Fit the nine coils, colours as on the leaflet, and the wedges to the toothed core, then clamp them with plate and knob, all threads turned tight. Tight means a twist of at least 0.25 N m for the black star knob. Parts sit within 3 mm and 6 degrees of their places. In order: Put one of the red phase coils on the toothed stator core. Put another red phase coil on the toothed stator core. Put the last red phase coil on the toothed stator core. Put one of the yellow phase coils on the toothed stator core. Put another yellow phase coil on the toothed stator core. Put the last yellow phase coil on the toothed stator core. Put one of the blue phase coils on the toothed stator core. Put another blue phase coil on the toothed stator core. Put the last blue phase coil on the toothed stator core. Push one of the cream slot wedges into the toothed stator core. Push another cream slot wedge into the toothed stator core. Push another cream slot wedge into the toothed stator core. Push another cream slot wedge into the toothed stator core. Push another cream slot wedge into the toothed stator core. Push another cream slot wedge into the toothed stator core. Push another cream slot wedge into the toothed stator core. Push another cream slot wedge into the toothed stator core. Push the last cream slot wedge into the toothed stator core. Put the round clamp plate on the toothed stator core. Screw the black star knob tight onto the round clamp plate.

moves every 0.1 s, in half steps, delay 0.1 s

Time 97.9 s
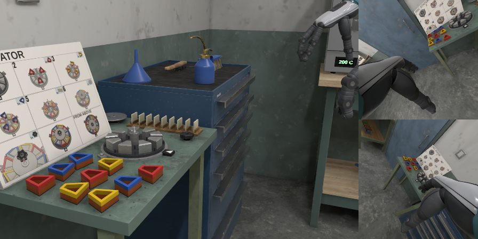C517 R599527479500600500400500495096t515488623i521606624m504606625e665490540 L579533376500600500600500505096t515512623i521394624m504394625e633506313

hold
R500496500 L500496500e509520514
R500488500e501496497 L501488502e522544537
R500484500e501494497 L500484500e532556552
Re501498497 Le531556557
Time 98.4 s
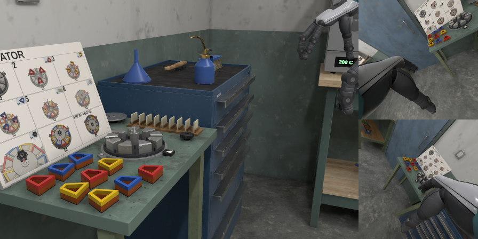C517 R599525478500600500400500495096t515488623i521606624m504606625e665489539 L579531376500600500600500505096t515512623i521394624m504394625e635511316

R500498500 Le521538539
hold
hold
hold
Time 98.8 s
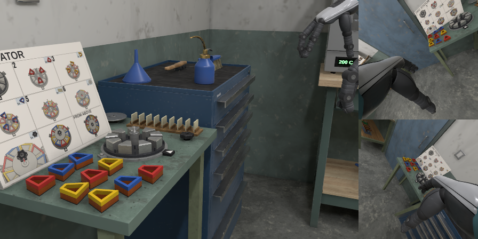C517 R599524479500600500400500495096t515488623i521606624m504606625e665489539 L579530376500600500600500505096t515512623i521394624m504394625e639518324

hold
B503500499
B509499496
B517498493
B524498490
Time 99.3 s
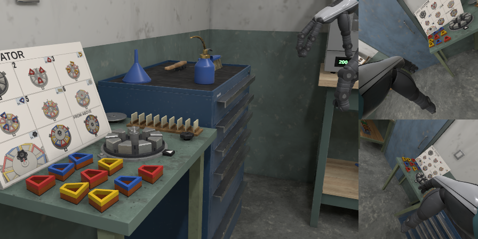C517 R597524479500600500400500496096t515488623i521606624m504606625e664489539 L577530377500600500600500504096t515512623i521394624m504394625e637518324

B531497486
B538496483
B545495481
B550495479
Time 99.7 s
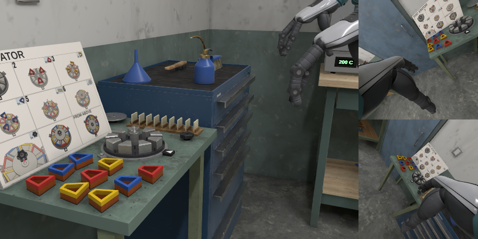C517 R586524484500600500400500500096t515488623i521606624m504606625e656489541 L560530383500600500600500500096t515512623i521394624m504394625e620518328

B555494477
B559493475
B562493473
B565492471
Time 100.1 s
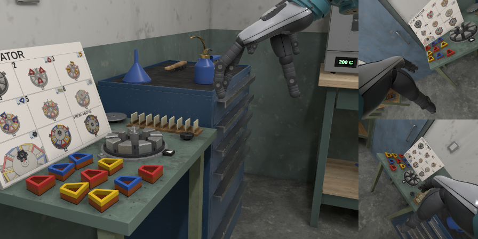C517 R566524494500600500400500508096t515488623i521606624m504606625e642489545 L533530395500600500600500492096t515512623i521394624m504394625e590518335

B567492471
B569492471
B569492470
B569492470
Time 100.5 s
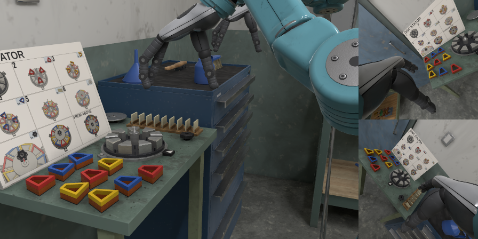C517 R544524508500600500401500517096t515488623i521606624m504606625e624489552 L502530412500600500599500483096t515512623i521394624m504394625e554518347

B567492471
B565492472
B563493473
B560493474
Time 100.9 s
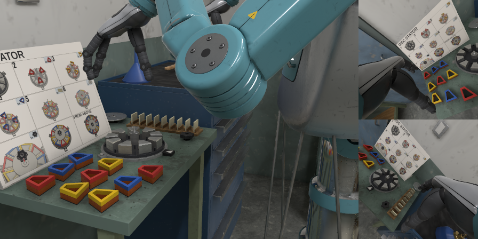C517 R523524524500600500403500526096t515488623i521606624m504606625e607489560 L473530432500600500597500474096t515512623i521394624m504394625e518518362

B555494476
B550495478
B544495481
B538496484
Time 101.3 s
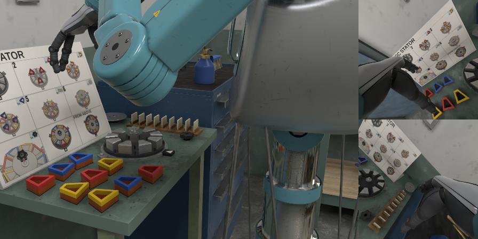C517 R508525537500600500405500533096t515488623i521606624m504606625e593489568 L451530449500600500594500467096t515512623i521394624m504394625e490518378

B532497486
B525497489
B518498492
B510499496
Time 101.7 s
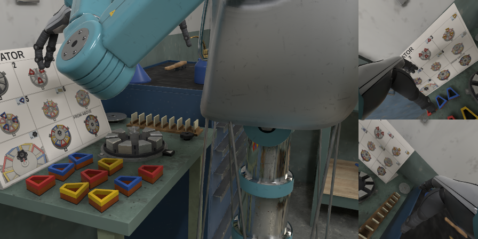C517 R499525546500600500407500536096t515488623i521606624m504606625e586489573 L439530460500600500593500464096t515512623i521394624m504394625e474518388

hold
hold
hold
hold
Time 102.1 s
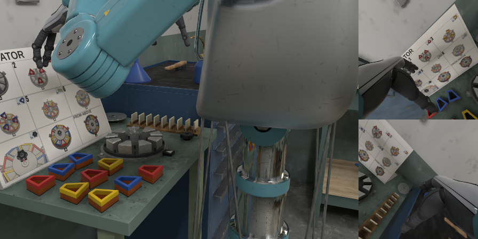C517 R499524546500600500407500537096t515488623i521606624m504606625e585489574 L439530461500600500593500463096t515512623i521394624m504394625e472518389

hold
B500498500
B502488500
B505473500
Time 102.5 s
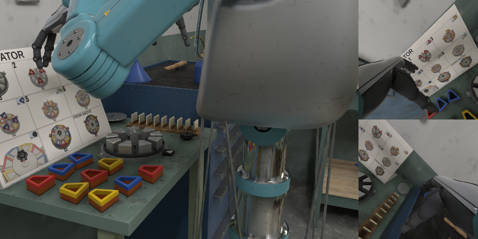C517 R499524547500600500407500537096t515488623i521606624m504606625e585489574 L439530461500600500593500463096t515512623i521394624m504394625e472518389

B508461500
B508458500
B507464500
B504478500
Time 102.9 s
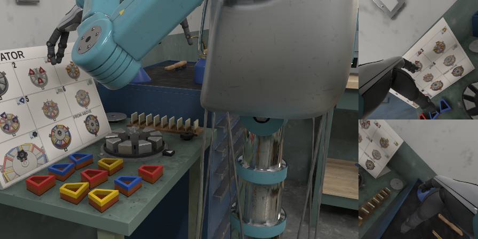C517 R503525566500600500407500537096t515488623i521606624m504606625e588489593 L442530481500600500593500463096t515512623i521394624m504394625e475518408

hold
hold
hold
hold
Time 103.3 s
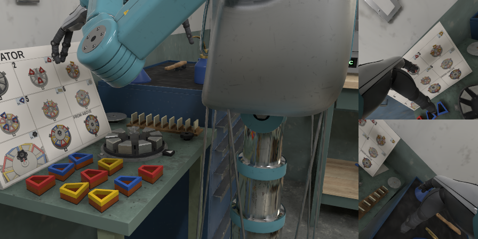C517 R503524567500600500407500537096t515488623i521606624m504606625e589489595 L442530481500600500593500463096t515512623i521394624m504394625e476518410

hold
hold
hold
L496510489t500498501i500502501m500502500
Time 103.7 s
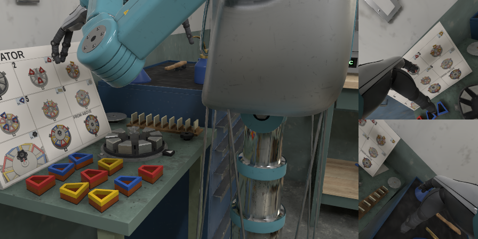C517 R503524567500600500407500537096t515488623i521606624m504606625e589489594 L442530481500600500593500463096t515512623i521394624m504394625e476518410

L493524475t500493501i500507501m500508500
L483556442500498500500t500489501i500511501m500512500
L475588409500496500500t500488500i500513500m500512500
L468610384500496500500t500488500i500511500m500512500
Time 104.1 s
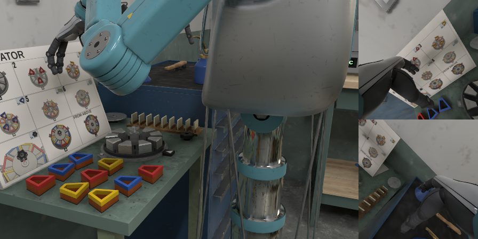C517 R503525567500600500407500537096t515488623i521606624m504606625e589489595 L440539473500600500593500464085t515503624i521404626m504403625e478520402

L465618375500496500500t500488500i500511500m500512500
L464622373500496500500t500497500i500501500m500501500
L465620376503496501500t500490500i500506500m500502500e551478407
L470608394501496502500t500498500i500502500m500502500e538480435
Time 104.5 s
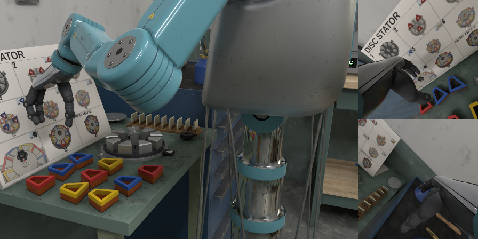C517 R503524567500600500407500537096t515488623i521606624m504606625e589489595 L432567443500600500594500467065t516492624i521413625m504412625e494519373

L476590417t500496500i500505500m500505500
L487560452m500505500
L495532481t500492500i500505500m500502500
Lt501481498i500512499m500505499
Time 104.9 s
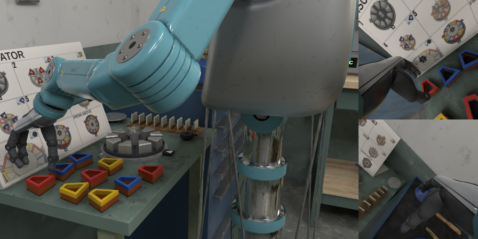C517 R503524567500600500407500537096t515488623i521606624m504606625e589489595 L428580432500600500595500468056t516488624i521418625m504417625e497518368

Lt500497500i500503500m500502500
L501500502t499506500i500497500m500501500
hold
Li500496500m500499500
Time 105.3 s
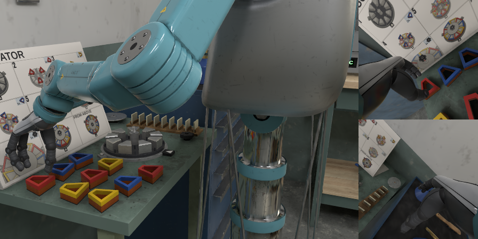C517 R503524567500600500407500537096t515488623i521606624m504606625e589489595 L428581432500600500595500468050t515485624i521420625m504419625e497518368

hold
hold
L498506501
L498516501
L498526501
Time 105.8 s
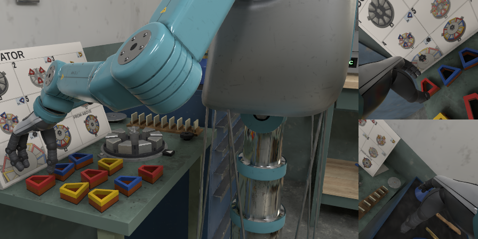C517 R503524567500600500407500537096t515488623i521606624m504606625e589489595 L428582432500600500595500468054t515487624i521419625m504419625e497518369

L498532501t500496500i500503500m500503500
L500528500t500494500i500505500m500505500
L500520500i500505500
L499512498t501500500i500505500m500505500
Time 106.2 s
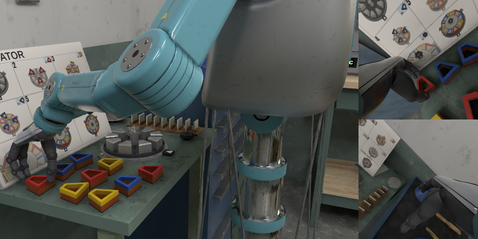C517 R503524567500600500407500537096t515488623i521606624m504606625e589489595 L428588432500600500595500468047t515484624i521422625m504422625e498521371

L500504500t501496500m500501500
Lt501484497i500509498m500504499
L502498499t502472494i500515497m500506498
L500482500t502472493i499516496m500508498
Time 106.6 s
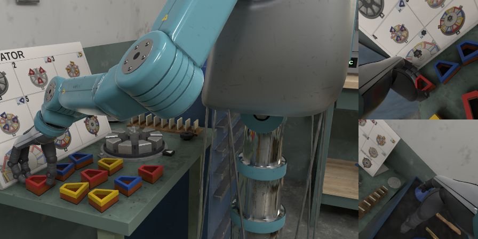C517 R503524567500600500407500537096t515488623i521606624m504606625e589489595 L428589432500600500595500468044t515483624i521425625m504424625e498521371

L500462500t502473493i499518496m500510498
L501440504500504500500t502476494i499517497m500509498
L506432511502512499500t502478495i500515497m500508498
L516450526500532500500t501480496i500514498
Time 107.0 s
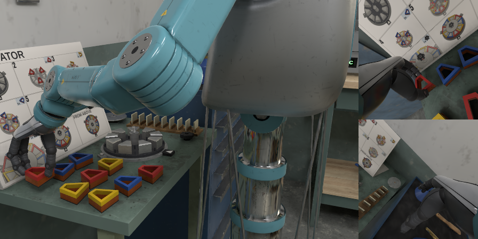C517 R503524567500600500407500537096t515488623i521606624m504606625e589489595 L428582432500600500594500467041t515481624i521425625m504424625e497519369

L531478544500554500500t501483497i500512498m500506499
L546494566499578498500t501485497i500510498m500505499
L555498580499598498500t501487498i499509499m500504499
L558498588502608499500t501488498i499508499
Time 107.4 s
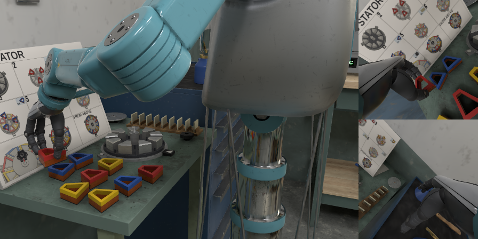C517 R503524567500600500407500537096t515488623i521606624m504606625e589489595 L436575443500600499569499428042t515482624i521425625m504424625e490511367

L561498591502612499500t501489498i499507499
L562500594502614499500
L564500594501614497500t500490498
L562498594501612497500t500488498
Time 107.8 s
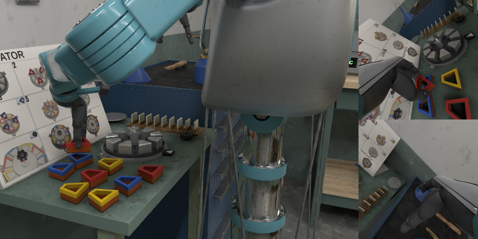C517 R503524567500600500407500537096t515488623i521606624m504606625e588489595 L447575460500600499506499400043t515482624i521425626m504424625e481510376

L560498589502606499500t500486498i500509498
L551498575500590500500t501484497i500510498m500505499
L538500558500568500500
L523502534500542500500
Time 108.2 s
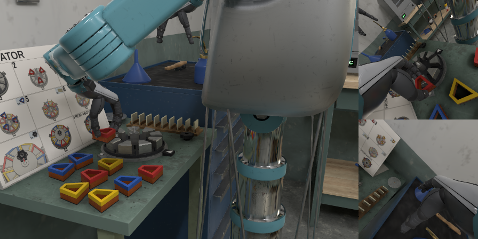C517 R503524567500600500407500537096t515488623i521606624m504606625e588489595 L460575478500600500435500424042t514482624i521425625m504424625e472513399

L513504517500520500500
hold
L501500502500502500500
hold
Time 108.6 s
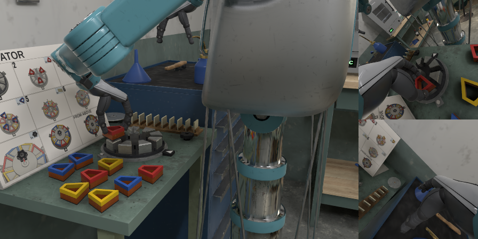C517 R503524567500600500407500537096t515488623i521606624m504606625e588489595 L463576483500600500421500438042t514482624i521425625m504424625e471513408

hold
hold
L498504501
L496510501501500502500
L498518501
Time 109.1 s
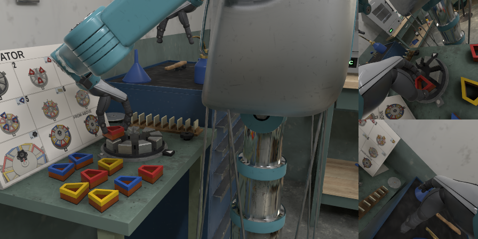C517 R503524567500600500407500537096t515488623i521606624m504606625e589489595 L463576483500600500421500439042t514482624i521425625m504424625e471513409

L500526500
L500530500
L500530500
L500522500
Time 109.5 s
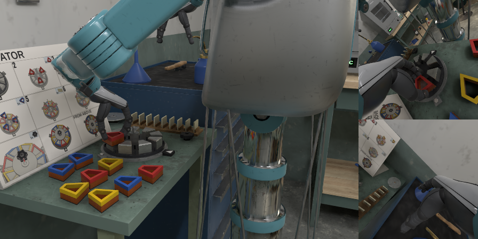C517 R503524567500600500407500537096t515488623i521606624m504606625e589489595 L462581483500600500421500439042t514482624i521425625m504424625e472515410

L500514500
hold
hold
hold
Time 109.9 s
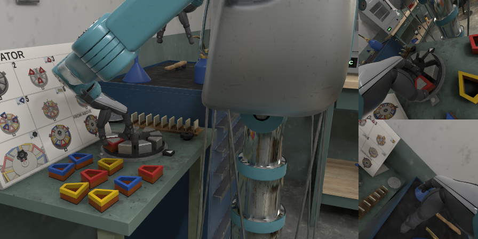C517 R503524567500600500407500537096t515488623i521606624m504606625e589489595 L463585483499600500421500439042t514482624i521425625m504424625e473516412

Lt500492499i500505499m500503499
Lt500501500i500501500m500501500
Li500499500m500499500
Lt500501500i500498500m500498500
Lt500501500i500498500m500497500
Lt500502500i500498500
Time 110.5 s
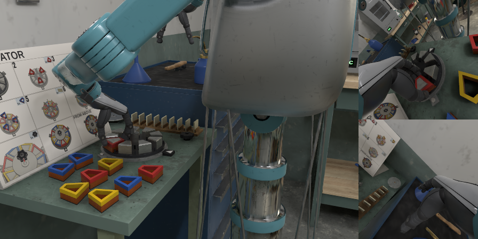C517 R503524567500600500407500537096t515488623i521606624m504606625e589489595 L462585483499600500421500439047t514484624i521422625m504422625e473516411

L500500500m500498500
Lm500498500
Lm500498500
Lm500498500
L502498499
L502496499m500498500
L500488500m500497500
L500474500
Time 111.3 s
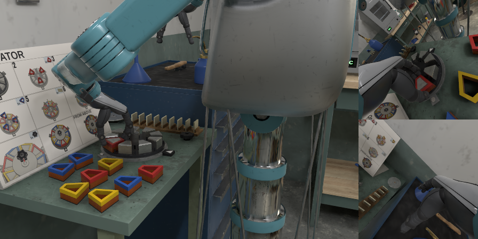C517 R503524567500600500407500537096t515488623i521606624m504606625e589489595 L462584483499600500421500439049t514485624i521421625m503421625e473516411

L497470486500512500500t500503500i500498500m500496500
L494476462500530500500m500499500
L488486428499556498500t501502500i500498500
L483494395499584498500
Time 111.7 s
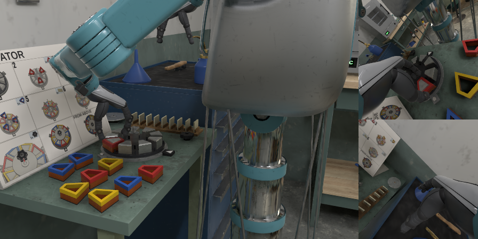C517 R503524567500600500407500537096t515488623i521606624m504606625e589489595 L462579477499600501413500451054t514487624i521420625m503418625e470512408

L478498376499602498500
L478500370498608501500m501501500e480468475
L479504378498598501500e485470469
L484512397497582499500e492480471
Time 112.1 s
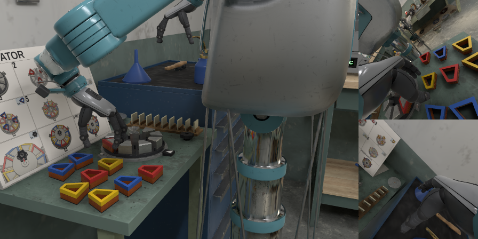C517 R503524567500600500407500537096t515488623i521606624m504606625e589489595 L458578455499600501401499512054t515488624i521419625m504418625e467508405

L489516429497558499500
L495514463497530499500
L498508488498510501500
hold
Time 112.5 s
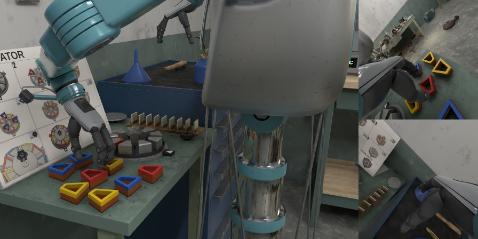C517 R503524567500600500407500537096t515488623i521606624m504606625e589489595 L455581439500600500416500554054t515488624i521419625m504419625e467505400

hold
hold
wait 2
L500508500
L500518500
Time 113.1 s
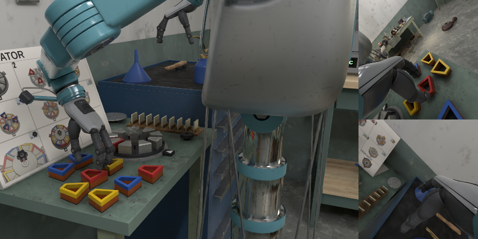C517 R503524567500600500407500537096t515488623i521606624m504606625e589489595 L455581439500600500416500554054t515488624i521419625m504419625e467505400

L501528502
L500532500t500497500i500503500m500503500
L500528500t500495500i500505500m500505500
L500520500t500495500
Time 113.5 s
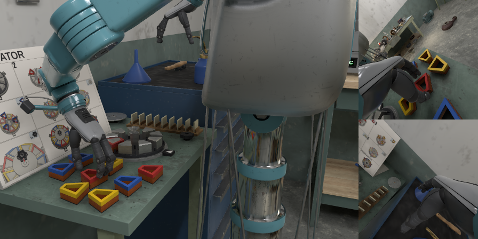C517 R503524567500600500407500537096t515488623i521606624m504606625e589489595 L455587439500600500416500554052t515487624i521420625m504420625e468507402

L500510500t500496500i500505500m500505500
Lt499500500i500501500m499500500
Lt500490499i500506499m500503499
L500498500t501478496i500513498m500506499
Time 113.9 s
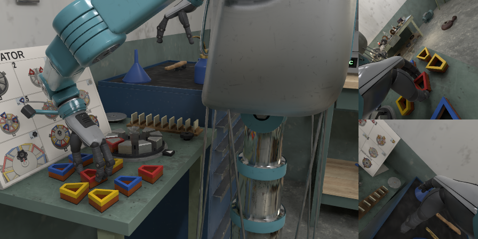C517 R503524567500600500407500537096t515488623i521606624m504606625e589489595 L455589439500600500416500554045t515484624i521424625m504424625e468509403

L500482500t503471493i500518496m500509498
L500462500t502474493
L505442507t502475494i499518496m500510498
L513434519500498500500t502478495i499516497
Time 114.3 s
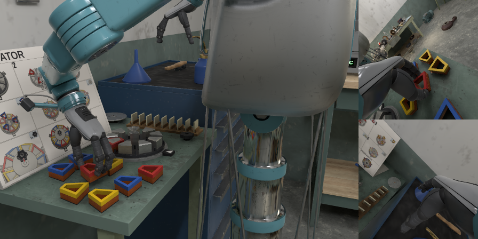C517 R503524567500600500407500537096t515488623i521606624m504606625e589489595 L456584439500600500416500554041t515481624i521425625m504424625e468507402

L531452544500494500500t502481496i499514497m500508498
L550478571499492498500t501484497i500511498m500506498
L566494593499490498500t501487498i500509499m500505499
L574498603500488500500t500489498i500508499m500504499
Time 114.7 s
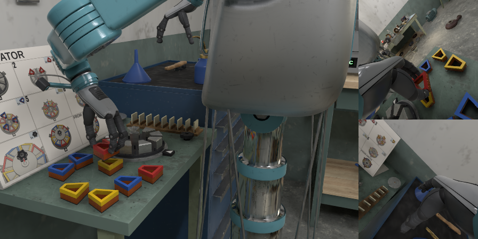C517 R503524567500600500407500537096t515488623i521606624m504606625e589489595 L463575450500600500413500550042t515482624i521425625m504425625e467506403

L578500608500488500500t500490498i500507499e513520576
L576500608500488500500t500491499
L572498604500488500500
L566500593502490499500t501488498i499508499
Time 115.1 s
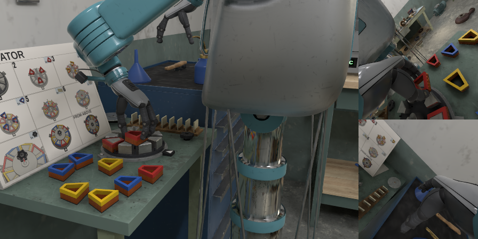C517 R503524567500600500407500537096t515488623i521606624m504606625e589489594 L481575476500600499409500541043t515483625i521425625m504425625e471512423

L548502568502492499500t501486498i499508499m501505499
L530504542
L513504519
L504502505t501487498
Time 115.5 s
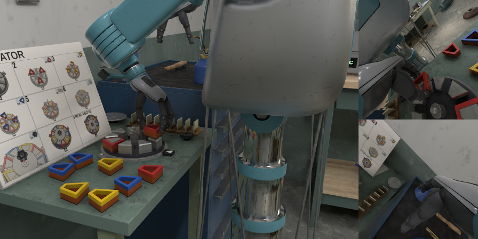C517 R503524567500600500407500537096t515488623i521606624m504606625e589489595 L489576486500600499407500538043t515482625i521425626m505425625e474513431

hold
Lt501488498m500504499
hold
Lt501489498
Li500507499
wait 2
L500504500t501487498i500508498m500505499
L498508501500498500500
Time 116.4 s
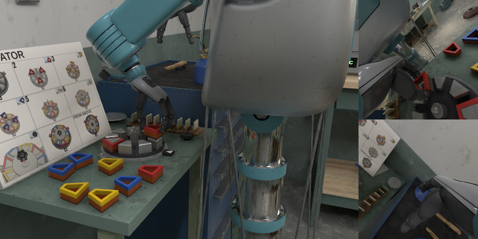C517 R503524567500600500407500537096t515488623i521606624m504606625e589489595 L489576486500600500407500538043t515482624i521425626m505425625e475513432

L500518500
L500526500t501485498i500509499
L500530500t501484497i500510498
L500528500m500506498
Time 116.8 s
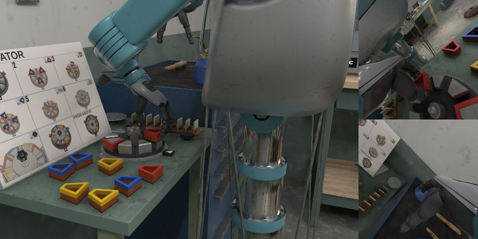C517 R503524567500600500407500537096t515488623i521606624m504606625e589489595 L489581486500600500407500537042t515482624i521425625m504425626e476515433

L500520500t501485497
L500512500
L500506500
hold
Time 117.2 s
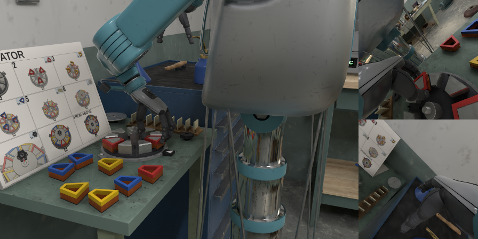C517 R503524567500600500407500537096t515488623i521606624m504606625e589489595 L489584486500600500407500537042t515482624i521425625m504425625e477516434

hold
hold
Lt500492499i500505500m500503500
Lt499500500i500501500m500501500
Lt500501500i500499500m500499500
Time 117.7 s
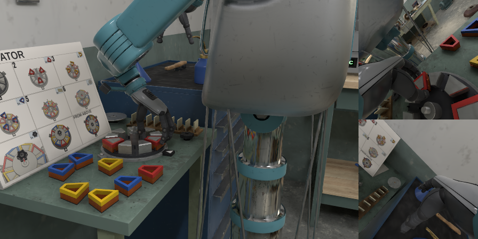C517 R503524567500600500407500537096t515488623i521606624m504606625e589489595 L489585486500600500407500537044t515483624i521425626m504424625e477516434

Lt500502500i500499500m500498500
Lt500502500i500498500m500498500
Li500498500m500498500
hold
hold
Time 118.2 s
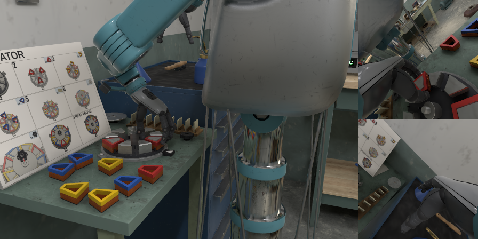C517 R503524567500600500407500537096t515488623i521606624m504606625e589489595 L489585486500600500407500537049t515486625i522422625m504421625e477516434

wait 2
L500498500
L500496500
L498486501
L500474500
L500470483t500502500i500497500m500497500
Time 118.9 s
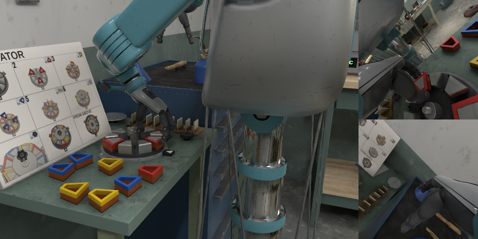C517 R503524567500600500407500537096t515488623i521606624m504606625e589489595 L489583486500600500407500537049t515486625i522422625m504421625e477515433

L501476455
L499486422499502498500e477498419
L498496390
L496500374500502500500
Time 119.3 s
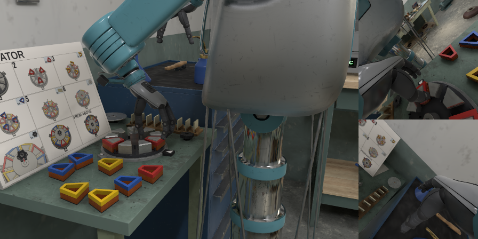C517 R503524567500600500407500537096t515488623i521606624m504606625e589489595 L489578477500600500407500538053t515487625i522419625m504419625e473515423

L499504368
L499510387499502498500
L499516422
L499516456
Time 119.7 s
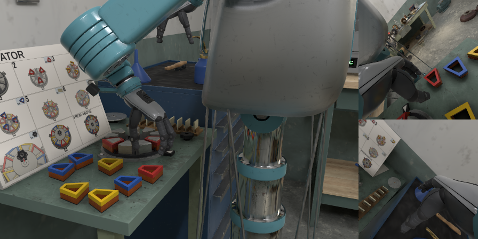C517 R503524567500600500407500537096t515488623i521606624m504606625e589489595 L488579451500600501408499539054t515487625i522419625m504419625e473513397

L500510483
L501504496498500501500
hold
hold
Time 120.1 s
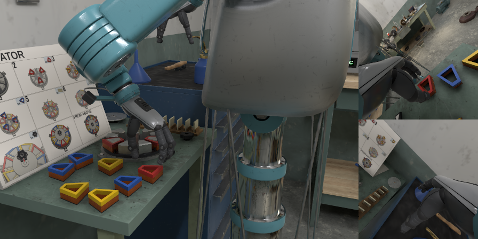C517 R503524567500600500407500537096t515488623i521606624m504606625e589489595 L488581445500600500408500539054t515487625i522419625m504419625e474512392

hold
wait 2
L498508501
L498516501
L501526502
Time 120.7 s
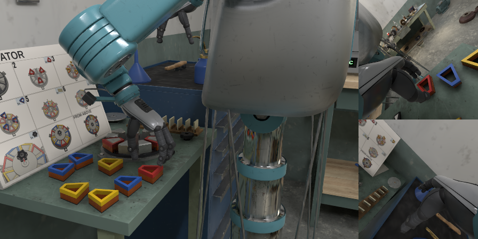C517 R503524567500600500407500537096t515488623i521606624m504606625e588489595 L488582446500600500408500539054t515487625i522419625m504419625e474513393

L501530502t500496500i500503500m500503500
L502528499t500494500i500505500m500505500
L501520497m500505500
L500510500t500495500i500505500m500505500
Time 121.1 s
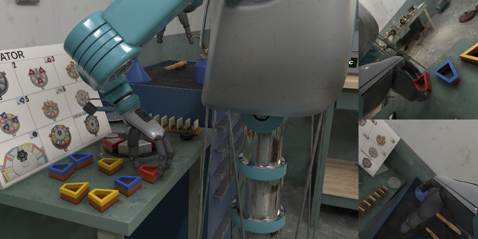C517 R503524567500600500407500537096t515488623i521606624m504606625e588489595 L488588446500600500408500539047t515484625i522422625m504422625e475515394

Lt500493499i499505499m500502499
Lt501483496i499511498m500505498
L500498500t502472492i499517496m500508497
L500482500t502474493
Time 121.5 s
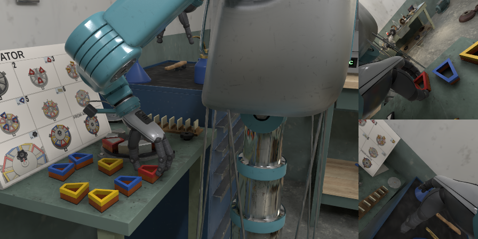C517 R503524567500600500407500537096t515488623i521606624m504606625e588489595 L488589446500600500408500539042t515481624i521424625m504424625e475515395

L500458500i500518496m500510498
L498432505500496500500t502477494i500517496
L496416512500488500500t502479495i500516497m500509498
L491426533500468500500t501481496i499513498m500507499
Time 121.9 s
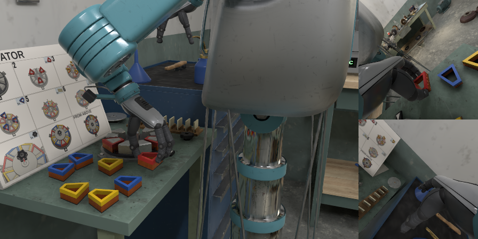C517 R503524567500600500407500537096t515488623i521606624m504606625e589489595 L488576447499600500406500535042t515481624i522425625m504424625e473511392

L487450558499444498500t501483497i499512498m500506499
L480476584499420498500t501484497i499511498e497502516
L476492603500402500500t501486498i500510499m500505499e504510518
L473500612501392502500t501487498i500509499e510518516
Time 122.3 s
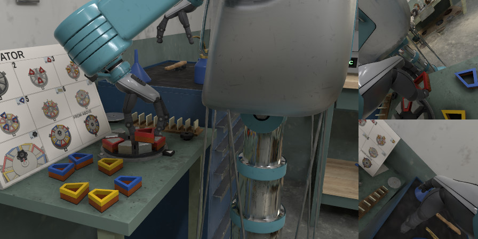C517 R503524567500600500407500537096t515488623i521606624m504606625e589489595 L484569460500600499400500491042t515481624i521425625m504424625e472511394

L472502615501388502500
L472500617503386501500t501487498i500508499m500504499
L471500617503386501500t501488498
L473500612503390501500i499507499
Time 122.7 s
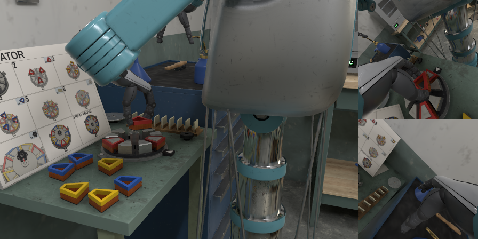C517 R503524567500600500407500537096t515488623i521606624m504606625e589489595 L478569484500600498439499421043t515482624i522425626m504424625e474515398

L475502607503398501500t501489498
L479508589503416503500
L485520565503438503500
L492530537503462503500t501487498i500509498
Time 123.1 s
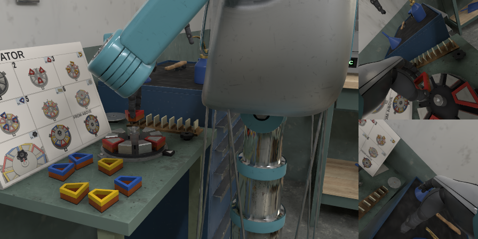C517 R503524567500600500407500537096t515488623i521606624m504606625e589489595 L473571505501600499501499400043t515482624i521425626m504424625e480522409

L497534516501482502500t501485498m500505499
L499524504i500510498
L500510500501500502500t501484497
hold
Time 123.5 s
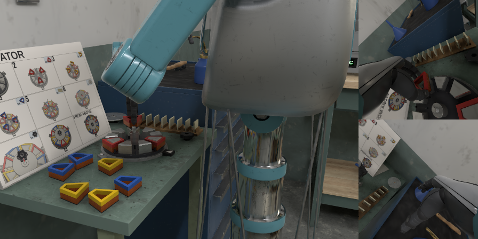C517 R503524567500600500407500537096t515488623i521606624m504606625e589489595 L473576508501600500514500401042t515482624i521425625m504424625e485526413

Lt500486498i500509499
hold
hold
L502504499t501487498i500508499
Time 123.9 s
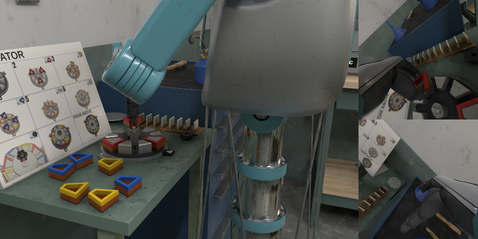C517 R503524567500600500407500537096t515488623i521606624m504606625e589489595 L473576508500600500514500401042t515482625i521425626m504424625e485527413

L504510499501502502500t501488498m500504499
L504518499t501489498i500507499
L500524500
L500528500t501490498
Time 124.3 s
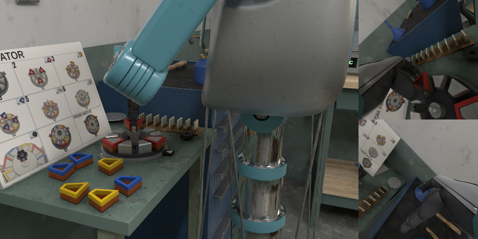C517 R503524567500600500407500537096t515488623i521606624m504606625e589489595 L473579508499600501513501401043t515482625i521425626m504424625e486527413

L500530500t501489498
L502522499t501488498i500508499
L502514499t500486498
Li499509499m500505499
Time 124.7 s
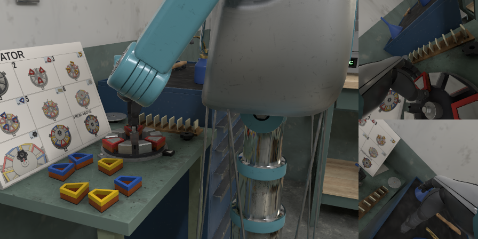C517 R503524567500600500407500537096t515488623i521606624m504606625e589489595 L473584508499600501513501401043t515482624i521425626m504424625e487528413

Li499509498
L500500500
hold
Lt501491498i500506499m500503499
Lt500497500i500502500m500501500
Lt500501500i500499500m500499500
Lt500501500i500499500m500499500
Lt500501500i500498500m500498500
Lt500502500i500498500m500497500
Lt500502500i500498500
Lm500499500
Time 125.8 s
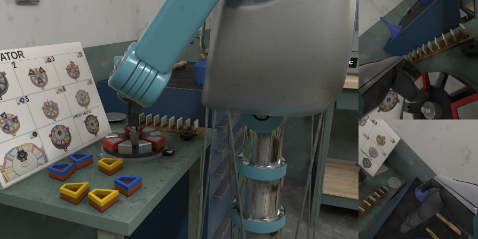C517 R503524567500600500407500537096t515488623i521606624m504606625e589489595 L473585508499600501513501401049t515485625i521422625m504421626e487528413

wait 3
L500494500
L500484500
L500462500
L499446496500498500500t501502500i500498500m500498500
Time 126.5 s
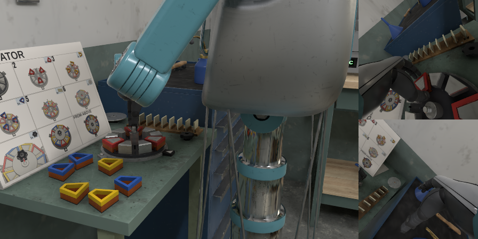C517 R503524567500600500407500537096t515488623i521606624m504606625e589489595 L473581508499600501513501401050t515486624i521421625m504421626e487528413

L495448481500488500500
L490462457500476500500
L484480423500458500500t500501500
L478494393500440500500
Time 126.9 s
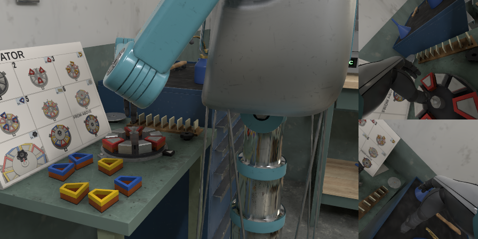C517 R503524567500600500407500537096t515488623i521606624m504606625e589489595 L472572502499600501525501403053t515487624i521419625m504419626e486527408

L474500376499430498500
L474502371499428498500
L472504372498428501500
L474508377498432501500
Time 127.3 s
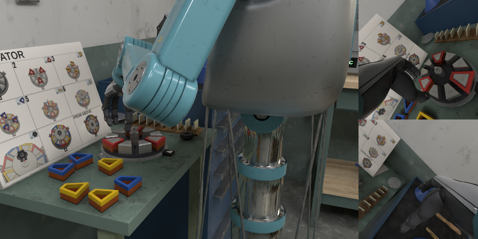C517 R503524567500600500407500537096t515488623i521606624m504606625e589489595 L466572476500600501569501427054t515487624i521419625m504419626e498530389

L479528403500446500500
L486548433500462500500
L491546465498480501500
L498530488
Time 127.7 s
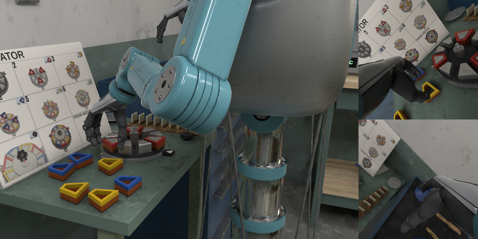C517 R503524567500600500407500537096t515488623i521606624m504606625e589489595 L462579457500600501590500456054t515487624i521419625m504419626e510529377

L500514500
hold
L500502500
hold
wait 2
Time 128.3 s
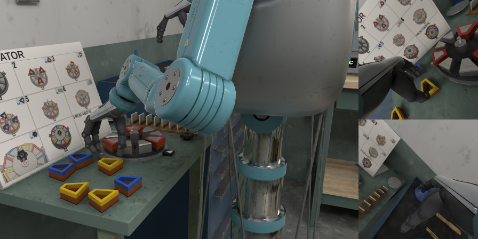C517 R503524567500600500407500537096t515488623i521606624m504606625e589489595 L462581457500600500590500457054t515487624i521419625m504419626e510530377

L500506500
L499516498
L499526498
L500530500e497500503
L500520500e473488495
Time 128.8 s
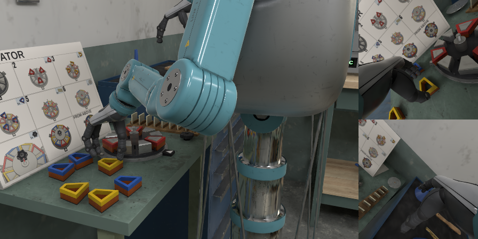C517 R503524567500600500407500537096t515488623i521606624m504606625e589489595 L462585457500600500590500457054t515487624i521419625m504419626e511530377

Le448476487
Le439468486
Le440466492
Le441464496
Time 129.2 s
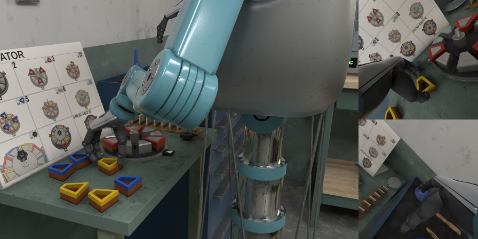C517 R503524567500600500407500537096t515488623i521606624m504606625e588489595 L462587457499600500590501456054t515487624i521419625m504419626e502526375

Le442464500
Le446466503
Le449466506
Le450466510
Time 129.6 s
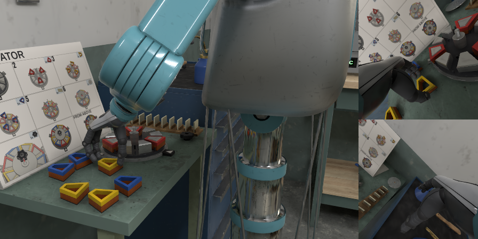C517 R503524567500600500407500537096t515488623i521606624m504606625e589489595 L462587457499600500590501457054t515487624i521419625m504419626e491519375

L500500500499498498500e452464513
Le453464517
Lt500499500i500501500m500501500e456464518
L500504500t500495500i500505500m500505500e471478515
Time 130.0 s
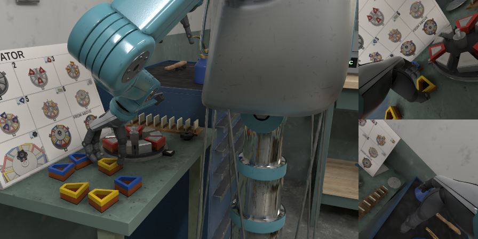C517 R503524567500600500407500537096t515488623i521606624m504606625e589489595 L462587457500600500590500457054t515487624i521419625m504419626e478509379

L500512500e488494509
L500512500t500495500i500505500m500505500
Lt500496500i500504500m500504500
Lt500493499i500505499m500502499
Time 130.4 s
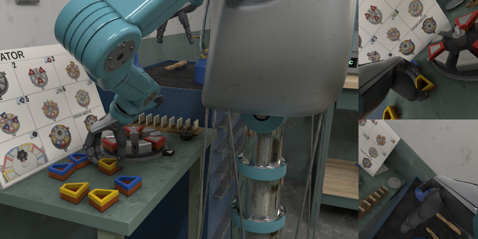C517 R503524567500600500407500537096t515488623i521606624m504606625e588489595 L462589457500600500590500457046t515484625i521424625m504423626e477509380

L500500500t501482496i500511498m500505498
L500486500t502472493i500517496m501508497
L500466500t502475494i500516497
L505440507500498500500i499517496m500510498
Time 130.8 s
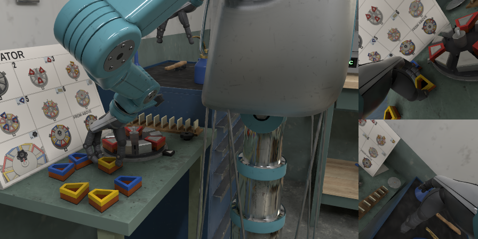C517 R503524567500600500407500537096t515488623i521606624m504606625e588489595 L462587457500600500590500457042t515481624i521425625m504424625e477508380

L511418517500492500500t502478495i499515497m500509498
L529420545500476500500t501480496i499514498m500508499e482510545
L549442576500460500500t501482497i500512498m500507499e487546603
L562468601498450501500t501484497i500511498m500506499e507574647
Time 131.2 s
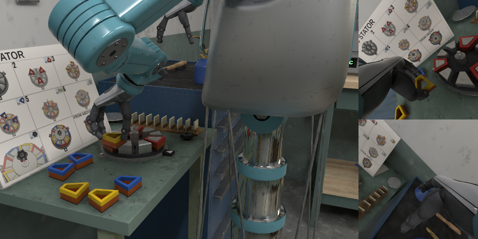C517 R503524567500600500407500537096t515488623i521606624m504606625e588489595 L467572463500600501595500468042t515482624i521425626m504425625e474507382

L570488611498444501500t501486498i500509498m500505499e534582669
L567498601500446500500t501489498i499507499m500504499e550566659
L559502585500456500500t501490499i499506499e531526638
L550502573500464500500e485460640
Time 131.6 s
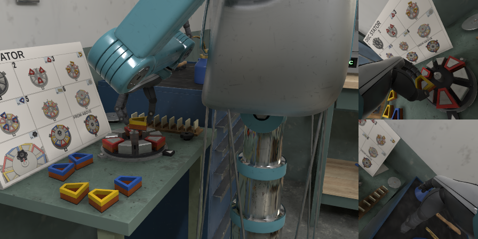C517 R503525567500600500407500537096t515488623i521606624m504606625e588489595 L480569484500600500600500506043t516482624i521425625m504425626e479522413

L540510562500468500500e482444626
L529528551498470501500t500488498i500507499e518478589
L524534536500480500500e538512550
L514524516500490500500e528518518
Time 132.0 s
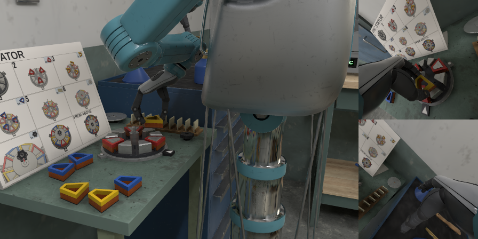C517 R503525567500600500407500537096t515488623i521606624m504606625e589489594 L489574497500600500595500530043t516483625i521425625m504425626e482517440

L501512504e511512500
hold
hold
hold
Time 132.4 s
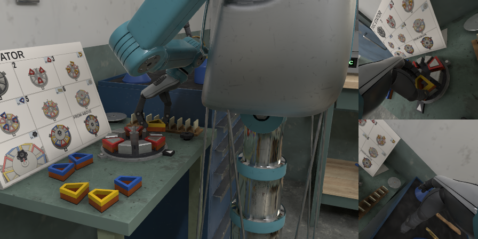C517 R503524567500600500407500537096t515488623i521606624m504606625e588489595 L489576498500600500595500531043t515483625i521425625m504425626e484519440

hold
L500500500
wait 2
L502504499501502497500
L502508499
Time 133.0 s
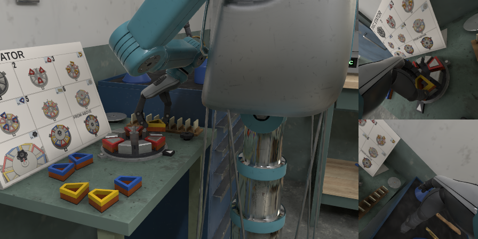C517 R503524567500600500407500537096t515488623i521606624m504606625e588489595 L489576498500600500595500531043t515483625i521425625m504425626e484519440

L502518499
L500526500
L500530500502500499500
L500528500
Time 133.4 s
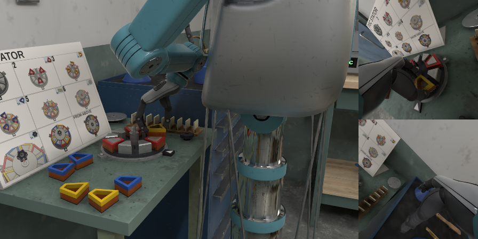C517 R503524567500600500407500537096t515488623i521606624m504606625e588489595 L489581498501600501595499530043t515482625i521425625m504425626e485520439

L500522500
L501514502
hold
hold
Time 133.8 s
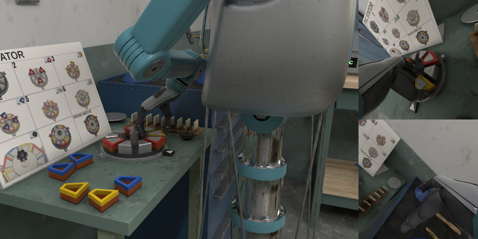C517 R503524567500600500407500537096t515488623i521606624m504606625e588489595 L489585498501600501595499530043t515482624i521425626m504425626e486521439

L500500500
hold
Lt500491499i500506499m500503499
Lt500497500i500502500m500501500
Lt500501500i500499500m500499500
Lt500501500i500499500
Lt500502500i500498500m500498500
Lt500502500i500498500m500497500
Lt500502500i500498500m500496500
hold
Lm500496500
hold
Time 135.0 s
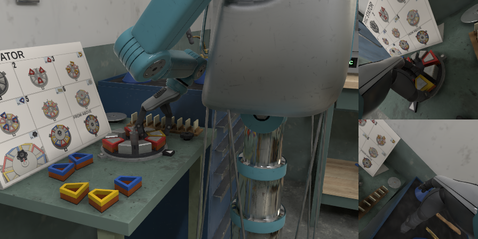C517 R503524567500600500407500537096t515488623i521606624m504606625e589489595 L489585498501600501595499530049t515486625i521422626m503422625e486521439

L498498501m500496500
L498494501
L497486499m501496500
L497464499
L497444499t500502500i500497500m501495500
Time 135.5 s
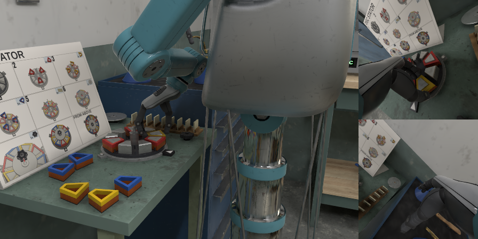C517 R503524567500600500407500537096t515488623i521606624m504606625e588489595 L489582498501600501595499531051t515486625i521421626m504419625e486521439

L495446493498502501500m500499500
L491462482498504501500e467472491
L479480461500508500500m500502500e455470470
L467494438500512500500e452476439
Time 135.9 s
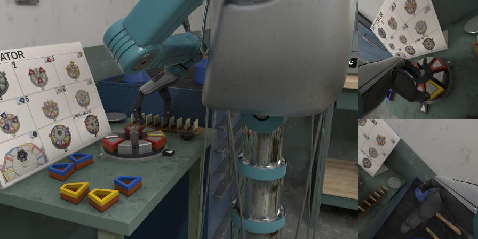C517 R503524567500600500407500537096t515488623i521606624m504606625e589489595 L488572495500600501596499528055t515488625i521419626m504417625e481517438

L453500413498516501500e448478406
L445500397498522501500e447468385
L439500386499524498500e452456369
L438500384499524498500e464446360
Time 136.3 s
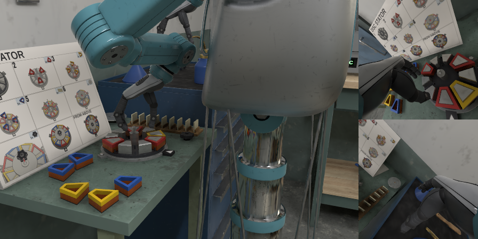C517 R503524567500600500407500537096t515488623i521606624m504606625e589489595 L476572473501600501599499513055t515488625i521419626m504419625e468509412

L438500382500524500500e480438358
L440500382500524500500e497430358
L438500382498524501500e515428360
L438500382498522501500e532428367
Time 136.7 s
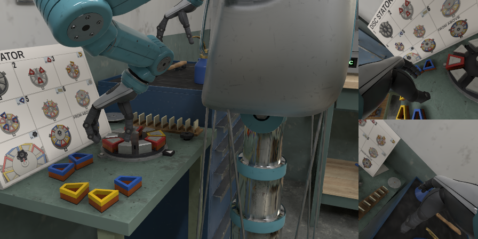C517 R503524567500600500407500537096t515488623i521606624m504606625e589489595 L464572451501600500600499497055t515488625i521419626m504419625e465499390

L442500389500522500500e544432382
L449502402500520500500e550442403
L459514423500514500500e541464436
L472526446501510502500
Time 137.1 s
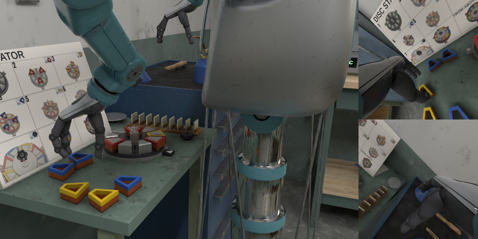C517 R503524567500600500407500537096t515488623i521606624m504606625e589489595 L452573427500600500598500480055t515488625i521419626m504419625e476483362

L483540470501506502500
L493546486
L499530496
L500510500500500500500
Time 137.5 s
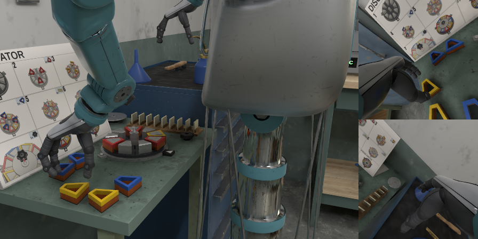C517 R503524567500600500407500537096t515488623i521606624m504606625e589489595 L450581423500600500597500477055t515488625i521419626m504419625e477485361

hold
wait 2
L498508501
L498516501
L498526501
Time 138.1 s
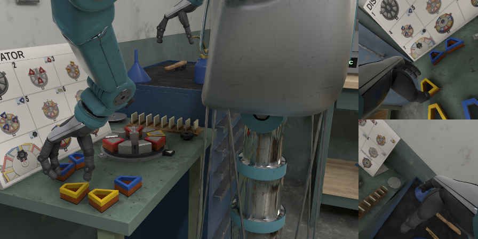C517 R503524567500600500407500537096t515488623i521606624m504606625e589489595 L449582423500600500597500477055t515488625i521419626m504419625e477486362

L498532501t500497500i500503500m500503500
L500528500t500495500i500505500m500505500
L500520500m500505500
Lt500500499i500505500m500505500
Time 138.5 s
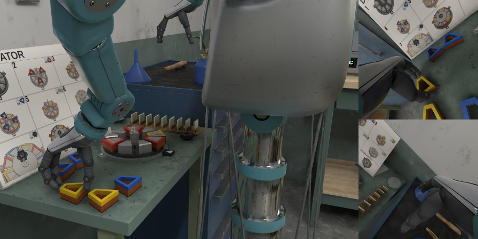C517 R503524567500600500407500537096t515488623i521606624m504606625e589489595 L449588423500600500597500477050t515486625i521421626m504421625e476489364

Lt500496499m500501499
Lt501485498i500509499m500504499
L502498499t502474495i500515497m500506498
L502482499t502471493i499518495m500509498
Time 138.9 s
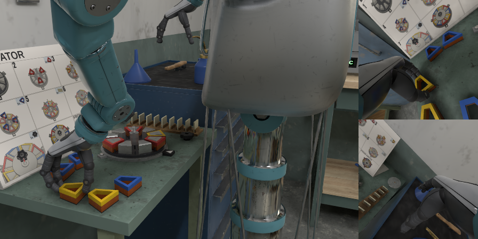C517 R503524567500600500407500537096t515488623i521606624m504606625e589489595 L449589423500600500597500477044t515483624i521425626m504424625e476490365

L501462502500502500500t502473493i499519495m500511498e500474487
L501442508500506500500t502476494i499517496m500510498
L507434519500516500500t502479495i500515497m500508498
L520452548500540500500t501482496i500512497m500506498
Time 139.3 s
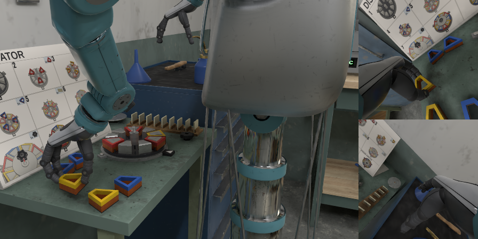C517 R503524567500600500407500537096t515488623i521606624m504606625e589489595 L449582424500600500597500476041t515482624i521426625m504425625e476485362

L533478577499564498500t501485497i500510498m500505499
L542494604499582498500t501486498i500509499
L546498619500594500500t501487498i500508499m500504499
L550500624502600499500
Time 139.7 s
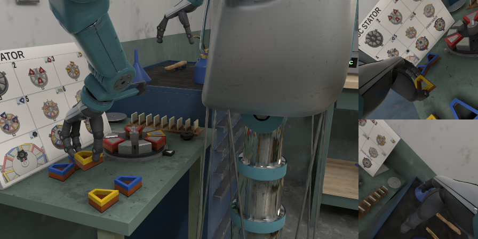C517 R503524567500600500407500537096t515488623i521606624m504606625e588489595 L457575442500600500573500431042t515482624i521425625m504425625e471483368

L549498623502602499500t500488498
L548498621502598499500
L545498611500590500500
L533500584500568500500
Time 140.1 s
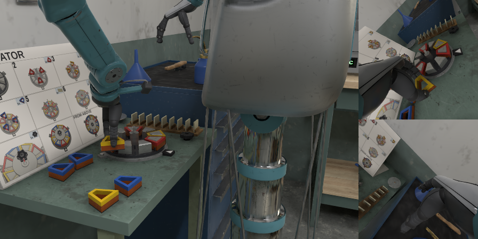C517 R503524567500600500407500537096t515488623i521606624m504606625e588489595 L466576464500600500516500401043t515482624i521425626m504425625e460479387

L520502554500544500500
L512502526499522498500
L503502509
hold
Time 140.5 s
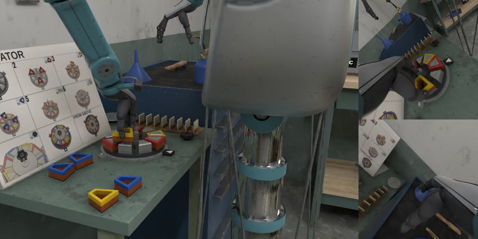C517 R503524567500600500407500537096t515488623i521606624m504606625e588489595 L471576477500600500480500402043t515482624i521425626m504425625e455473409

L500500500500500500500
hold
hold
hold
L504504499501500502500
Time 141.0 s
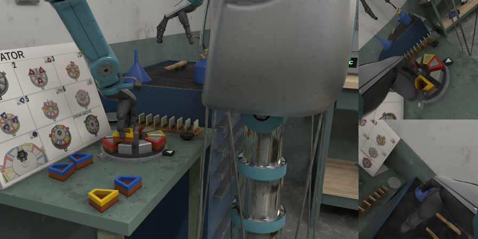C517 R503524567500600500407500537096t515488623i521606624m504606625e589489595 L471576478500600500479500402043t515482624i521425626m504425625e455473410

L506510498499500504500
L504518499499500504500
L502524499
L500530500
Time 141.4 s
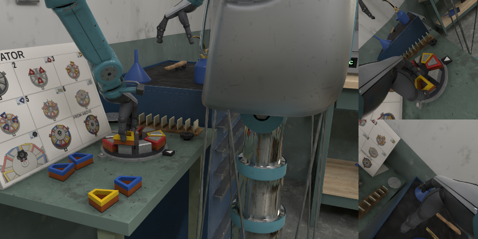C517 R503524567500600500407500537096t515488623i521606624m504606625e589489595 L472579477498600500479499402043t515482624i521425626m504425625e455475409

L500530500
L500522500t501487498i499509498
L500512500
L499506498
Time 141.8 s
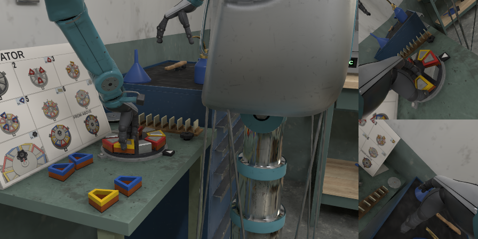C517 R503524567500600500407500537096t515488623i521606624m504606625e588489595 L472584478498600500479499402042t515482624i521425625m504425625e456481410

Lt502486498m500505499
Lt502485498i500510498
Lm501506499
Lt501489498i500508499m500504499
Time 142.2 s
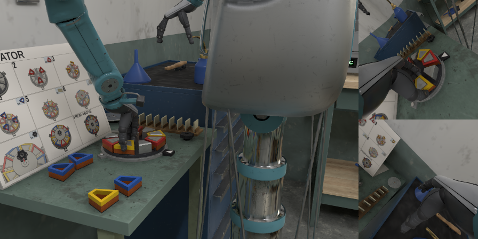C517 R503524567500600500407500537096t515488623i521606624m504606625e589489595 L472585477498600500479500402042t516482624i521425625m504425625e456481409

Lt500496500i500503500m500502500
Lt500501500i500499500m500499500
Lt500502500i500499500m500499500
Lt500502500i500498500m500498500
Lt500502500i500498500m500498500
Lt500502500m500498500
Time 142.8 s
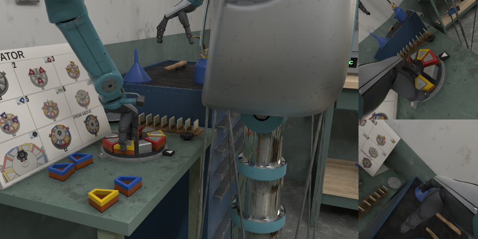C517 R503524567500600500407500537096t515488623i521606624m504606625e588489595 L472585477498600500479499402047t515484625i521422626m504423625e456481409

Lm500498500
hold
Lm500498500
L501498502
L501496502m500497500
L503492501
L503482501m500497500
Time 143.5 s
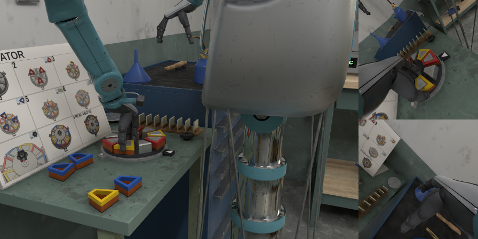C517 R503524567500600500407500537096t515488623i521606624m504606625e588489595 L472584477498600500479499402049t515486625i521421626m504422625e456481409

L499472498500502500500t500503500i500498500m500495499
L497472486500512500500t500502500
L497480474500522500500i500498500m500499500
L497490480500518500500
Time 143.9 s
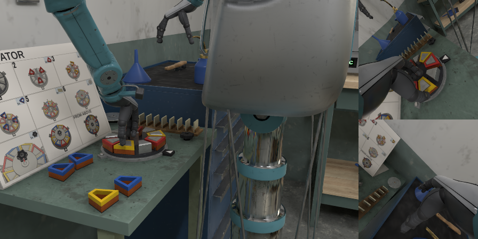C517 R503524567500600500407500537096t515488623i521606624m504606625e589489595 L472580476498600500476500403054t515487625i521420626m504418625e455476409

hold
hold
L500500500
L499500498500502500500
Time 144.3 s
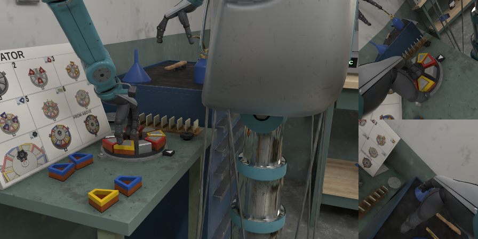C517 R503524567500600500407500537096t515488623i521606624m504606625e589489595 L472578474498600500468500405054t515488625i521419626m504418625e455473409

L499500492500506500500
L499500485500512500500
L499498485502516499500
L498498484502516499500e501500485
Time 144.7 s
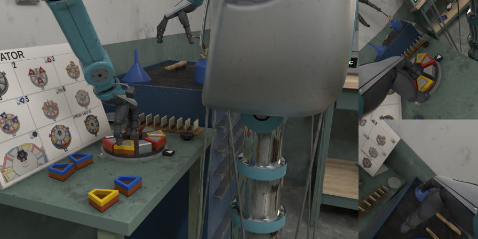C517 R503524567500600500407500537096t515488623i521606624m504606625e589489595 L472578472498600501464500407054t515488625i521419626m504418625e454472409

L497500480500516500500e502506476
L497502475498516501500e503510478
L495502476498516501500e502504482
L498500482498516501500e502502487
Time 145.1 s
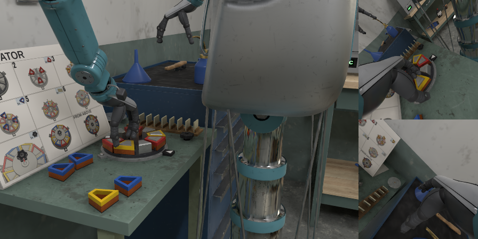C517 R503524567500600500407500537096t515488623i521606624m504606625e589489595 L471578468498600501453500412054t515488625i521419626m504418625e455472406

L498500482500516500500e501504491
L498500482499516498500e501502491
L497500480499516498500
L496500461500534500500
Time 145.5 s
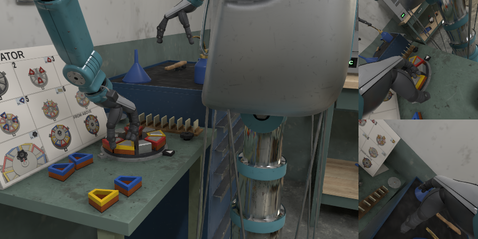C517 R503524567500600500407500537096t515488623i521606624m504606625e589489595 L471578463499600501442500419054t515488625i521419626m504418625e455473402

L494500419500572500500e509520456
L489500383500600500500e517536436
L483502366498610501500e520540439
L483502366496612499500e521536452
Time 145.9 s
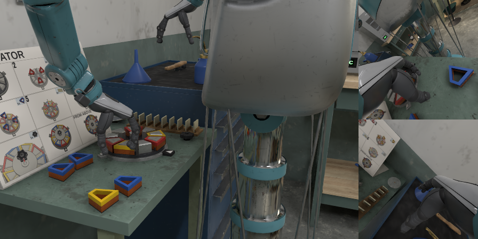C517 R503524567500600500407500537096t515488623i521606624m504606625e589489595 L469578449499600502412500452054t515488625i521419626m504418625e457476394

L485502371496608499500e518524462
L487504390496594501500e513512472
L491510418498572501500e507506485
L496514448498546501500
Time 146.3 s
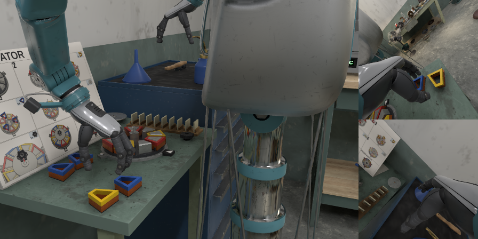C517 R503524567500600500407500537096t515488623i521606624m504606625e589489595 L466579422500600501404500526054t515488625i521419626m504418625e461482385

L498514477498522501500
L500510494
hold
L500502500
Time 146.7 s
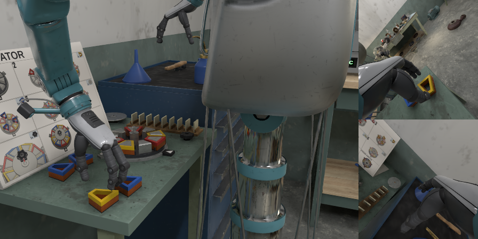C517 R503524567500600500407500537096t515488623i521606624m504606625e589489594 L466581415500600500411500546054t515488625i521419626m504418625e462482384

hold
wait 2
L500506500
L500516500
L502526499
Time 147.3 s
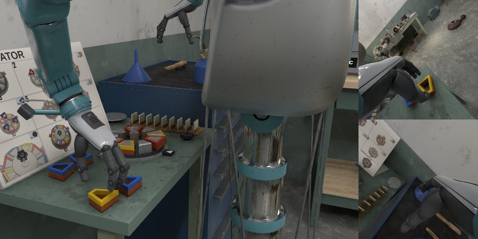C517 R503524567500600500407500537096t515488623i521606624m504606625e589489595 L466582415500600500411500546054t515488625i521419626m504418625e461483385

L502530499
L500520500e492502520
Le486484526
L498500501e486474524
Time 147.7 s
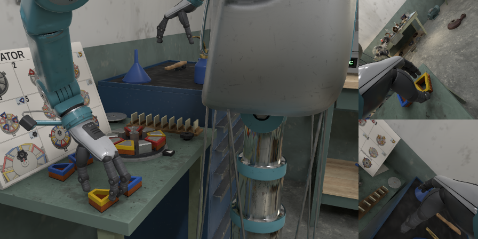C517 R503524567500600500407500537096t515488623i521606624m504606625e589489595 L466587415500600500411500546054t515488625i521419626m504418625e461485388

Le486478526
L500504500t500495500i500505500m500505500e489486528
L500510500e493496522
L500512500t500495500i500505500m500505500e497502514
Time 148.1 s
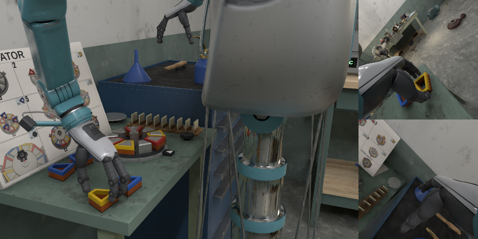C517 R503524567500600500407500537096t515488623i521606624m504606625e588489595 L466587415500600500411500546053t515487625i521420626m504419625e458481393

Lt500496500i500504500m500505500
Lt500495499i500504499m500501500
Lt501484497i500510498m501504499
L500490500t502474493i500516496m501507498
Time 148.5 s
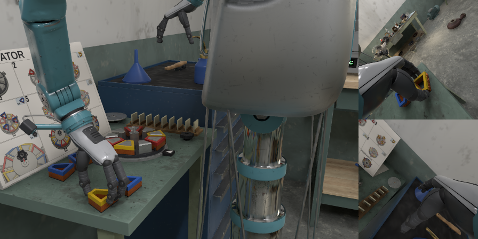C517 R503524567500600500407500537096t515488623i521606624m504606625e588489595 L466589415500600500411500546043t515482624i521425625m504424625e458481395

L500470500t502473493i499517496
L499444503i499518496m500510498
L499420504500496500500t502477495
L500420513499488498500t502479495i500515497m500508498
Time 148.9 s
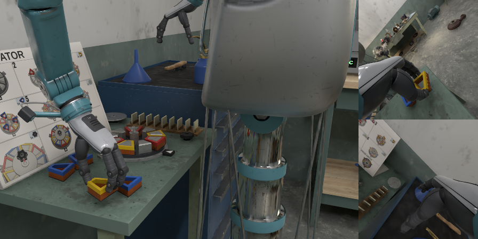C517 R503524567500600500407500537096t515488623i521606624m504606625e588489595 L466581415500600500411500546041t515481624i521425625m504424625e458477393

L500438528499474498500t501481496i500513497m500507498
L499464549500454500500t501484497i500511498m500505498
L498484571500434500500t501487498i499510499m500505499
L497496591499416498500t501488498i499509499m500504499
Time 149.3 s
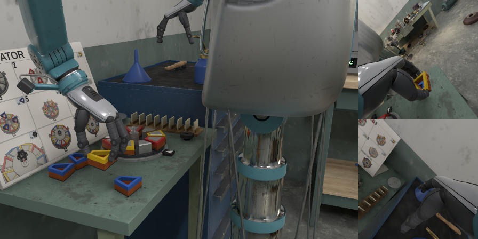C517 R503524567500600500407500537096t515488623i521606624m504606625e589489595 L465569423499600500402499522042t515482624i521425625m504424625e458469388

L496500606502400499500i499508499e498512507
L496500617502392499500t501488498
L497500618500388500500
L497500620500386500500
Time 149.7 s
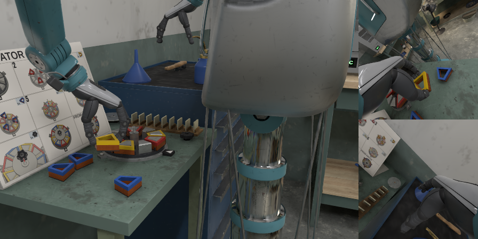C517 R503524567500600500407500537096t515488623i521606624m504606625e588489595 L465569446500600499413500451043t516482624i521425626m504424625e458471390

L496500623503386501500
L498500599503408501500
L499498560503444501500
L498498530503470501500t501487498i500509498
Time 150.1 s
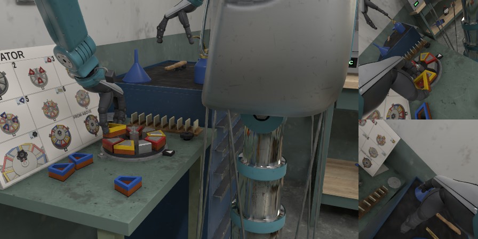C517 R503524567500600500407500537096t515488623i521606624m504606625e588489595 L464569468501600499467499406043t516482624i521425626m504424625e455468398

L501500519503480501500
L501498521503482501500
L500498523503482501500t501486498m500505499
L499500520500482500500t501485498i500510499e499500515
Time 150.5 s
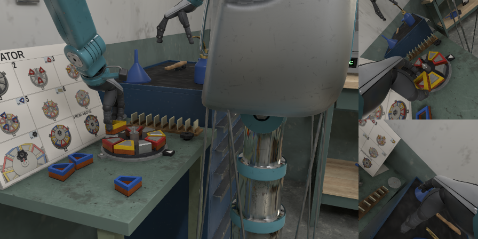C517 R503524567500600500407500537096t515488623i521606624m504606625e588489595 L464569473500600501482501402043t516482624i521425625m504424625e454464405

L498500518498482501500t501485497i500510498
L500502517498480501500
L501500519500480500500
L501498521502480499500
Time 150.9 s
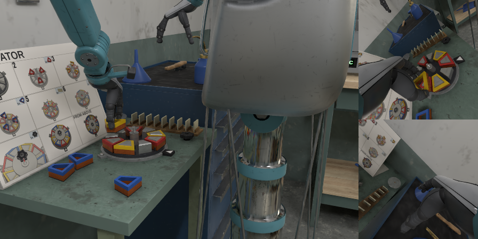C517 R503524567500600500407500537096t515488623i521606624m504606625e589489594 L464569476500600500496500400042t516482624i521425625m504424625e454464409

L499500522500480500500
L499500543500460500500t501484497i500511498
L498498582500426500500e504526569
L498498599500412500500e508554569
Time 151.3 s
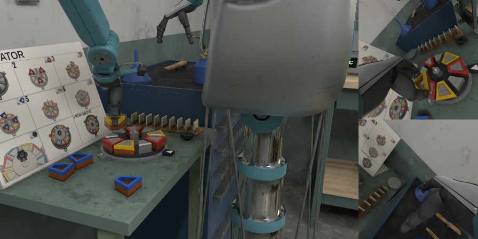C517 R503524567500600500407500537096t515488623i521606624m504606625e589489594 L463569487500600500530500405042t516482624i522425625m504424625e454467418

L499500590500418500500e514576555
L500508564501436502500e516580539
L501520542501456502500e519576527
L499528526501474502500e517566513
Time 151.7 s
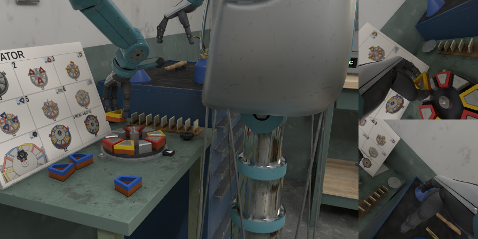C517 R503525567500600500407500537096t515488623i521606624m504606625e589489595 L463570501500600500568500427042t516482624i522425625m504424625e457478426

L498532511e514550503
L499524503502496499500
L500510500
L500502500501500502500
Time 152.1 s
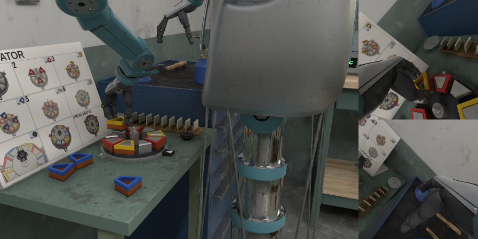C517 R503524567500600500407500537096t515488623i521606624m504606625e588489595 L463576503501600500574500433042t516482624i522425625m504424625e460489428

hold
hold
hold
L503502501497500503500
L505508502496500508500e509518507
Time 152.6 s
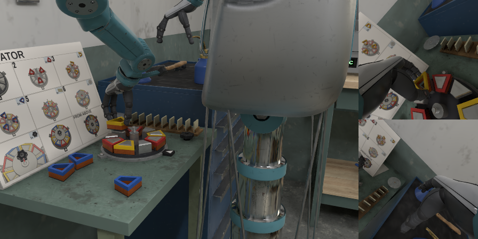C517 R503524567500600500407500537096t515488623i521606624m504606625e588489595 L463576503500600500574500433042t516482624i522425625m504424625e460489428

L505518502496500506500e514536497
L501526502e516542490
L499530498e515540488
L500528500e512530493
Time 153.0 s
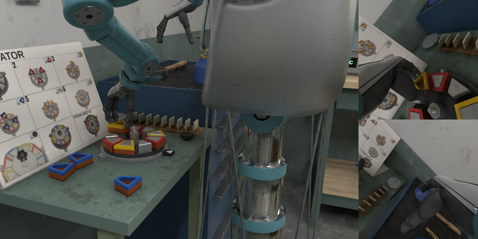C517 R503524567500600500407500537096t515488623i521606624m504606625e589489595 L463580504496600497574501433042t516482624i522425625m504424625e463497428

L500520500
L501512502
hold
hold
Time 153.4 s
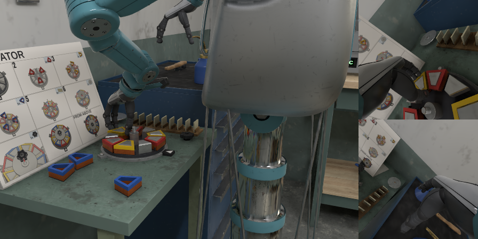C517 R503524567500600500407500537096t515488623i521606624m504606625e589489595 L463584504496600497574501433042t516482624i522425625m504425625e464500427

hold
L500500500t501492499i499505499m500503499
Lt501500500i500501500m500501500
Lt500501500i500499500m500499500
Lt500501500i500498500m500498500
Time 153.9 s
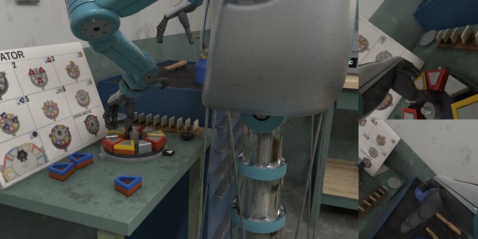C517 R503524567500600500407500537096t515488623i521606624m504606625e589489595 L463584504496600498574501433046t516484624i522424625m504423625e464500427

Lt500501500i500498500m500497500
Lt500501500i500498500
Lt500501500
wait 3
L500498500
L500496500
L500488500t499500500
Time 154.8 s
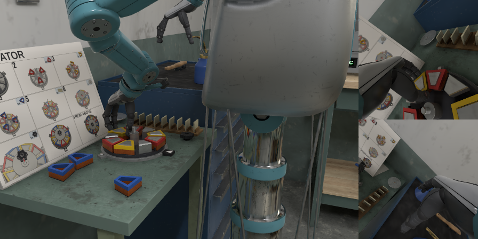C517 R503524567500600500407500537096t515488623i521606624m504606625e589489595 L463584504496600498574501433049t516485624i522422625m504421625e464500427

L500476500
L493470488500498500500t500503500i500497500m500497500
L481476465502496499500
L463486435501492497500t500502500e482478439
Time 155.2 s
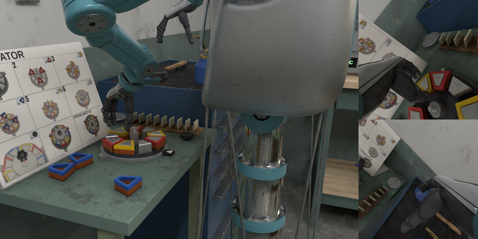C517 R503524567500600500407500537096t515488623i521606624m504606625e589489595 L462579502496600498575501434051t515486624i522421625m504420625e463497426

L447494409501488497500e482474415
L437498391501486497500e487474400
L434502384503486497500e495474393
L437504393503488497500
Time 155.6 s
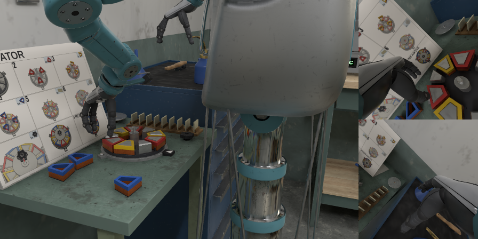C517 R503524567500600500407500537096t515488623i521606624m504606625e589489595 L451578482498600499580501441054t515488624i522419625m504418625e459493409

L451512412501490497500
L465516440501492497500
L483514472
L495508491
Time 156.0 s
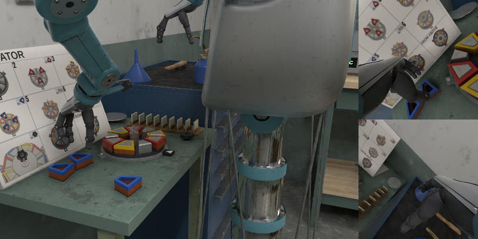C517 R503524567500600500407500537096t515488623i521606624m504606625e589489595 L442581466500600501584500446054t515488624i522419625m504418625e461490392

hold
hold
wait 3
L500508500
L500516500
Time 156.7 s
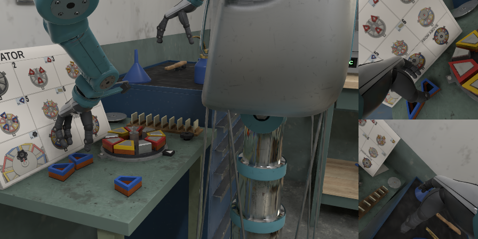C517 R503524567500600500407500537096t515488623i521606624m504606625e588489595 L442581465500600500584500446054t515488624i522419625m504418625e461490392

L500526500
L501532502t500497500i500503500m500503500e504516516
L501530502t500494500i500505500m500505500
L500520500
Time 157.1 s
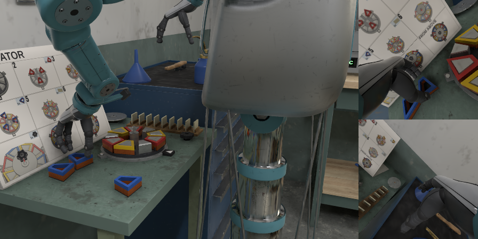C517 R503524567500600500407500537096t515488623i521606624m504606625e589489595 L442586465500600500584500446053t515487624i522420625m504419625e462493394

L500510500t500495500i500505500m500505500
Lt500495500m500501500
L500502500t501484498i499509499m501504499
L500498500t502474494i499515497m501507498
L500482500t502473493i499517496m500508498
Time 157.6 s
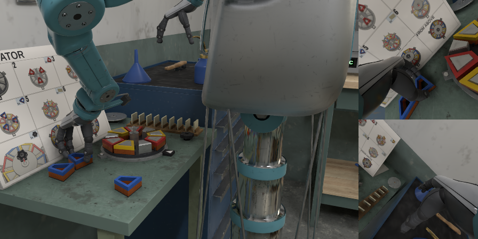C517 R503524567500600500407500537096t515488623i521606624m504606625e589489594 L442589465500600500584500446044t515482625i521425625m504424625e462495395

L503464501i499518496m500510497
L512442504500504500500t501478495i499516497m500509498
L531434510498512501500t501481495i500514497e489460487
L567452525498526501500t501483497i500512498m500507499e491474499
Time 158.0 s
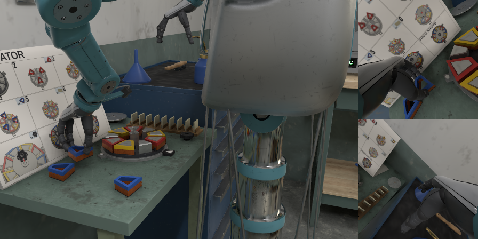C517 R503524567500600500407500537096t515488623i521606624m504606625e589489594 L443582466500600501584500445042t515481624i521425625m504424625e462491392

L600478536500536500500t501486497i500510498m500506499e494496513
L620494541500544500500t501487498m500505499e496510525
L622498543499546498500t501488498i500509499e498516535
L613502540499542498500i500508499e497518539
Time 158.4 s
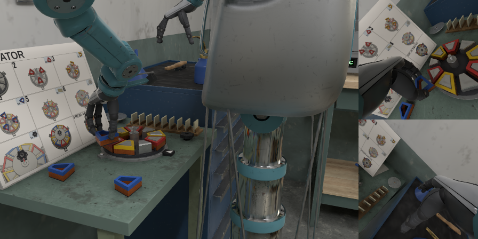C517 R503524567500600500407500537096t515488623i521606624m504606625e588489595 L461575472499600500568501427042t515482624i521425625m504424625e460489394

L595504533500534500500t501488498e499520539
L559504521500522500500m500504499e501514527
L527502509501510497500e500506513
hold
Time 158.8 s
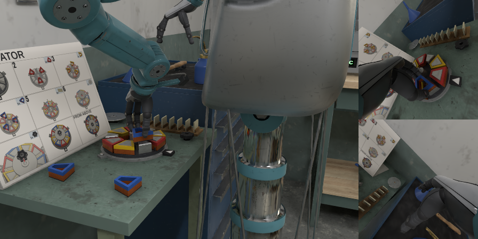C517 R503524567500600500407500537096t515488623i521606624m504606625e589489595 L481576479499600500548500412043t515482624i522425625m504424625e460493402

hold
L498500501500500500500
hold
hold
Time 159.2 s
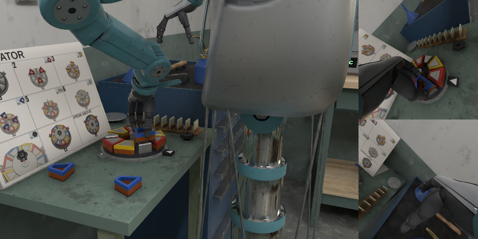C517 R503524567500600500407500537096t515488623i521606624m504606625e588489595 L482576480500600500547500412043t515482624i522425625m504424625e460493402

hold
L502504499498500501500
L502508499
L502518499
L502526499501500502500
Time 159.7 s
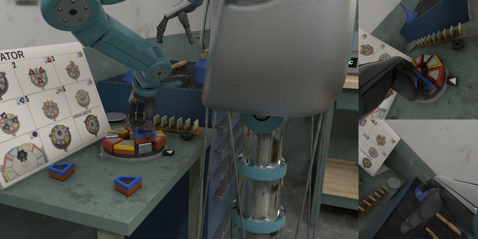C517 R503524567500600500407500537096t515488623i521606624m504606625e588489595 L482578479500600500547500412043t515482624i522425625m504424625e460494403

L502530499
L500528500
L500520500
L500512500
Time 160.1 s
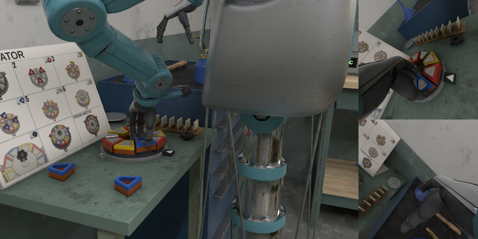C517 R503524567500600500407500537096t515488623i521606624m504606625e588489595 L482584479499600500547500412043t515482624i522425625m504424625e462498403

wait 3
Lt500494499i500504499m500502499
Lt499500500i500501500m500501500
Lt500501500i500499500m500499500
Lt500501500i500498500m500498500
Lt500502500i500498500m500497500
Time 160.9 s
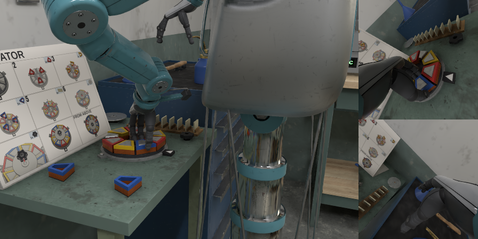C517 R503524567500600500407500537096t515488623i521606624m504606625e588489595 L482585479499600500547500412046t515484625i522423625m504423625e462499403

Lt500502500i500498500m500497500
Li500498500m500497500
Lm500497500
Lm500497500
Lm500496500
hold
L499496503
L499486503m500496501
L499474503e490478502
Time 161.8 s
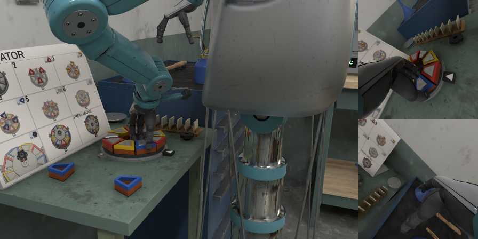C517 R503524567500600500407500537096t515488623i521606624m504606625e588489595 L482583479499600500547500412050t515486625i522421625m504420625e462498403

L492470496498496501500t500503500i500498500m500494500
L479476484497488503500t500502500m500499500
L454486468496474506500m500501500
L425494451493460509500
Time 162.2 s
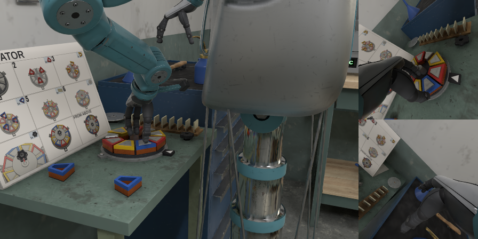C517 R503524567500600500407500537096t515488623i521606624m504606625e589489595 L477578476497600498555500417055t515488625i522419625m504417626e461494400

L405498439491448510500e503490467
L394502432487442511500i499500500e501488474
L388500432485442512500e500488483
L387500431485442512500e498490490
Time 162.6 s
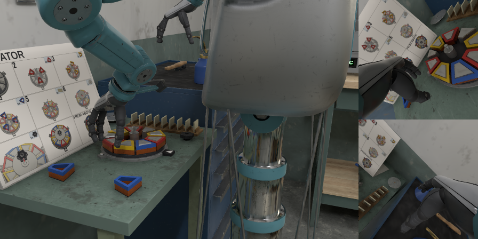C517 R503524567500600500407500537096t515488623i521606624m504606625e589489595 L455578462493599487583499445054t515488625i521419625m504418626e461492394

L396502436486444509500e497494499
L411510443488452507500e498500507
L437514461491466503500
L466518478494482502500
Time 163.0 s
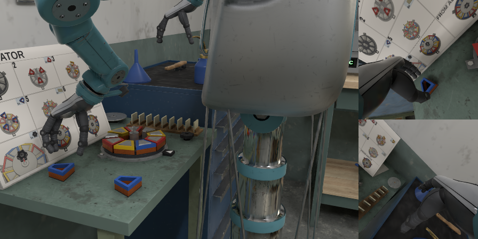C517 R503524567500600500407500537096t515488623i521606624m504606625e589489595 L436580450494597476597500477054t515488625i521419625m504418626e461492394

L486516492496492501500
hold
L498502501
hold
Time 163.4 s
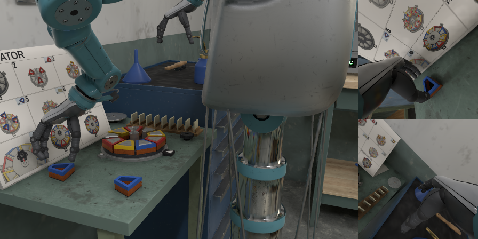C517 R503524567500600500407500537096t515488623i521606624m504606625e589489595 L435582448495597475598500480054t515488625i521419625m504418626e461493395

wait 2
L502508499
L502516499
L500526500
L500530500t500497500i500503500m500503500
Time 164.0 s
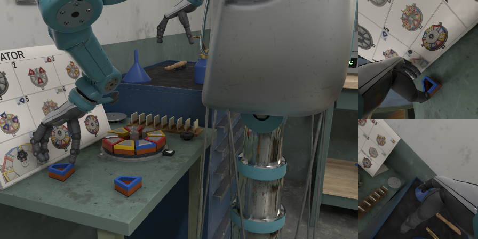C517 R503524567500600500407500537096t515488623i521606624m504606625e589489595 L435584448495597475598500480054t515488625i521419625m504418626e462495396

L500528500t500495500i500505500m500506500
L500520500
L500510500t500495500i500505500m500505500
Lt500500499
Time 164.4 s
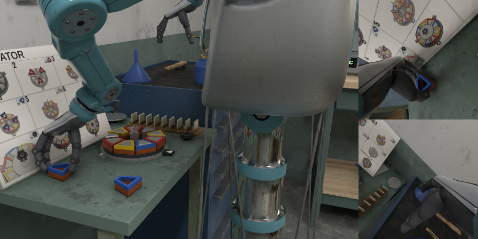C517 R503524567500600500407500537096t515488623i521606624m504606625e589489595 L435589448495597475598500480046t515484625i521423625m504423626e463497397

Lt501490499i500506499m501504499
L500498500t502479496i500512498m501507498
L500482500t502472493i500516496m501509497
L500460500t502475494i500515497m500508497e490474489
L500440500500502500500t501477495m500510498e487460481
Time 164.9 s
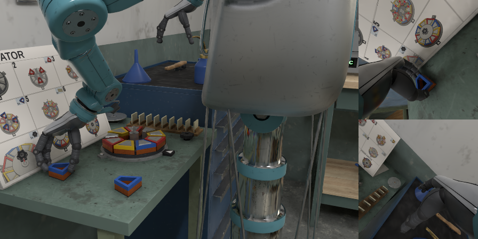C517 R503524567500600500407500537096t515488623i521606624m504606625e589489595 L435587448495597475598500480042t516482624i521425625m504425626e462495396

L501432504500508500500t501480496i499514497m500509498e490458478
L506448511500518500500t501483497i499512498m500508499e495468481
L511476517500534500500t501485497i499510498m500506498e496478484
L517494528500554500500t500488498i500508499e498482484
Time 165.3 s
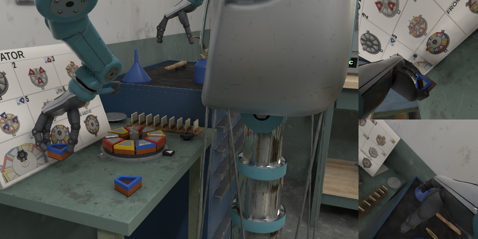C517 R503524567500600500407500537096t515488623i521606624m504606625e589489594 L435576449493597475596500474042t516482624i521426625m504425626e461489393

L522498537500572500500t500490498i500506499m500505498e498480484
L529498545500590500500t500490499m500504499e498474484
L533500550499604498500e498476484
L534500553499610498500t501487498i500508499m500505499e495474493
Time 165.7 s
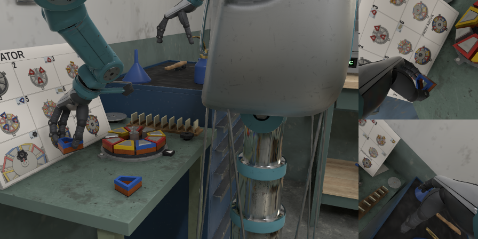C517 R503524567500600500407500537096t515488623i521606624m504606625e589489595 L439575457481597482571500430043t515483624i521426625m504425625e460485390

L533500554502612499500t501485498e485462523
L531498557502614499500
L531498555500614500500
L529498555500612500500t500487498
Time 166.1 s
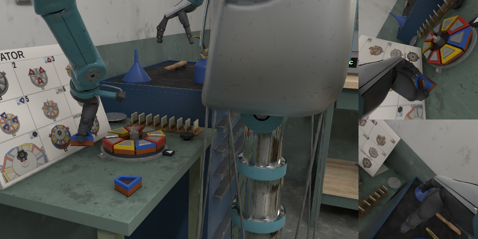C517 R503524567500600500407500537096t515488623i521606624m504606625e589489595 L447575471474596503487500401042t516482625i521425626m504425625e456474399

L529498555499612498500e490480612
L529498555499612498500t500489498i499507499e500512600
L528500554499608498500t500490498e510542586
L526500548498598501500i500506499m500504499e517558575
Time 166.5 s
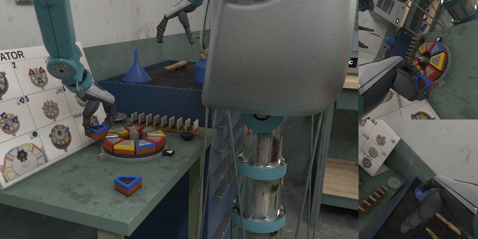C517 R503524567500600500407500537096t515488623i521606624m504606625e589489594 L453575482483596520424500435042t515483625i521425626m504425625e455473416

L521500541498584501500e524560570
L515502531498564501500t501487498i500507499m500505499e524552559
L513504523500544500500t501486498i499508499e522542547
L507506514500524500500t501485498e517528528
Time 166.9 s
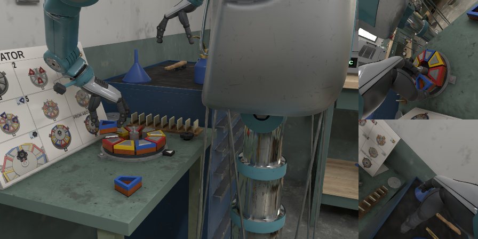C517 R503525567500600500407500537096t515488623i521606624m504606625e588489595 L458575491499597526400500495043t515483624i521426626m504425625e460487432

L504508505500512500500e510520516
Lt500487498
L500502500
Lt500489499i500507499m501505499
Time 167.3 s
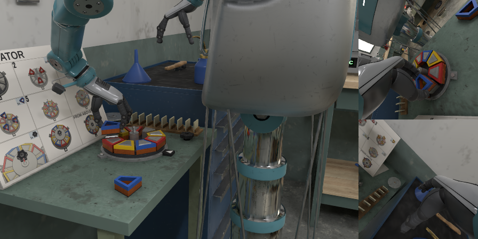C517 R503524567500600500407500537096t515488623i521606624m504606625e589489595 L459577493501597526400500504042t516482624i521425626m503425626e462489434

L500500500t500490499
hold
Lt500491499i500506499m500504499
Li500505499
hold
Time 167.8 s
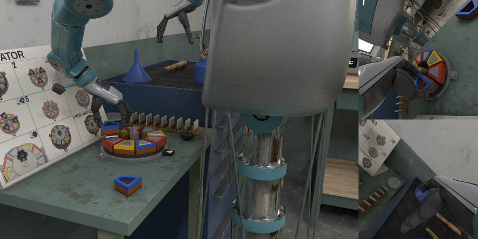C517 R503524567500600500407500537096t515488623i521606624m504606625e589489595 L459577493501597526400500504043t515483625i521426626m504425626e462489434

L500500500498500501500t500491499
L501504502494500502500
L501508504492500503500t500490498i500506499
L503516503
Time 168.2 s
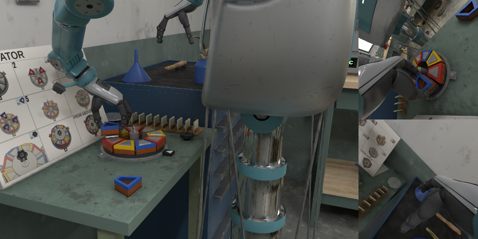C517 R503524567500600500407500537096t515488623i521606624m504606625e589489595 L459577493500597524400499504043t515483625i521426626m504425626e462490435

L501524502t500489498
L500530500t500488498i500507499
L500528500t500487498i500508499m500505499
L500522500t501486498
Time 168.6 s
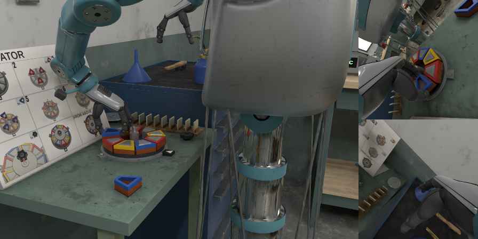C517 R503524567500600500407500537096t515488623i521606624m504606625e589489595 L459583493500597522400499503043t515483624i521426626m504425626e465493439

L500514500
Lt501487498
Lt501488498
hold
Lt501489499i499507499
Lt500492499i500505499m500504499
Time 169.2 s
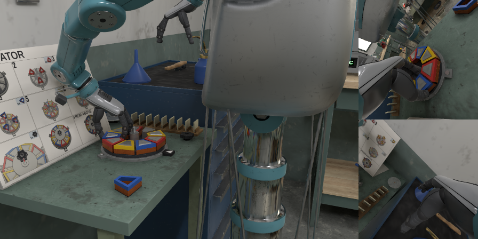C517 R503524567500600500407500537096t515488623i521606624m504606625e589489595 L459585493500597523400499503043t515483624i521425626m504425626e467496440

Lt500497500i500502500m500501500
Lt500501500i500499500m500499500
Li500499500m500498500
Lt500502500i500498500m500497500
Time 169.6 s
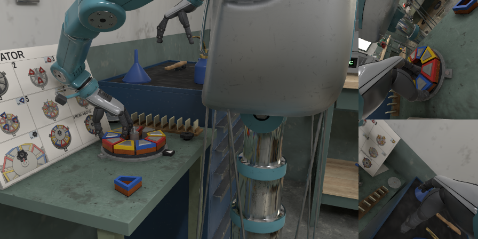C517 R503524567500600500407500537096t515488623i521606624m504606625e589489595 L459585493500597523400499503045t515484625i521424626m504425626e467496440

Lt500502500i500498500m500497500
Lt500502500i500498500m500496500
Lt500501500m500496500
Lm500496500
Lm500496500
Lm500495500
L502494499
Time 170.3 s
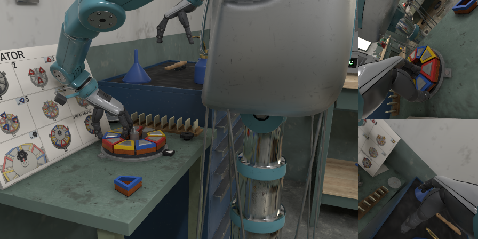C517 R503524567500600500407500537096t515488623i521606624m504606625e589489595 L459585493500597522400499503049t515486625i521422626m504423625e466496440

L502486499
L502462499m500495500
L501442497t500502500i500496500m501493500
L503442486497504499500m500498500
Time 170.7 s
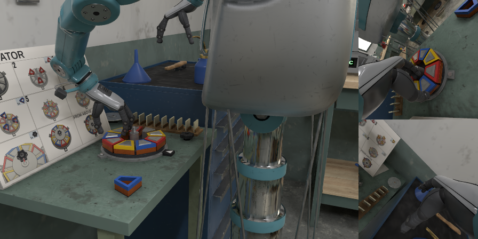C517 R503524567500600500407500537096t515488623i521606624m504606625e589489595 L459578493499597522400499503053t515486625i521421626m504417625e462490436

L508460469496506499500i500497500m500501500e477470460
L517480441494512500500
L523492411491518499500
L529498387487522500500
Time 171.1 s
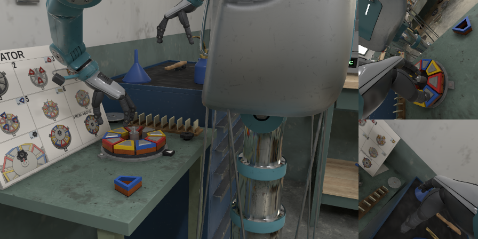C517 R503524567500600500407500537096t515488623i521606624m504606625e589489595 L463572481501598518401499512055t515488625i521418626m504418625e457483425

L534500377485522501500i500501500
L537500374485524501500e492480420
L536500372485524501500e498488418
L535502374485524501500e505498415
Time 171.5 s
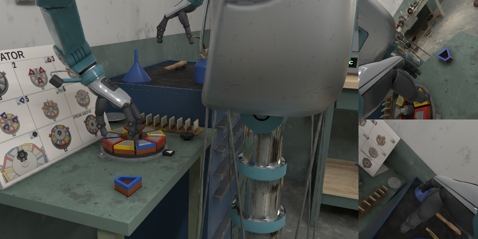C517 R503524567500600500407500537096t515488623i521606624m504606625e589489595 L469572457502600510404499527055t515488625i521419626m504418625e455479413

L533504381488524502500e512510417
L526518403490518502500e513516438
L519534429490514502500e513526461
L512544462e513538483
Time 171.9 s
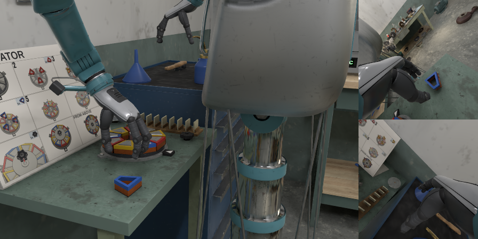C517 R503524567500600500407500537096t515488623i521606624m504606625e589489595 L475575434500600502409500541055t515488625i521419626m504418625e457479396

L505540483e509534497
L501526496
hold
hold
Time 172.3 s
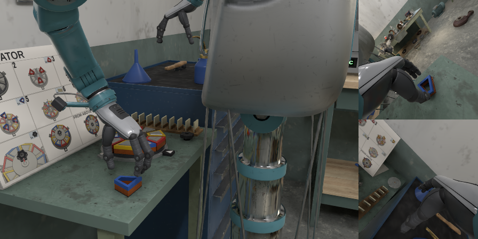C517 R503524567500600500407500537096t515488623i521606624m504606625e589489595 L476582431501600500410501543055t515488625i521419626m504418625e459486394

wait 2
L500506500
L500514500
L500526500500502500500
L500532500t500497500i500503500m500503500
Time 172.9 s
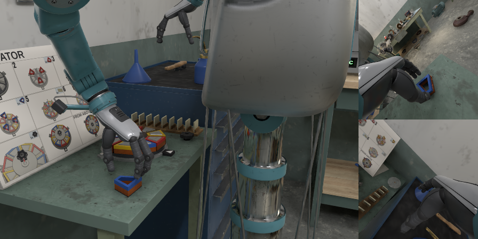C517 R503524567500600500407500537096t515488623i521606624m504606625e589489595 L476583431500600500410500543055t515488625i521419626m504418625e459487394

L500528500t500495500i500505500m500505500
L500520500i500505500m500505500
L500510500t500495500i500505500m500505500
Lt500496500m500504500
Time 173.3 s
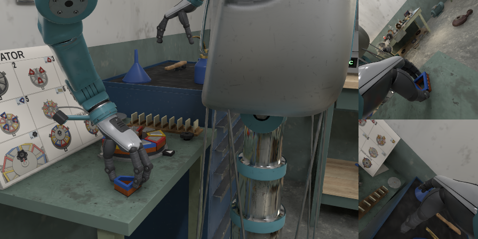C517 R503524567500600500407500537096t515488623i521606624m504606625e588489595 L476589431501600500410501543046t515484625i521423626m504423625e460490396

Lt500495499i500505499m500502499
L500496500t501484497i500511497m500504498
L500480500t502475494i499517496m501507498
L500458500
L500432506500496500500m500508499
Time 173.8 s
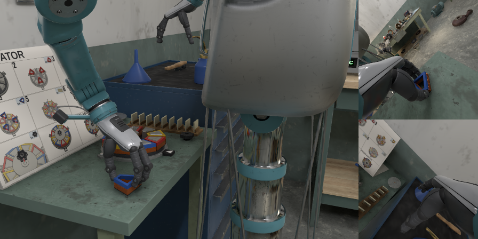C517 R503524567500600500407500537096t515488623i521606624m504606625e589489595 L476587431500600500410500543042t515482624i521426625m504425625e460490396

L501416515500492500500t502478495
L503426537500480500500t502480496i500515497
L506450564500464500500t501482497i500513498m500506499
L508476593500448500500t501485497i500511498
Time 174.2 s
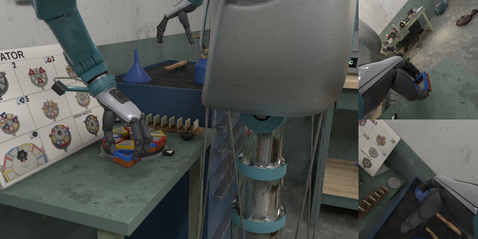C517 R503524567500600500407500537096t515488623i521606624m504606625e589489595 L477572434500600500407500537042t515482624i521426625m504425625e459481392

L510492614499436498500t501487498i500510499m500504499e493512545
L513500627499428498500t501488499i500508499e494516553
L512500632500426500500t500490499m500503499
L513500634502426499500t500491499i499507499
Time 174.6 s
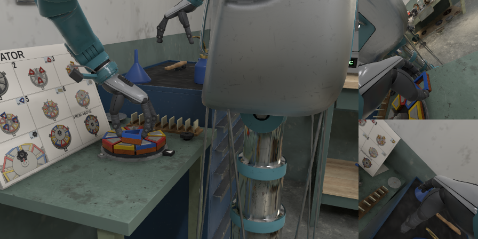C517 R503524567500600500407500537096t515488623i521606624m504606625e589489594 L479569461500600499401500486043t515483625i522426626m504425626e457484403

L511500634503424501500i499506499
L510500633503424501500t501492499m501502499
L511502628503428501500
L511504611503438501500
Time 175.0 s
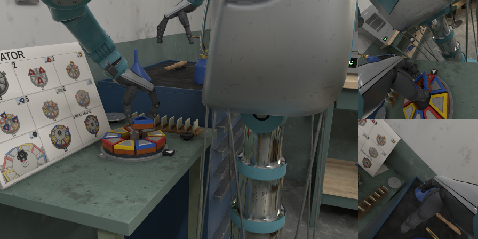C517 R503524567500600500407500537096t515488623i521606624m504606625e589489594 L481569485500600499418500442043t515483625i521426626m504425625e457485413

L509510588503452501500t500490499
L505526556503468501500t500489498i500507498m500503499
L502538529503482501500
L500530511t501489498
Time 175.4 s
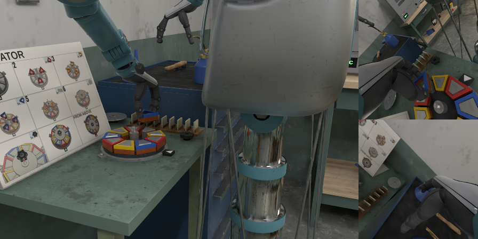C517 R503524567500600500407500537096t515488623i521606624m504606625e589489594 L483572504500600499444500417043t515483625i521426626m504425625e458484427

L499516503t501486498i500509499m500505500
Lt502482497i500512498m500506499
L500500500500500500500t502481497
L500500500t502483497
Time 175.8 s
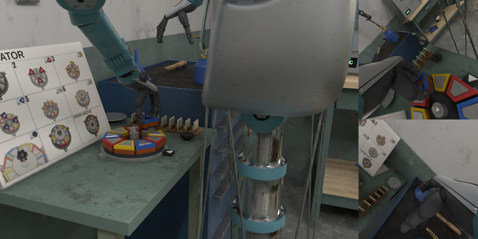C517 R503524567500600500407500537096t515488623i521606624m504606625e589489595 L483576506500600500447500415042t515482624i522426625m504425626e459487429

Lt502484497i499511498
Lt501486498i499510499m500505499
Lt501487498i499509499m500504499
Lt501488498i500508499
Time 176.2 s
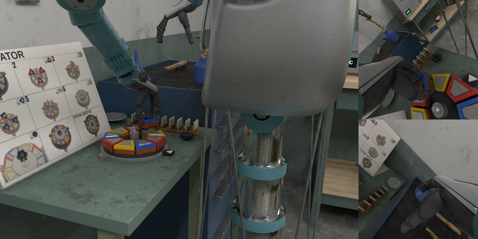C517 R503524567500600500407500537096t515488623i521606624m504606625e589489595 L483576506500600500447500415042t516482625i521426625m504425625e459487429

Lt501489498m500503499
Lt501491499i500507499
L502504499501500504500i499506499
L504510499502500506500
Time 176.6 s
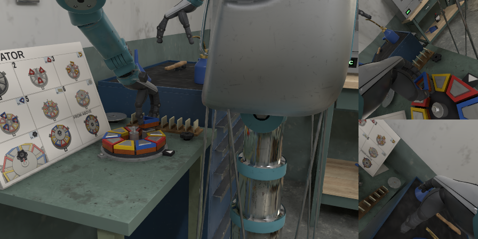C517 R503524567500600500407500537096t515488623i521606624m504606625e589489594 L483576506500600500447500415043t516483624i522426626m504425625e459487429

L504516499503500503500t500490498e503514497
L502524499t500489498i500507498e507532491
L499530498
L500528500t501488498i500509498m500504499
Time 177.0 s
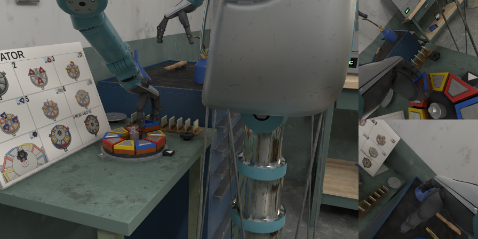C517 R503524567500600500407500537096t515488623i521606624m504606625e589489595 L484580506498600502447500415043t515483624i521425626m504425625e460490428

L500522500t501484497i500511498m500505498
L500514500t501482497i500512498m500506499
L500506500
Lm500506499
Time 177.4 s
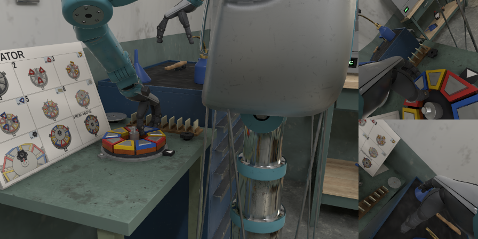C517 R503524567500600500407500537096t515488623i521606624m504606625e588489595 L483584506498600502447500415042t515482624i521426625m504425625e462494429

Lt501483497
hold
Lt501488498i499508499m500504499
Lt500496500i500503500m500501500
Lt500501500i500499500m500499500
Lt500501500i500499500m500499500
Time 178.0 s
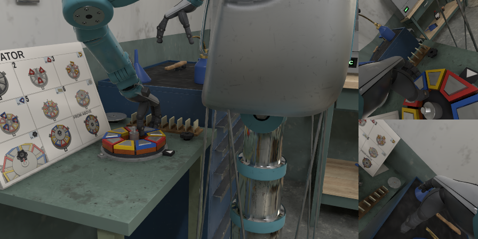C517 R503524567500600500407500537096t515488623i521606624m504606625e589489595 L484585506498600502447500415044t515483624i521425626m504424626e462494429

Lt500501500i500498500m500498500
Lt500502500i500498500m500497500
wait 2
Li500499500
hold
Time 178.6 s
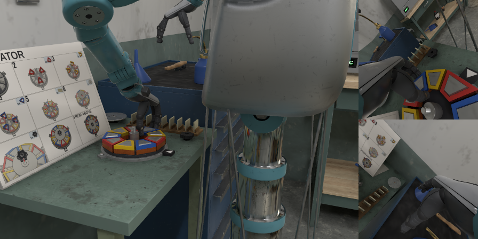C517 R503524567500600500407500537096t515488623i521606624m504606625e589489595 L484585506498600502447500415050t515486624i521422626m504421626e462494429

Lt500499500
L500496500
L500488500
L500468500
L500450500
L500450500
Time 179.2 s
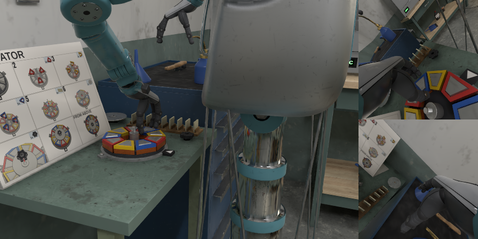C517 R503524567500600500407500537096t515488623i521606624m504606625e589489595 L484581506498600502447500415049t515485625i521422626m504421626e461491428

L500462500
L500478500
L500492500
hold
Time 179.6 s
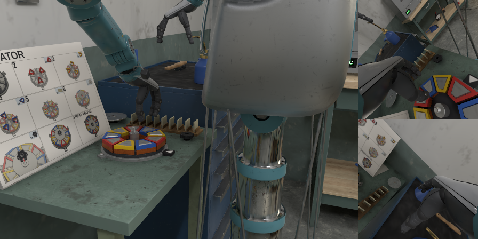C517 R503524567500600500407500537096t515488623i521606624m504606625e589489595 L483573506498600502447500415049t515485625i521422626m504421626e458485428

hold
B499505500
B496517500
B493531500
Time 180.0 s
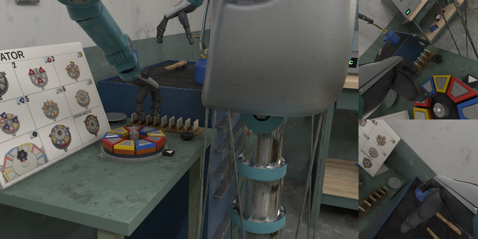C517 R503525566500600500407500537096t515488623i521606624m504606625e588489594 L483573505498600501447500415049t515485625i521422626m504421626e458485427

B492539500
B492539500
B494530500
B497514500
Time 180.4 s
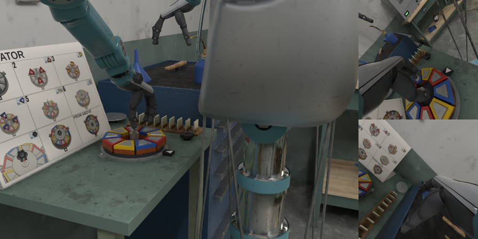C517 R500524548500600500407500537096t515488623i521606624m504606625e586489578 L480573487498600502447501415049t515485625i521422626m504421626e456485411

hold
hold
hold
hold
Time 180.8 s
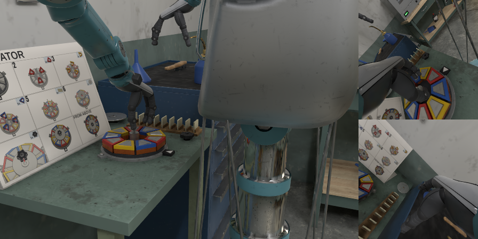C517 R500525548500600500407500537096t515488623i521606624m504606625e585489575 L480573486498600502447500415049t515485625i521422626m504421626e455485408

hold
hold
hold
R494510500t500505501i500495501m500495500 L500494500
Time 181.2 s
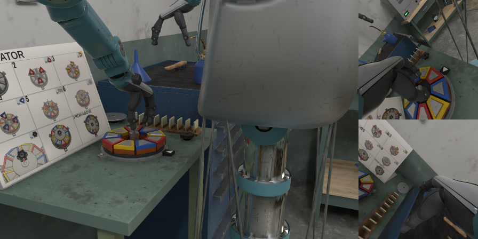C517 R500524547500600500407500537096t515488623i521606624m504606625e585489575 L480573486498600502447500415049t515485625i521422626m504421626e455485408

R485524499t500510501i500490501m500489500 L499488498
R465558502t500511501i500488501m500488500 L500480500
R444592505t500513500i500488500m500488500 L500478500
R432618506t500512500i500489500m500488500 L497484492
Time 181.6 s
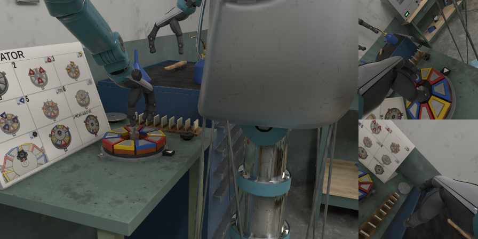C517 R494533548500600500407500537081t515498624i521594626m504595625e583495573 L480570486498600502447500415049t515485625i521422626m504421626e454483408

R425630504t500512500i500489500m500488500 L491494482
R420634504501502502500t500513500i500489500m500488500 L479498454
R422630503t500512500i500489500m500488500 L464498426499500498500
R432616501t500510500i500488500m500488500 L453496400
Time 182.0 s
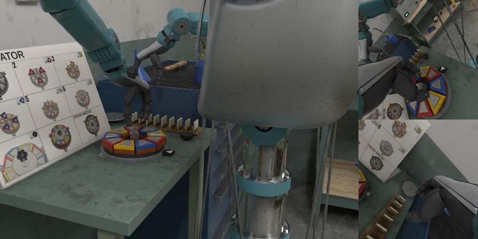C517 R478560549501600499407501537052t515513624i521580626m504581625e573513563 L477568479498600502447500415049t515485625i521422626m504421626e453481403

R446594503t500509500i500488500m500488500 L447492385
R465560504t500509500i500487500m500488500 L445482380497500499500
R484528502t500510500i500494500m500489500 L446474381
R496508501t500510500i500494500m500494500 L447470383497500497500
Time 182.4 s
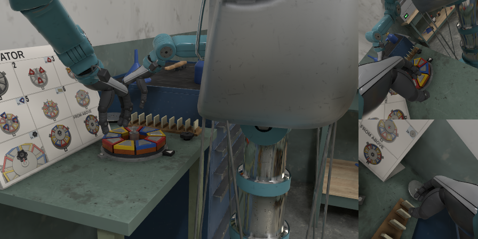C517 R469577549500600500407501537026t515525625i521565626m504566626e563522554 L466566455498600501447500415049t515485625i521422626m504421626e454480378

Rt500502499i500496499m500499499 L449470389
Rt501509497i500489497m500496498 L457470411
Rt500502500i500498500m500499500 L468474437
Rt501508498i500496499m500497499 L483482466
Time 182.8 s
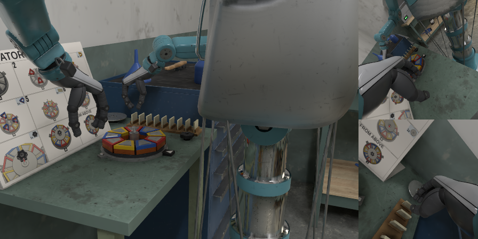C517 R468578549500600500407500537009t516534623i521557624m504560624e563522554 L456559432500600501447500415049t515485625i521422626m504421626e461476355

Rt501515495i499492497m500495498 L493490488
Rt499497501i500502501m500501501
Rt500502500i500499500m500499500
Rt499491503i501507502m500503502 L500500500
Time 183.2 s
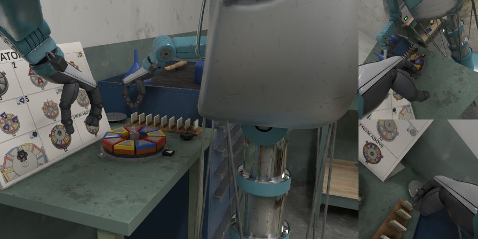C517 R468578549500600500407500537003t516539622i521556624m504558624e563522554 L455557431500600500447500415049t515485625i521422626m504421626e462475354

hold
R498502501i500504501
R498506501t500498501m500501500
R496512499
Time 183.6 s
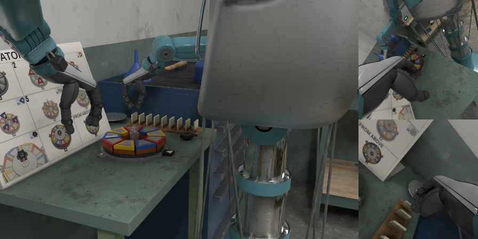C517 R468578549500600500407500537012t515533624i521560625m504560625e563523554 L455557431500600500447500415049t515485625i521422626m504421626e462475354

R497522499
R497526499t500503500i500497500m500497500
R500524500t500506500i500495500m500495500
R500518500i500495500
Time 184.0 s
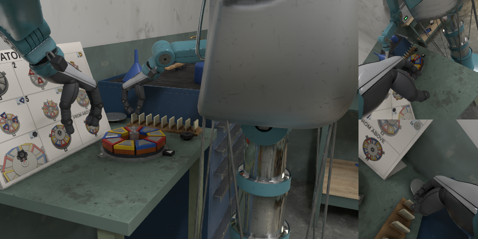C517 R468583549500600500407500537010t515534625i521559625m504559625e562524552 L455557431500600500447500415049t515485625i521422626m504421626e462475354

R500510500t500505500i500495500m500495500
Rt500505500i500495500m500495500
Rt500500499i500495500m500495500
R500498500t501508497i500495498m500498499
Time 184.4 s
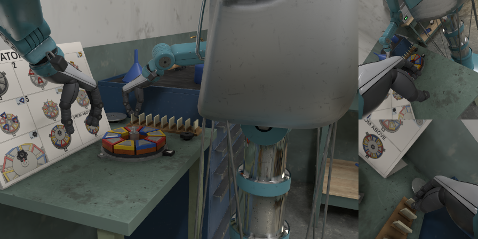C517 R468584549500600500407500537001t515538625i521554626m504554626e562524551 L455557431500600500447500415049t515485625i521422626m504421626e462475354

R500484500t502516493i499491495m500497497
R500466500t503524490i499489494m500496496
R500450500t502522491e499482522
R501442496500502500500t502520492i499488495m501494497
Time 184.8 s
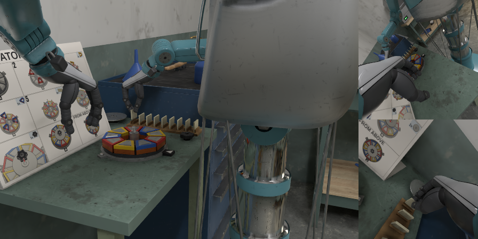C517 R468578549500600500407500538000t515540624i521554625m504554625e562522554 L455557431500600500447500415049t515485625i521422626m504421626e462475354

R496458478500508500500
R494480453502518499500
R489494419503532501500
R485500390503544501500
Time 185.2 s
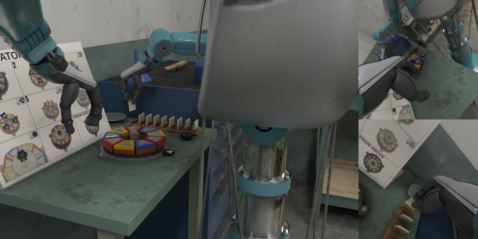C517 R467572542499600501411499546000t515541624i521554625m505555625e561523552 L455557431500600500447500415049t515485625i521422626m504421626e462475354

R481502373503552501500
R480500369505554502500e428538373
R480498365505556502500e423522366
R481500366505554502500e423504364
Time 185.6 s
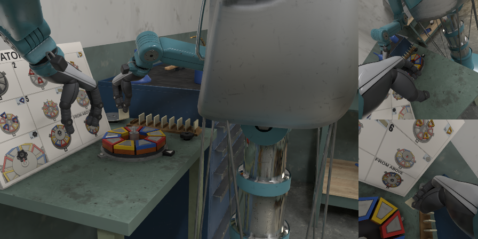C517 R463572513498600503439496579000t515541624i521554625m505555625e545535523 L455557431500600500447500415049t515485625i521422626m504421626e462475354

R482500375504550501500e420482387
R483500391504542501500e422466414
R490506425504530501500e441468445
R495510457502518499500e464476471
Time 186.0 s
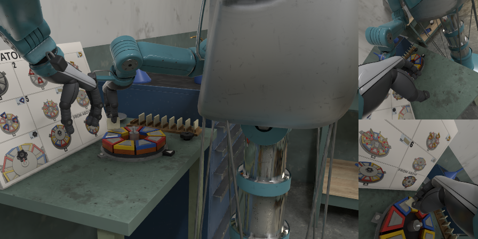C517 R459573490499600507466493594000t515541624i521554625m505555625e530529503 L455557431500600500447500415049t515485625i521422626m504421626e462475354

R498508482e480486492
Re491494503
R500502500
hold
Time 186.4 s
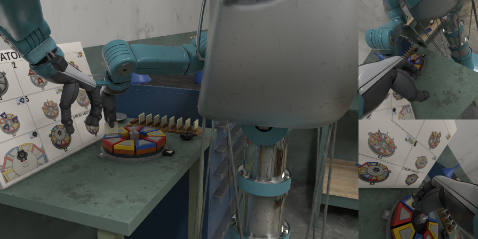C517 R459574488500600507469493595000t515541624i521554625m505555625e527528502 L455557431500600500447500415049t515485625i521422626m504421626e462475354

hold
hold
Rt503518493i499487494m500493497
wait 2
R500504500501502502500
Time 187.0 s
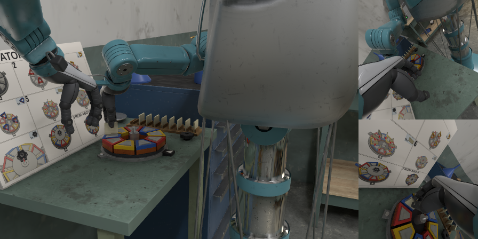C517 R459574488500600507469493595000t515540624i522553625m504554625e527528502 L455557431500600500447500415049t515485625i521422626m504421626e462475354

R501508497499504503500e496498506
R501516497e494496507
R500524500e496496506
R500528500e497498503
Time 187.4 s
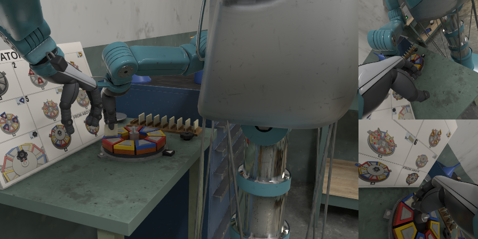C517 R459576487499600507470493595000t516540624i523553625m504554625e526527503 L455557431500600500447500415049t515485625i521422626m504421626e462475354

R500528500e497498503
R500526500e496498501
R500512500e495496504
hold
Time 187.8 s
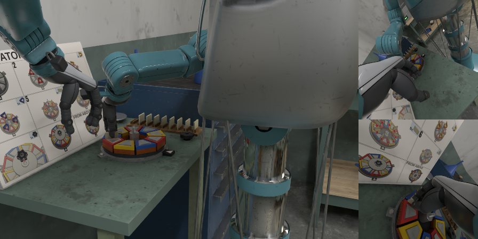C517 R459581487499600507471493595000t515540624i523553625m504554625e526527504 L455557431500600500447500415049t515485625i521422626m504421626e462475354

hold
hold
Rt501510497i498494498m500496498
Rt501500500i500499500m500499500
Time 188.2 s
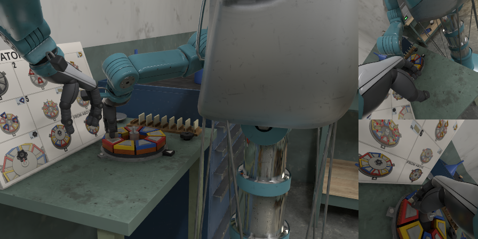C517 R459582488499600507470493595000t515540624i523553625m504554625e525526504 L455557431500600500447500415049t515485625i521422626m504421626e462475354

Rt500499500i500501500m500501500e493496505
R499500498t500498500i501501499m500502500
Rt500497500i500502499m500502499
Rt500496500i500502499m500503499
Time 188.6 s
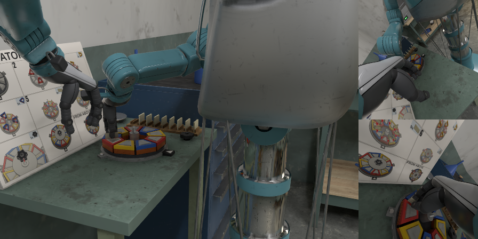C517 R459582488499600507470493595002t515540624i523556625m504557625e525526505 L455557431500600500447500415049t515485625i521422626m504421626e462475354

Rt500494501i500503500m500504500
Rt500493501m500503500
Rt500492501m500501500
Rt500492501
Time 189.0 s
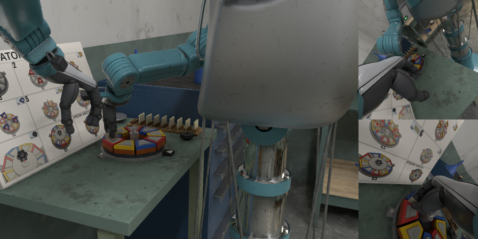C517 R459581488499600507470493595006t515538623i523559625m504560625e525526505 L455557431500600500447500415049t515485625i521422626m504421626e462475354

Rt500492501
Rt500492502
Re494494507
R501500502
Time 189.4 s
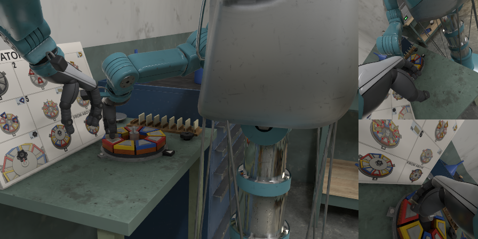C517 R459581487499600506470493595011t515533624i523559625m504560625e525526505 L455557431500600500447500415049t515485625i521422626m504421626e462475354

R501496502e491494512
R501490502t500498501e490494514
R502484512500496500500t500501500e500498523
R507482530500488500500t500503499i499501500e515508541
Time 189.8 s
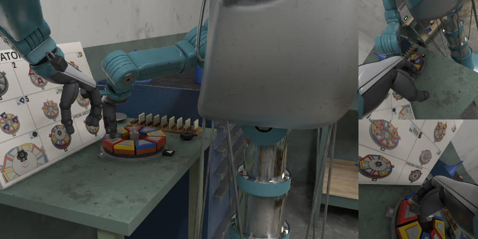C517 R459579488499600506469493595015t515530625i523559625m504560625e523524509 L455557431500600500447500415049t515485625i521422626m504421626e462475354

R517488558498476501500t500503499e533512577
R525496591497462499500e552508619
R529500615497452497500i499501500m500501500e568494644
R533500624497446497500e578476650
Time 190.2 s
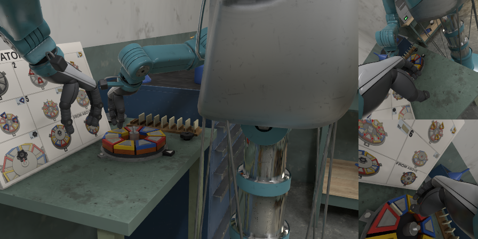C517 R464578506498600505446495584013t515532624i522560625m504560625e533525531 L455557431500600500447500415049t515485625i521422626m504421626e462475354

R534500628495444498500e586456647
R535500630495444498500e589438633
R533500626497448497500e586430611
R529500615497452497500e575428588
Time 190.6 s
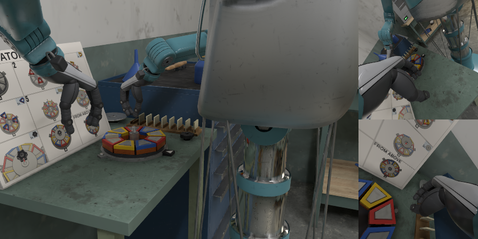C517 R470578529499600501420498560013t515533624i521561625m504561625e547518554 L455557431500600500447500415049t515485625i521422626m504421626e462475354

R523500592497462499500
R513500559497476499500
R508502529499488498500
R502502512
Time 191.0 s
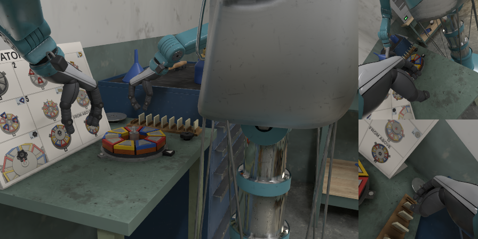C517 R475578546500600500408500539013t515533624i521561625m504561625e559506568 L455557431500600500447500415049t515485625i521422626m504421626e462475354

hold
R500500500500500500500
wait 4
R497506499
R497514499
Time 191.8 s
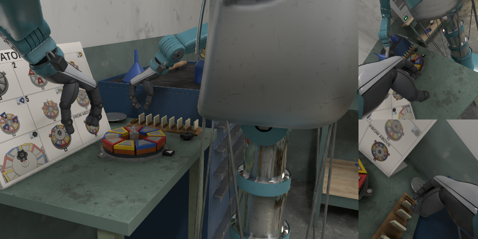C517 R475578546500600500407500538013t515533624i521561625m504561625e560505568 L455557431500600500447500415049t515485625i521422626m504421626e462475354

R497522499
R500526500t500502500i500499500m500498500
R500524500t500504500i500497500m500496500
R500518500
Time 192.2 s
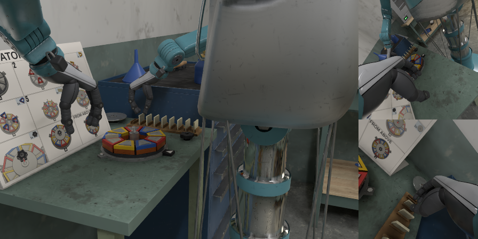C517 R474582546500600500407500538013t515533624i521560625m504561625e559507567 L455557431500600500447500415049t515485625i521422626m504421626e462475354

Rt500503500i500496500m500496500
Rt500503500i500496500m500496500
Rt500503500m500496500
R500498500t499503500i500496500m500496500
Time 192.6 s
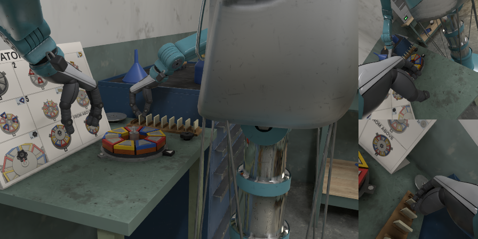C517 R474584546500600500407500538004t516537624i521556625m504556625e559508566 L455557431500600500447500415049t515485625i521422626m504421626e462475354

R500484500t499499500i500496500m500500501
R500466500t499500500i500498500
R499450498500498500500t501508497i499497498m500497498
R498444490500492500500t502517494i499493496m500494497
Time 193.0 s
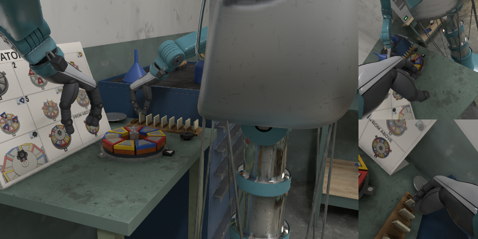C517 R474581546500600500407500538003t515536625i521553626m504555626e559507567 L455557431500600500447500415049t515485625i521422626m504421626e462475354

R492458460501474502500t503522491i499489495m500493496
R485480425501454504500t502520492e481492501
R480494392501434504500t502518493i499488495m501494497e466498493
R476498377502422506500e453500489
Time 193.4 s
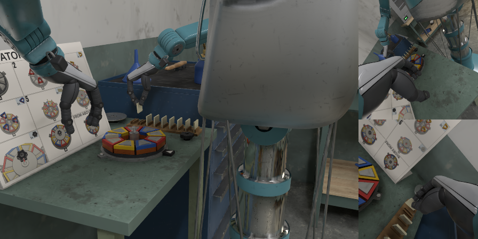C517 R473572538499600501402499520000t516540623i521554625m504553625e558503569 L455557431500600500447500415049t515485625i521422626m504421626e462475354

R477502374500420506500e443500485
R479506384500426506500e438496482
R486508420499448504500
R492510456499472503500
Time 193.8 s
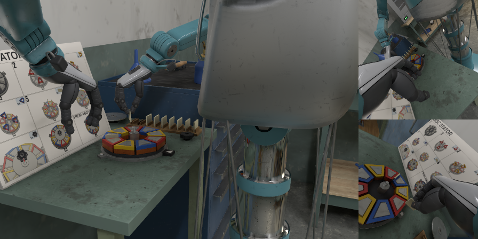C517 R468573512494600500407494465000t516540624i520554625m504553625e547503566 L455557431500600500447500415049t515485625i521422626m504421626e462475354

R496506482498488501500 L500500500
R498502494
hold
hold
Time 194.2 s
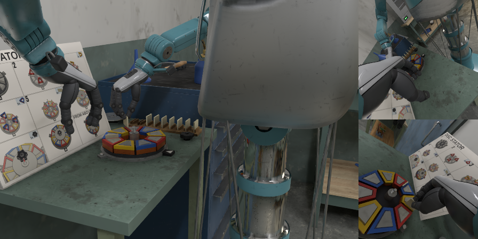C517 R467574506493600499412493453000t516540624i520554625m504553625e542503564 L455557431500600500447500415049t515485625i521422626m504421626e462475354

hold
R503504501496496501500
R504510501495492504500
R503518501497492503500
R502524499
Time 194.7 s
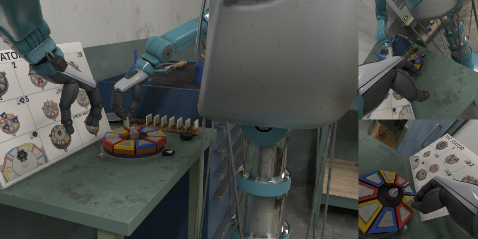C517 R467575506491600496414491450000t516540624i520554625m504553625e543503564 L455557431500600500447500415049t515485625i521422626m504421626e462475354

R499526498
R500526500
R500520500
R500512500
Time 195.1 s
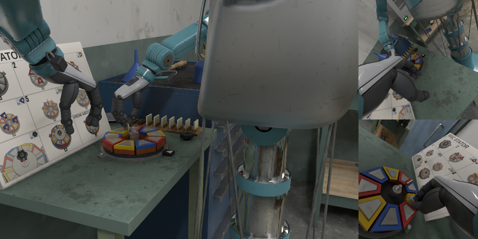C517 R467580506492600496414491449000t516540624i520554625m504553625e543505563 L455557431500600500447500415049t515485625i521422626m504421626e462475354

R500506500
hold
hold
Rt501513495i500490496m500496498
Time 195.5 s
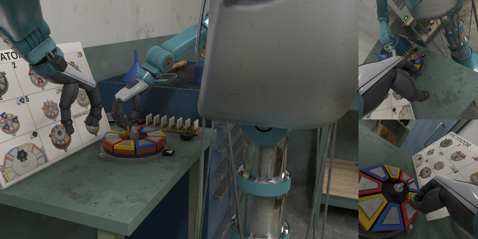C517 R467582506491600496415491449000t516540623i520554625m504553625e543506562 L455557431500600500447500415049t515485625i521422626m504421626e462475354

Rt500505499i500497499m500499500
Rt500499500i500501500m500501500
Rt500498500i499501500m500501500
Rt500497500i500501500m500501500
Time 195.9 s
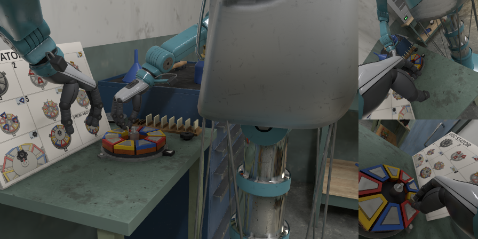C517 R467582506491600496414491449001t515540624i521556625m504555626e543506562 L455557431500600500447500415049t515485625i521422626m504421626e462475354

Rt500497500i500502499m500502499
Rt500495500i500503499m500503499
Rt500494501i500503500
Rt500493501
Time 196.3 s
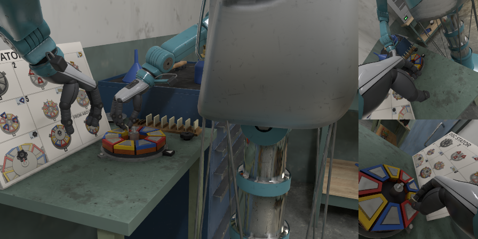C517 R467582506491600496414491449004t516539622i520558624m504558625e543506562 L455557431500600500447500415049t515485625i521422626m504421626e462475354

hold
Rt500492501
R502500499t500492502
Rt500491502
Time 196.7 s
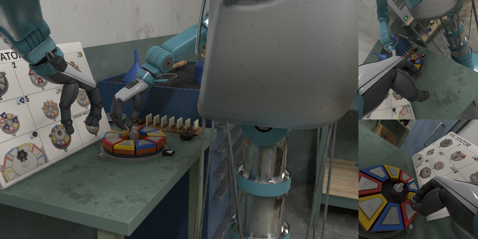C517 R467582506491600496414491449007t516537622i520559625m504559625e543506562 L455557431500600500447500415049t515485625i521422626m504421626e462475354

R503500501t500492503
R501498502t500493502
R501492502
R503486508500506500500
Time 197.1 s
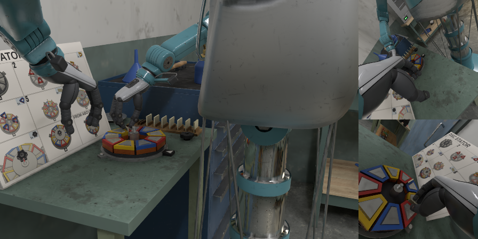C517 R467581506492600496414491449012t516532624i520559625m504559625e543505562 L455557431500600500447500415049t515485625i521422626m504421626e462475354

R512482532499524498500t500501500m500501500
R525486561501544496500t500504500i500501500m500502501
R534492594502566493500
R542496615502582493500e576506515
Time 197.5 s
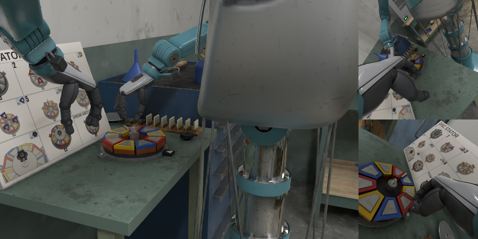C517 R471578515494600498405493470013t516532624i520560625m504560625e550506565 L455557431500600500447500415049t515485625i521422626m504421626e462475354

R544500620501586491500
R539500613499580492500i501500500
R528502583500558494500
R518502549501534497500
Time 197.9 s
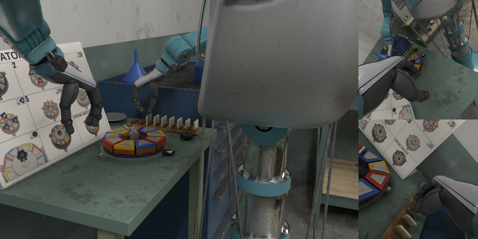C517 R480578540499600500404499528012t516534624i521560625m504560626e564507568 L455557431500600500447500415049t515485625i521422626m504421626e462475354

R508502521500514500500
R502502506500504500500
hold
R499500498
hold
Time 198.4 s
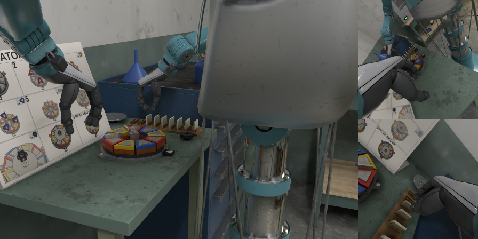C517 R481578544500600500407500538012t516534624i521560625m504560626e566506568 L455557431500600500447500415049t515485625i521422626m504421626e462475354

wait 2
R497506499
R497512499
R499522498
R499526498t500503500i500498500m500497500
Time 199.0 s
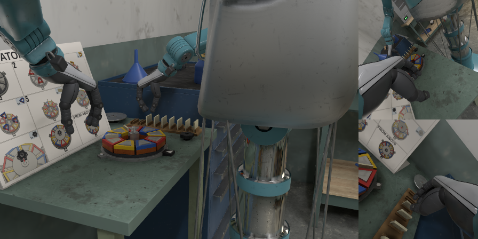C517 R481579544500600500407500538012t516534624i521560625m504560626e566507567 L455557431500600500447500415049t515485625i521422626m504421626e462475354

R500524500t499505500i500496500m500494500
R500516500
R500508500t500505500i500496500m500494500
Rt500505500i500496500m500495500
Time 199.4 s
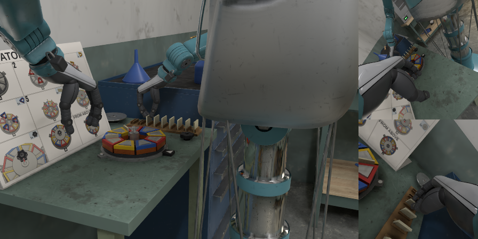C517 R481584544500600500407500538004t515537625i521557625m504556626e565509566 L455557431500600500447500415049t515485625i521422626m504421626e462475354

Rt500500499i500496500m500499499
R500498500t500502499i500496500m500498499
R500480500t501511497i499496498m500496498
R500454500t502519493i499492496m500493497
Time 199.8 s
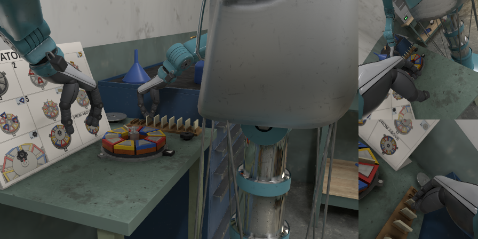C517 R481584544500600500407500537002t515537625i522554626m504554626e565509566 L455557431500600500447500415049t515485625i521422626m504421626e462475354

R500430500t503525490i499489494m500491496e502466523
R499422496t502522491i499487494e497464522
R495444481
R489472459500502500500
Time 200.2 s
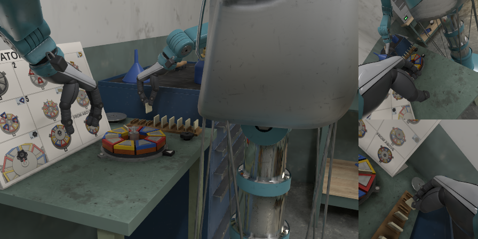C517 R481571543500600500407499538000t515540624i522554625m503553626e566504570 L455557431500600500447500415049t515485625i521422626m504421626e462475354

R481492426501506502500
R475498398503510503500
R472500378503510503500e427564435
R470500371503510501500e420560421
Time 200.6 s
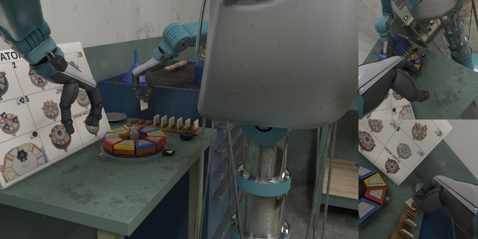C517 R478568529498600501409498541000t515540624i522554625m503553626e558511564 L455557431500600500447500415049t515485625i521422626m504421626e462475354

R468500371503510503500e419556408
R470500371503510503500e424550398
R470500372503510503500e430540391
R473502380503508503500e439528392
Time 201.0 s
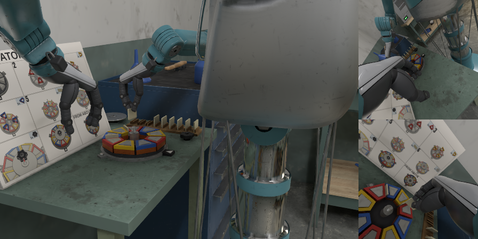C517 R470568498496600503413495549000t515540624i522554625m503553626e538524539 L455557431500600500447500415049t515485625i521422626m504421626e462475354

R480514405503506501500e457518411
R486524433501504502500e476512434
R491528463501502502500
R496528484
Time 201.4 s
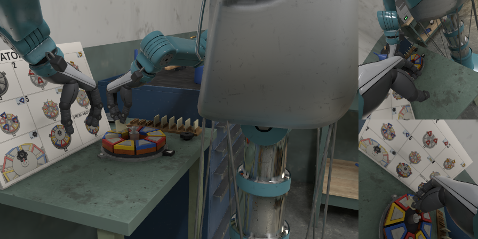C517 R466570481496600505415493552000t515540624i522554625m503553626e532527526 L455557431500600500447500415049t515485625i521422626m504421626e462475354

hold
R501506502
hold
hold
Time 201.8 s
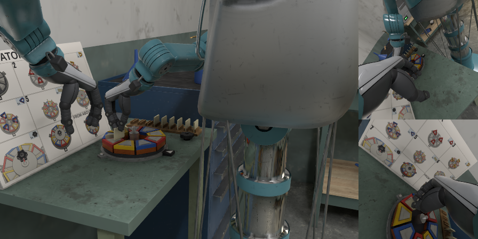C517 R466574479495600506415493552000t515540624i522554625m503553626e532528523 L455557431500600500447500415049t515485625i521422626m504421626e462475354

hold
R500500500497498499500
R500500500497494499500
R500502500497490499500
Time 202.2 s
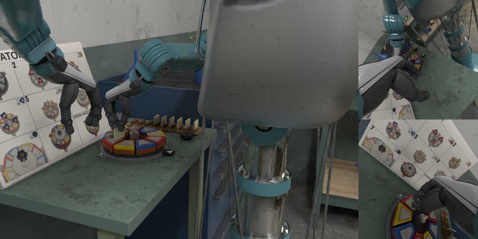C517 R466574479496600505414494551000t515540624i522554625m503553626e532528524 L455557431500600500447500415049t515485625i521422626m504421626e462475354

R500508500497490499500
R500518500497494499500
R500524500
R500526500
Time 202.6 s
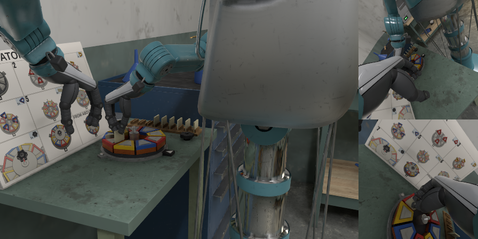C517 R466577479496600503412495547000t515540624i522554625m503553626e533528526 L455557431500600500447500415049t515485625i521422626m504421626e462475354

R500526500t501521491m502491495
R500520500
R500512500
R500506500
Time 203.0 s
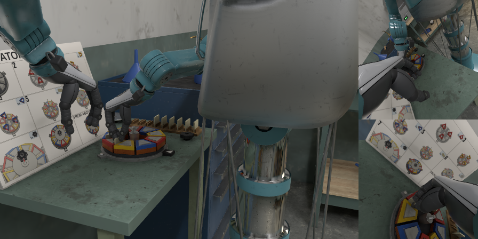C517 R466581479496600503412495547000t515540624i522554625m505553626e534529525 L455557431500600500447500415049t515485625i521422626m504421626e462475354

hold
hold
Rt500515494i498490496m500493497
Rt500505498i499497499m500498499
Rt500499500i500501500m500501500
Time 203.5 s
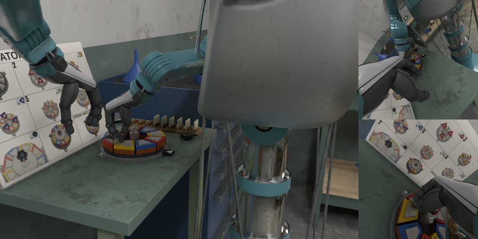C517 R466582479496600503412495547000t515540624i521554625m505553626e534529525 L455557431500600500447500415049t515485625i521422626m504421626e462475354

R502500499t500499500i501501500m500501500
Rt500498500i501502500m500502500
Rt500497500i500502499m500502499
Rt500493500i500505499m500506499
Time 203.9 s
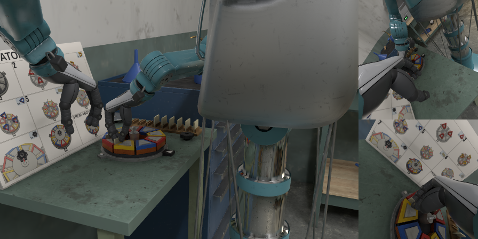C517 R466581479496600503412495547002t515540624i522557625m505556626e535529525 L455557431500600500447500415049t515485625i521422626m504421626e462475354

Rt500492500i500506500m500506499
Rt500491501i500504501m500504500
Rt500490502i499500501
Rt500490502m500499500
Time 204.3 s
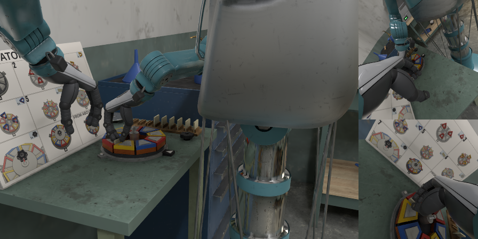C517 R466581479496600503412495547011t515536623i522562625m505561625e535529525 L455557431500600500447500415049t515485625i521422626m504421626e462475354

R500502500
R500502500
R500500500t499495502
R500496500
R501484502
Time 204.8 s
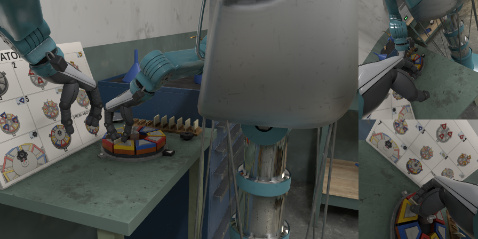C517 R466581479496600503412495547015t515531624i521561626m505561625e534529525 L455557431500600500447500415049t515485625i521422626m504421626e462475354

R501470504t500500501e491492512
R506466517t500504499
R511472536500498500500t501505499
R522484566499496498500
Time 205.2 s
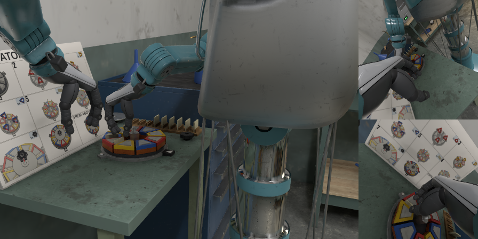C517 R467576480496600503412495547017t515529626i521561626m505560625e534528527 L455557431500600500447500415049t515485625i521422626m504421626e462475354

R533494595499496498500t500502499e546480585
R539500613499496498500e560470599
R543500623499494496500e571460602
R544500625497494497500e578452597
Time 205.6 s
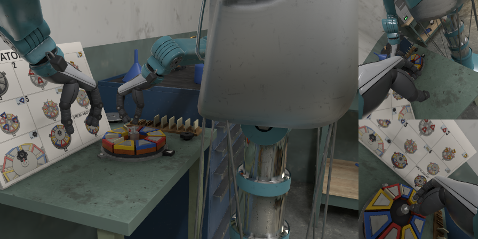C517 R473574499497600502410496544013t515533624i521561626m505560625e543524544 L455557431500600500447500415049t515485625i521422626m504421626e462475354

R544500625497494497500e579442588
R543500623499494496500e577436576
R541502617499494498500e570434564
R533508595499496498500
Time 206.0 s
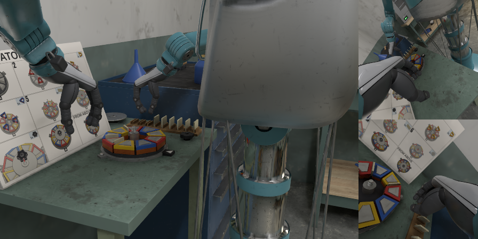C517 R482574525499600501408499540013t515533624i521561626m505560625e560512563 L455557431500600500447500415049t515485625i521422626m504421626e462475354

R525514568499498498500
R514518538
R506518517
hold
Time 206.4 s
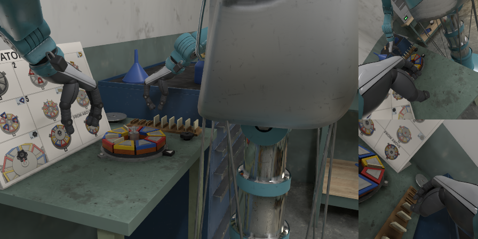C517 R488576540500600500407500538013t515533624i521561626m505560625e569504570 L455557431500600500447500415049t515485625i521422626m504421626e462475354

R500504500
hold
hold
hold
R500506500
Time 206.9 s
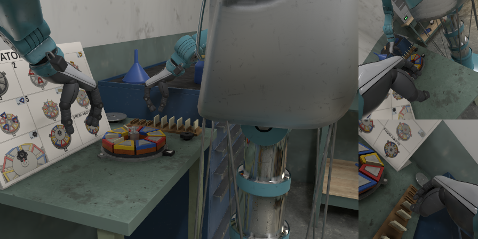C517 R488578541500600500407500538013t515533624i521561626m505560625e569504569 L455557431500600500447500415049t515485625i521422626m504421626e462475354

R498514501
R498522501
R500526500t500502500i500497500m499497500
R501524502t500504500i500494500m499495500
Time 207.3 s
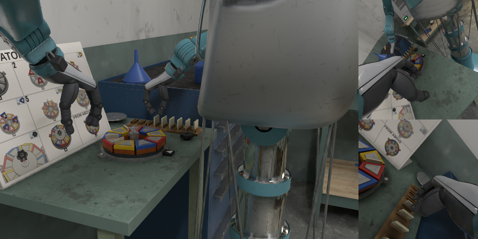C517 R488582541500600500407500538012t515533624i521560626m504560625e568506568 L455557431500600500447500415049t515485625i521422626m504421626e462475354

R500518500t500504500
Rt500504500i500494500m500495500
Rt500504500i500494500m500495500
R500500500t500504500m500495500
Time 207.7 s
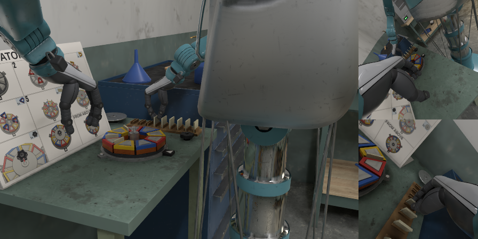C517 R488584541500600500407500538003t515537624i521554626m504555625e568507568 L455557431500600500447500415049t515485625i521422626m504421626e462475354

R500498500t500504499i500496498m500499499
R500486500t501512496i499492496m501498498
R500468500t502520492i499488494m501495497
R499448498500498500500t502520491i499487494m501494497
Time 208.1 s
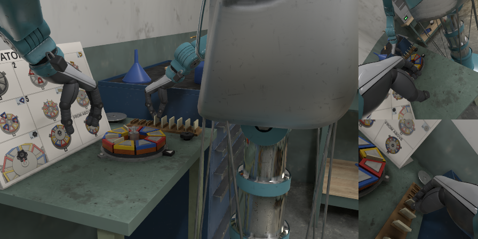C517 R488582541500600500407500538000t515538624i521552625m504554625e568507568 L455557431500600500447500415049t515485625i521422626m504421626e462475354

R496442489t502520492i499486494m500492497
R485458454501494502500m500492496e478500499
R475480415503486503500e458528479
R468494388504482505500e445548461
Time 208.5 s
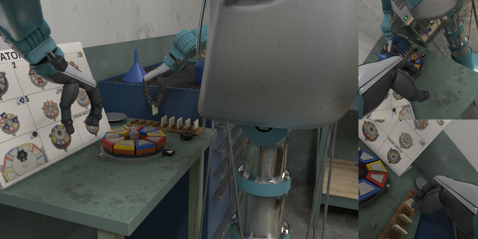C517 R485572532499600501406498533000t515539624i521552625m504553625e565506568 L455557431500600500447500415049t515485625i521422626m504421626e462475354

R464500379505482507500e441556449
R468506395505484507500e445550450
R477510419502488506500e459538458
R487508454
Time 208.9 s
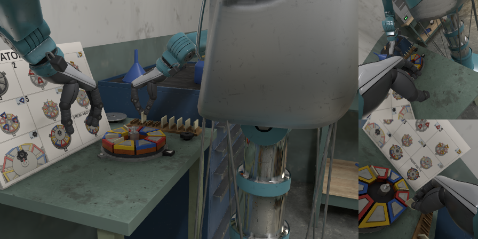C517 R479573512494600504403494523000t515539624i521552625m504553625e555515560 L455557431500600500447500415049t515485625i521422626m504421626e462475354

R496504482
R499502498500498500500
R501502502
hold
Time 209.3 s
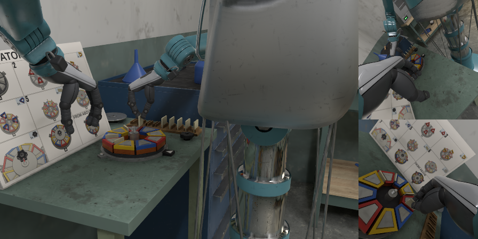C517 R478574508494600504402493521000t515539624i521552625m504553625e553518557 L455557431500600500447500415049t515485625i521422626m504421626e462475354

hold
hold
R500504500500502500500
R500508500
R500516500500502500500
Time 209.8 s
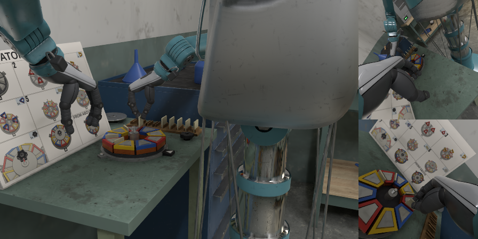C517 R478575508494600504403493521000t515539624i521552625m504553625e553518557 L455557431500600500447500415049t515485625i521422626m504421626e462475354

R500524500
R500528500
R500528500
R500520500
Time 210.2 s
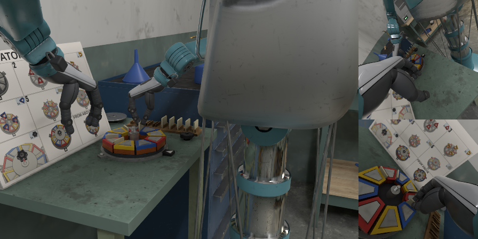C517 R478580508494600504403493522000t515539624i521552625m504553625e553520555 L455557431500600500447500415049t515485625i521422626m504421626e462475354

R500512500
hold
hold
hold
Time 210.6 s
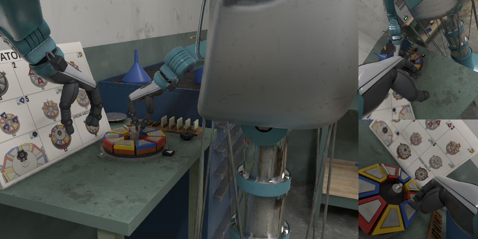C517 R477582508494600504403493522000t515539624i521552625m504553625e554520554 L455557431500600500447500415049t515485625i521422626m504421626e462475354

Rt501510496i499493497m501496498
Rt500499500i500499500m500499500
Ri500501500m500501500
Rt500498500i500501500m500501500
Rt500497500i500502499m500502499
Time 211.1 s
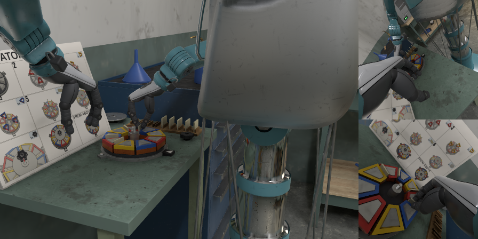C517 R477582508494600504403493522000t515539624i521553626m504555626e554520554 L455557431500600500447500415049t515485625i521422626m504421626e462475354

Rt500496500i500503499m500502499
Rt500492501i500508500m500506500
Rt500491501i500508500m500505500
Rt500489502i500508500
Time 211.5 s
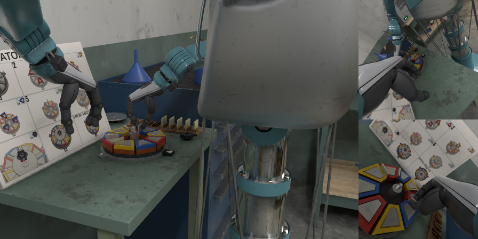C517 R477582508494600504403493522005t515538623i521558625m504559625e554520554 L455557431500600500447500415049t515485625i521422626m504421626e462475354

Rt500489502i500505500m500501500
Rt500488502i500500501
Rt500488503i500497501
R504500499t499487503
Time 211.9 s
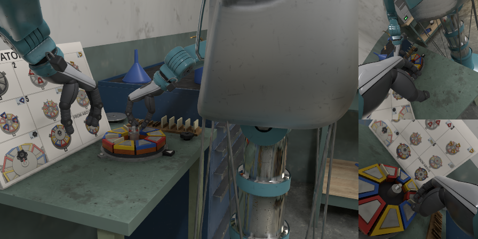C517 R477581508493600504403493522012t516536622i521564626m504561625e553520554 L455557431500600500447500415049t515485625i521422626m504421626e462475354

Rt499491503
R504496501t500500501i500496498m500498499
R503490501t501511497i500492497m500496498
R509484520500504500500t500503500i500501500m501500500
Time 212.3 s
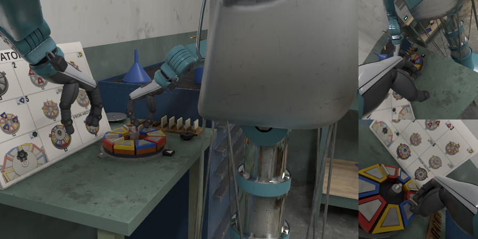C517 R478580508494600504403493522010t515533624i521557624m504559624e554520555 L455557431500600500447500415049t515485625i521422626m504421626e462475354

R526482552497508499500m500501501
R544488586496512495500e552454554
R556494607495516493500e562440558
R556498607495516493500e565440551
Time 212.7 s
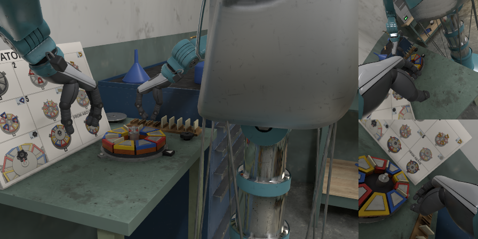C517 R485578521496600502404496528012t515533625i521560625m504560625e560515561 L455557431500600500447500415049t515485625i521422626m504421626e462475354

R552502594496514495500e559446538
R535502566499510496500
R518502532499506498500
hold
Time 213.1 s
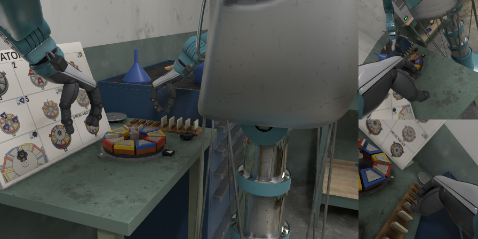C517 R494578538500600500407500537012t515533625i521561625m504560625e573503570 L455557431500600500447500415049t515485625i521422626m504421626e462475354

hold
hold
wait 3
R499506503
R499512503
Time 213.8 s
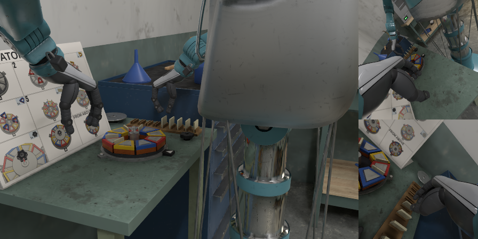C517 R494578538500600500407500538012t515533625i521561625m504560625e572503570 L455557431500600500447500415049t515485625i521422626m504421626e462475354

R501522502
R500526500t500504500i500497500m500497500
R499524498t500506500i500495500m500495500
R500518500t500506500m500495500
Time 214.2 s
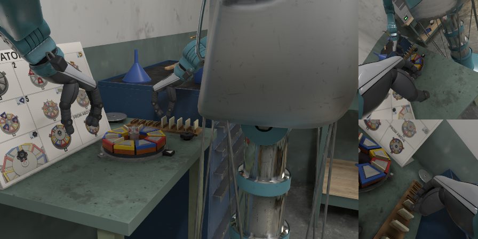C517 R494582539500600500407500538012t515534625i521560625m504560625e572505569 L455557431500600500447500415049t515485625i521422626m504421626e462475354

Rt500506500i500495500m500495500
Rt500506500i500495500m500495500
Rt500501500i500495500m500499500
R500498500t501509497i500495498m501497498
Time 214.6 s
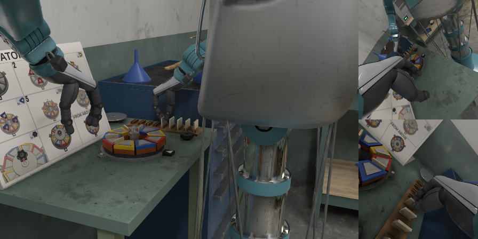C517 R494584539500600500407500538001t515539625i521555626m504555626e572506568 L455557431500600500447500415049t515485625i521422626m504421626e462475354

R500480500t502518493i499491496m501495497
R500456500t503525489i499488494m501493496
R500430500t502523490
R499420496500498500500i499486494m500492496
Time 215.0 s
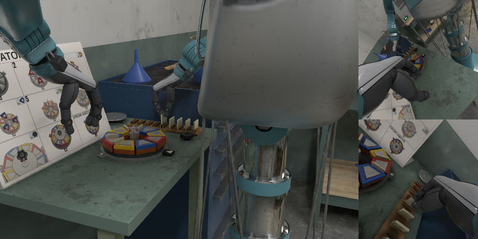C517 R494580539500600500407500538000t515541625i521554626m504554625e573504570 L455557431500600500447500415049t515485625i521422626m504421626e462475354

R494442479500494500500t502521491
R489474457500490500500e475506496
R477492425503482501500e458530484
R469498398503474501500e444548469
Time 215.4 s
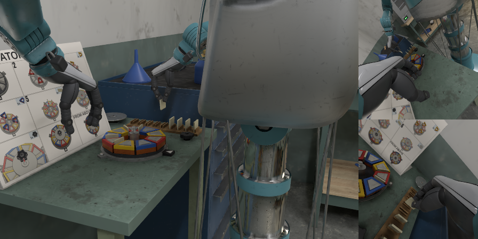C517 R492568533499600500405499533000t515541624i521555626m504554625e569503570 L455557431500600500447500415049t515485625i521422626m504421626e462475354

R467500380501470504500e435556458
R466500372501470504500e429556451
R463500371501470504500e426552442
R464500373501470504500e426544438
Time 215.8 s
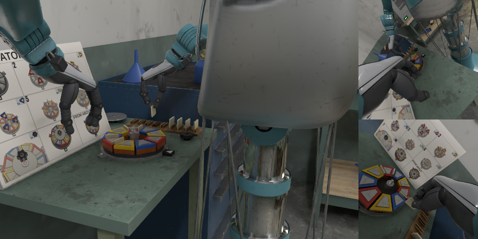C517 R485567507497600501401497511000t515541624i521555626m504554625e554514560 L455557431500600500447500415049t515485625i521422626m504421626e462475354

R464500379501470504500e430536436
R470504390499472504500e439528439
R478518417499478504500
R484530446499486503500
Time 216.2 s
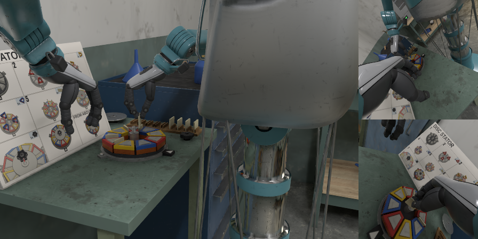C517 R479568485494600502400494492000t515541624i521555626m504554625e543520550 L455557431500600500447500415049t515485625i521422626m504421626e462475354

R492530473
R498520490
R500512500
hold
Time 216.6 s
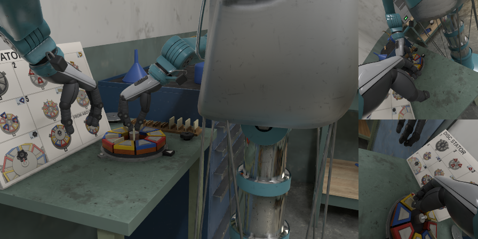C517 R477573477493600501401493486000t515541624i521555626m504554625e541523544 L455557431500600500447500415049t515485625i521422626m504421626e462475354

hold
hold
hold
R503504501498492501500
R503508501496488499500
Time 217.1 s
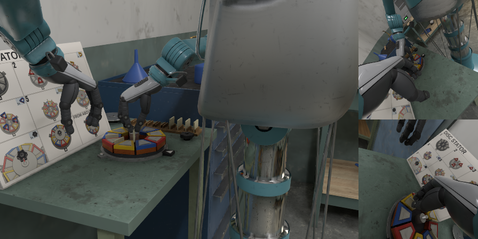C517 R477574477493600501401493486000t515541624i521555626m504554625e541523544 L455557431500600500447500415049t515485625i521422626m504421626e462475354

R503516503496492499500
R503524501
R500528500
R499526498
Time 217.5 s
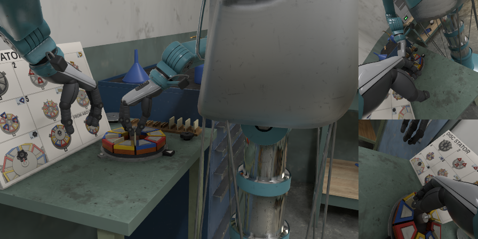C517 R477577477493600498402493481000t515541624i520555626m504554625e542522546 L455557431500600500447500415049t515485625i521422626m504421626e462475354

R500518500
R500512500
hold
hold
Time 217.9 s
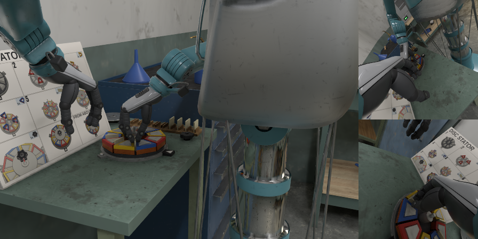C517 R477581477493600498402493481000t515541624i520555626m504554625e543524545 L455557431500600500447500415049t515485625i521422626m504421626e462475354

hold
Rt501511496i500492497m500496498
Rt500499500i500499500m500499500
Ri500501500m500501500
Rt500498500i500501500m500501500
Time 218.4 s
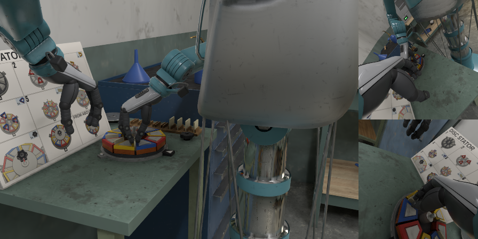C517 R477581477493600498402493481000t515541624i521556626m504555626e543524544 L455557431500600500447500415049t515485625i521422626m504421626e462475354

Rt500497500i500502499m500502499
Rt500496500i500502499m500502499
Rt500491500i500505499m500506499
Rt500489501i500505500
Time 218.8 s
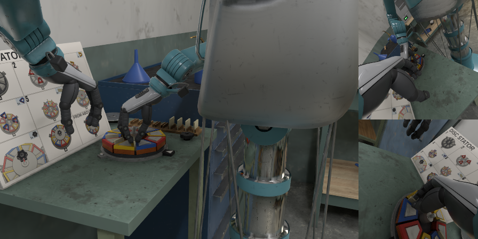C517 R477582477493600498402493481003t515540623i521558625m504558625e543524544 L455557431500600500447500415049t515485625i521422626m504421626e462475354

Rt500488501i500503500m500503500
Rt500488502i500500501m500499501
Rt500490501i500498500
R501502502t500492502
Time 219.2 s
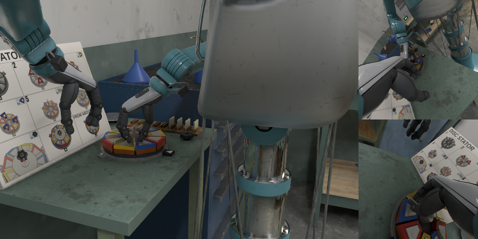C517 R477581477493600498402493481014t515533623i521562626m504561625e543524544 L455557431500600500447500415049t515485625i521422626m504421626e462475354

R500500500
Rt499495502
R501492502
R501478502t499498501e493490509
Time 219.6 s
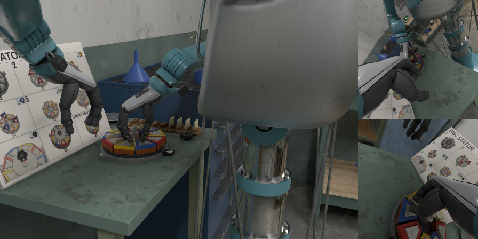C517 R477581477493600498402493481017t515529625i521560625m504560626e543524545 L455557431500600500447500415049t515485625i521422626m504421626e462475354

R502466510501502502500t500502500
R509466524500506500500t500505499
R521476552501514497500t500505499
R534490581501524497500t500504499
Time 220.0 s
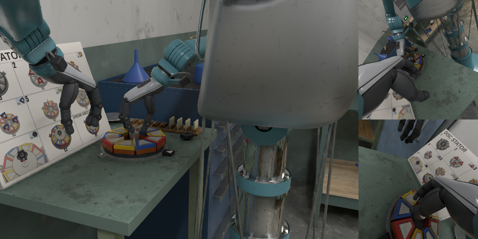C517 R479575481493600498402493484016t515530625i521560625m504560626e543521548 L455557431500600500447500415049t515485625i521422626m504421626e462475354

R542498604501530496500e563474556
R547500617501534496500e569464560
R547500623501536496500e574458558
R549502623501536496500e576454551
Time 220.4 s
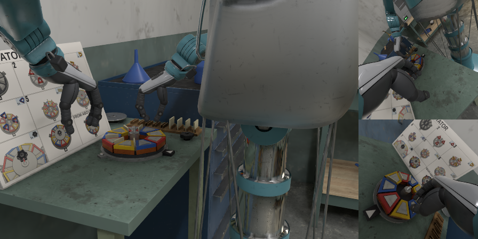C517 R488574504496600500400496507013t515533624i521560625m504560626e556516559 L455557431500600500447500415049t515485625i521422626m504421626e462475354

R548500621501534496500e570446547
R546500615501532496500
R539506594499528496500
R527516567499520498500
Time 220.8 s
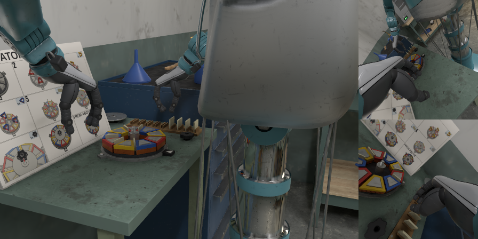C517 R498574529499600500405499531013t515533624i521560625m504560626e571505569 L455557431500600500447500415049t515485625i521422626m504421626e462475354

R514520539501510497500
R506518517502504499500
R501510504500502500500
hold
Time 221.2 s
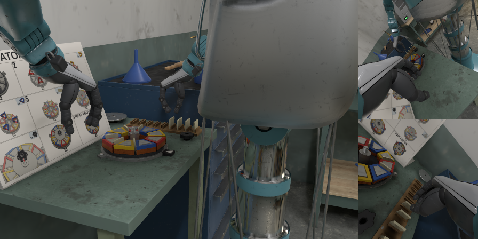C517 R501578536500600500407500538013t515533624i521560625m504560626e576502571 L455557431500600500447500415049t515485625i521422626m504421626e462475354

hold
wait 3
R500508500
R500514500
R500522500
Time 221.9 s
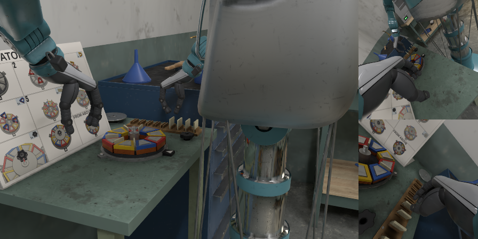C517 R501579536500600500407500538013t515533624i521560625m504560626e576503570 L455557431500600500447500415049t515485625i521422626m504421626e462475354

R500526500t500502500i500498500m500496499
R500524500t500504500i500495500m500494499
R500516500t500504500
R500510500t500504500i500495500m500495500
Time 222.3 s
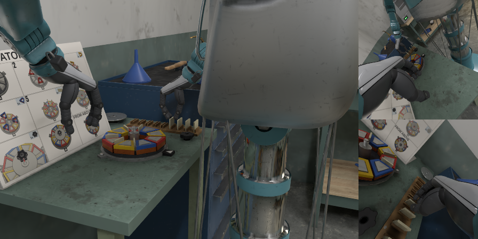C517 R501583536500600500407500538009t515534624i521559625m504557625e576505569 L455557431500600500447500415049t515485625i521422626m504421626e462475354

Rt500504500i500495500m500496500
Rt500504500i500495500m500496500
R500496500t500504499i500498499m501499500
R500484500t501512496i500494497m501497498
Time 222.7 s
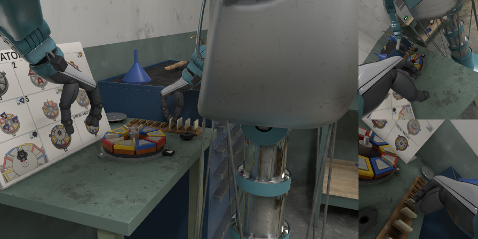C517 R501584536500600500407500538001t515537625i521553626m504553626e576505569 L455557431500600500447500415049t515485625i521422626m504421626e462475354

R500468500t502520491i499490494m501495496
R498450501499498498500i499488495m500494496
R494440496501494496500t502519492i499487494m500492496
R476452481500478489500e471478513
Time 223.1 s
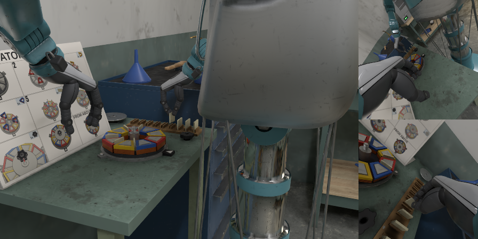C517 R501578536500600500407500537000t515540623i521553625m504553625e576502570 L455557431500600500447500415049t515485625i521422626m504421626e462475354

R457470463499456481500
R431482440495428481500i498487495
R414486423490408484500
R410490418486402492500
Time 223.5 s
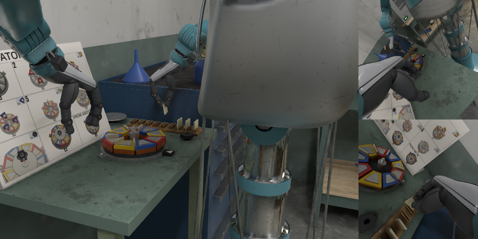C517 R493571528511599501401511507000t515539624i522553625m504553625e566500572 L455557431500600500447500415049t515485625i521422626m504421626e462475354

R414496421485404499500e385484478
R418500428482412504500
R421500435482418504500
R428502437483422506500
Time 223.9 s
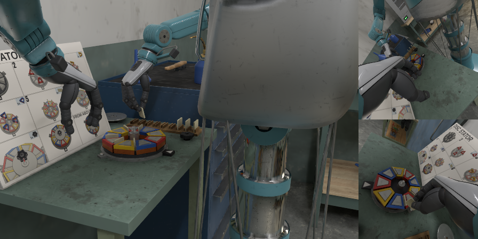C517 R474570512514599500420511441000t515539624i520553625m504553625e542498567 L455557431500600500447500415049t515485625i521422626m504421626e462475354

R441508443487432516500
R458518454489448523500
R478524474494468525500
R495520491497486522500
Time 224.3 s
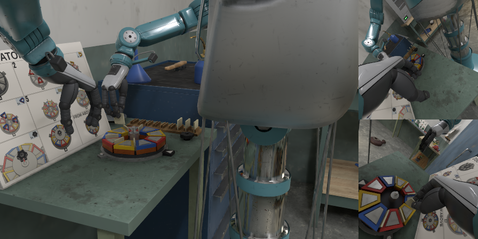C517 R461571500506600495457498410000t515539624i520553625m504553625e527502554 L455557431500600500447500415049t515485625i521422626m504421626e462475354

R500510500
R501504502499500504500
hold
R500500500
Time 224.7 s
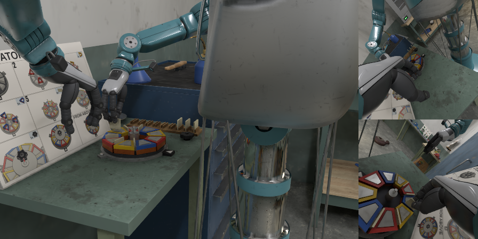C517 R460574499496600494463493407000t515539624i520553625m504553625e529505554 L455557431500600500447500415049t515485625i521422626m504421626e462475354

hold
hold
R500500500500496500500
R500500500498492501500
R500504500496490501500
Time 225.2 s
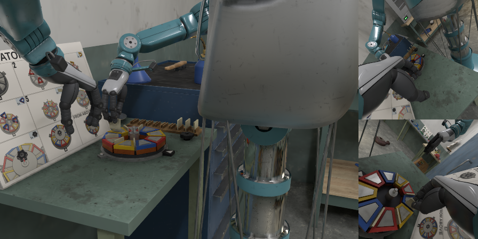C517 R460574499496600494465493407000t515539624i520553625m504553625e529505554 L455557431500600500447500415049t515485625i521422626m504421626e462475354

R502508499496490501500
R502516499
R500524500
R500526500
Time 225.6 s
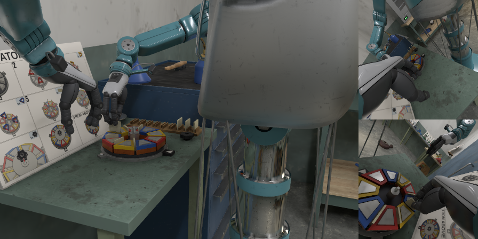C517 R460577498495600492470491405000t515539624i520553625m504553625e528507552 L455557431500600500447500415049t515485625i521422626m504421626e462475354

R500526500
R500520500
R500512500
hold
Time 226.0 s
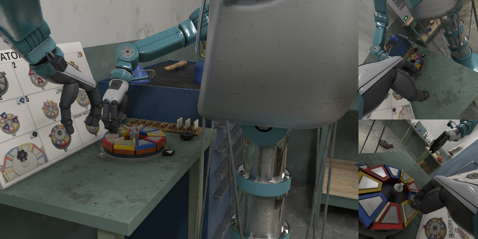C517 R460581498495600491470490405000t515539624i520553625m504553625e528509549 L455557431500600500447500415049t515485625i521422626m504421626e462475354

R500502500
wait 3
Rt501514495i500490495m501494497
Rt500505499i500496499m500498499
Rt500499500i500501500m500501500
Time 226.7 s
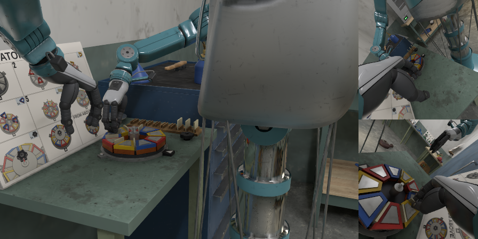C517 R460581498495600492470491405000t515539624i521553625m504553625e528509549 L455557431500600500447500415049t515485625i521422626m504421626e462475354

R501500502t500499500i499501500m500501500
Rt500498500i499501500m500502500
Rt500497500i500502500m500502500
Rt500494500i500504499m500504499
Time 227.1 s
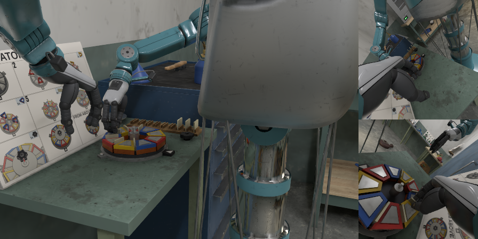C517 R460581498495600492470491405002t515539623i520556626m504555625e528509549 L455557431500600500447500415049t515485625i521422626m504421626e462475354

Rt500493500
Rt500493501m500502500
Rt500492501i500501500
Rt500494501
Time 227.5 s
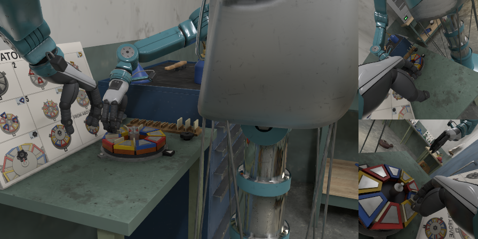C517 R460581498495600492470491405009t515535623i520560625m504559625e528509549 L455557431500600500447500415049t515485625i521422626m504421626e462475354

hold
hold
R500500500t500496502
R500498500
R500492500
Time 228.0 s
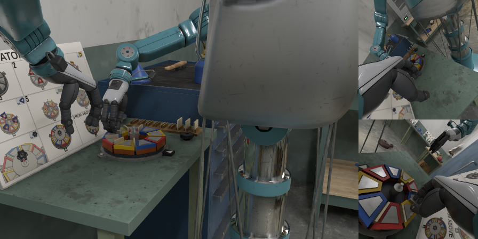C517 R460581498495600492470491405013t515532624i520560625m504559625e528509549 L455557431500600500447500415049t515485625i521422626m504421626e462475354

R503486503500496500500t500498501
R515482512500484500500t500502500i500501501m500501500
R534484524502468499500t500504499m500502500
R561492546504444499500i501501500e505482519
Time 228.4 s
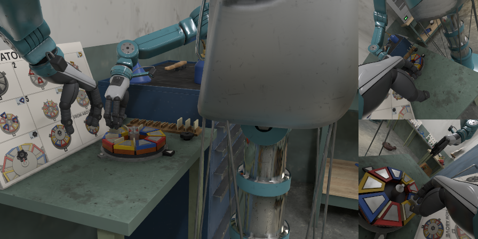C517 R462578500496600492477491403014t515531625i520560626m504559625e529508551 L455557431500600500447500415049t515485625i521422626m504421626e462475354

R585498563506422498500t500502500e506478521
R600500574506410498500e508480523
R605500577506404498500e511480524
R607500578506402500500e517478528
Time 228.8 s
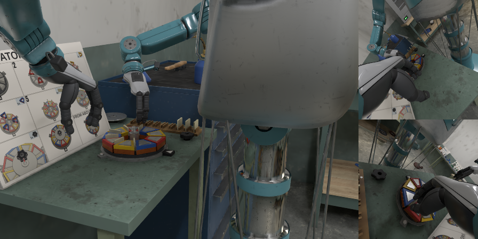C517 R484578516500600495541496409012t515533625i521561625m504561625e532503557 L455557431500600500447500415049t515485625i521422626m504421626e462475354

R607500576507402502500e524476532
R598500570506412500500e528478530
R583500559504426501500e527482526
R555502539502450499500
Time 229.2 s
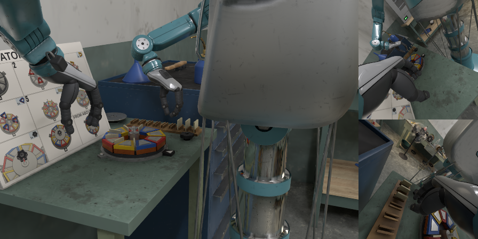C517 R502577529500600499584500446012t515533625i521561625m504561625e536499562 L455557431500600500447500415049t515485625i521422626m504421626e462475354

R529504521502472499500
hold
R503500501
hold
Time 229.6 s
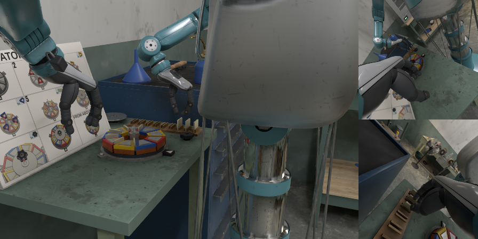C517 R508578533500600500593500462012t515533625i521561625m504561625e539498565 L455557431500600500447500415049t515485625i521422626m504421626e462475354

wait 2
R500506500
R501514502
R503522501
R502526499t500503500i500498500m500498500
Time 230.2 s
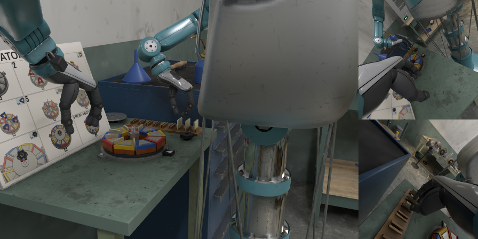C517 R508580534500600500593500462012t515533625i521561625m504561625e539499564 L455557431500600500447500415049t515485625i521422626m504421626e462475354

R500524500t500505500i500496500m500495500
R500516500t500505500i500496500
R500508500t500505500i500495500m501495500
Rt500505500i500495500m500495500
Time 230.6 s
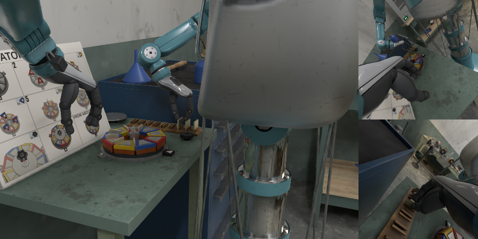C517 R508584534500600500593500462005t515537625i521558625m504557625e538501563 L455557431500600500447500415049t515485625i521422626m504421626e462475354

Rt500500499i500495500m500501500
R501500502t500503499i500497500m500500499
R500488500t500511496i499496498m500498499
R500470500t501519493i499492496m501495498
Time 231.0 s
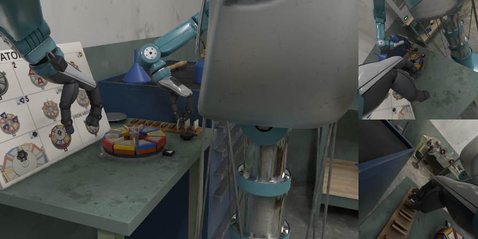C517 R508584534500600500593500462002t515538625i521554626m504555625e539500563 L455557431500600500447500415049t515485625i521422626m504421626e462475354

R499450498t502523491i499488494m501492497
R495442491500504500500i499487494
R474458463497518499500t502520492
R452480434497532497500e464506477
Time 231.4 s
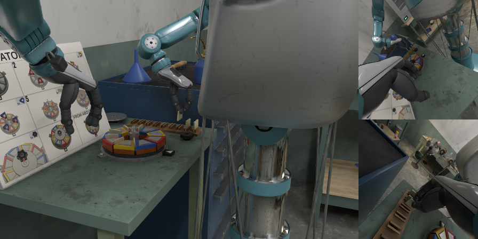C517 R508575533500600500592500461000t515541624i521554625m505555625e540497566 L455557431500600500447500415049t515485625i521422626m504421626e462475354

R437494408494544496500e449518461
R431500398494550496500e451524454
R434506401494548496500e457526452
R440508413495542498500e465524457
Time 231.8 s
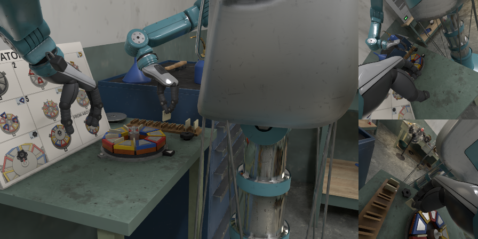C517 R495572515502600497577496436000t515541624i520554625m505554625e531500559 L455557431500600500447500415049t515485625i521422626m504421626e462475354

R460508444496528499500e481516473
R485508476
R496506495498504501500
hold
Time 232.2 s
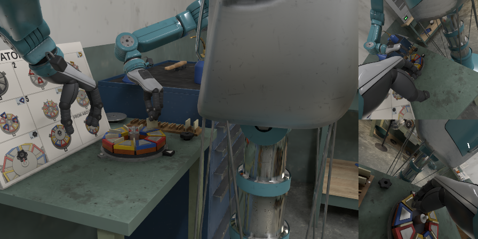C517 R487574503503600494562493422000t515541624i520554625m505554625e526503552 L455557431500600500447500415049t515485625i521422626m504421626e462475354

hold
hold
hold
R501504504498498501500
R501508504496496499500
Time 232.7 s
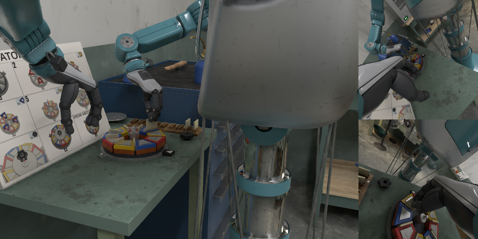C517 R487574502503600493561493421000t515541624i520554625m505554625e526504552 L455557431500600500447500415049t515485625i521422626m504421626e462475354

R501516502
R500522500
R502526499
R501524502
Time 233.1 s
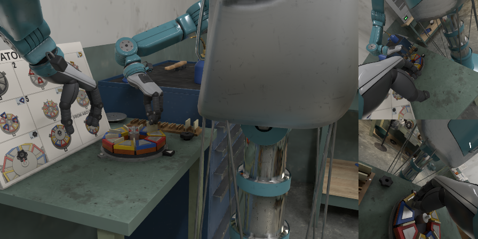C517 R487578503503600491563491423000t515541624i520554625m505554625e526506550 L455557431500600500447500415049t515485625i521422626m504421626e462475354

R500518500
R500512500
hold
hold
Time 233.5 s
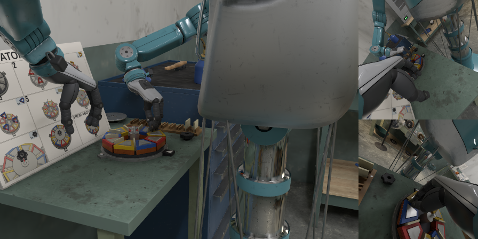C517 R487581503503600491563491423000t515541624i520554625m505554625e526507549 L455557431500600500447500415049t515485625i521422626m504421626e462475354

R500500500
hold
Rt502515495i500490496m500494497
Rt501505499i500497499m500498499
Rt500499500i500501500m500501500
Rt500499500i499501500m500501500
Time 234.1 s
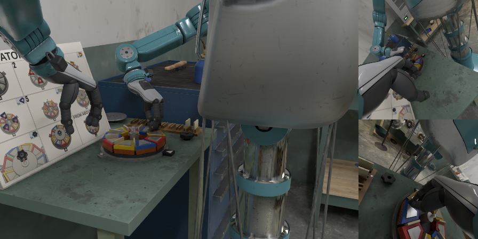C517 R487581503503600491563491423000t515541624i521555625m505555625e526507549 L455557431500600500447500415049t515485625i521422626m504421626e462475354

Rt500498500i500501500m500502500
Rt500497500i500502500m500502500
Rt500493500i500504500m500504500
Rt500492500i500505499
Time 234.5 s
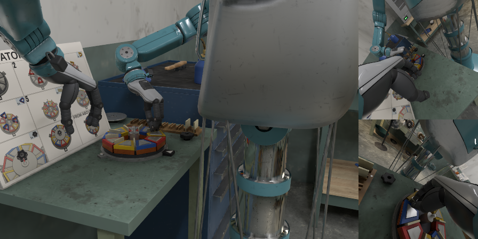C517 R487581503503600491563491423003t515540624i520558626m505558626e526507549 L455557431500600500447500415049t515485625i521422626m504421626e462475354

Rt500491501i500502500
Rt499490501
Rt499491501
R500500500i501500500
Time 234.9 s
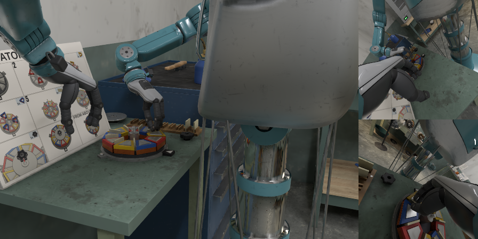C517 R487581503503600491563491423012t515534624i520561626m505561626e526507549 L455557431500600500447500415049t515485625i521422626m504421626e462475354

hold
R500500500
R500498500t500498502
R501492502
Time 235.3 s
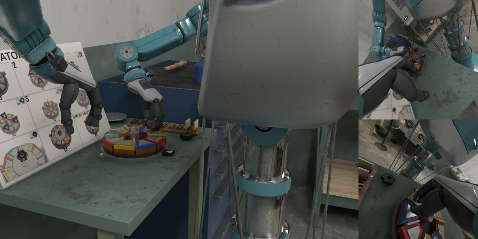C517 R487581503503600491563491423017t515529624i521561626m505561626e526507549 L455557431500600500447500415049t515485625i521422626m504421626e462475354

R505486507500496500500t500500501
R524484525503486501500t501504500
R550486550505474502500t501505499
R574492573506462504500e540474551
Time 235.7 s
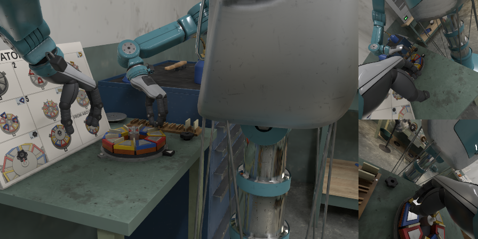C517 R492578508503600494570494429015t515531625i521561626m505561626e529505554 L455557431500600500447500415049t515485625i521422626m504421626e462475354

R585498588506454504500t500502499e548470555
R589500591508452504500
R582502583508456504500
R557502556505470502500
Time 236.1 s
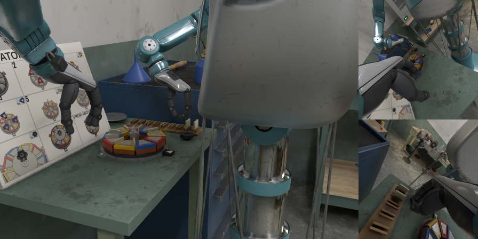C517 R508578525500600499588499452013t515533624i521561626m505561626e538500563 L455557431500600500447500415049t515485625i521422626m504421626e462475354

R530502529502484499500
R510500511
hold
hold
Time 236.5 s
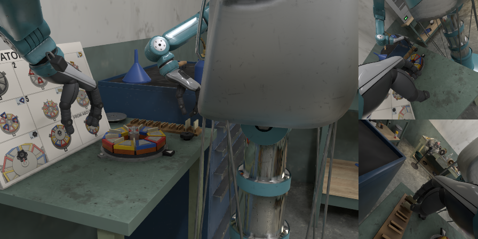C517 R514578531500600500593500462013t515533624i521561626m505561626e543498567 L455557431500600500447500415049t515485625i521422626m504421626e462475354

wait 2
R500506500
R503514501
R503522501
R502526499t500502500i500497500m500496500
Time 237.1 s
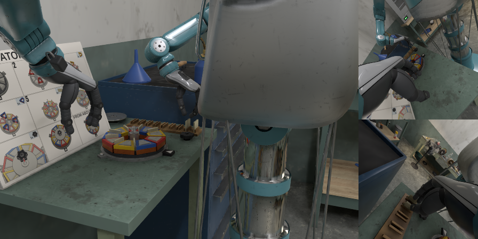C517 R514579531500600500593500462013t515533624i521561626m505561626e543498567 L455557431500600500447500415049t515485625i521422626m504421626e462475354

R500524500t500505500i500494500m500494500
R500518500
Rt500505500i500494500m500494500
Rt500504500i500494500m500495500
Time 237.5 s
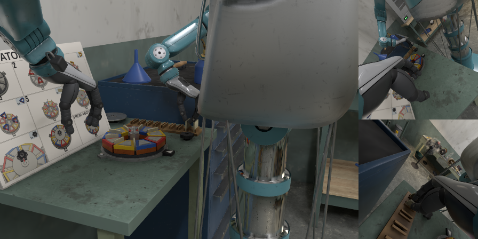C517 R514584531500600500593500462004t515536624i521556626m505555626e543501565 L455557431500600500447500415049t515485625i521422626m504421626e462475354

Rt500503499i499497499m500499499
R500500500t501511495i499493496m500498497
R500488500t502519492i499489494m500496496
R500470500t502521492i499489494m500494497
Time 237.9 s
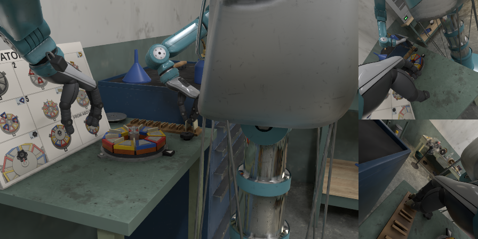C517 R514584531500600500593500462000t515537624i521552626m505553625e543501565 L455557431500600500447500415049t515485625i521422626m504421626e462475354

R499450498t502519493i499488494m500493497
R495442493500506500500
R480458469499528498500
R464480443497552497500e485502493
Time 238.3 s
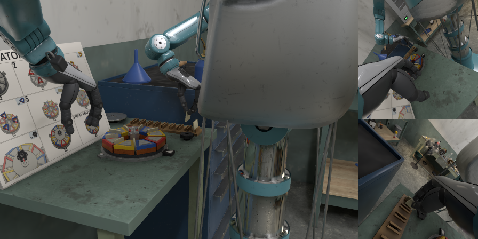C517 R514575530500600500592500461000t515540624i521553625m504554625e544497568 L455557431500600500447500415049t515485625i521422626m504421626e462475354

R447496415495576498500e484514487
R435500398495594498500e490522484
R430500389493602498500
R432500391494600500500
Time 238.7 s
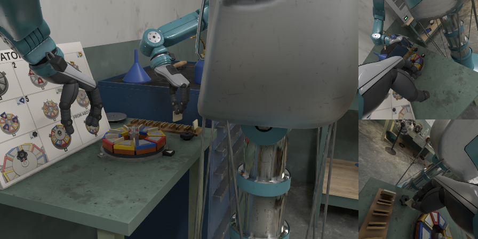C517 R502572511501600497553497415000t515540624i522553625m504554625e541501565 L455557431500600500447500415049t515485625i521422626m504421626e462475354

R442504406494584502500
R454508427494566502500
R474510458494540502500
R489508483
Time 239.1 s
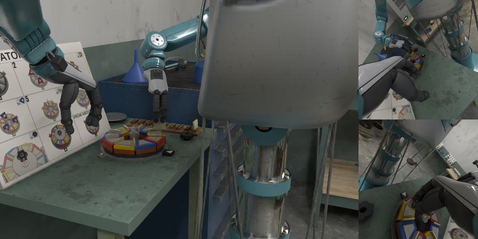C517 R492573494499600494504494400000t515540624i522553625m504554625e541505562 L455557431500600500447500415049t515485625i521422626m504421626e462475354

R499504496499504503500
hold
hold
hold
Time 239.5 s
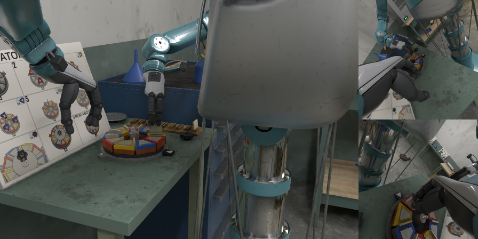C517 R490574492498600493496493400000t515540624i522553625m504554625e542506562 L455557431500600500447500415049t515485625i521422626m504421626e462475354

hold
R503504501501500504500
R504510501500500506500
R504518501
R502524499
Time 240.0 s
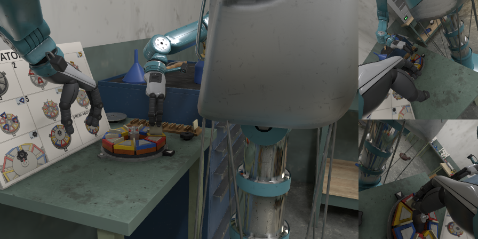C517 R491575492495600493497493400000t515540624i522553625m504554625e543507562 L455557431500600500447500415049t515485625i521422626m504421626e462475354

R500526500
R500526500
R500520500
R500512500
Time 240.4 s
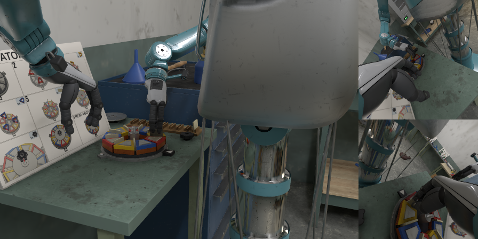C517 R491580492495600493497493400000t515540624i522553625m504554625e543509560 L455557431500600500447500415049t515485625i521422626m504421626e462475354

hold
hold
Rt502517493m501492496
hold
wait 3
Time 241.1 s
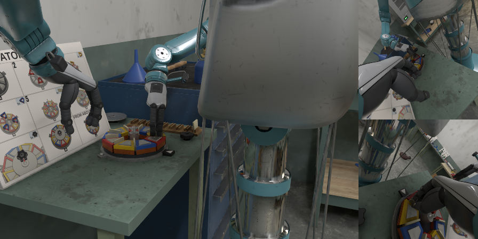C517 R491582492495600493497493400000t515540624i522553625m505554625e543509560 L455557431500600500447500415049t515485625i521422626m504421626e462475354

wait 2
R499500503t501509497i499494497m500496498
Rt500499500i500499500m500499500
Ri500501500m500501500
R501500502t500498500i500501500m500502500
Rt500497500i500502499m500502499
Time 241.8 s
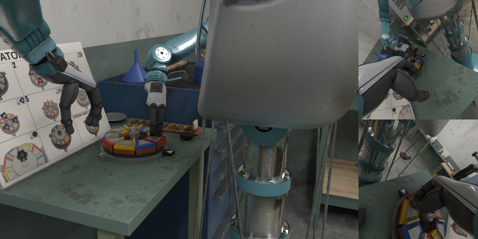C517 R491582492495600493497493400000t516540623i522555626m505555626e543509560 L455557431500600500447500415049t515485625i521422626m504421626e462475354

Rt500496500i500502499m500502499
Rt500494501i500503500m500503500
Rt500493501
Ri500501500
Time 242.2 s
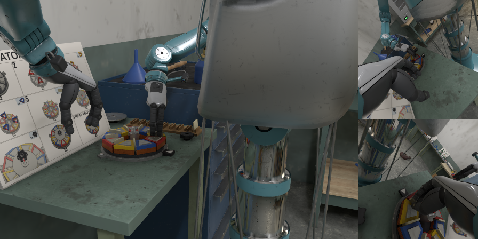C517 R491581492495600493497493400004t516539623i522558625m505558625e543509560 L455557431500600500447500415049t515485625i521422626m504421626e462475354

Rt499492501
hold
R500500500t500494501
R500496500t500495502
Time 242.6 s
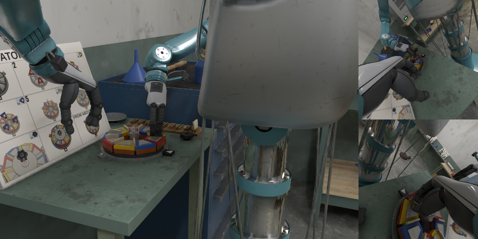C517 R491581492495600493497493400010t515534623i522559625m505559625e543509560 L455557431500600500447500415049t515485625i521422626m504421626e462475354

R501488502500498500500e496488506
R509484514500486500500t500500501
R526484531502468499500t500504500i500502501m500501500
R549488557504444499500
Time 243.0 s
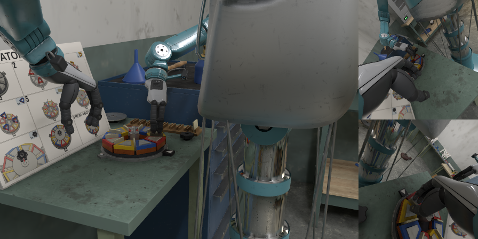C517 R492579494495600493504493400014t515530625i522559625m505559625e543506562 L455557431500600500447500415049t515485625i521422626m504421626e462475354

R566494582506420498500t500502500m499501500
R580498596508404497500i499500500
R584500601508400497500
R580500596508404499500e502472518
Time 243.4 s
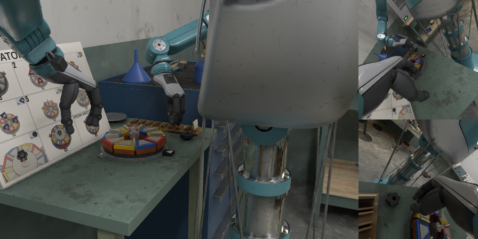C517 R507578512499600496559497419012t515533625i521560626m504560625e545501566 L455557431500600500447500415049t515485625i521422626m504421626e462475354

R571500585506416500500e507472519
R551502562506438500500
R527502533504466499500
R510502511
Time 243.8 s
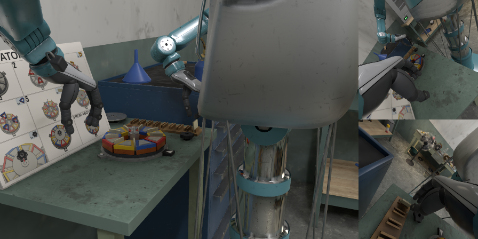C517 R519578527499600499590500457012t515533625i521560626m504560625e547497569 L455557431500600500447500415049t515485625i521422626m504421626e462475354

hold
hold
hold
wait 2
R501506502500498500500
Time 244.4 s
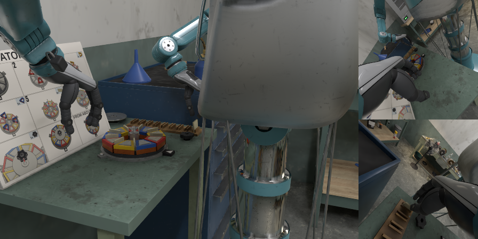C517 R520578528500600500593500462012t515533625i521560626m504560625e547497569 L455557431500600500447500415049t515485625i521422626m504421626e462475354

R499514503
R499522503
R500526500t500504500i500496500m500497500
R500522500t500506500i500494500m500495500
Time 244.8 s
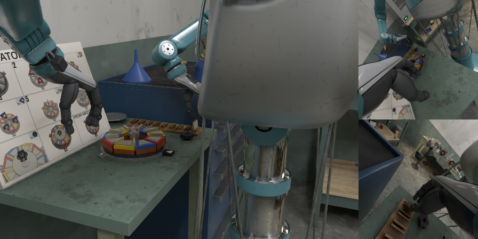C517 R520581529500600500593500463012t515533625i521560626m504560625e546498568 L455557431500600500447500415049t515485625i521422626m504421626e462475354

R500516500i500494500m500495500
R500508500t500506500i500493500m500495500
Rt500505500m500495500
Rt500503499i500497499m500499500
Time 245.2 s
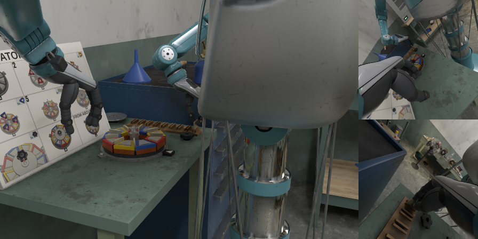C517 R520584529500600500593500463001t515538625i521554627m504555626e546500567 L455557431500600500447500415049t515485625i521422626m504421626e462475354

R500498500t501510496i499493497m500498498
R500486500t502518493i499488495m501496497
R500468500t502523490i499485493m501493496
R498450501
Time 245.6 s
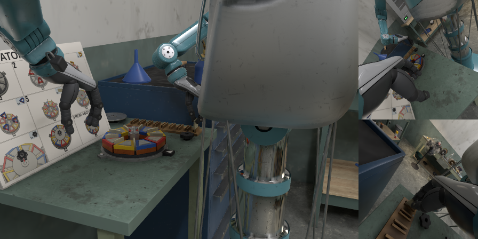C517 R521582529500600500593500463000t515540625i521553626m504555625e546500567 L455557431500600500447500415049t515485625i521422626m504421626e462475354

R497442497500504500500
R488458485500518500500
R476480470499536498500
R462494448497562497500
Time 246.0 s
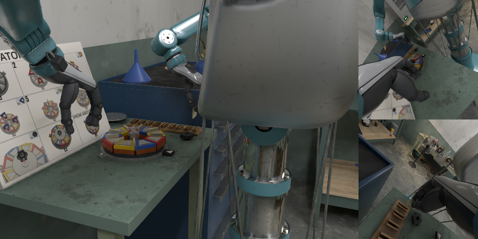C517 R519572527500600500589500455000t515540624i523553626m505555625e548495570 L455557431500600500447500415049t515485625i521422626m504421626e462475354

R446500428497586499500e497512492
R437500415497602499500e502514493
R432500408496610499500e511518494
R435500409494610502500e515522494
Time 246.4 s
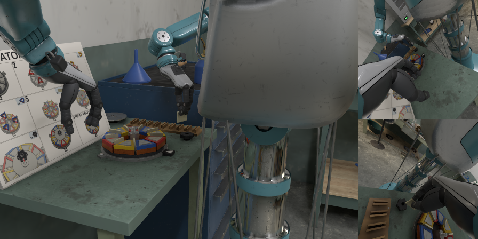C517 R507572511501600499544498410000t515540624i523553626m505555625e547498568 L455557431500600500447500415049t515485625i521422626m504421626e462475354

R436502413495606504500e512522493
R442500417495598504500e513534484
R447498419495590504500t503521492i497485494e524564466
R453500430495580504500e527580452
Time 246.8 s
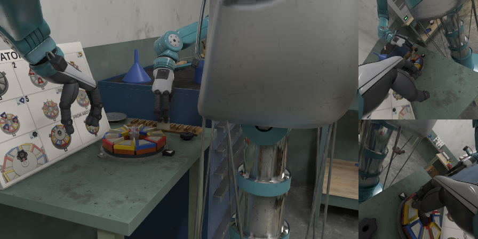C517 R494572493498600497472496404000t515540624i523553626m505555625e549503566 L455557431500600500447500415049t515485625i521422626m504421626e462475354

R460504444496566506500
R471506462498548505500
R484508480499526504500
R493508494501510502500
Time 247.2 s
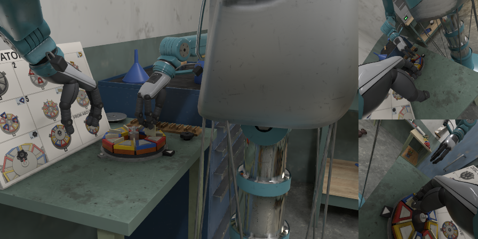C517 R487573482495600496435493424000t515540625i521553626m505555625e553518556 L455557431500600500447500415049t515485625i521422626m504421626e462475354

hold
hold
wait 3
R501504497498504501500
R503508497496510499500
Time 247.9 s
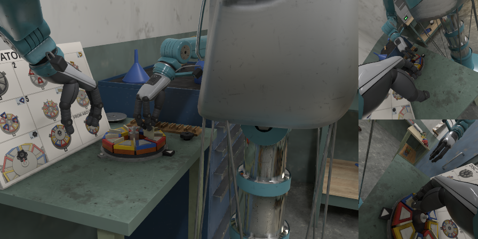C517 R486574482494600496433493426000t515540625i521553626m505555625e554520555 L455557431500600500447500415049t515485625i521422626m504421626e462475354

R503516497
R502522499
R502528499
R500526500
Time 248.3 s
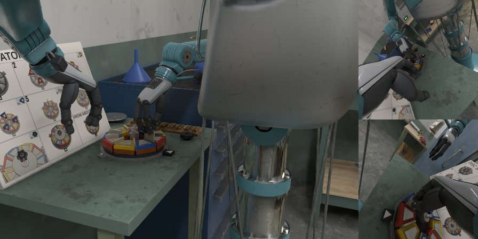C517 R487578482494600494430492429000t515540625i521553626m505555625e555522553 L455557431500600500447500415049t515485625i521422626m504421626e462475354

R500520500
R500512500
hold
R500502500
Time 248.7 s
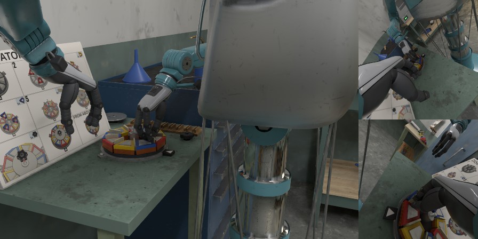C517 R487581482494600494430492429000t515540625i521553626m505555625e556522552 L455557431500600500447500415049t515485625i521422626m504421626e462475354

hold
hold
Rt503516494i499488495m500495498
Rt501505498i500496498m500498499
R500500500t500499500i500501500m500501500
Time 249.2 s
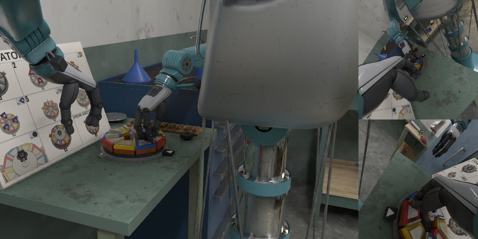C517 R487582481494600494430492429000t516540625i521553626m505555625e556522552 L455557431500600500447500415049t515485625i521422626m504421626e462475354

Rt500499500m500501500
Rt500498500i500502500m500502500
Rt500497500i500502500m500502500
Rt500493500i500509500m500506499
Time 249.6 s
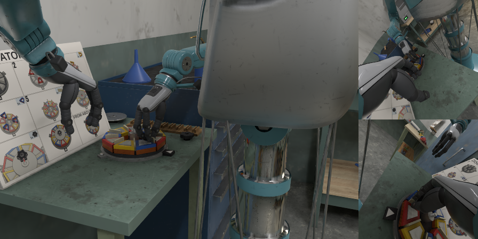C517 R487581481494600494430492429002t515539624i522556626m505557626e556522552 L455557431500600500447500415049t515485625i521422626m504421626e462475354

Rt500492500i499508499
Rt500491500m500502500
Rt499491501i500501499
Rt499491501i500498500
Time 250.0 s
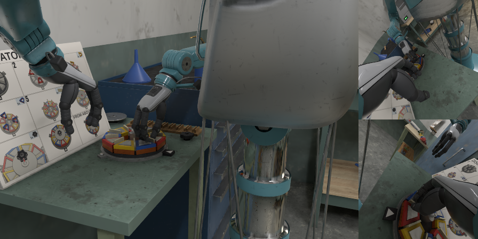C517 R487581481494600494430492429011t516536623i521563625m505562625e555522552 L455557431500600500447500415049t515485625i521422626m504421626e462475354

Rt499492502
R501500502
R501500502
R501496502t500496502
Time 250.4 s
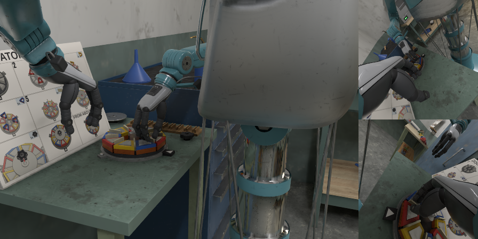C517 R487581481494600494430492429015t515530624i521561625m505561625e555522552 L455557431500600500447500415049t515485625i521422626m504421626e462475354

R501484502
R500468500t500500501
R500464500t500504499
R500470500t500505499
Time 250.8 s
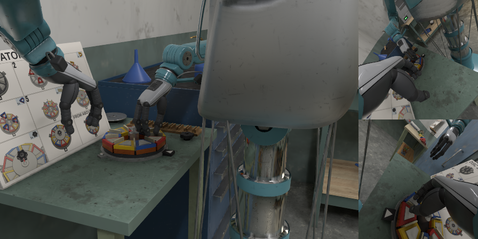C517 R487576482494600495430492429017t515529625i521561625m505561625e555521554 L455557431500600500447500415049t515485625i521422626m504421626e462475354

R500484500
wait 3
Rt500501500
R499500498
hold
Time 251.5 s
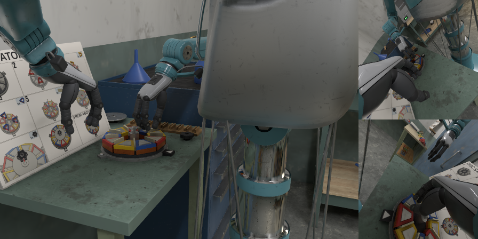C517 R487574482494600494430492429013t515532625i521561625m505561625e555520554 L455557431500600500447500415049t515485625i521422626m504421626e462475354

R499500498
hold
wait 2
Rt500499500i500502501m500499500
Rt500489502i500513503m500493494
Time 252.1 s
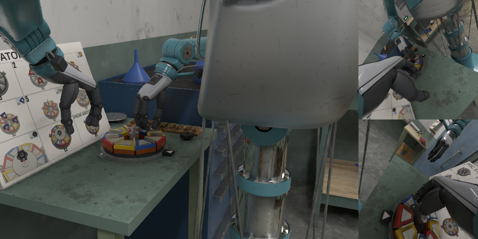C517 R487574481494600494430492429013t515533625i521561625m505561625e555521554 L455557431500600500447500415049t515485625i521422626m504421626e462475354

Rt500473502i498528502m501482476
Rt500464500i496537499m501483459
Rt500465497i495531496m502492460
Rt500477496i496519496m501499476
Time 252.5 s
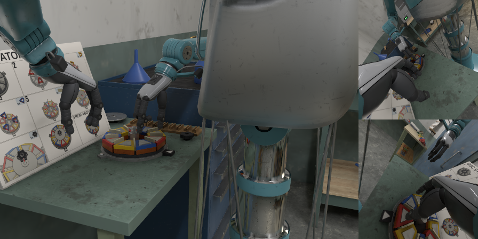C517 R487574481494600494430492429056t515499626i517598626m506542586e555521554 L455557431500600500447500415049t515485625i521422626m504421626e462475354

Rm500500491
Rm500500495
hold
hold
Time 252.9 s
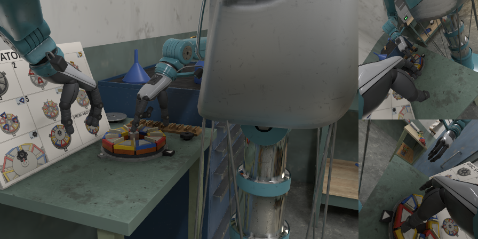C517 R487574481494600494430492429071t515488623i515606624m506543576e555521554 L455557431500600500447500415049t515485625i521422626m504421626e462475354

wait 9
R500500506500504500500t501501500i500496501
R501500519500510500500t501506502i500487502
R502502546501526497500t500512501i500482497
R503502573501542497500t500514501i500485495
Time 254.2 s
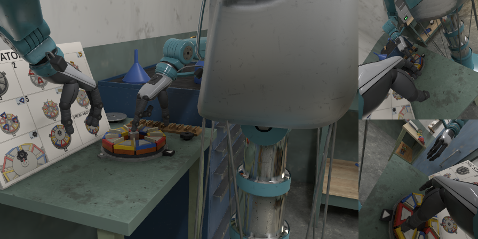C517 R487574483494600495428492431068t515489623i515601625m506543574e556521555 L455557431500600500447500415049t515485625i521422626m504421626e462475354

R504504599503556497500t500512498i500488487
R506506615503566497500t500509494i501489486
R505506624502570495500t500510487i501490489
R504504626501570496500t500510484i500497494
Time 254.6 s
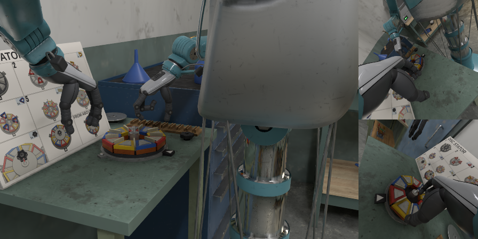C517 R488575506496600498405495470039t516507621i516578611m506543574e572519558 L455557431500600500447500415049t515485625i521422626m504421626e462475354

R500506628501570496500t501510487i500498498
R494506628502570495500t500503498i500497499e519492506
R464504624502560495500t499502503i501493499m500500498
R431502615501548497500t500502498i500498500m500501500
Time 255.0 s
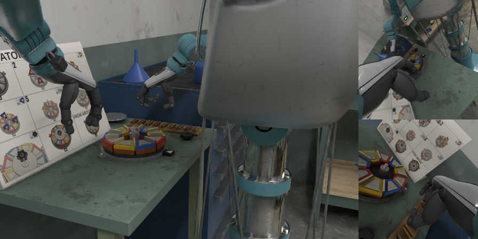C517 R488576529499600499401499514027t516517608i516575607m506543574e577517560 L455557431500600500447500415049t515485625i521422626m504421626e462475354

R406502592499530498500t500502496
R390502572500514500500m500500501
R383500560t500502499
R386502550t500503499i500497499m500500499
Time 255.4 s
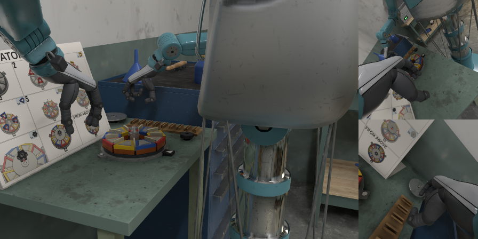C517 R470576550500600499407501538025t516518606i517572607m506544574e563519558 L455557431500600500447500415049t515485625i521422626m504421626e462475354

R402522540t501501500i500501500m499500500
R426542529t500501500i500498500m500500499
R457544516i500502501m500500501
R481534505
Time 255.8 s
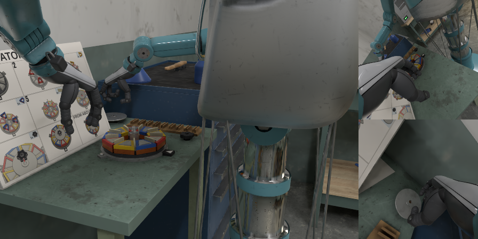C517 R450581559501600499407501538022t516520606i517572607m506544574e544518552 L455557431500600500447500415049t515485625i521422626m504421626e462475354

R496520499
hold
R500502500
hold
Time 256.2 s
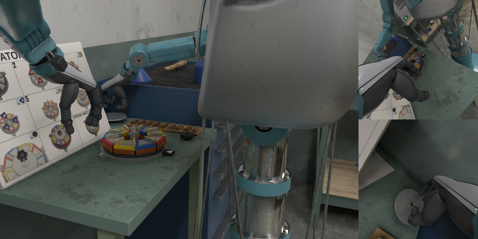C517 R447585560500600500407500538022t516521606i517573608m506544575e541519549 L455557431500600500447500415049t515485625i521422626m504421626e462475354

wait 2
R500506500
R498514501
R498522501
R498526501
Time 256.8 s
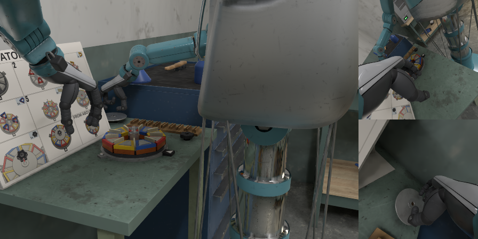C517 R447587560500600500407500537022t516521606i517573608m506544575e540519548 L455557431500600500447500415049t515485625i521422626m504421626e462475354

R500524500
R500518500
R500510500
hold
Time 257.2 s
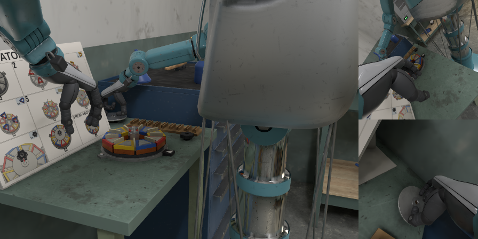C517 R447592560500600500407500537022t516521606i517573608m506544575e538520546 L455557431500600500447500415049t515485625i521422626m504421626e462475354

hold
hold
hold
Ri499500500
hold
R501502502
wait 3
R500502500
R500504500
Ri499501501
R502506499
hold
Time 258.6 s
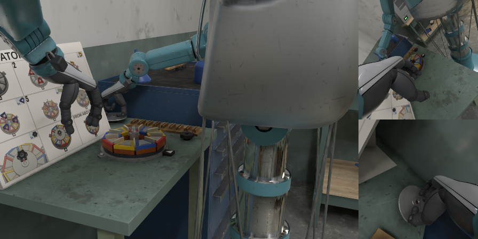C517 R447592561499600500407499537022t516521606i517573607m506544575e538520546 L455557431500600500447500415049t515485625i521422626m504421626e462475354

Rt501500500
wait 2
Rt501505500i500496501
hold
R502504499i500495500
Rt500501500i501495500
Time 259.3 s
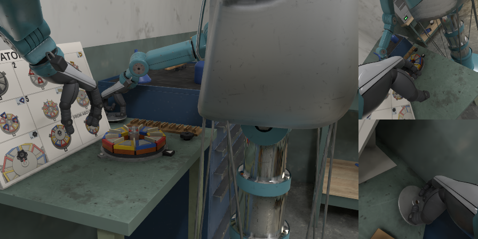C517 R447592561499600500407499537017t517524606i517569607m506544575e538520546 L455557431500600500447500415049t515485625i521422626m504421626e462475354

Rt499497500
Ri500496500
R500504500i500496501
Ri500496501
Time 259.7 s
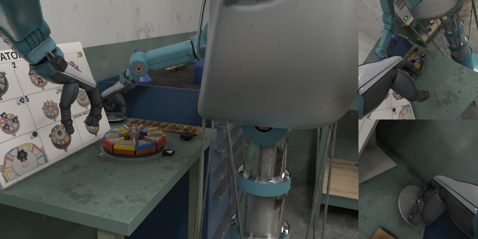C517 R447592561499600500407500538017t516523606i518565607m506544575e538520546 L455557431500600500447500415049t515485625i521422626m504421626e462475354

Ri500496501
Rt500503499i500498499m500500499
Rt501508498i501494497m500500497
Rt501514496i502490494
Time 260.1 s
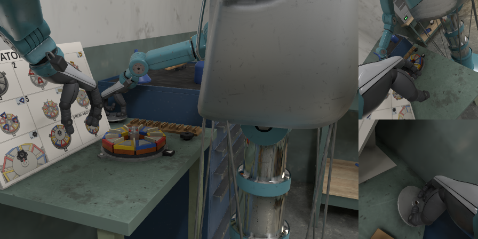C517 R447592561499600500407500537015t516523606i518563607m506544573e538520546 L455557431500600500447500415049t515485625i521422626m504421626e462475354

Rt501513496i502488494m500500497
Ri503486493m500500497
Rm500500497
Rm500500497
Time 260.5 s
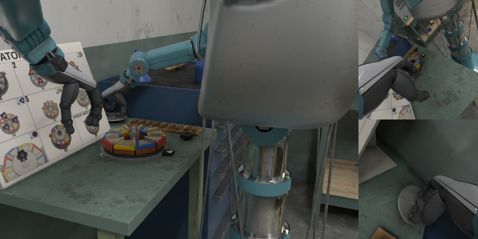C517 R447592561500600500407500537014t517525607i518565608m506544570e538520546 L455557431500600500447500415049t515485625i521422626m504421626e462475354

hold
R499508498m500500497
hold
R500496500m500500497
R500484500
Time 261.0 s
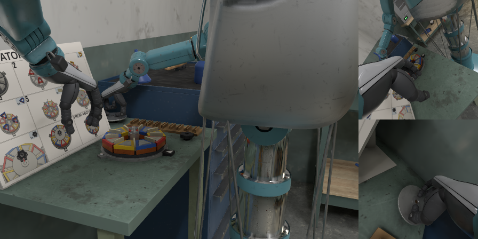C517 R447592561500600500407500537014t517526607i519565608m506544566e538520546 L455557431500600500447500415049t515485625i521422626m504421626e462475354

R499464498m500501498
R499436498
R509422497
R531434486500500500500
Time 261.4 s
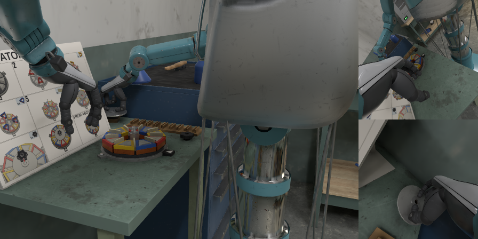C517 R448583560500600500407500537014t517525608i519564608m506545564e542518551 L455557431500600500447500415049t515485625i521422626m504421626e462475354

R561460474
R589482459
R608494452
R615500447e602498522
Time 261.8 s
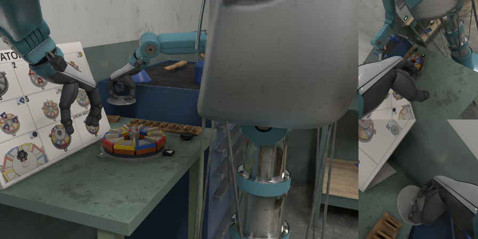C517 R459575555500600500407499537014t517525608i519564608m506545564e554519555 L455557431500600500447500415049t515485625i521422626m504421626e462475354

R610500445
R596500435499496498500
R572500423499490498500
R529500404499480498500
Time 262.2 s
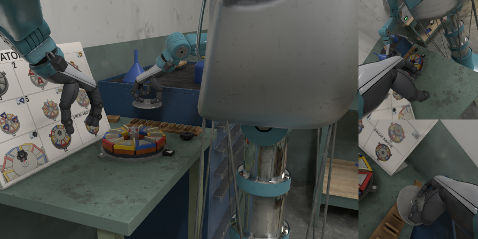C517 R484575541500600500407500536014t517525608i519564608m506545564e576519558 L455557431500600500447500415049t515485625i521422626m504421626e462475354

R492500390499474498500t500512493m500500499
R470498383499472498500
R462498380500470500500
R462498380498468501500e436530453
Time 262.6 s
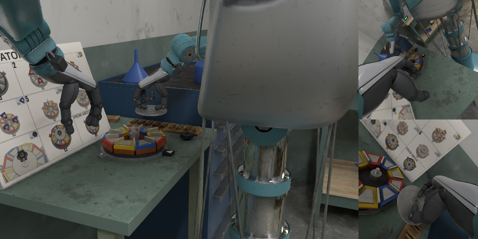C517 R483575522500600500402500521014t517526608i519564608m506545563e571525552 L455557431500600500447500415049t515485625i521422626m504421626e462475354

R464500385500470500500e437522455
R469502405500476500500
R478502427498482501500
R487504460498490501500
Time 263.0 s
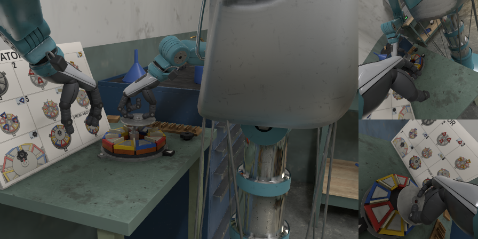C517 R476576498500600501400500500014t517526608i519564608m506545563e559530542 L455557431500600500447500415049t515485625i521422626m504421626e462475354

R496504484
hold
hold
hold
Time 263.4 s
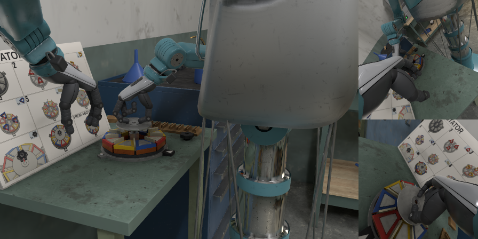C517 R474577493500600500400500495014t517526608i519564608m506545563e556532539 L455557431500600500447500415049t515485625i521422626m504421626e462475354

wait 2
R501502502497500499500
R499504503495500498500
R499512503
R499516503
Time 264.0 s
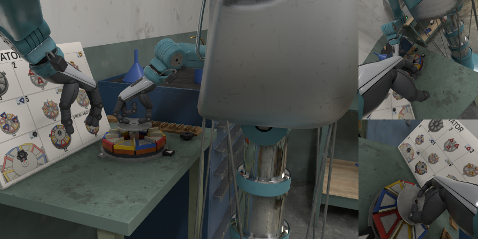C517 R474577493501600498400501495014t517526608i519564608m506545563e556531539 L455557431500600500447500415049t515485625i521422626m504421626e462475354

R500520500
R502518499
R502514499
R500508500i501487493
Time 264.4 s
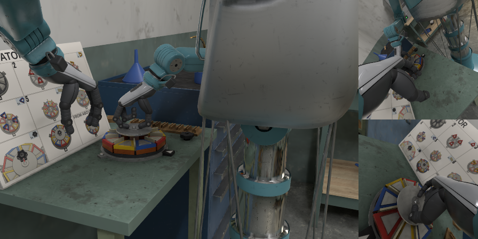C517 R474581493501600498400501495014t517526608i519564608m506545563e557532538 L455557431500600500447500415049t515485625i521422626m504421626e462475354

hold
hold
hold
hold
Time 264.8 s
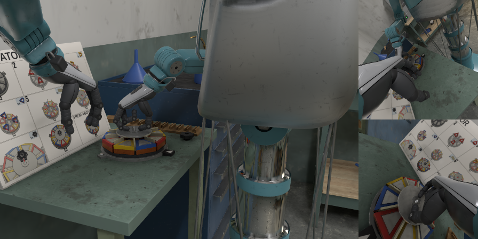C517 R474583493501600498400501495014t517526608i517565608m506545563e557532538 L455557431500600500447500415049t515485625i521422626m504421626e462475354

hold
R499498498
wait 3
R500500500t500506497i501493497
Rt501500500i500499500
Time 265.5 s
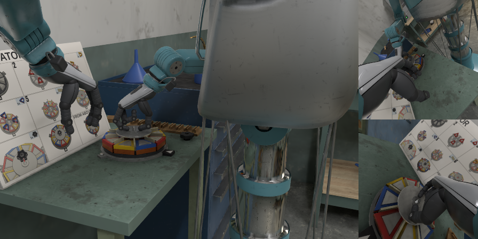C517 R474583493501600498400501495014t517526608i517565608m506545563e557532538 L455557431500600500447500415049t515485625i521422626m504421626e462475354

R500498500t500499500i500501500
Rt500498500i500502500
Rt499497500i499503499
Rt499495499i499507499m500499503
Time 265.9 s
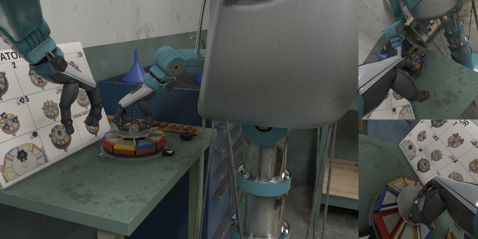C517 R474582493501600498400501495016t518524608i517566609m506545563e557532538 L455557431500600500447500415049t515485625i521422626m504421626e462475354

Rt499497499m500499507
Rt500499499m500498507
Ri500501500m500500506
Rm500500505
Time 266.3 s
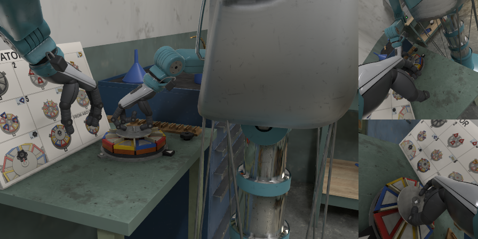C517 R474582493501600498400501495022t517521607i517572608m506543569e557532538 L455557431500600500447500415049t515485625i521422626m504421626e462475354

hold
hold
R500498500m500500501
hold
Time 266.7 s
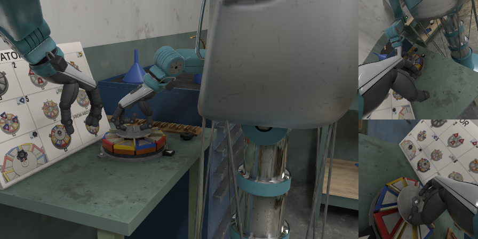C517 R474582493501600498400501495021t517521607i517572608m506543574e557532538 L455557431500600500447500415049t515485625i521422626m504421626e462475354

R500486500
R500468500
R500460500
R500464500
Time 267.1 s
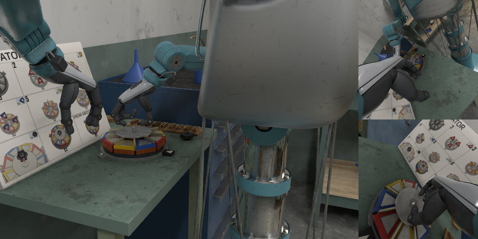C517 R474577493501600498400501495021t517522607i517572608m506543574e557531539 L455557431500600500447500415049t515485625i521422626m504421626e462475354

R500476500
R500488500
hold
hold
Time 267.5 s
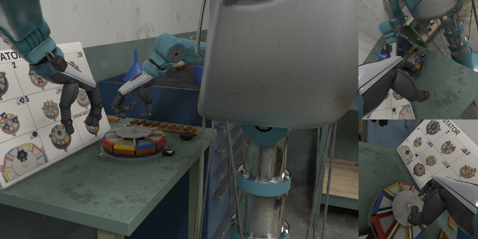C517 R474573493501600498400501495021t517522607i517572608m506543574e556531540 L455557431500600500447500415049t515485625i521422626m504421626e462475354

hold
Rt500500501i500501502
Rt500495508i498508510
Rt501484516i498520516
Rt499474516i499527514
Rt500473509i501521507
Rt499481501
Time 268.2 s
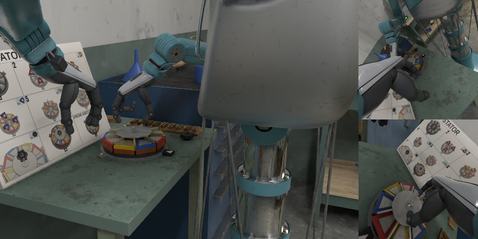C517 R474574493501600498400501495046t518507622i514593624m506543574e556531540 L455557431500600500447500415049t515485625i521422626m504421626e462475354

Rt499491499i501505499
Rt498496499i500504499
hold
hold
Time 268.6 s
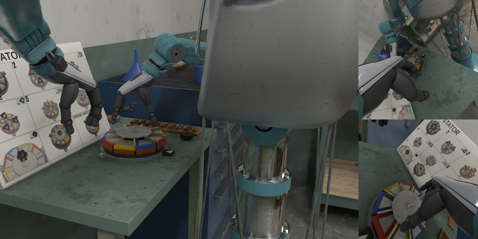C517 R474573493501600498400501495071t515488623i516605624m506543574e556531540 L455557431500600500447500415049t515485625i521422626m504421626e462475354

R500498500t500505501i500495501
R501496502500498500500t500511501i499490501
R511492507500492500500t500512501i499487501
R529492515500484500500t500513500
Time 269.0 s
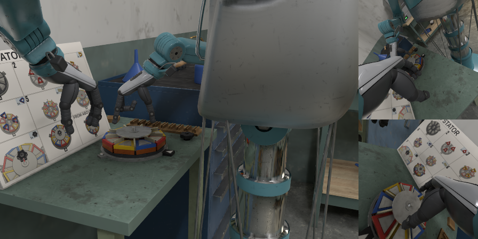C517 R474573493501600498400501494059t515495624i515596626m506543574e556531540 L455557431500600500447500415049t515485625i521422626m504421626e462475354

R563496532500468500500t500512500i500491499
R594498548503450501500t500513500i500490500e573436599
R614500556503440501500t500506500e580410609
R619504558500438500500t500505500i500495500
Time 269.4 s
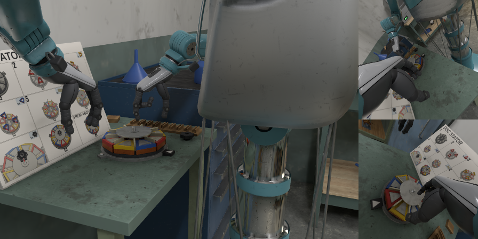C517 R489572501500600500406500467038t515510624i515584626m506543574e565523553 L455557431500600500447500415049t515485625i521422626m504421626e462475354

R611522553500442500500t500503500i501497500
R594540547500450500500t500512499i501489499m500500498
R560552531499468498500t500499500i500499500m500500501
R528552518499486498500t500498500i500502500m500500501
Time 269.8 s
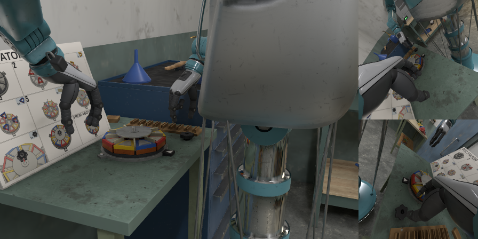C517 R510577511500600501425500433027t515517624i516575625m506543573e579504569 L455557431500600500447500415049t515485625i521422626m504421626e462475354

R510534505
R503512501500498500500i500503500
R502502499
hold
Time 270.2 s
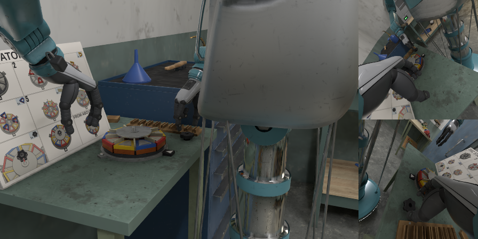C517 R513583513500600500428500430034t515513624i515580626m506543574e580503569 L455557431500600500447500415049t515485625i521422626m504421626e462475354

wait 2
R500506500
R502514499
R502524499
R500530500t500503500i500497500
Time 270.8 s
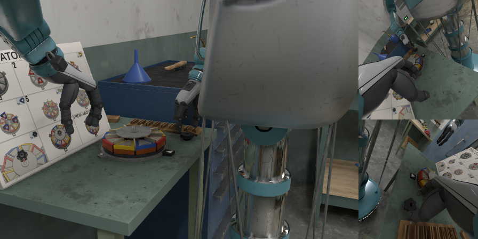C517 R513585512500600500428500431034t515513624i515580625m506543574e580504569 L455557431500600500447500415049t515485625i521422626m504421626e462475354

R500528500t500509500i500492500
R500520500t500512500i500488500
Rt500511500i500488500
Rt500509500i500494500
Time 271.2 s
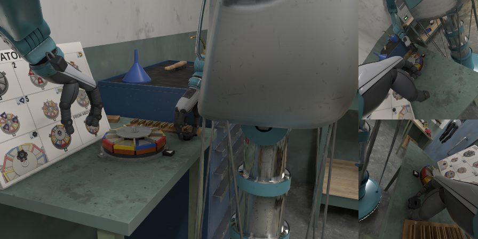C517 R513590512500600500428500431023t515520624i515573626m506543574e579507567 L455557431500600500447500415049t515485625i521422626m504421626e462475354

Rt500501499i500496499
Rt501509498i502488497m500500498
Rt502516495i503481494m500500497
R500498500t502520495i503480494m500500497
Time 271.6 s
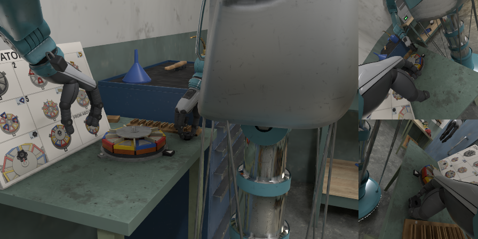C517 R513590512500600500428500431019t515523624i516569625m506543573e579507567 L455557431500600500447500415049t515485625i521422626m504421626e462475354

R500480500t502521494i502480494m500500497
R500458500m500500497
R500432500m500500497
R497416499m500500497
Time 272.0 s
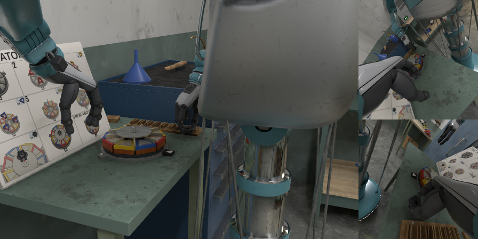C517 R513584512500600500428500431017t515524624i515568625m506543570e580505569 L455557431500600500447500415049t515485625i521422626m504421626e462475354

R487428494500498500500
R471454485500494500500i503479494m500500497
R437478468499488498500
R406492452499484498500m500500497
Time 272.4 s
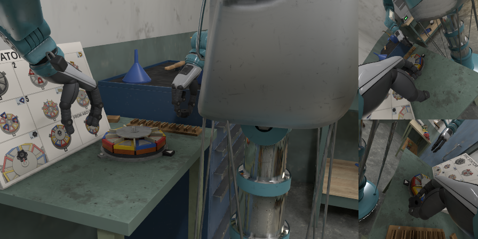C517 R509571510500600501430500428017t515524624i516569625m506543566e579500571 L455557431500600500447500415049t515485625i521422626m504421626e462475354

R388498443500480500500
R382500441500478500500
R390500444500480500500m500501499
R407502451501484502500
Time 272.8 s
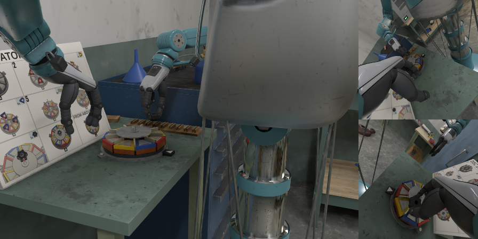C517 R485571498501600500442501419017t515524624i516569625m506543564e556511563 L455557431500600500447500415049t515485625i521422626m504421626e462475354

R441502468501490502500
R474502486
hold
R498500501499500503500
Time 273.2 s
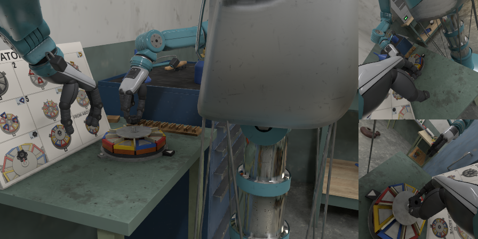C517 R474572493500600501447501415018t515524624i516569625m506544563e542514555 L455557431500600500447500415049t515485625i521422626m504421626e462475354

hold
hold
hold
R502502499
R504504499503500501500
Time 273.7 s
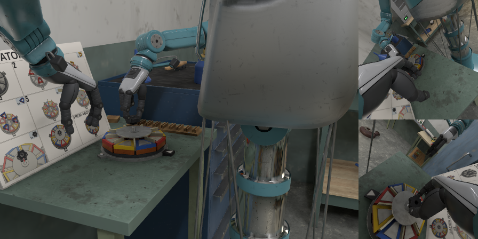C517 R474572493499600500447500415018t515524624i516569625m506544563e543514555 L455557431500600500447500415049t515485625i521422626m504421626e462475354

R501508497
R499510498
R500512500
R500512500
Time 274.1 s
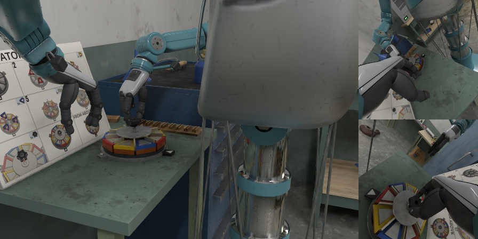C517 R474573492499600501447501415018t515524624i516569625m506544563e543515555 L455557431500600500447500415049t515485625i521422626m504421626e462475354

R500508500
R500504500
R500502500
hold
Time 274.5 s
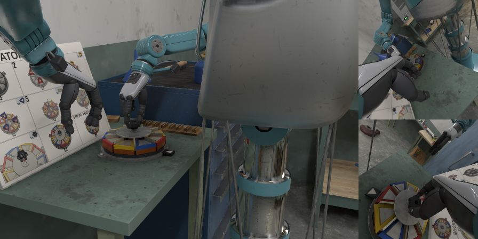C517 R474575492499600501447500415018t516524624i516568625m506544563e543515554 L455557431500600500447500415049t515485625i521422626m504421626e462475354

hold
R500502500499532498500t502526492i503474490m500501499
R498502501497564499500t502527492i503473490
R499500503498578501500t503528491i504473490
R499500503500580500500
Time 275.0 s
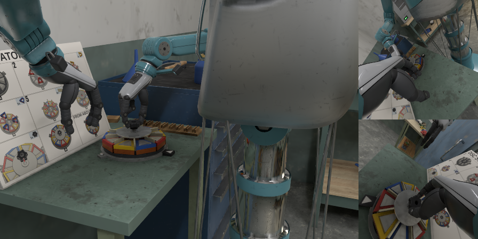C517 R474575492500600500425500434018t515524624i515568625m506545563e547518554 L455557431500600500447500415049t515485625i521422626m504421626e462475354

R499502503500580500500
R501502502500576500500t502521494i503479493
R505500502500548500500t501507499i500493499
R507500502502518499500t500499500i499500500
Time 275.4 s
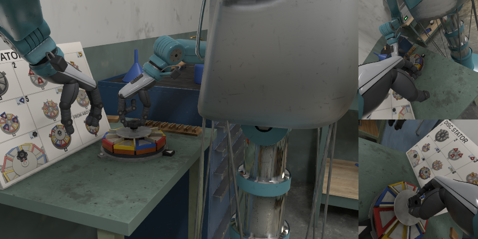C517 R474575492500600500401500483018t515524624i516569625m506545562e555528544 L455557431500600500447500415049t515485625i521422626m504421626e462475354

R511500502t500498500i499500500
R515502505t500497500i499500499
R516502520500496500500t500497500i500499499
R516502532500494500500t500495500i500500499m500499502
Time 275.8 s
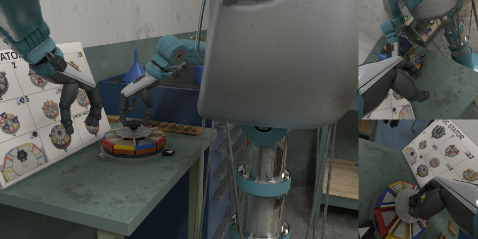C517 R476575494500600500401500486025t515522624i515577626m506545562e557529544 L455557430500600500447500415049t515485625i521422626m504421626e462475354

R525504533502494499500m500499505
R534504524499492498500i500496499m500499506
R539502509499492498500t500499500i501494499m500500506
R540502494499492498500i501493499m500500506
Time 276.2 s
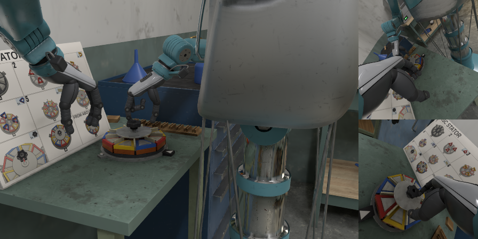C517 R481575499500600500402500482029t515518624i514579625m506544568e562527548 L455557431500600500447500415049t515485625i521422626m504421626e462475354

R534502477499492498500i502493500m500500505
R525502470500492500500
R516502473m500500502
R505502485499496498500
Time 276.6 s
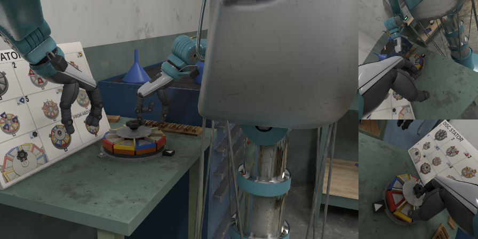C517 R487575496499600500402500479025t515518624i515572625m506544573e566527549 L455557431500600500447500415049t515485625i521422626m504421626e462475354

R501500496i501502500
Ri501503501
R499500496500498500500
R496500482500496500500i500504501
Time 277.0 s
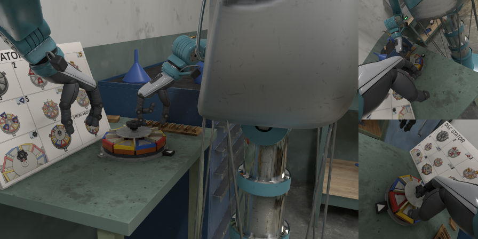C517 R487575495500600500402500478025t515518624i516572625m506544574e566527549 L455557431500600500447500415049t515485625i521422626m504421626e462475354

R489502470500494500500
R479502472500494500500i500505500e467506486
R469502479500494500500e462502490
R462500495500492500500i499507500e464498494
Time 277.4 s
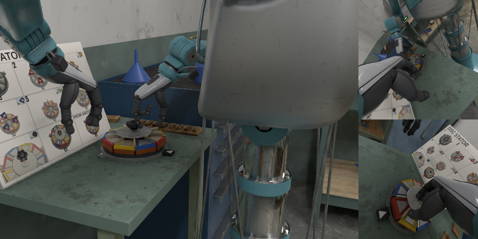C517 R485575490500600500403500474025t515518624i516572625m506544574e562528546 L455557431500600500447500415049t515485625i521422626m504421626e462475354

R460500508500492500500
R465500526502494499500i498506500
R475502537502496499500
R491502544500496500500
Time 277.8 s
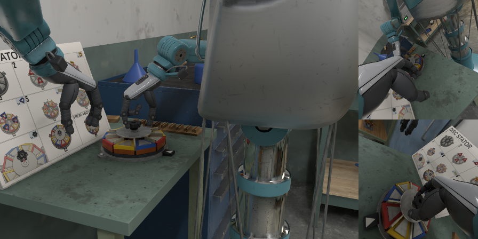C517 R477575492500600500405500469028t515518624i516579625m506544574e556527546 L455557430500600500447500415049t515485625i521422626m504421626e462475354

R505502543500494500500
R520500537500494500500i499496500
R531500527500494500500i499494500
R538502512500494500500i500491500
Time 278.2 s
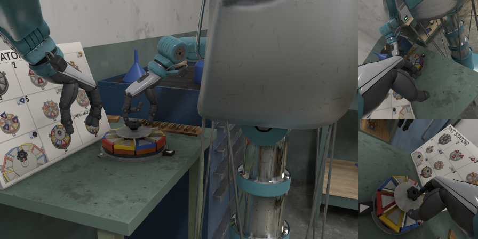C517 R479575499500600500406500466031t515518624i514583625m506544574e558523552 L455557431500600500447500415049t515485625i521422626m504421626e462475354

R538502494500494500500i501490500
R534504477499492498500i502489500
R527502463499492498500i502492500
R510502458499492498500i502497500
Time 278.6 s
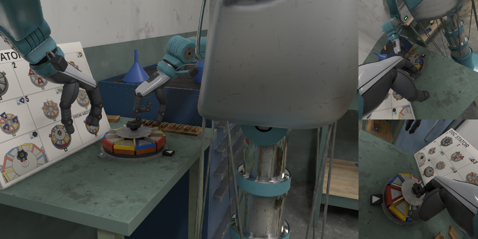C517 R486576499500600500408500462025t515518624i514572625m506544574e563522555 L455557431500600500447500415049t515485625i521422626m504421626e462475354

R494502462500492500500i501500500
R480502469500492500500i501503500
R469502479500492500500i500505500
R462500495500494500500i500507501
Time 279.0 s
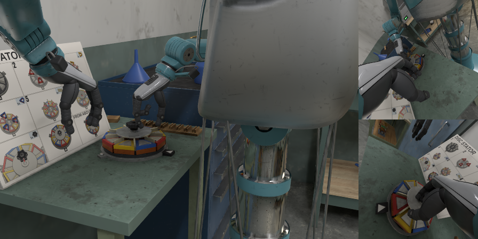C517 R484576491500600500410500457023t515518624i516568625m506544574e560525551 L455557431500600500447500415049t515485625i521422626m504421626e462475354

R461500510500494500500i499508501
R465500528502494499500i499509501
R473502542502496499500i498507500
R491502546500496500500
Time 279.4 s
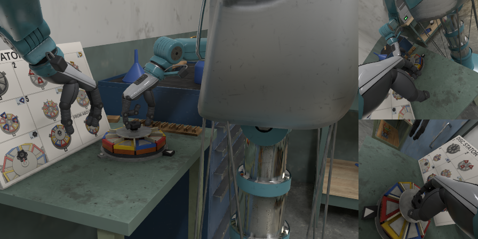C517 R476576494500600500412500452029t515518624i516579626m506544574e553523551 L455557431500600500447500415049t515485625i521422626m504421626e462475354

R507502542500494500500i498499500
R521502535502494499500i499496500
R531502527502494499500i499493500
R538502512500494500500i500491499
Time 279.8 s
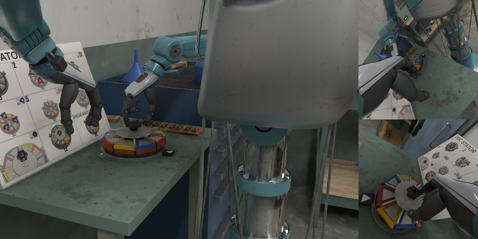C517 R478576500500600501414500449031t515518624i513584626m506544574e556520555 L455557431500600500447500415049t515485625i521422626m504421626e462475354

R543502495500494500500i502489499
R538504475499492498500i502489499
R528502460i502493500
R508502459499492498500
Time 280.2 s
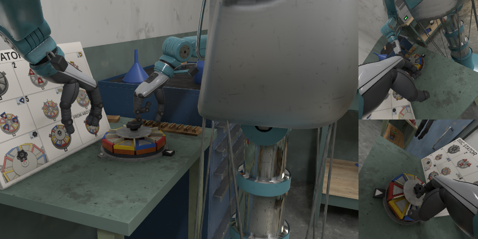C517 R485576499500600501416500446024t515518624i514571624m506544574e561519558 L455557431500600500447500415049t515485625i521422626m504421626e462475354

R493502462499492498500i501501501
R479502472500492500500i501504501
R470502481500494500500i500506501
R463500497500494500500i500508501e462492495
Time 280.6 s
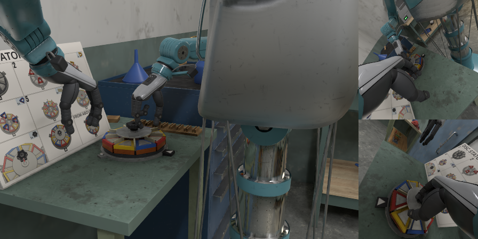C517 R483576492500600500419500441023t515518624i516568625m506544574e557521554 L455557431500600500447500415049t515485625i521422626m504421626e462475354

R460500513500494500500i499510501
R464500528501494502500i498509501
R475502541501496502500i498505500
R491502544500496500500i498501500
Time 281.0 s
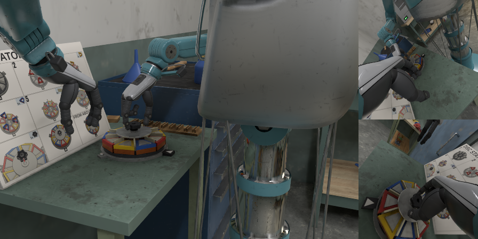C517 R476576495500600500422500437029t515518624i516580626m506544574e550518555 L455557431500600500447500415049t515485625i521422626m504421626e462475354

R507502542502496499500i498498499
R521500535502494499500i499495499
R533502526500494500500i500492499
R538502512499494498500i501490500
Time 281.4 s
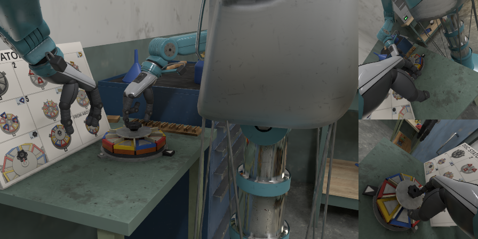C517 R477576502499600501424500435031t515518624i513584625m506544574e552516558 L455557431500600500447500415049t515485625i521422626m504421626e462475354

R542502493499494498500i502488500
R537502474499492498500i502491500
R528502460499490498500i502496500
R507502461500492500500
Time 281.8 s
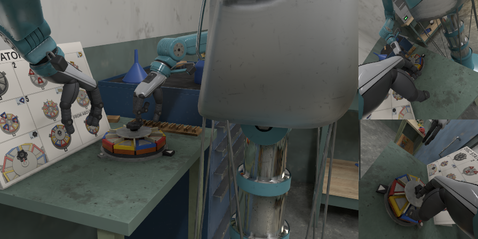C517 R484576500500600500427500432024t515518624i515570625m506544574e557514560 L455557431500600500447500415049t515485625i521422626m504421626e462475354

R491502465500492500500i501503500
R479502472499494498500i500505501
R467500480500494500500i500508501
R460500495500494500500i499509501
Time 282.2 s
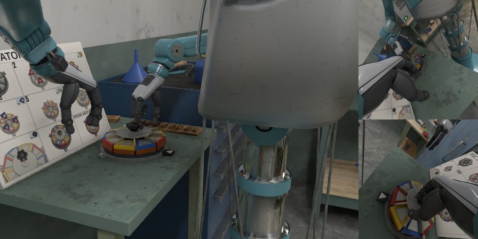C517 R482577492500600500431500427023t515518624i517569625m506544574e551517556 L455557431500600500447500415049t515485625i521422626m504421626e462475354

R457500511500494500500t500503500i498504501
R469500514t500508500i498502500
R483502506503500501500t500503500i499497499
R493502498t501510499i501488498m500500498
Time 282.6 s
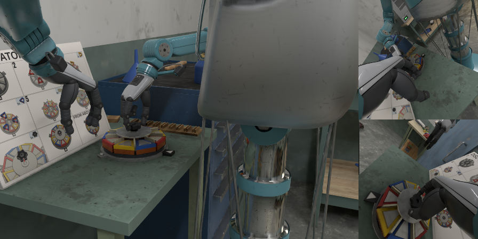C517 R475577493500600500433500425021t515523624i516575625m506544574e546517555 L455557431500600500447500415049t515485625i521422626m504421626e462475354

R492500496t502517495i502479495m500500497
R493500498t503525492i503474492m500500497
Rt502526492i502476493m500500497
Rt503528491i503475492m500500497
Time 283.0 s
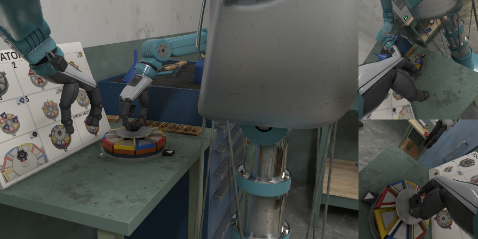C517 R475577493500600501433501426017t515525623i516570625m506544571e546517554 L455557431500600500447500415049t515485625i521422626m504421626e462475354

R499498498t502523493i502478494m500500497
Rt503525492i503477493m500500497
Rt502518495i501483496m500500497
Rt502516496i501486497m500500497
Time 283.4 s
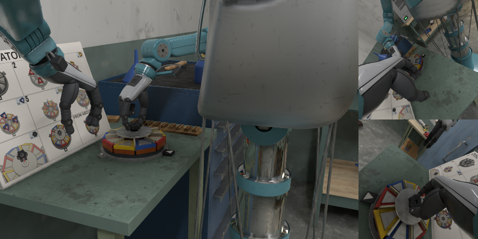C517 R474577493500600501433501426017t515525624i516569625m506544567e546517554 L455557431500600500447500415049t515485625i521422626m504421626e462475354

Rt503519495i502484496m500500497e486480514
Rt503522494i503481494m500500497e470458524
Rt503525492i503478493m500501498e465450526
R499500498t502522494i502481495e465450519
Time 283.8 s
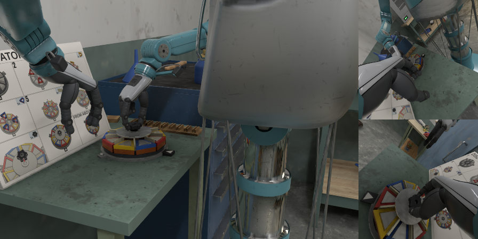C517 R474577493500600501433500426017t515524624i516569625m506544563e541510558 L455557431500600500447500415049t515485625i521422626m504421626e462475354

Rt502519495i502484496m500501499e463450516
Rt503522494i503481495e462450512
Rt503525492i503478493e463450509
Rt503527491i503476492e461450504
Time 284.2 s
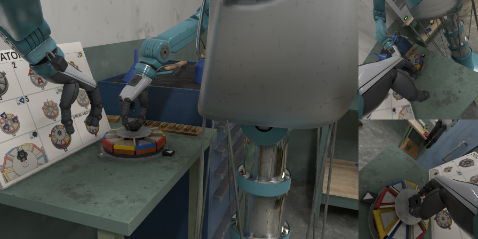C517 R474577493500600501433500426018t515525624i516569625m506545562e533500561 L455557431500600500447500415049t515485625i521422626m504421626e462475354

Rt503525492i503479493e461452499
Rt503527491i503476492e463454497
Re466456493
R499500498499506498500t503524492i503479493e476470494
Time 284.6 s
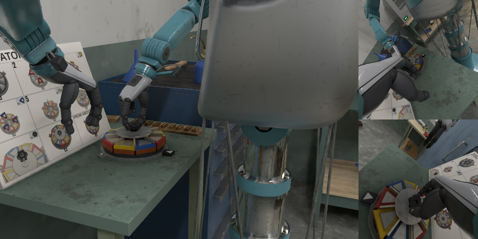C517 R474577493500600501433500426017t515525624i515569625m506545562e527492561 L455557431500600500447500415049t515485625i521422626m504421626e462475354

R499500498499532498500t504527491i504476492e518524502
R499500498500562500500
R500500500501578502500e556586495
R498500501501582502500
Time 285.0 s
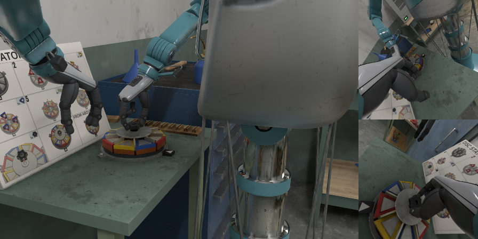C517 R475577492501600500415501448017t513525624i515569625m506545562e530496560 L455557431500600500447500415049t515485625i521422626m504421626e462475354

R498500501501584502500
R499500503501584502500e511560460
R498500505501584502500t512526492
R498500507502580499500
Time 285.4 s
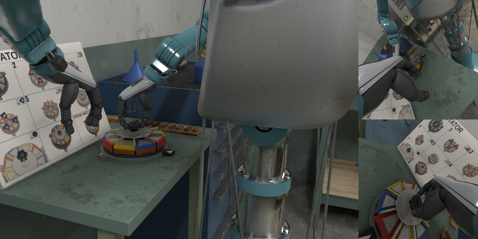C517 R474577492500600499401500511016t505525623i517568625m506545562e535513552 L455557430500600500447500415049t515485625i521422626m504421626e462475354

R500500500500480500500t518526492e500486513
hold
Rt518527492i502478493
R501500497
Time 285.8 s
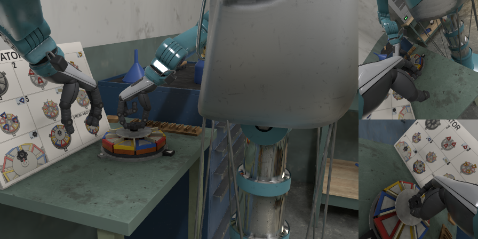C517 R474577492500600499400500502017t510524624i516568625m506545562e535511554 L455557431500600500447500415049t515485625i521422626m504421626e462475354

hold
Rt508518496i501485496
Rt501504499i500496499
Rt499499500i500501500
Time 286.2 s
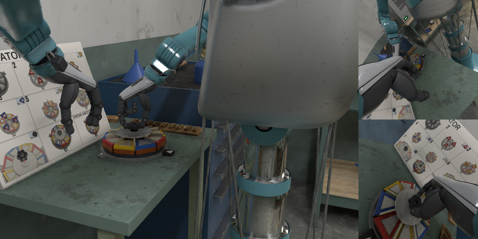C517 R474577492500600500400500502018t511524624i517569625m506545562e535510554 L455557431500600500447500415049t515485625i521422626m504421626e462475354

Rt500499500i500501500
Rt501498500i500501500
Rt501498500i500502500
Rt503492500i500507500m500499503
Rt505486500i500514500m500499506
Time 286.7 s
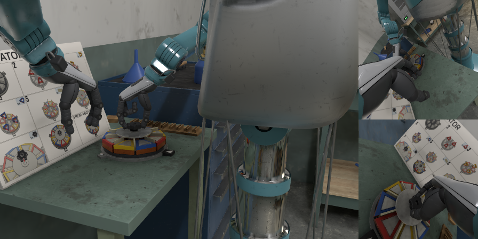C517 R474577492500600499400500502023t510521624i516572625m506545562e535511554 L455557431500600500447500415049t515485625i521422626m504421626e462475354

Ri499511500
Rt503494500i499505500m500500506
Rm500500506
Rt501501501
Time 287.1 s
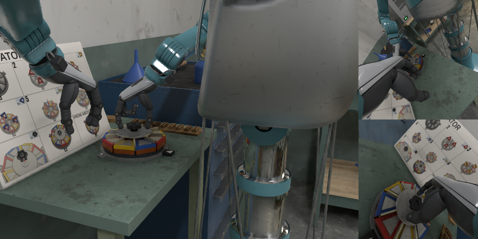C517 R474577492500600499400500502040t514509624i516584625m506544569e535511554 L455557431500600500447500415049t515485625i521422626m504421626e462475354

Rm500500503
hold
Rt500501500
R500498500i500501500m500500501
R500494500
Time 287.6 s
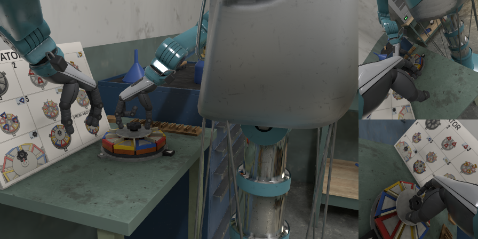C517 R474577492500600499400500502038t515510625i515583625m506544574e535511554 L455557431500600500447500415049t515485625i521422626m504421626e462475354

R500478500
R501458502
R501430504500498500500
R505416513500490500500
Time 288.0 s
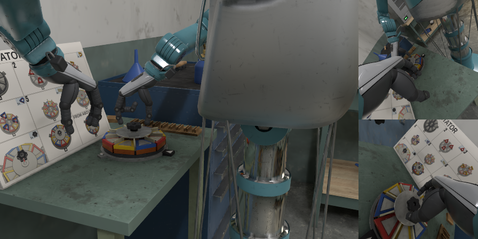C517 R475572492500600499400500502038t515510624i515584625m506544574e535509555 L455557431500600500447500415049t515485625i521422626m504421626e462475354

R516420543502472499500e522430560
R529440573501456497500e555414580
R537468589499444498500e580414579
R538490586499444498500e583424563
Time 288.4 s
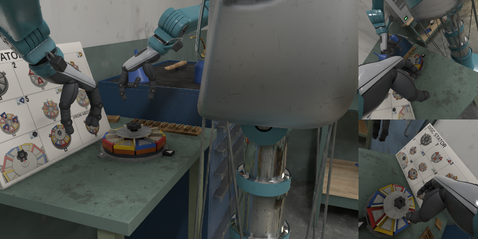C517 R478556500500600500401500484038t515510624i515584625m506544574e540496566 L455557431500600500447500415049t515485625i521422626m504421626e462475354

R529498568500456500500e561442539
R517500545498472501500
R506502521
R500500506500496500500
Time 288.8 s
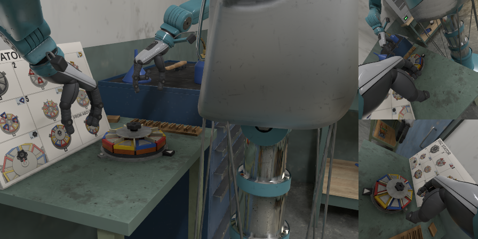C517 R484555515500600500412500453038t515510624i515584625m506544574e553484576 L455557431500600500447500415049t515485625i521422626m504421626e462475354

R501500502
hold
hold
hold
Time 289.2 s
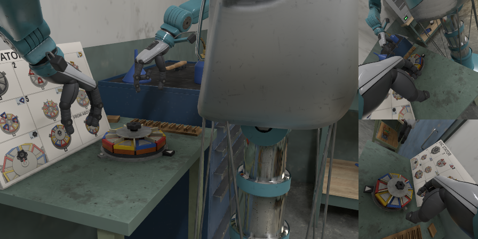C517 R484555515500600500412500452038t515510624i515584625m506544574e554483576 L455557431500600500447500415049t515485625i521422626m504421626e462475354

hold
hold
hold
hold
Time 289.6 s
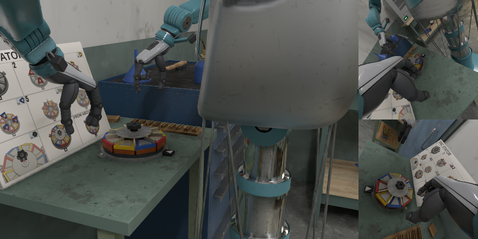C517 R484555515500600500412500452038t515510624i515584625m506544574e554483576 L455557431500600500447500415049t515485625i521422626m504421626e462475354

hold
hold
hold
hold
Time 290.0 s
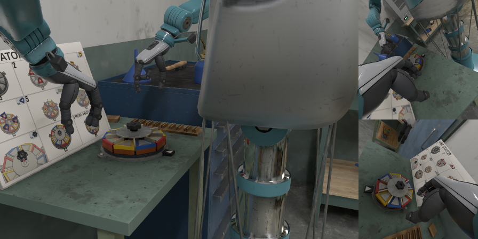C517 R484555515500600500412500452038t515510624i515584625m506544574e554483576 L455557431500600500447500415049t515485625i521422626m504421626e462475354

done
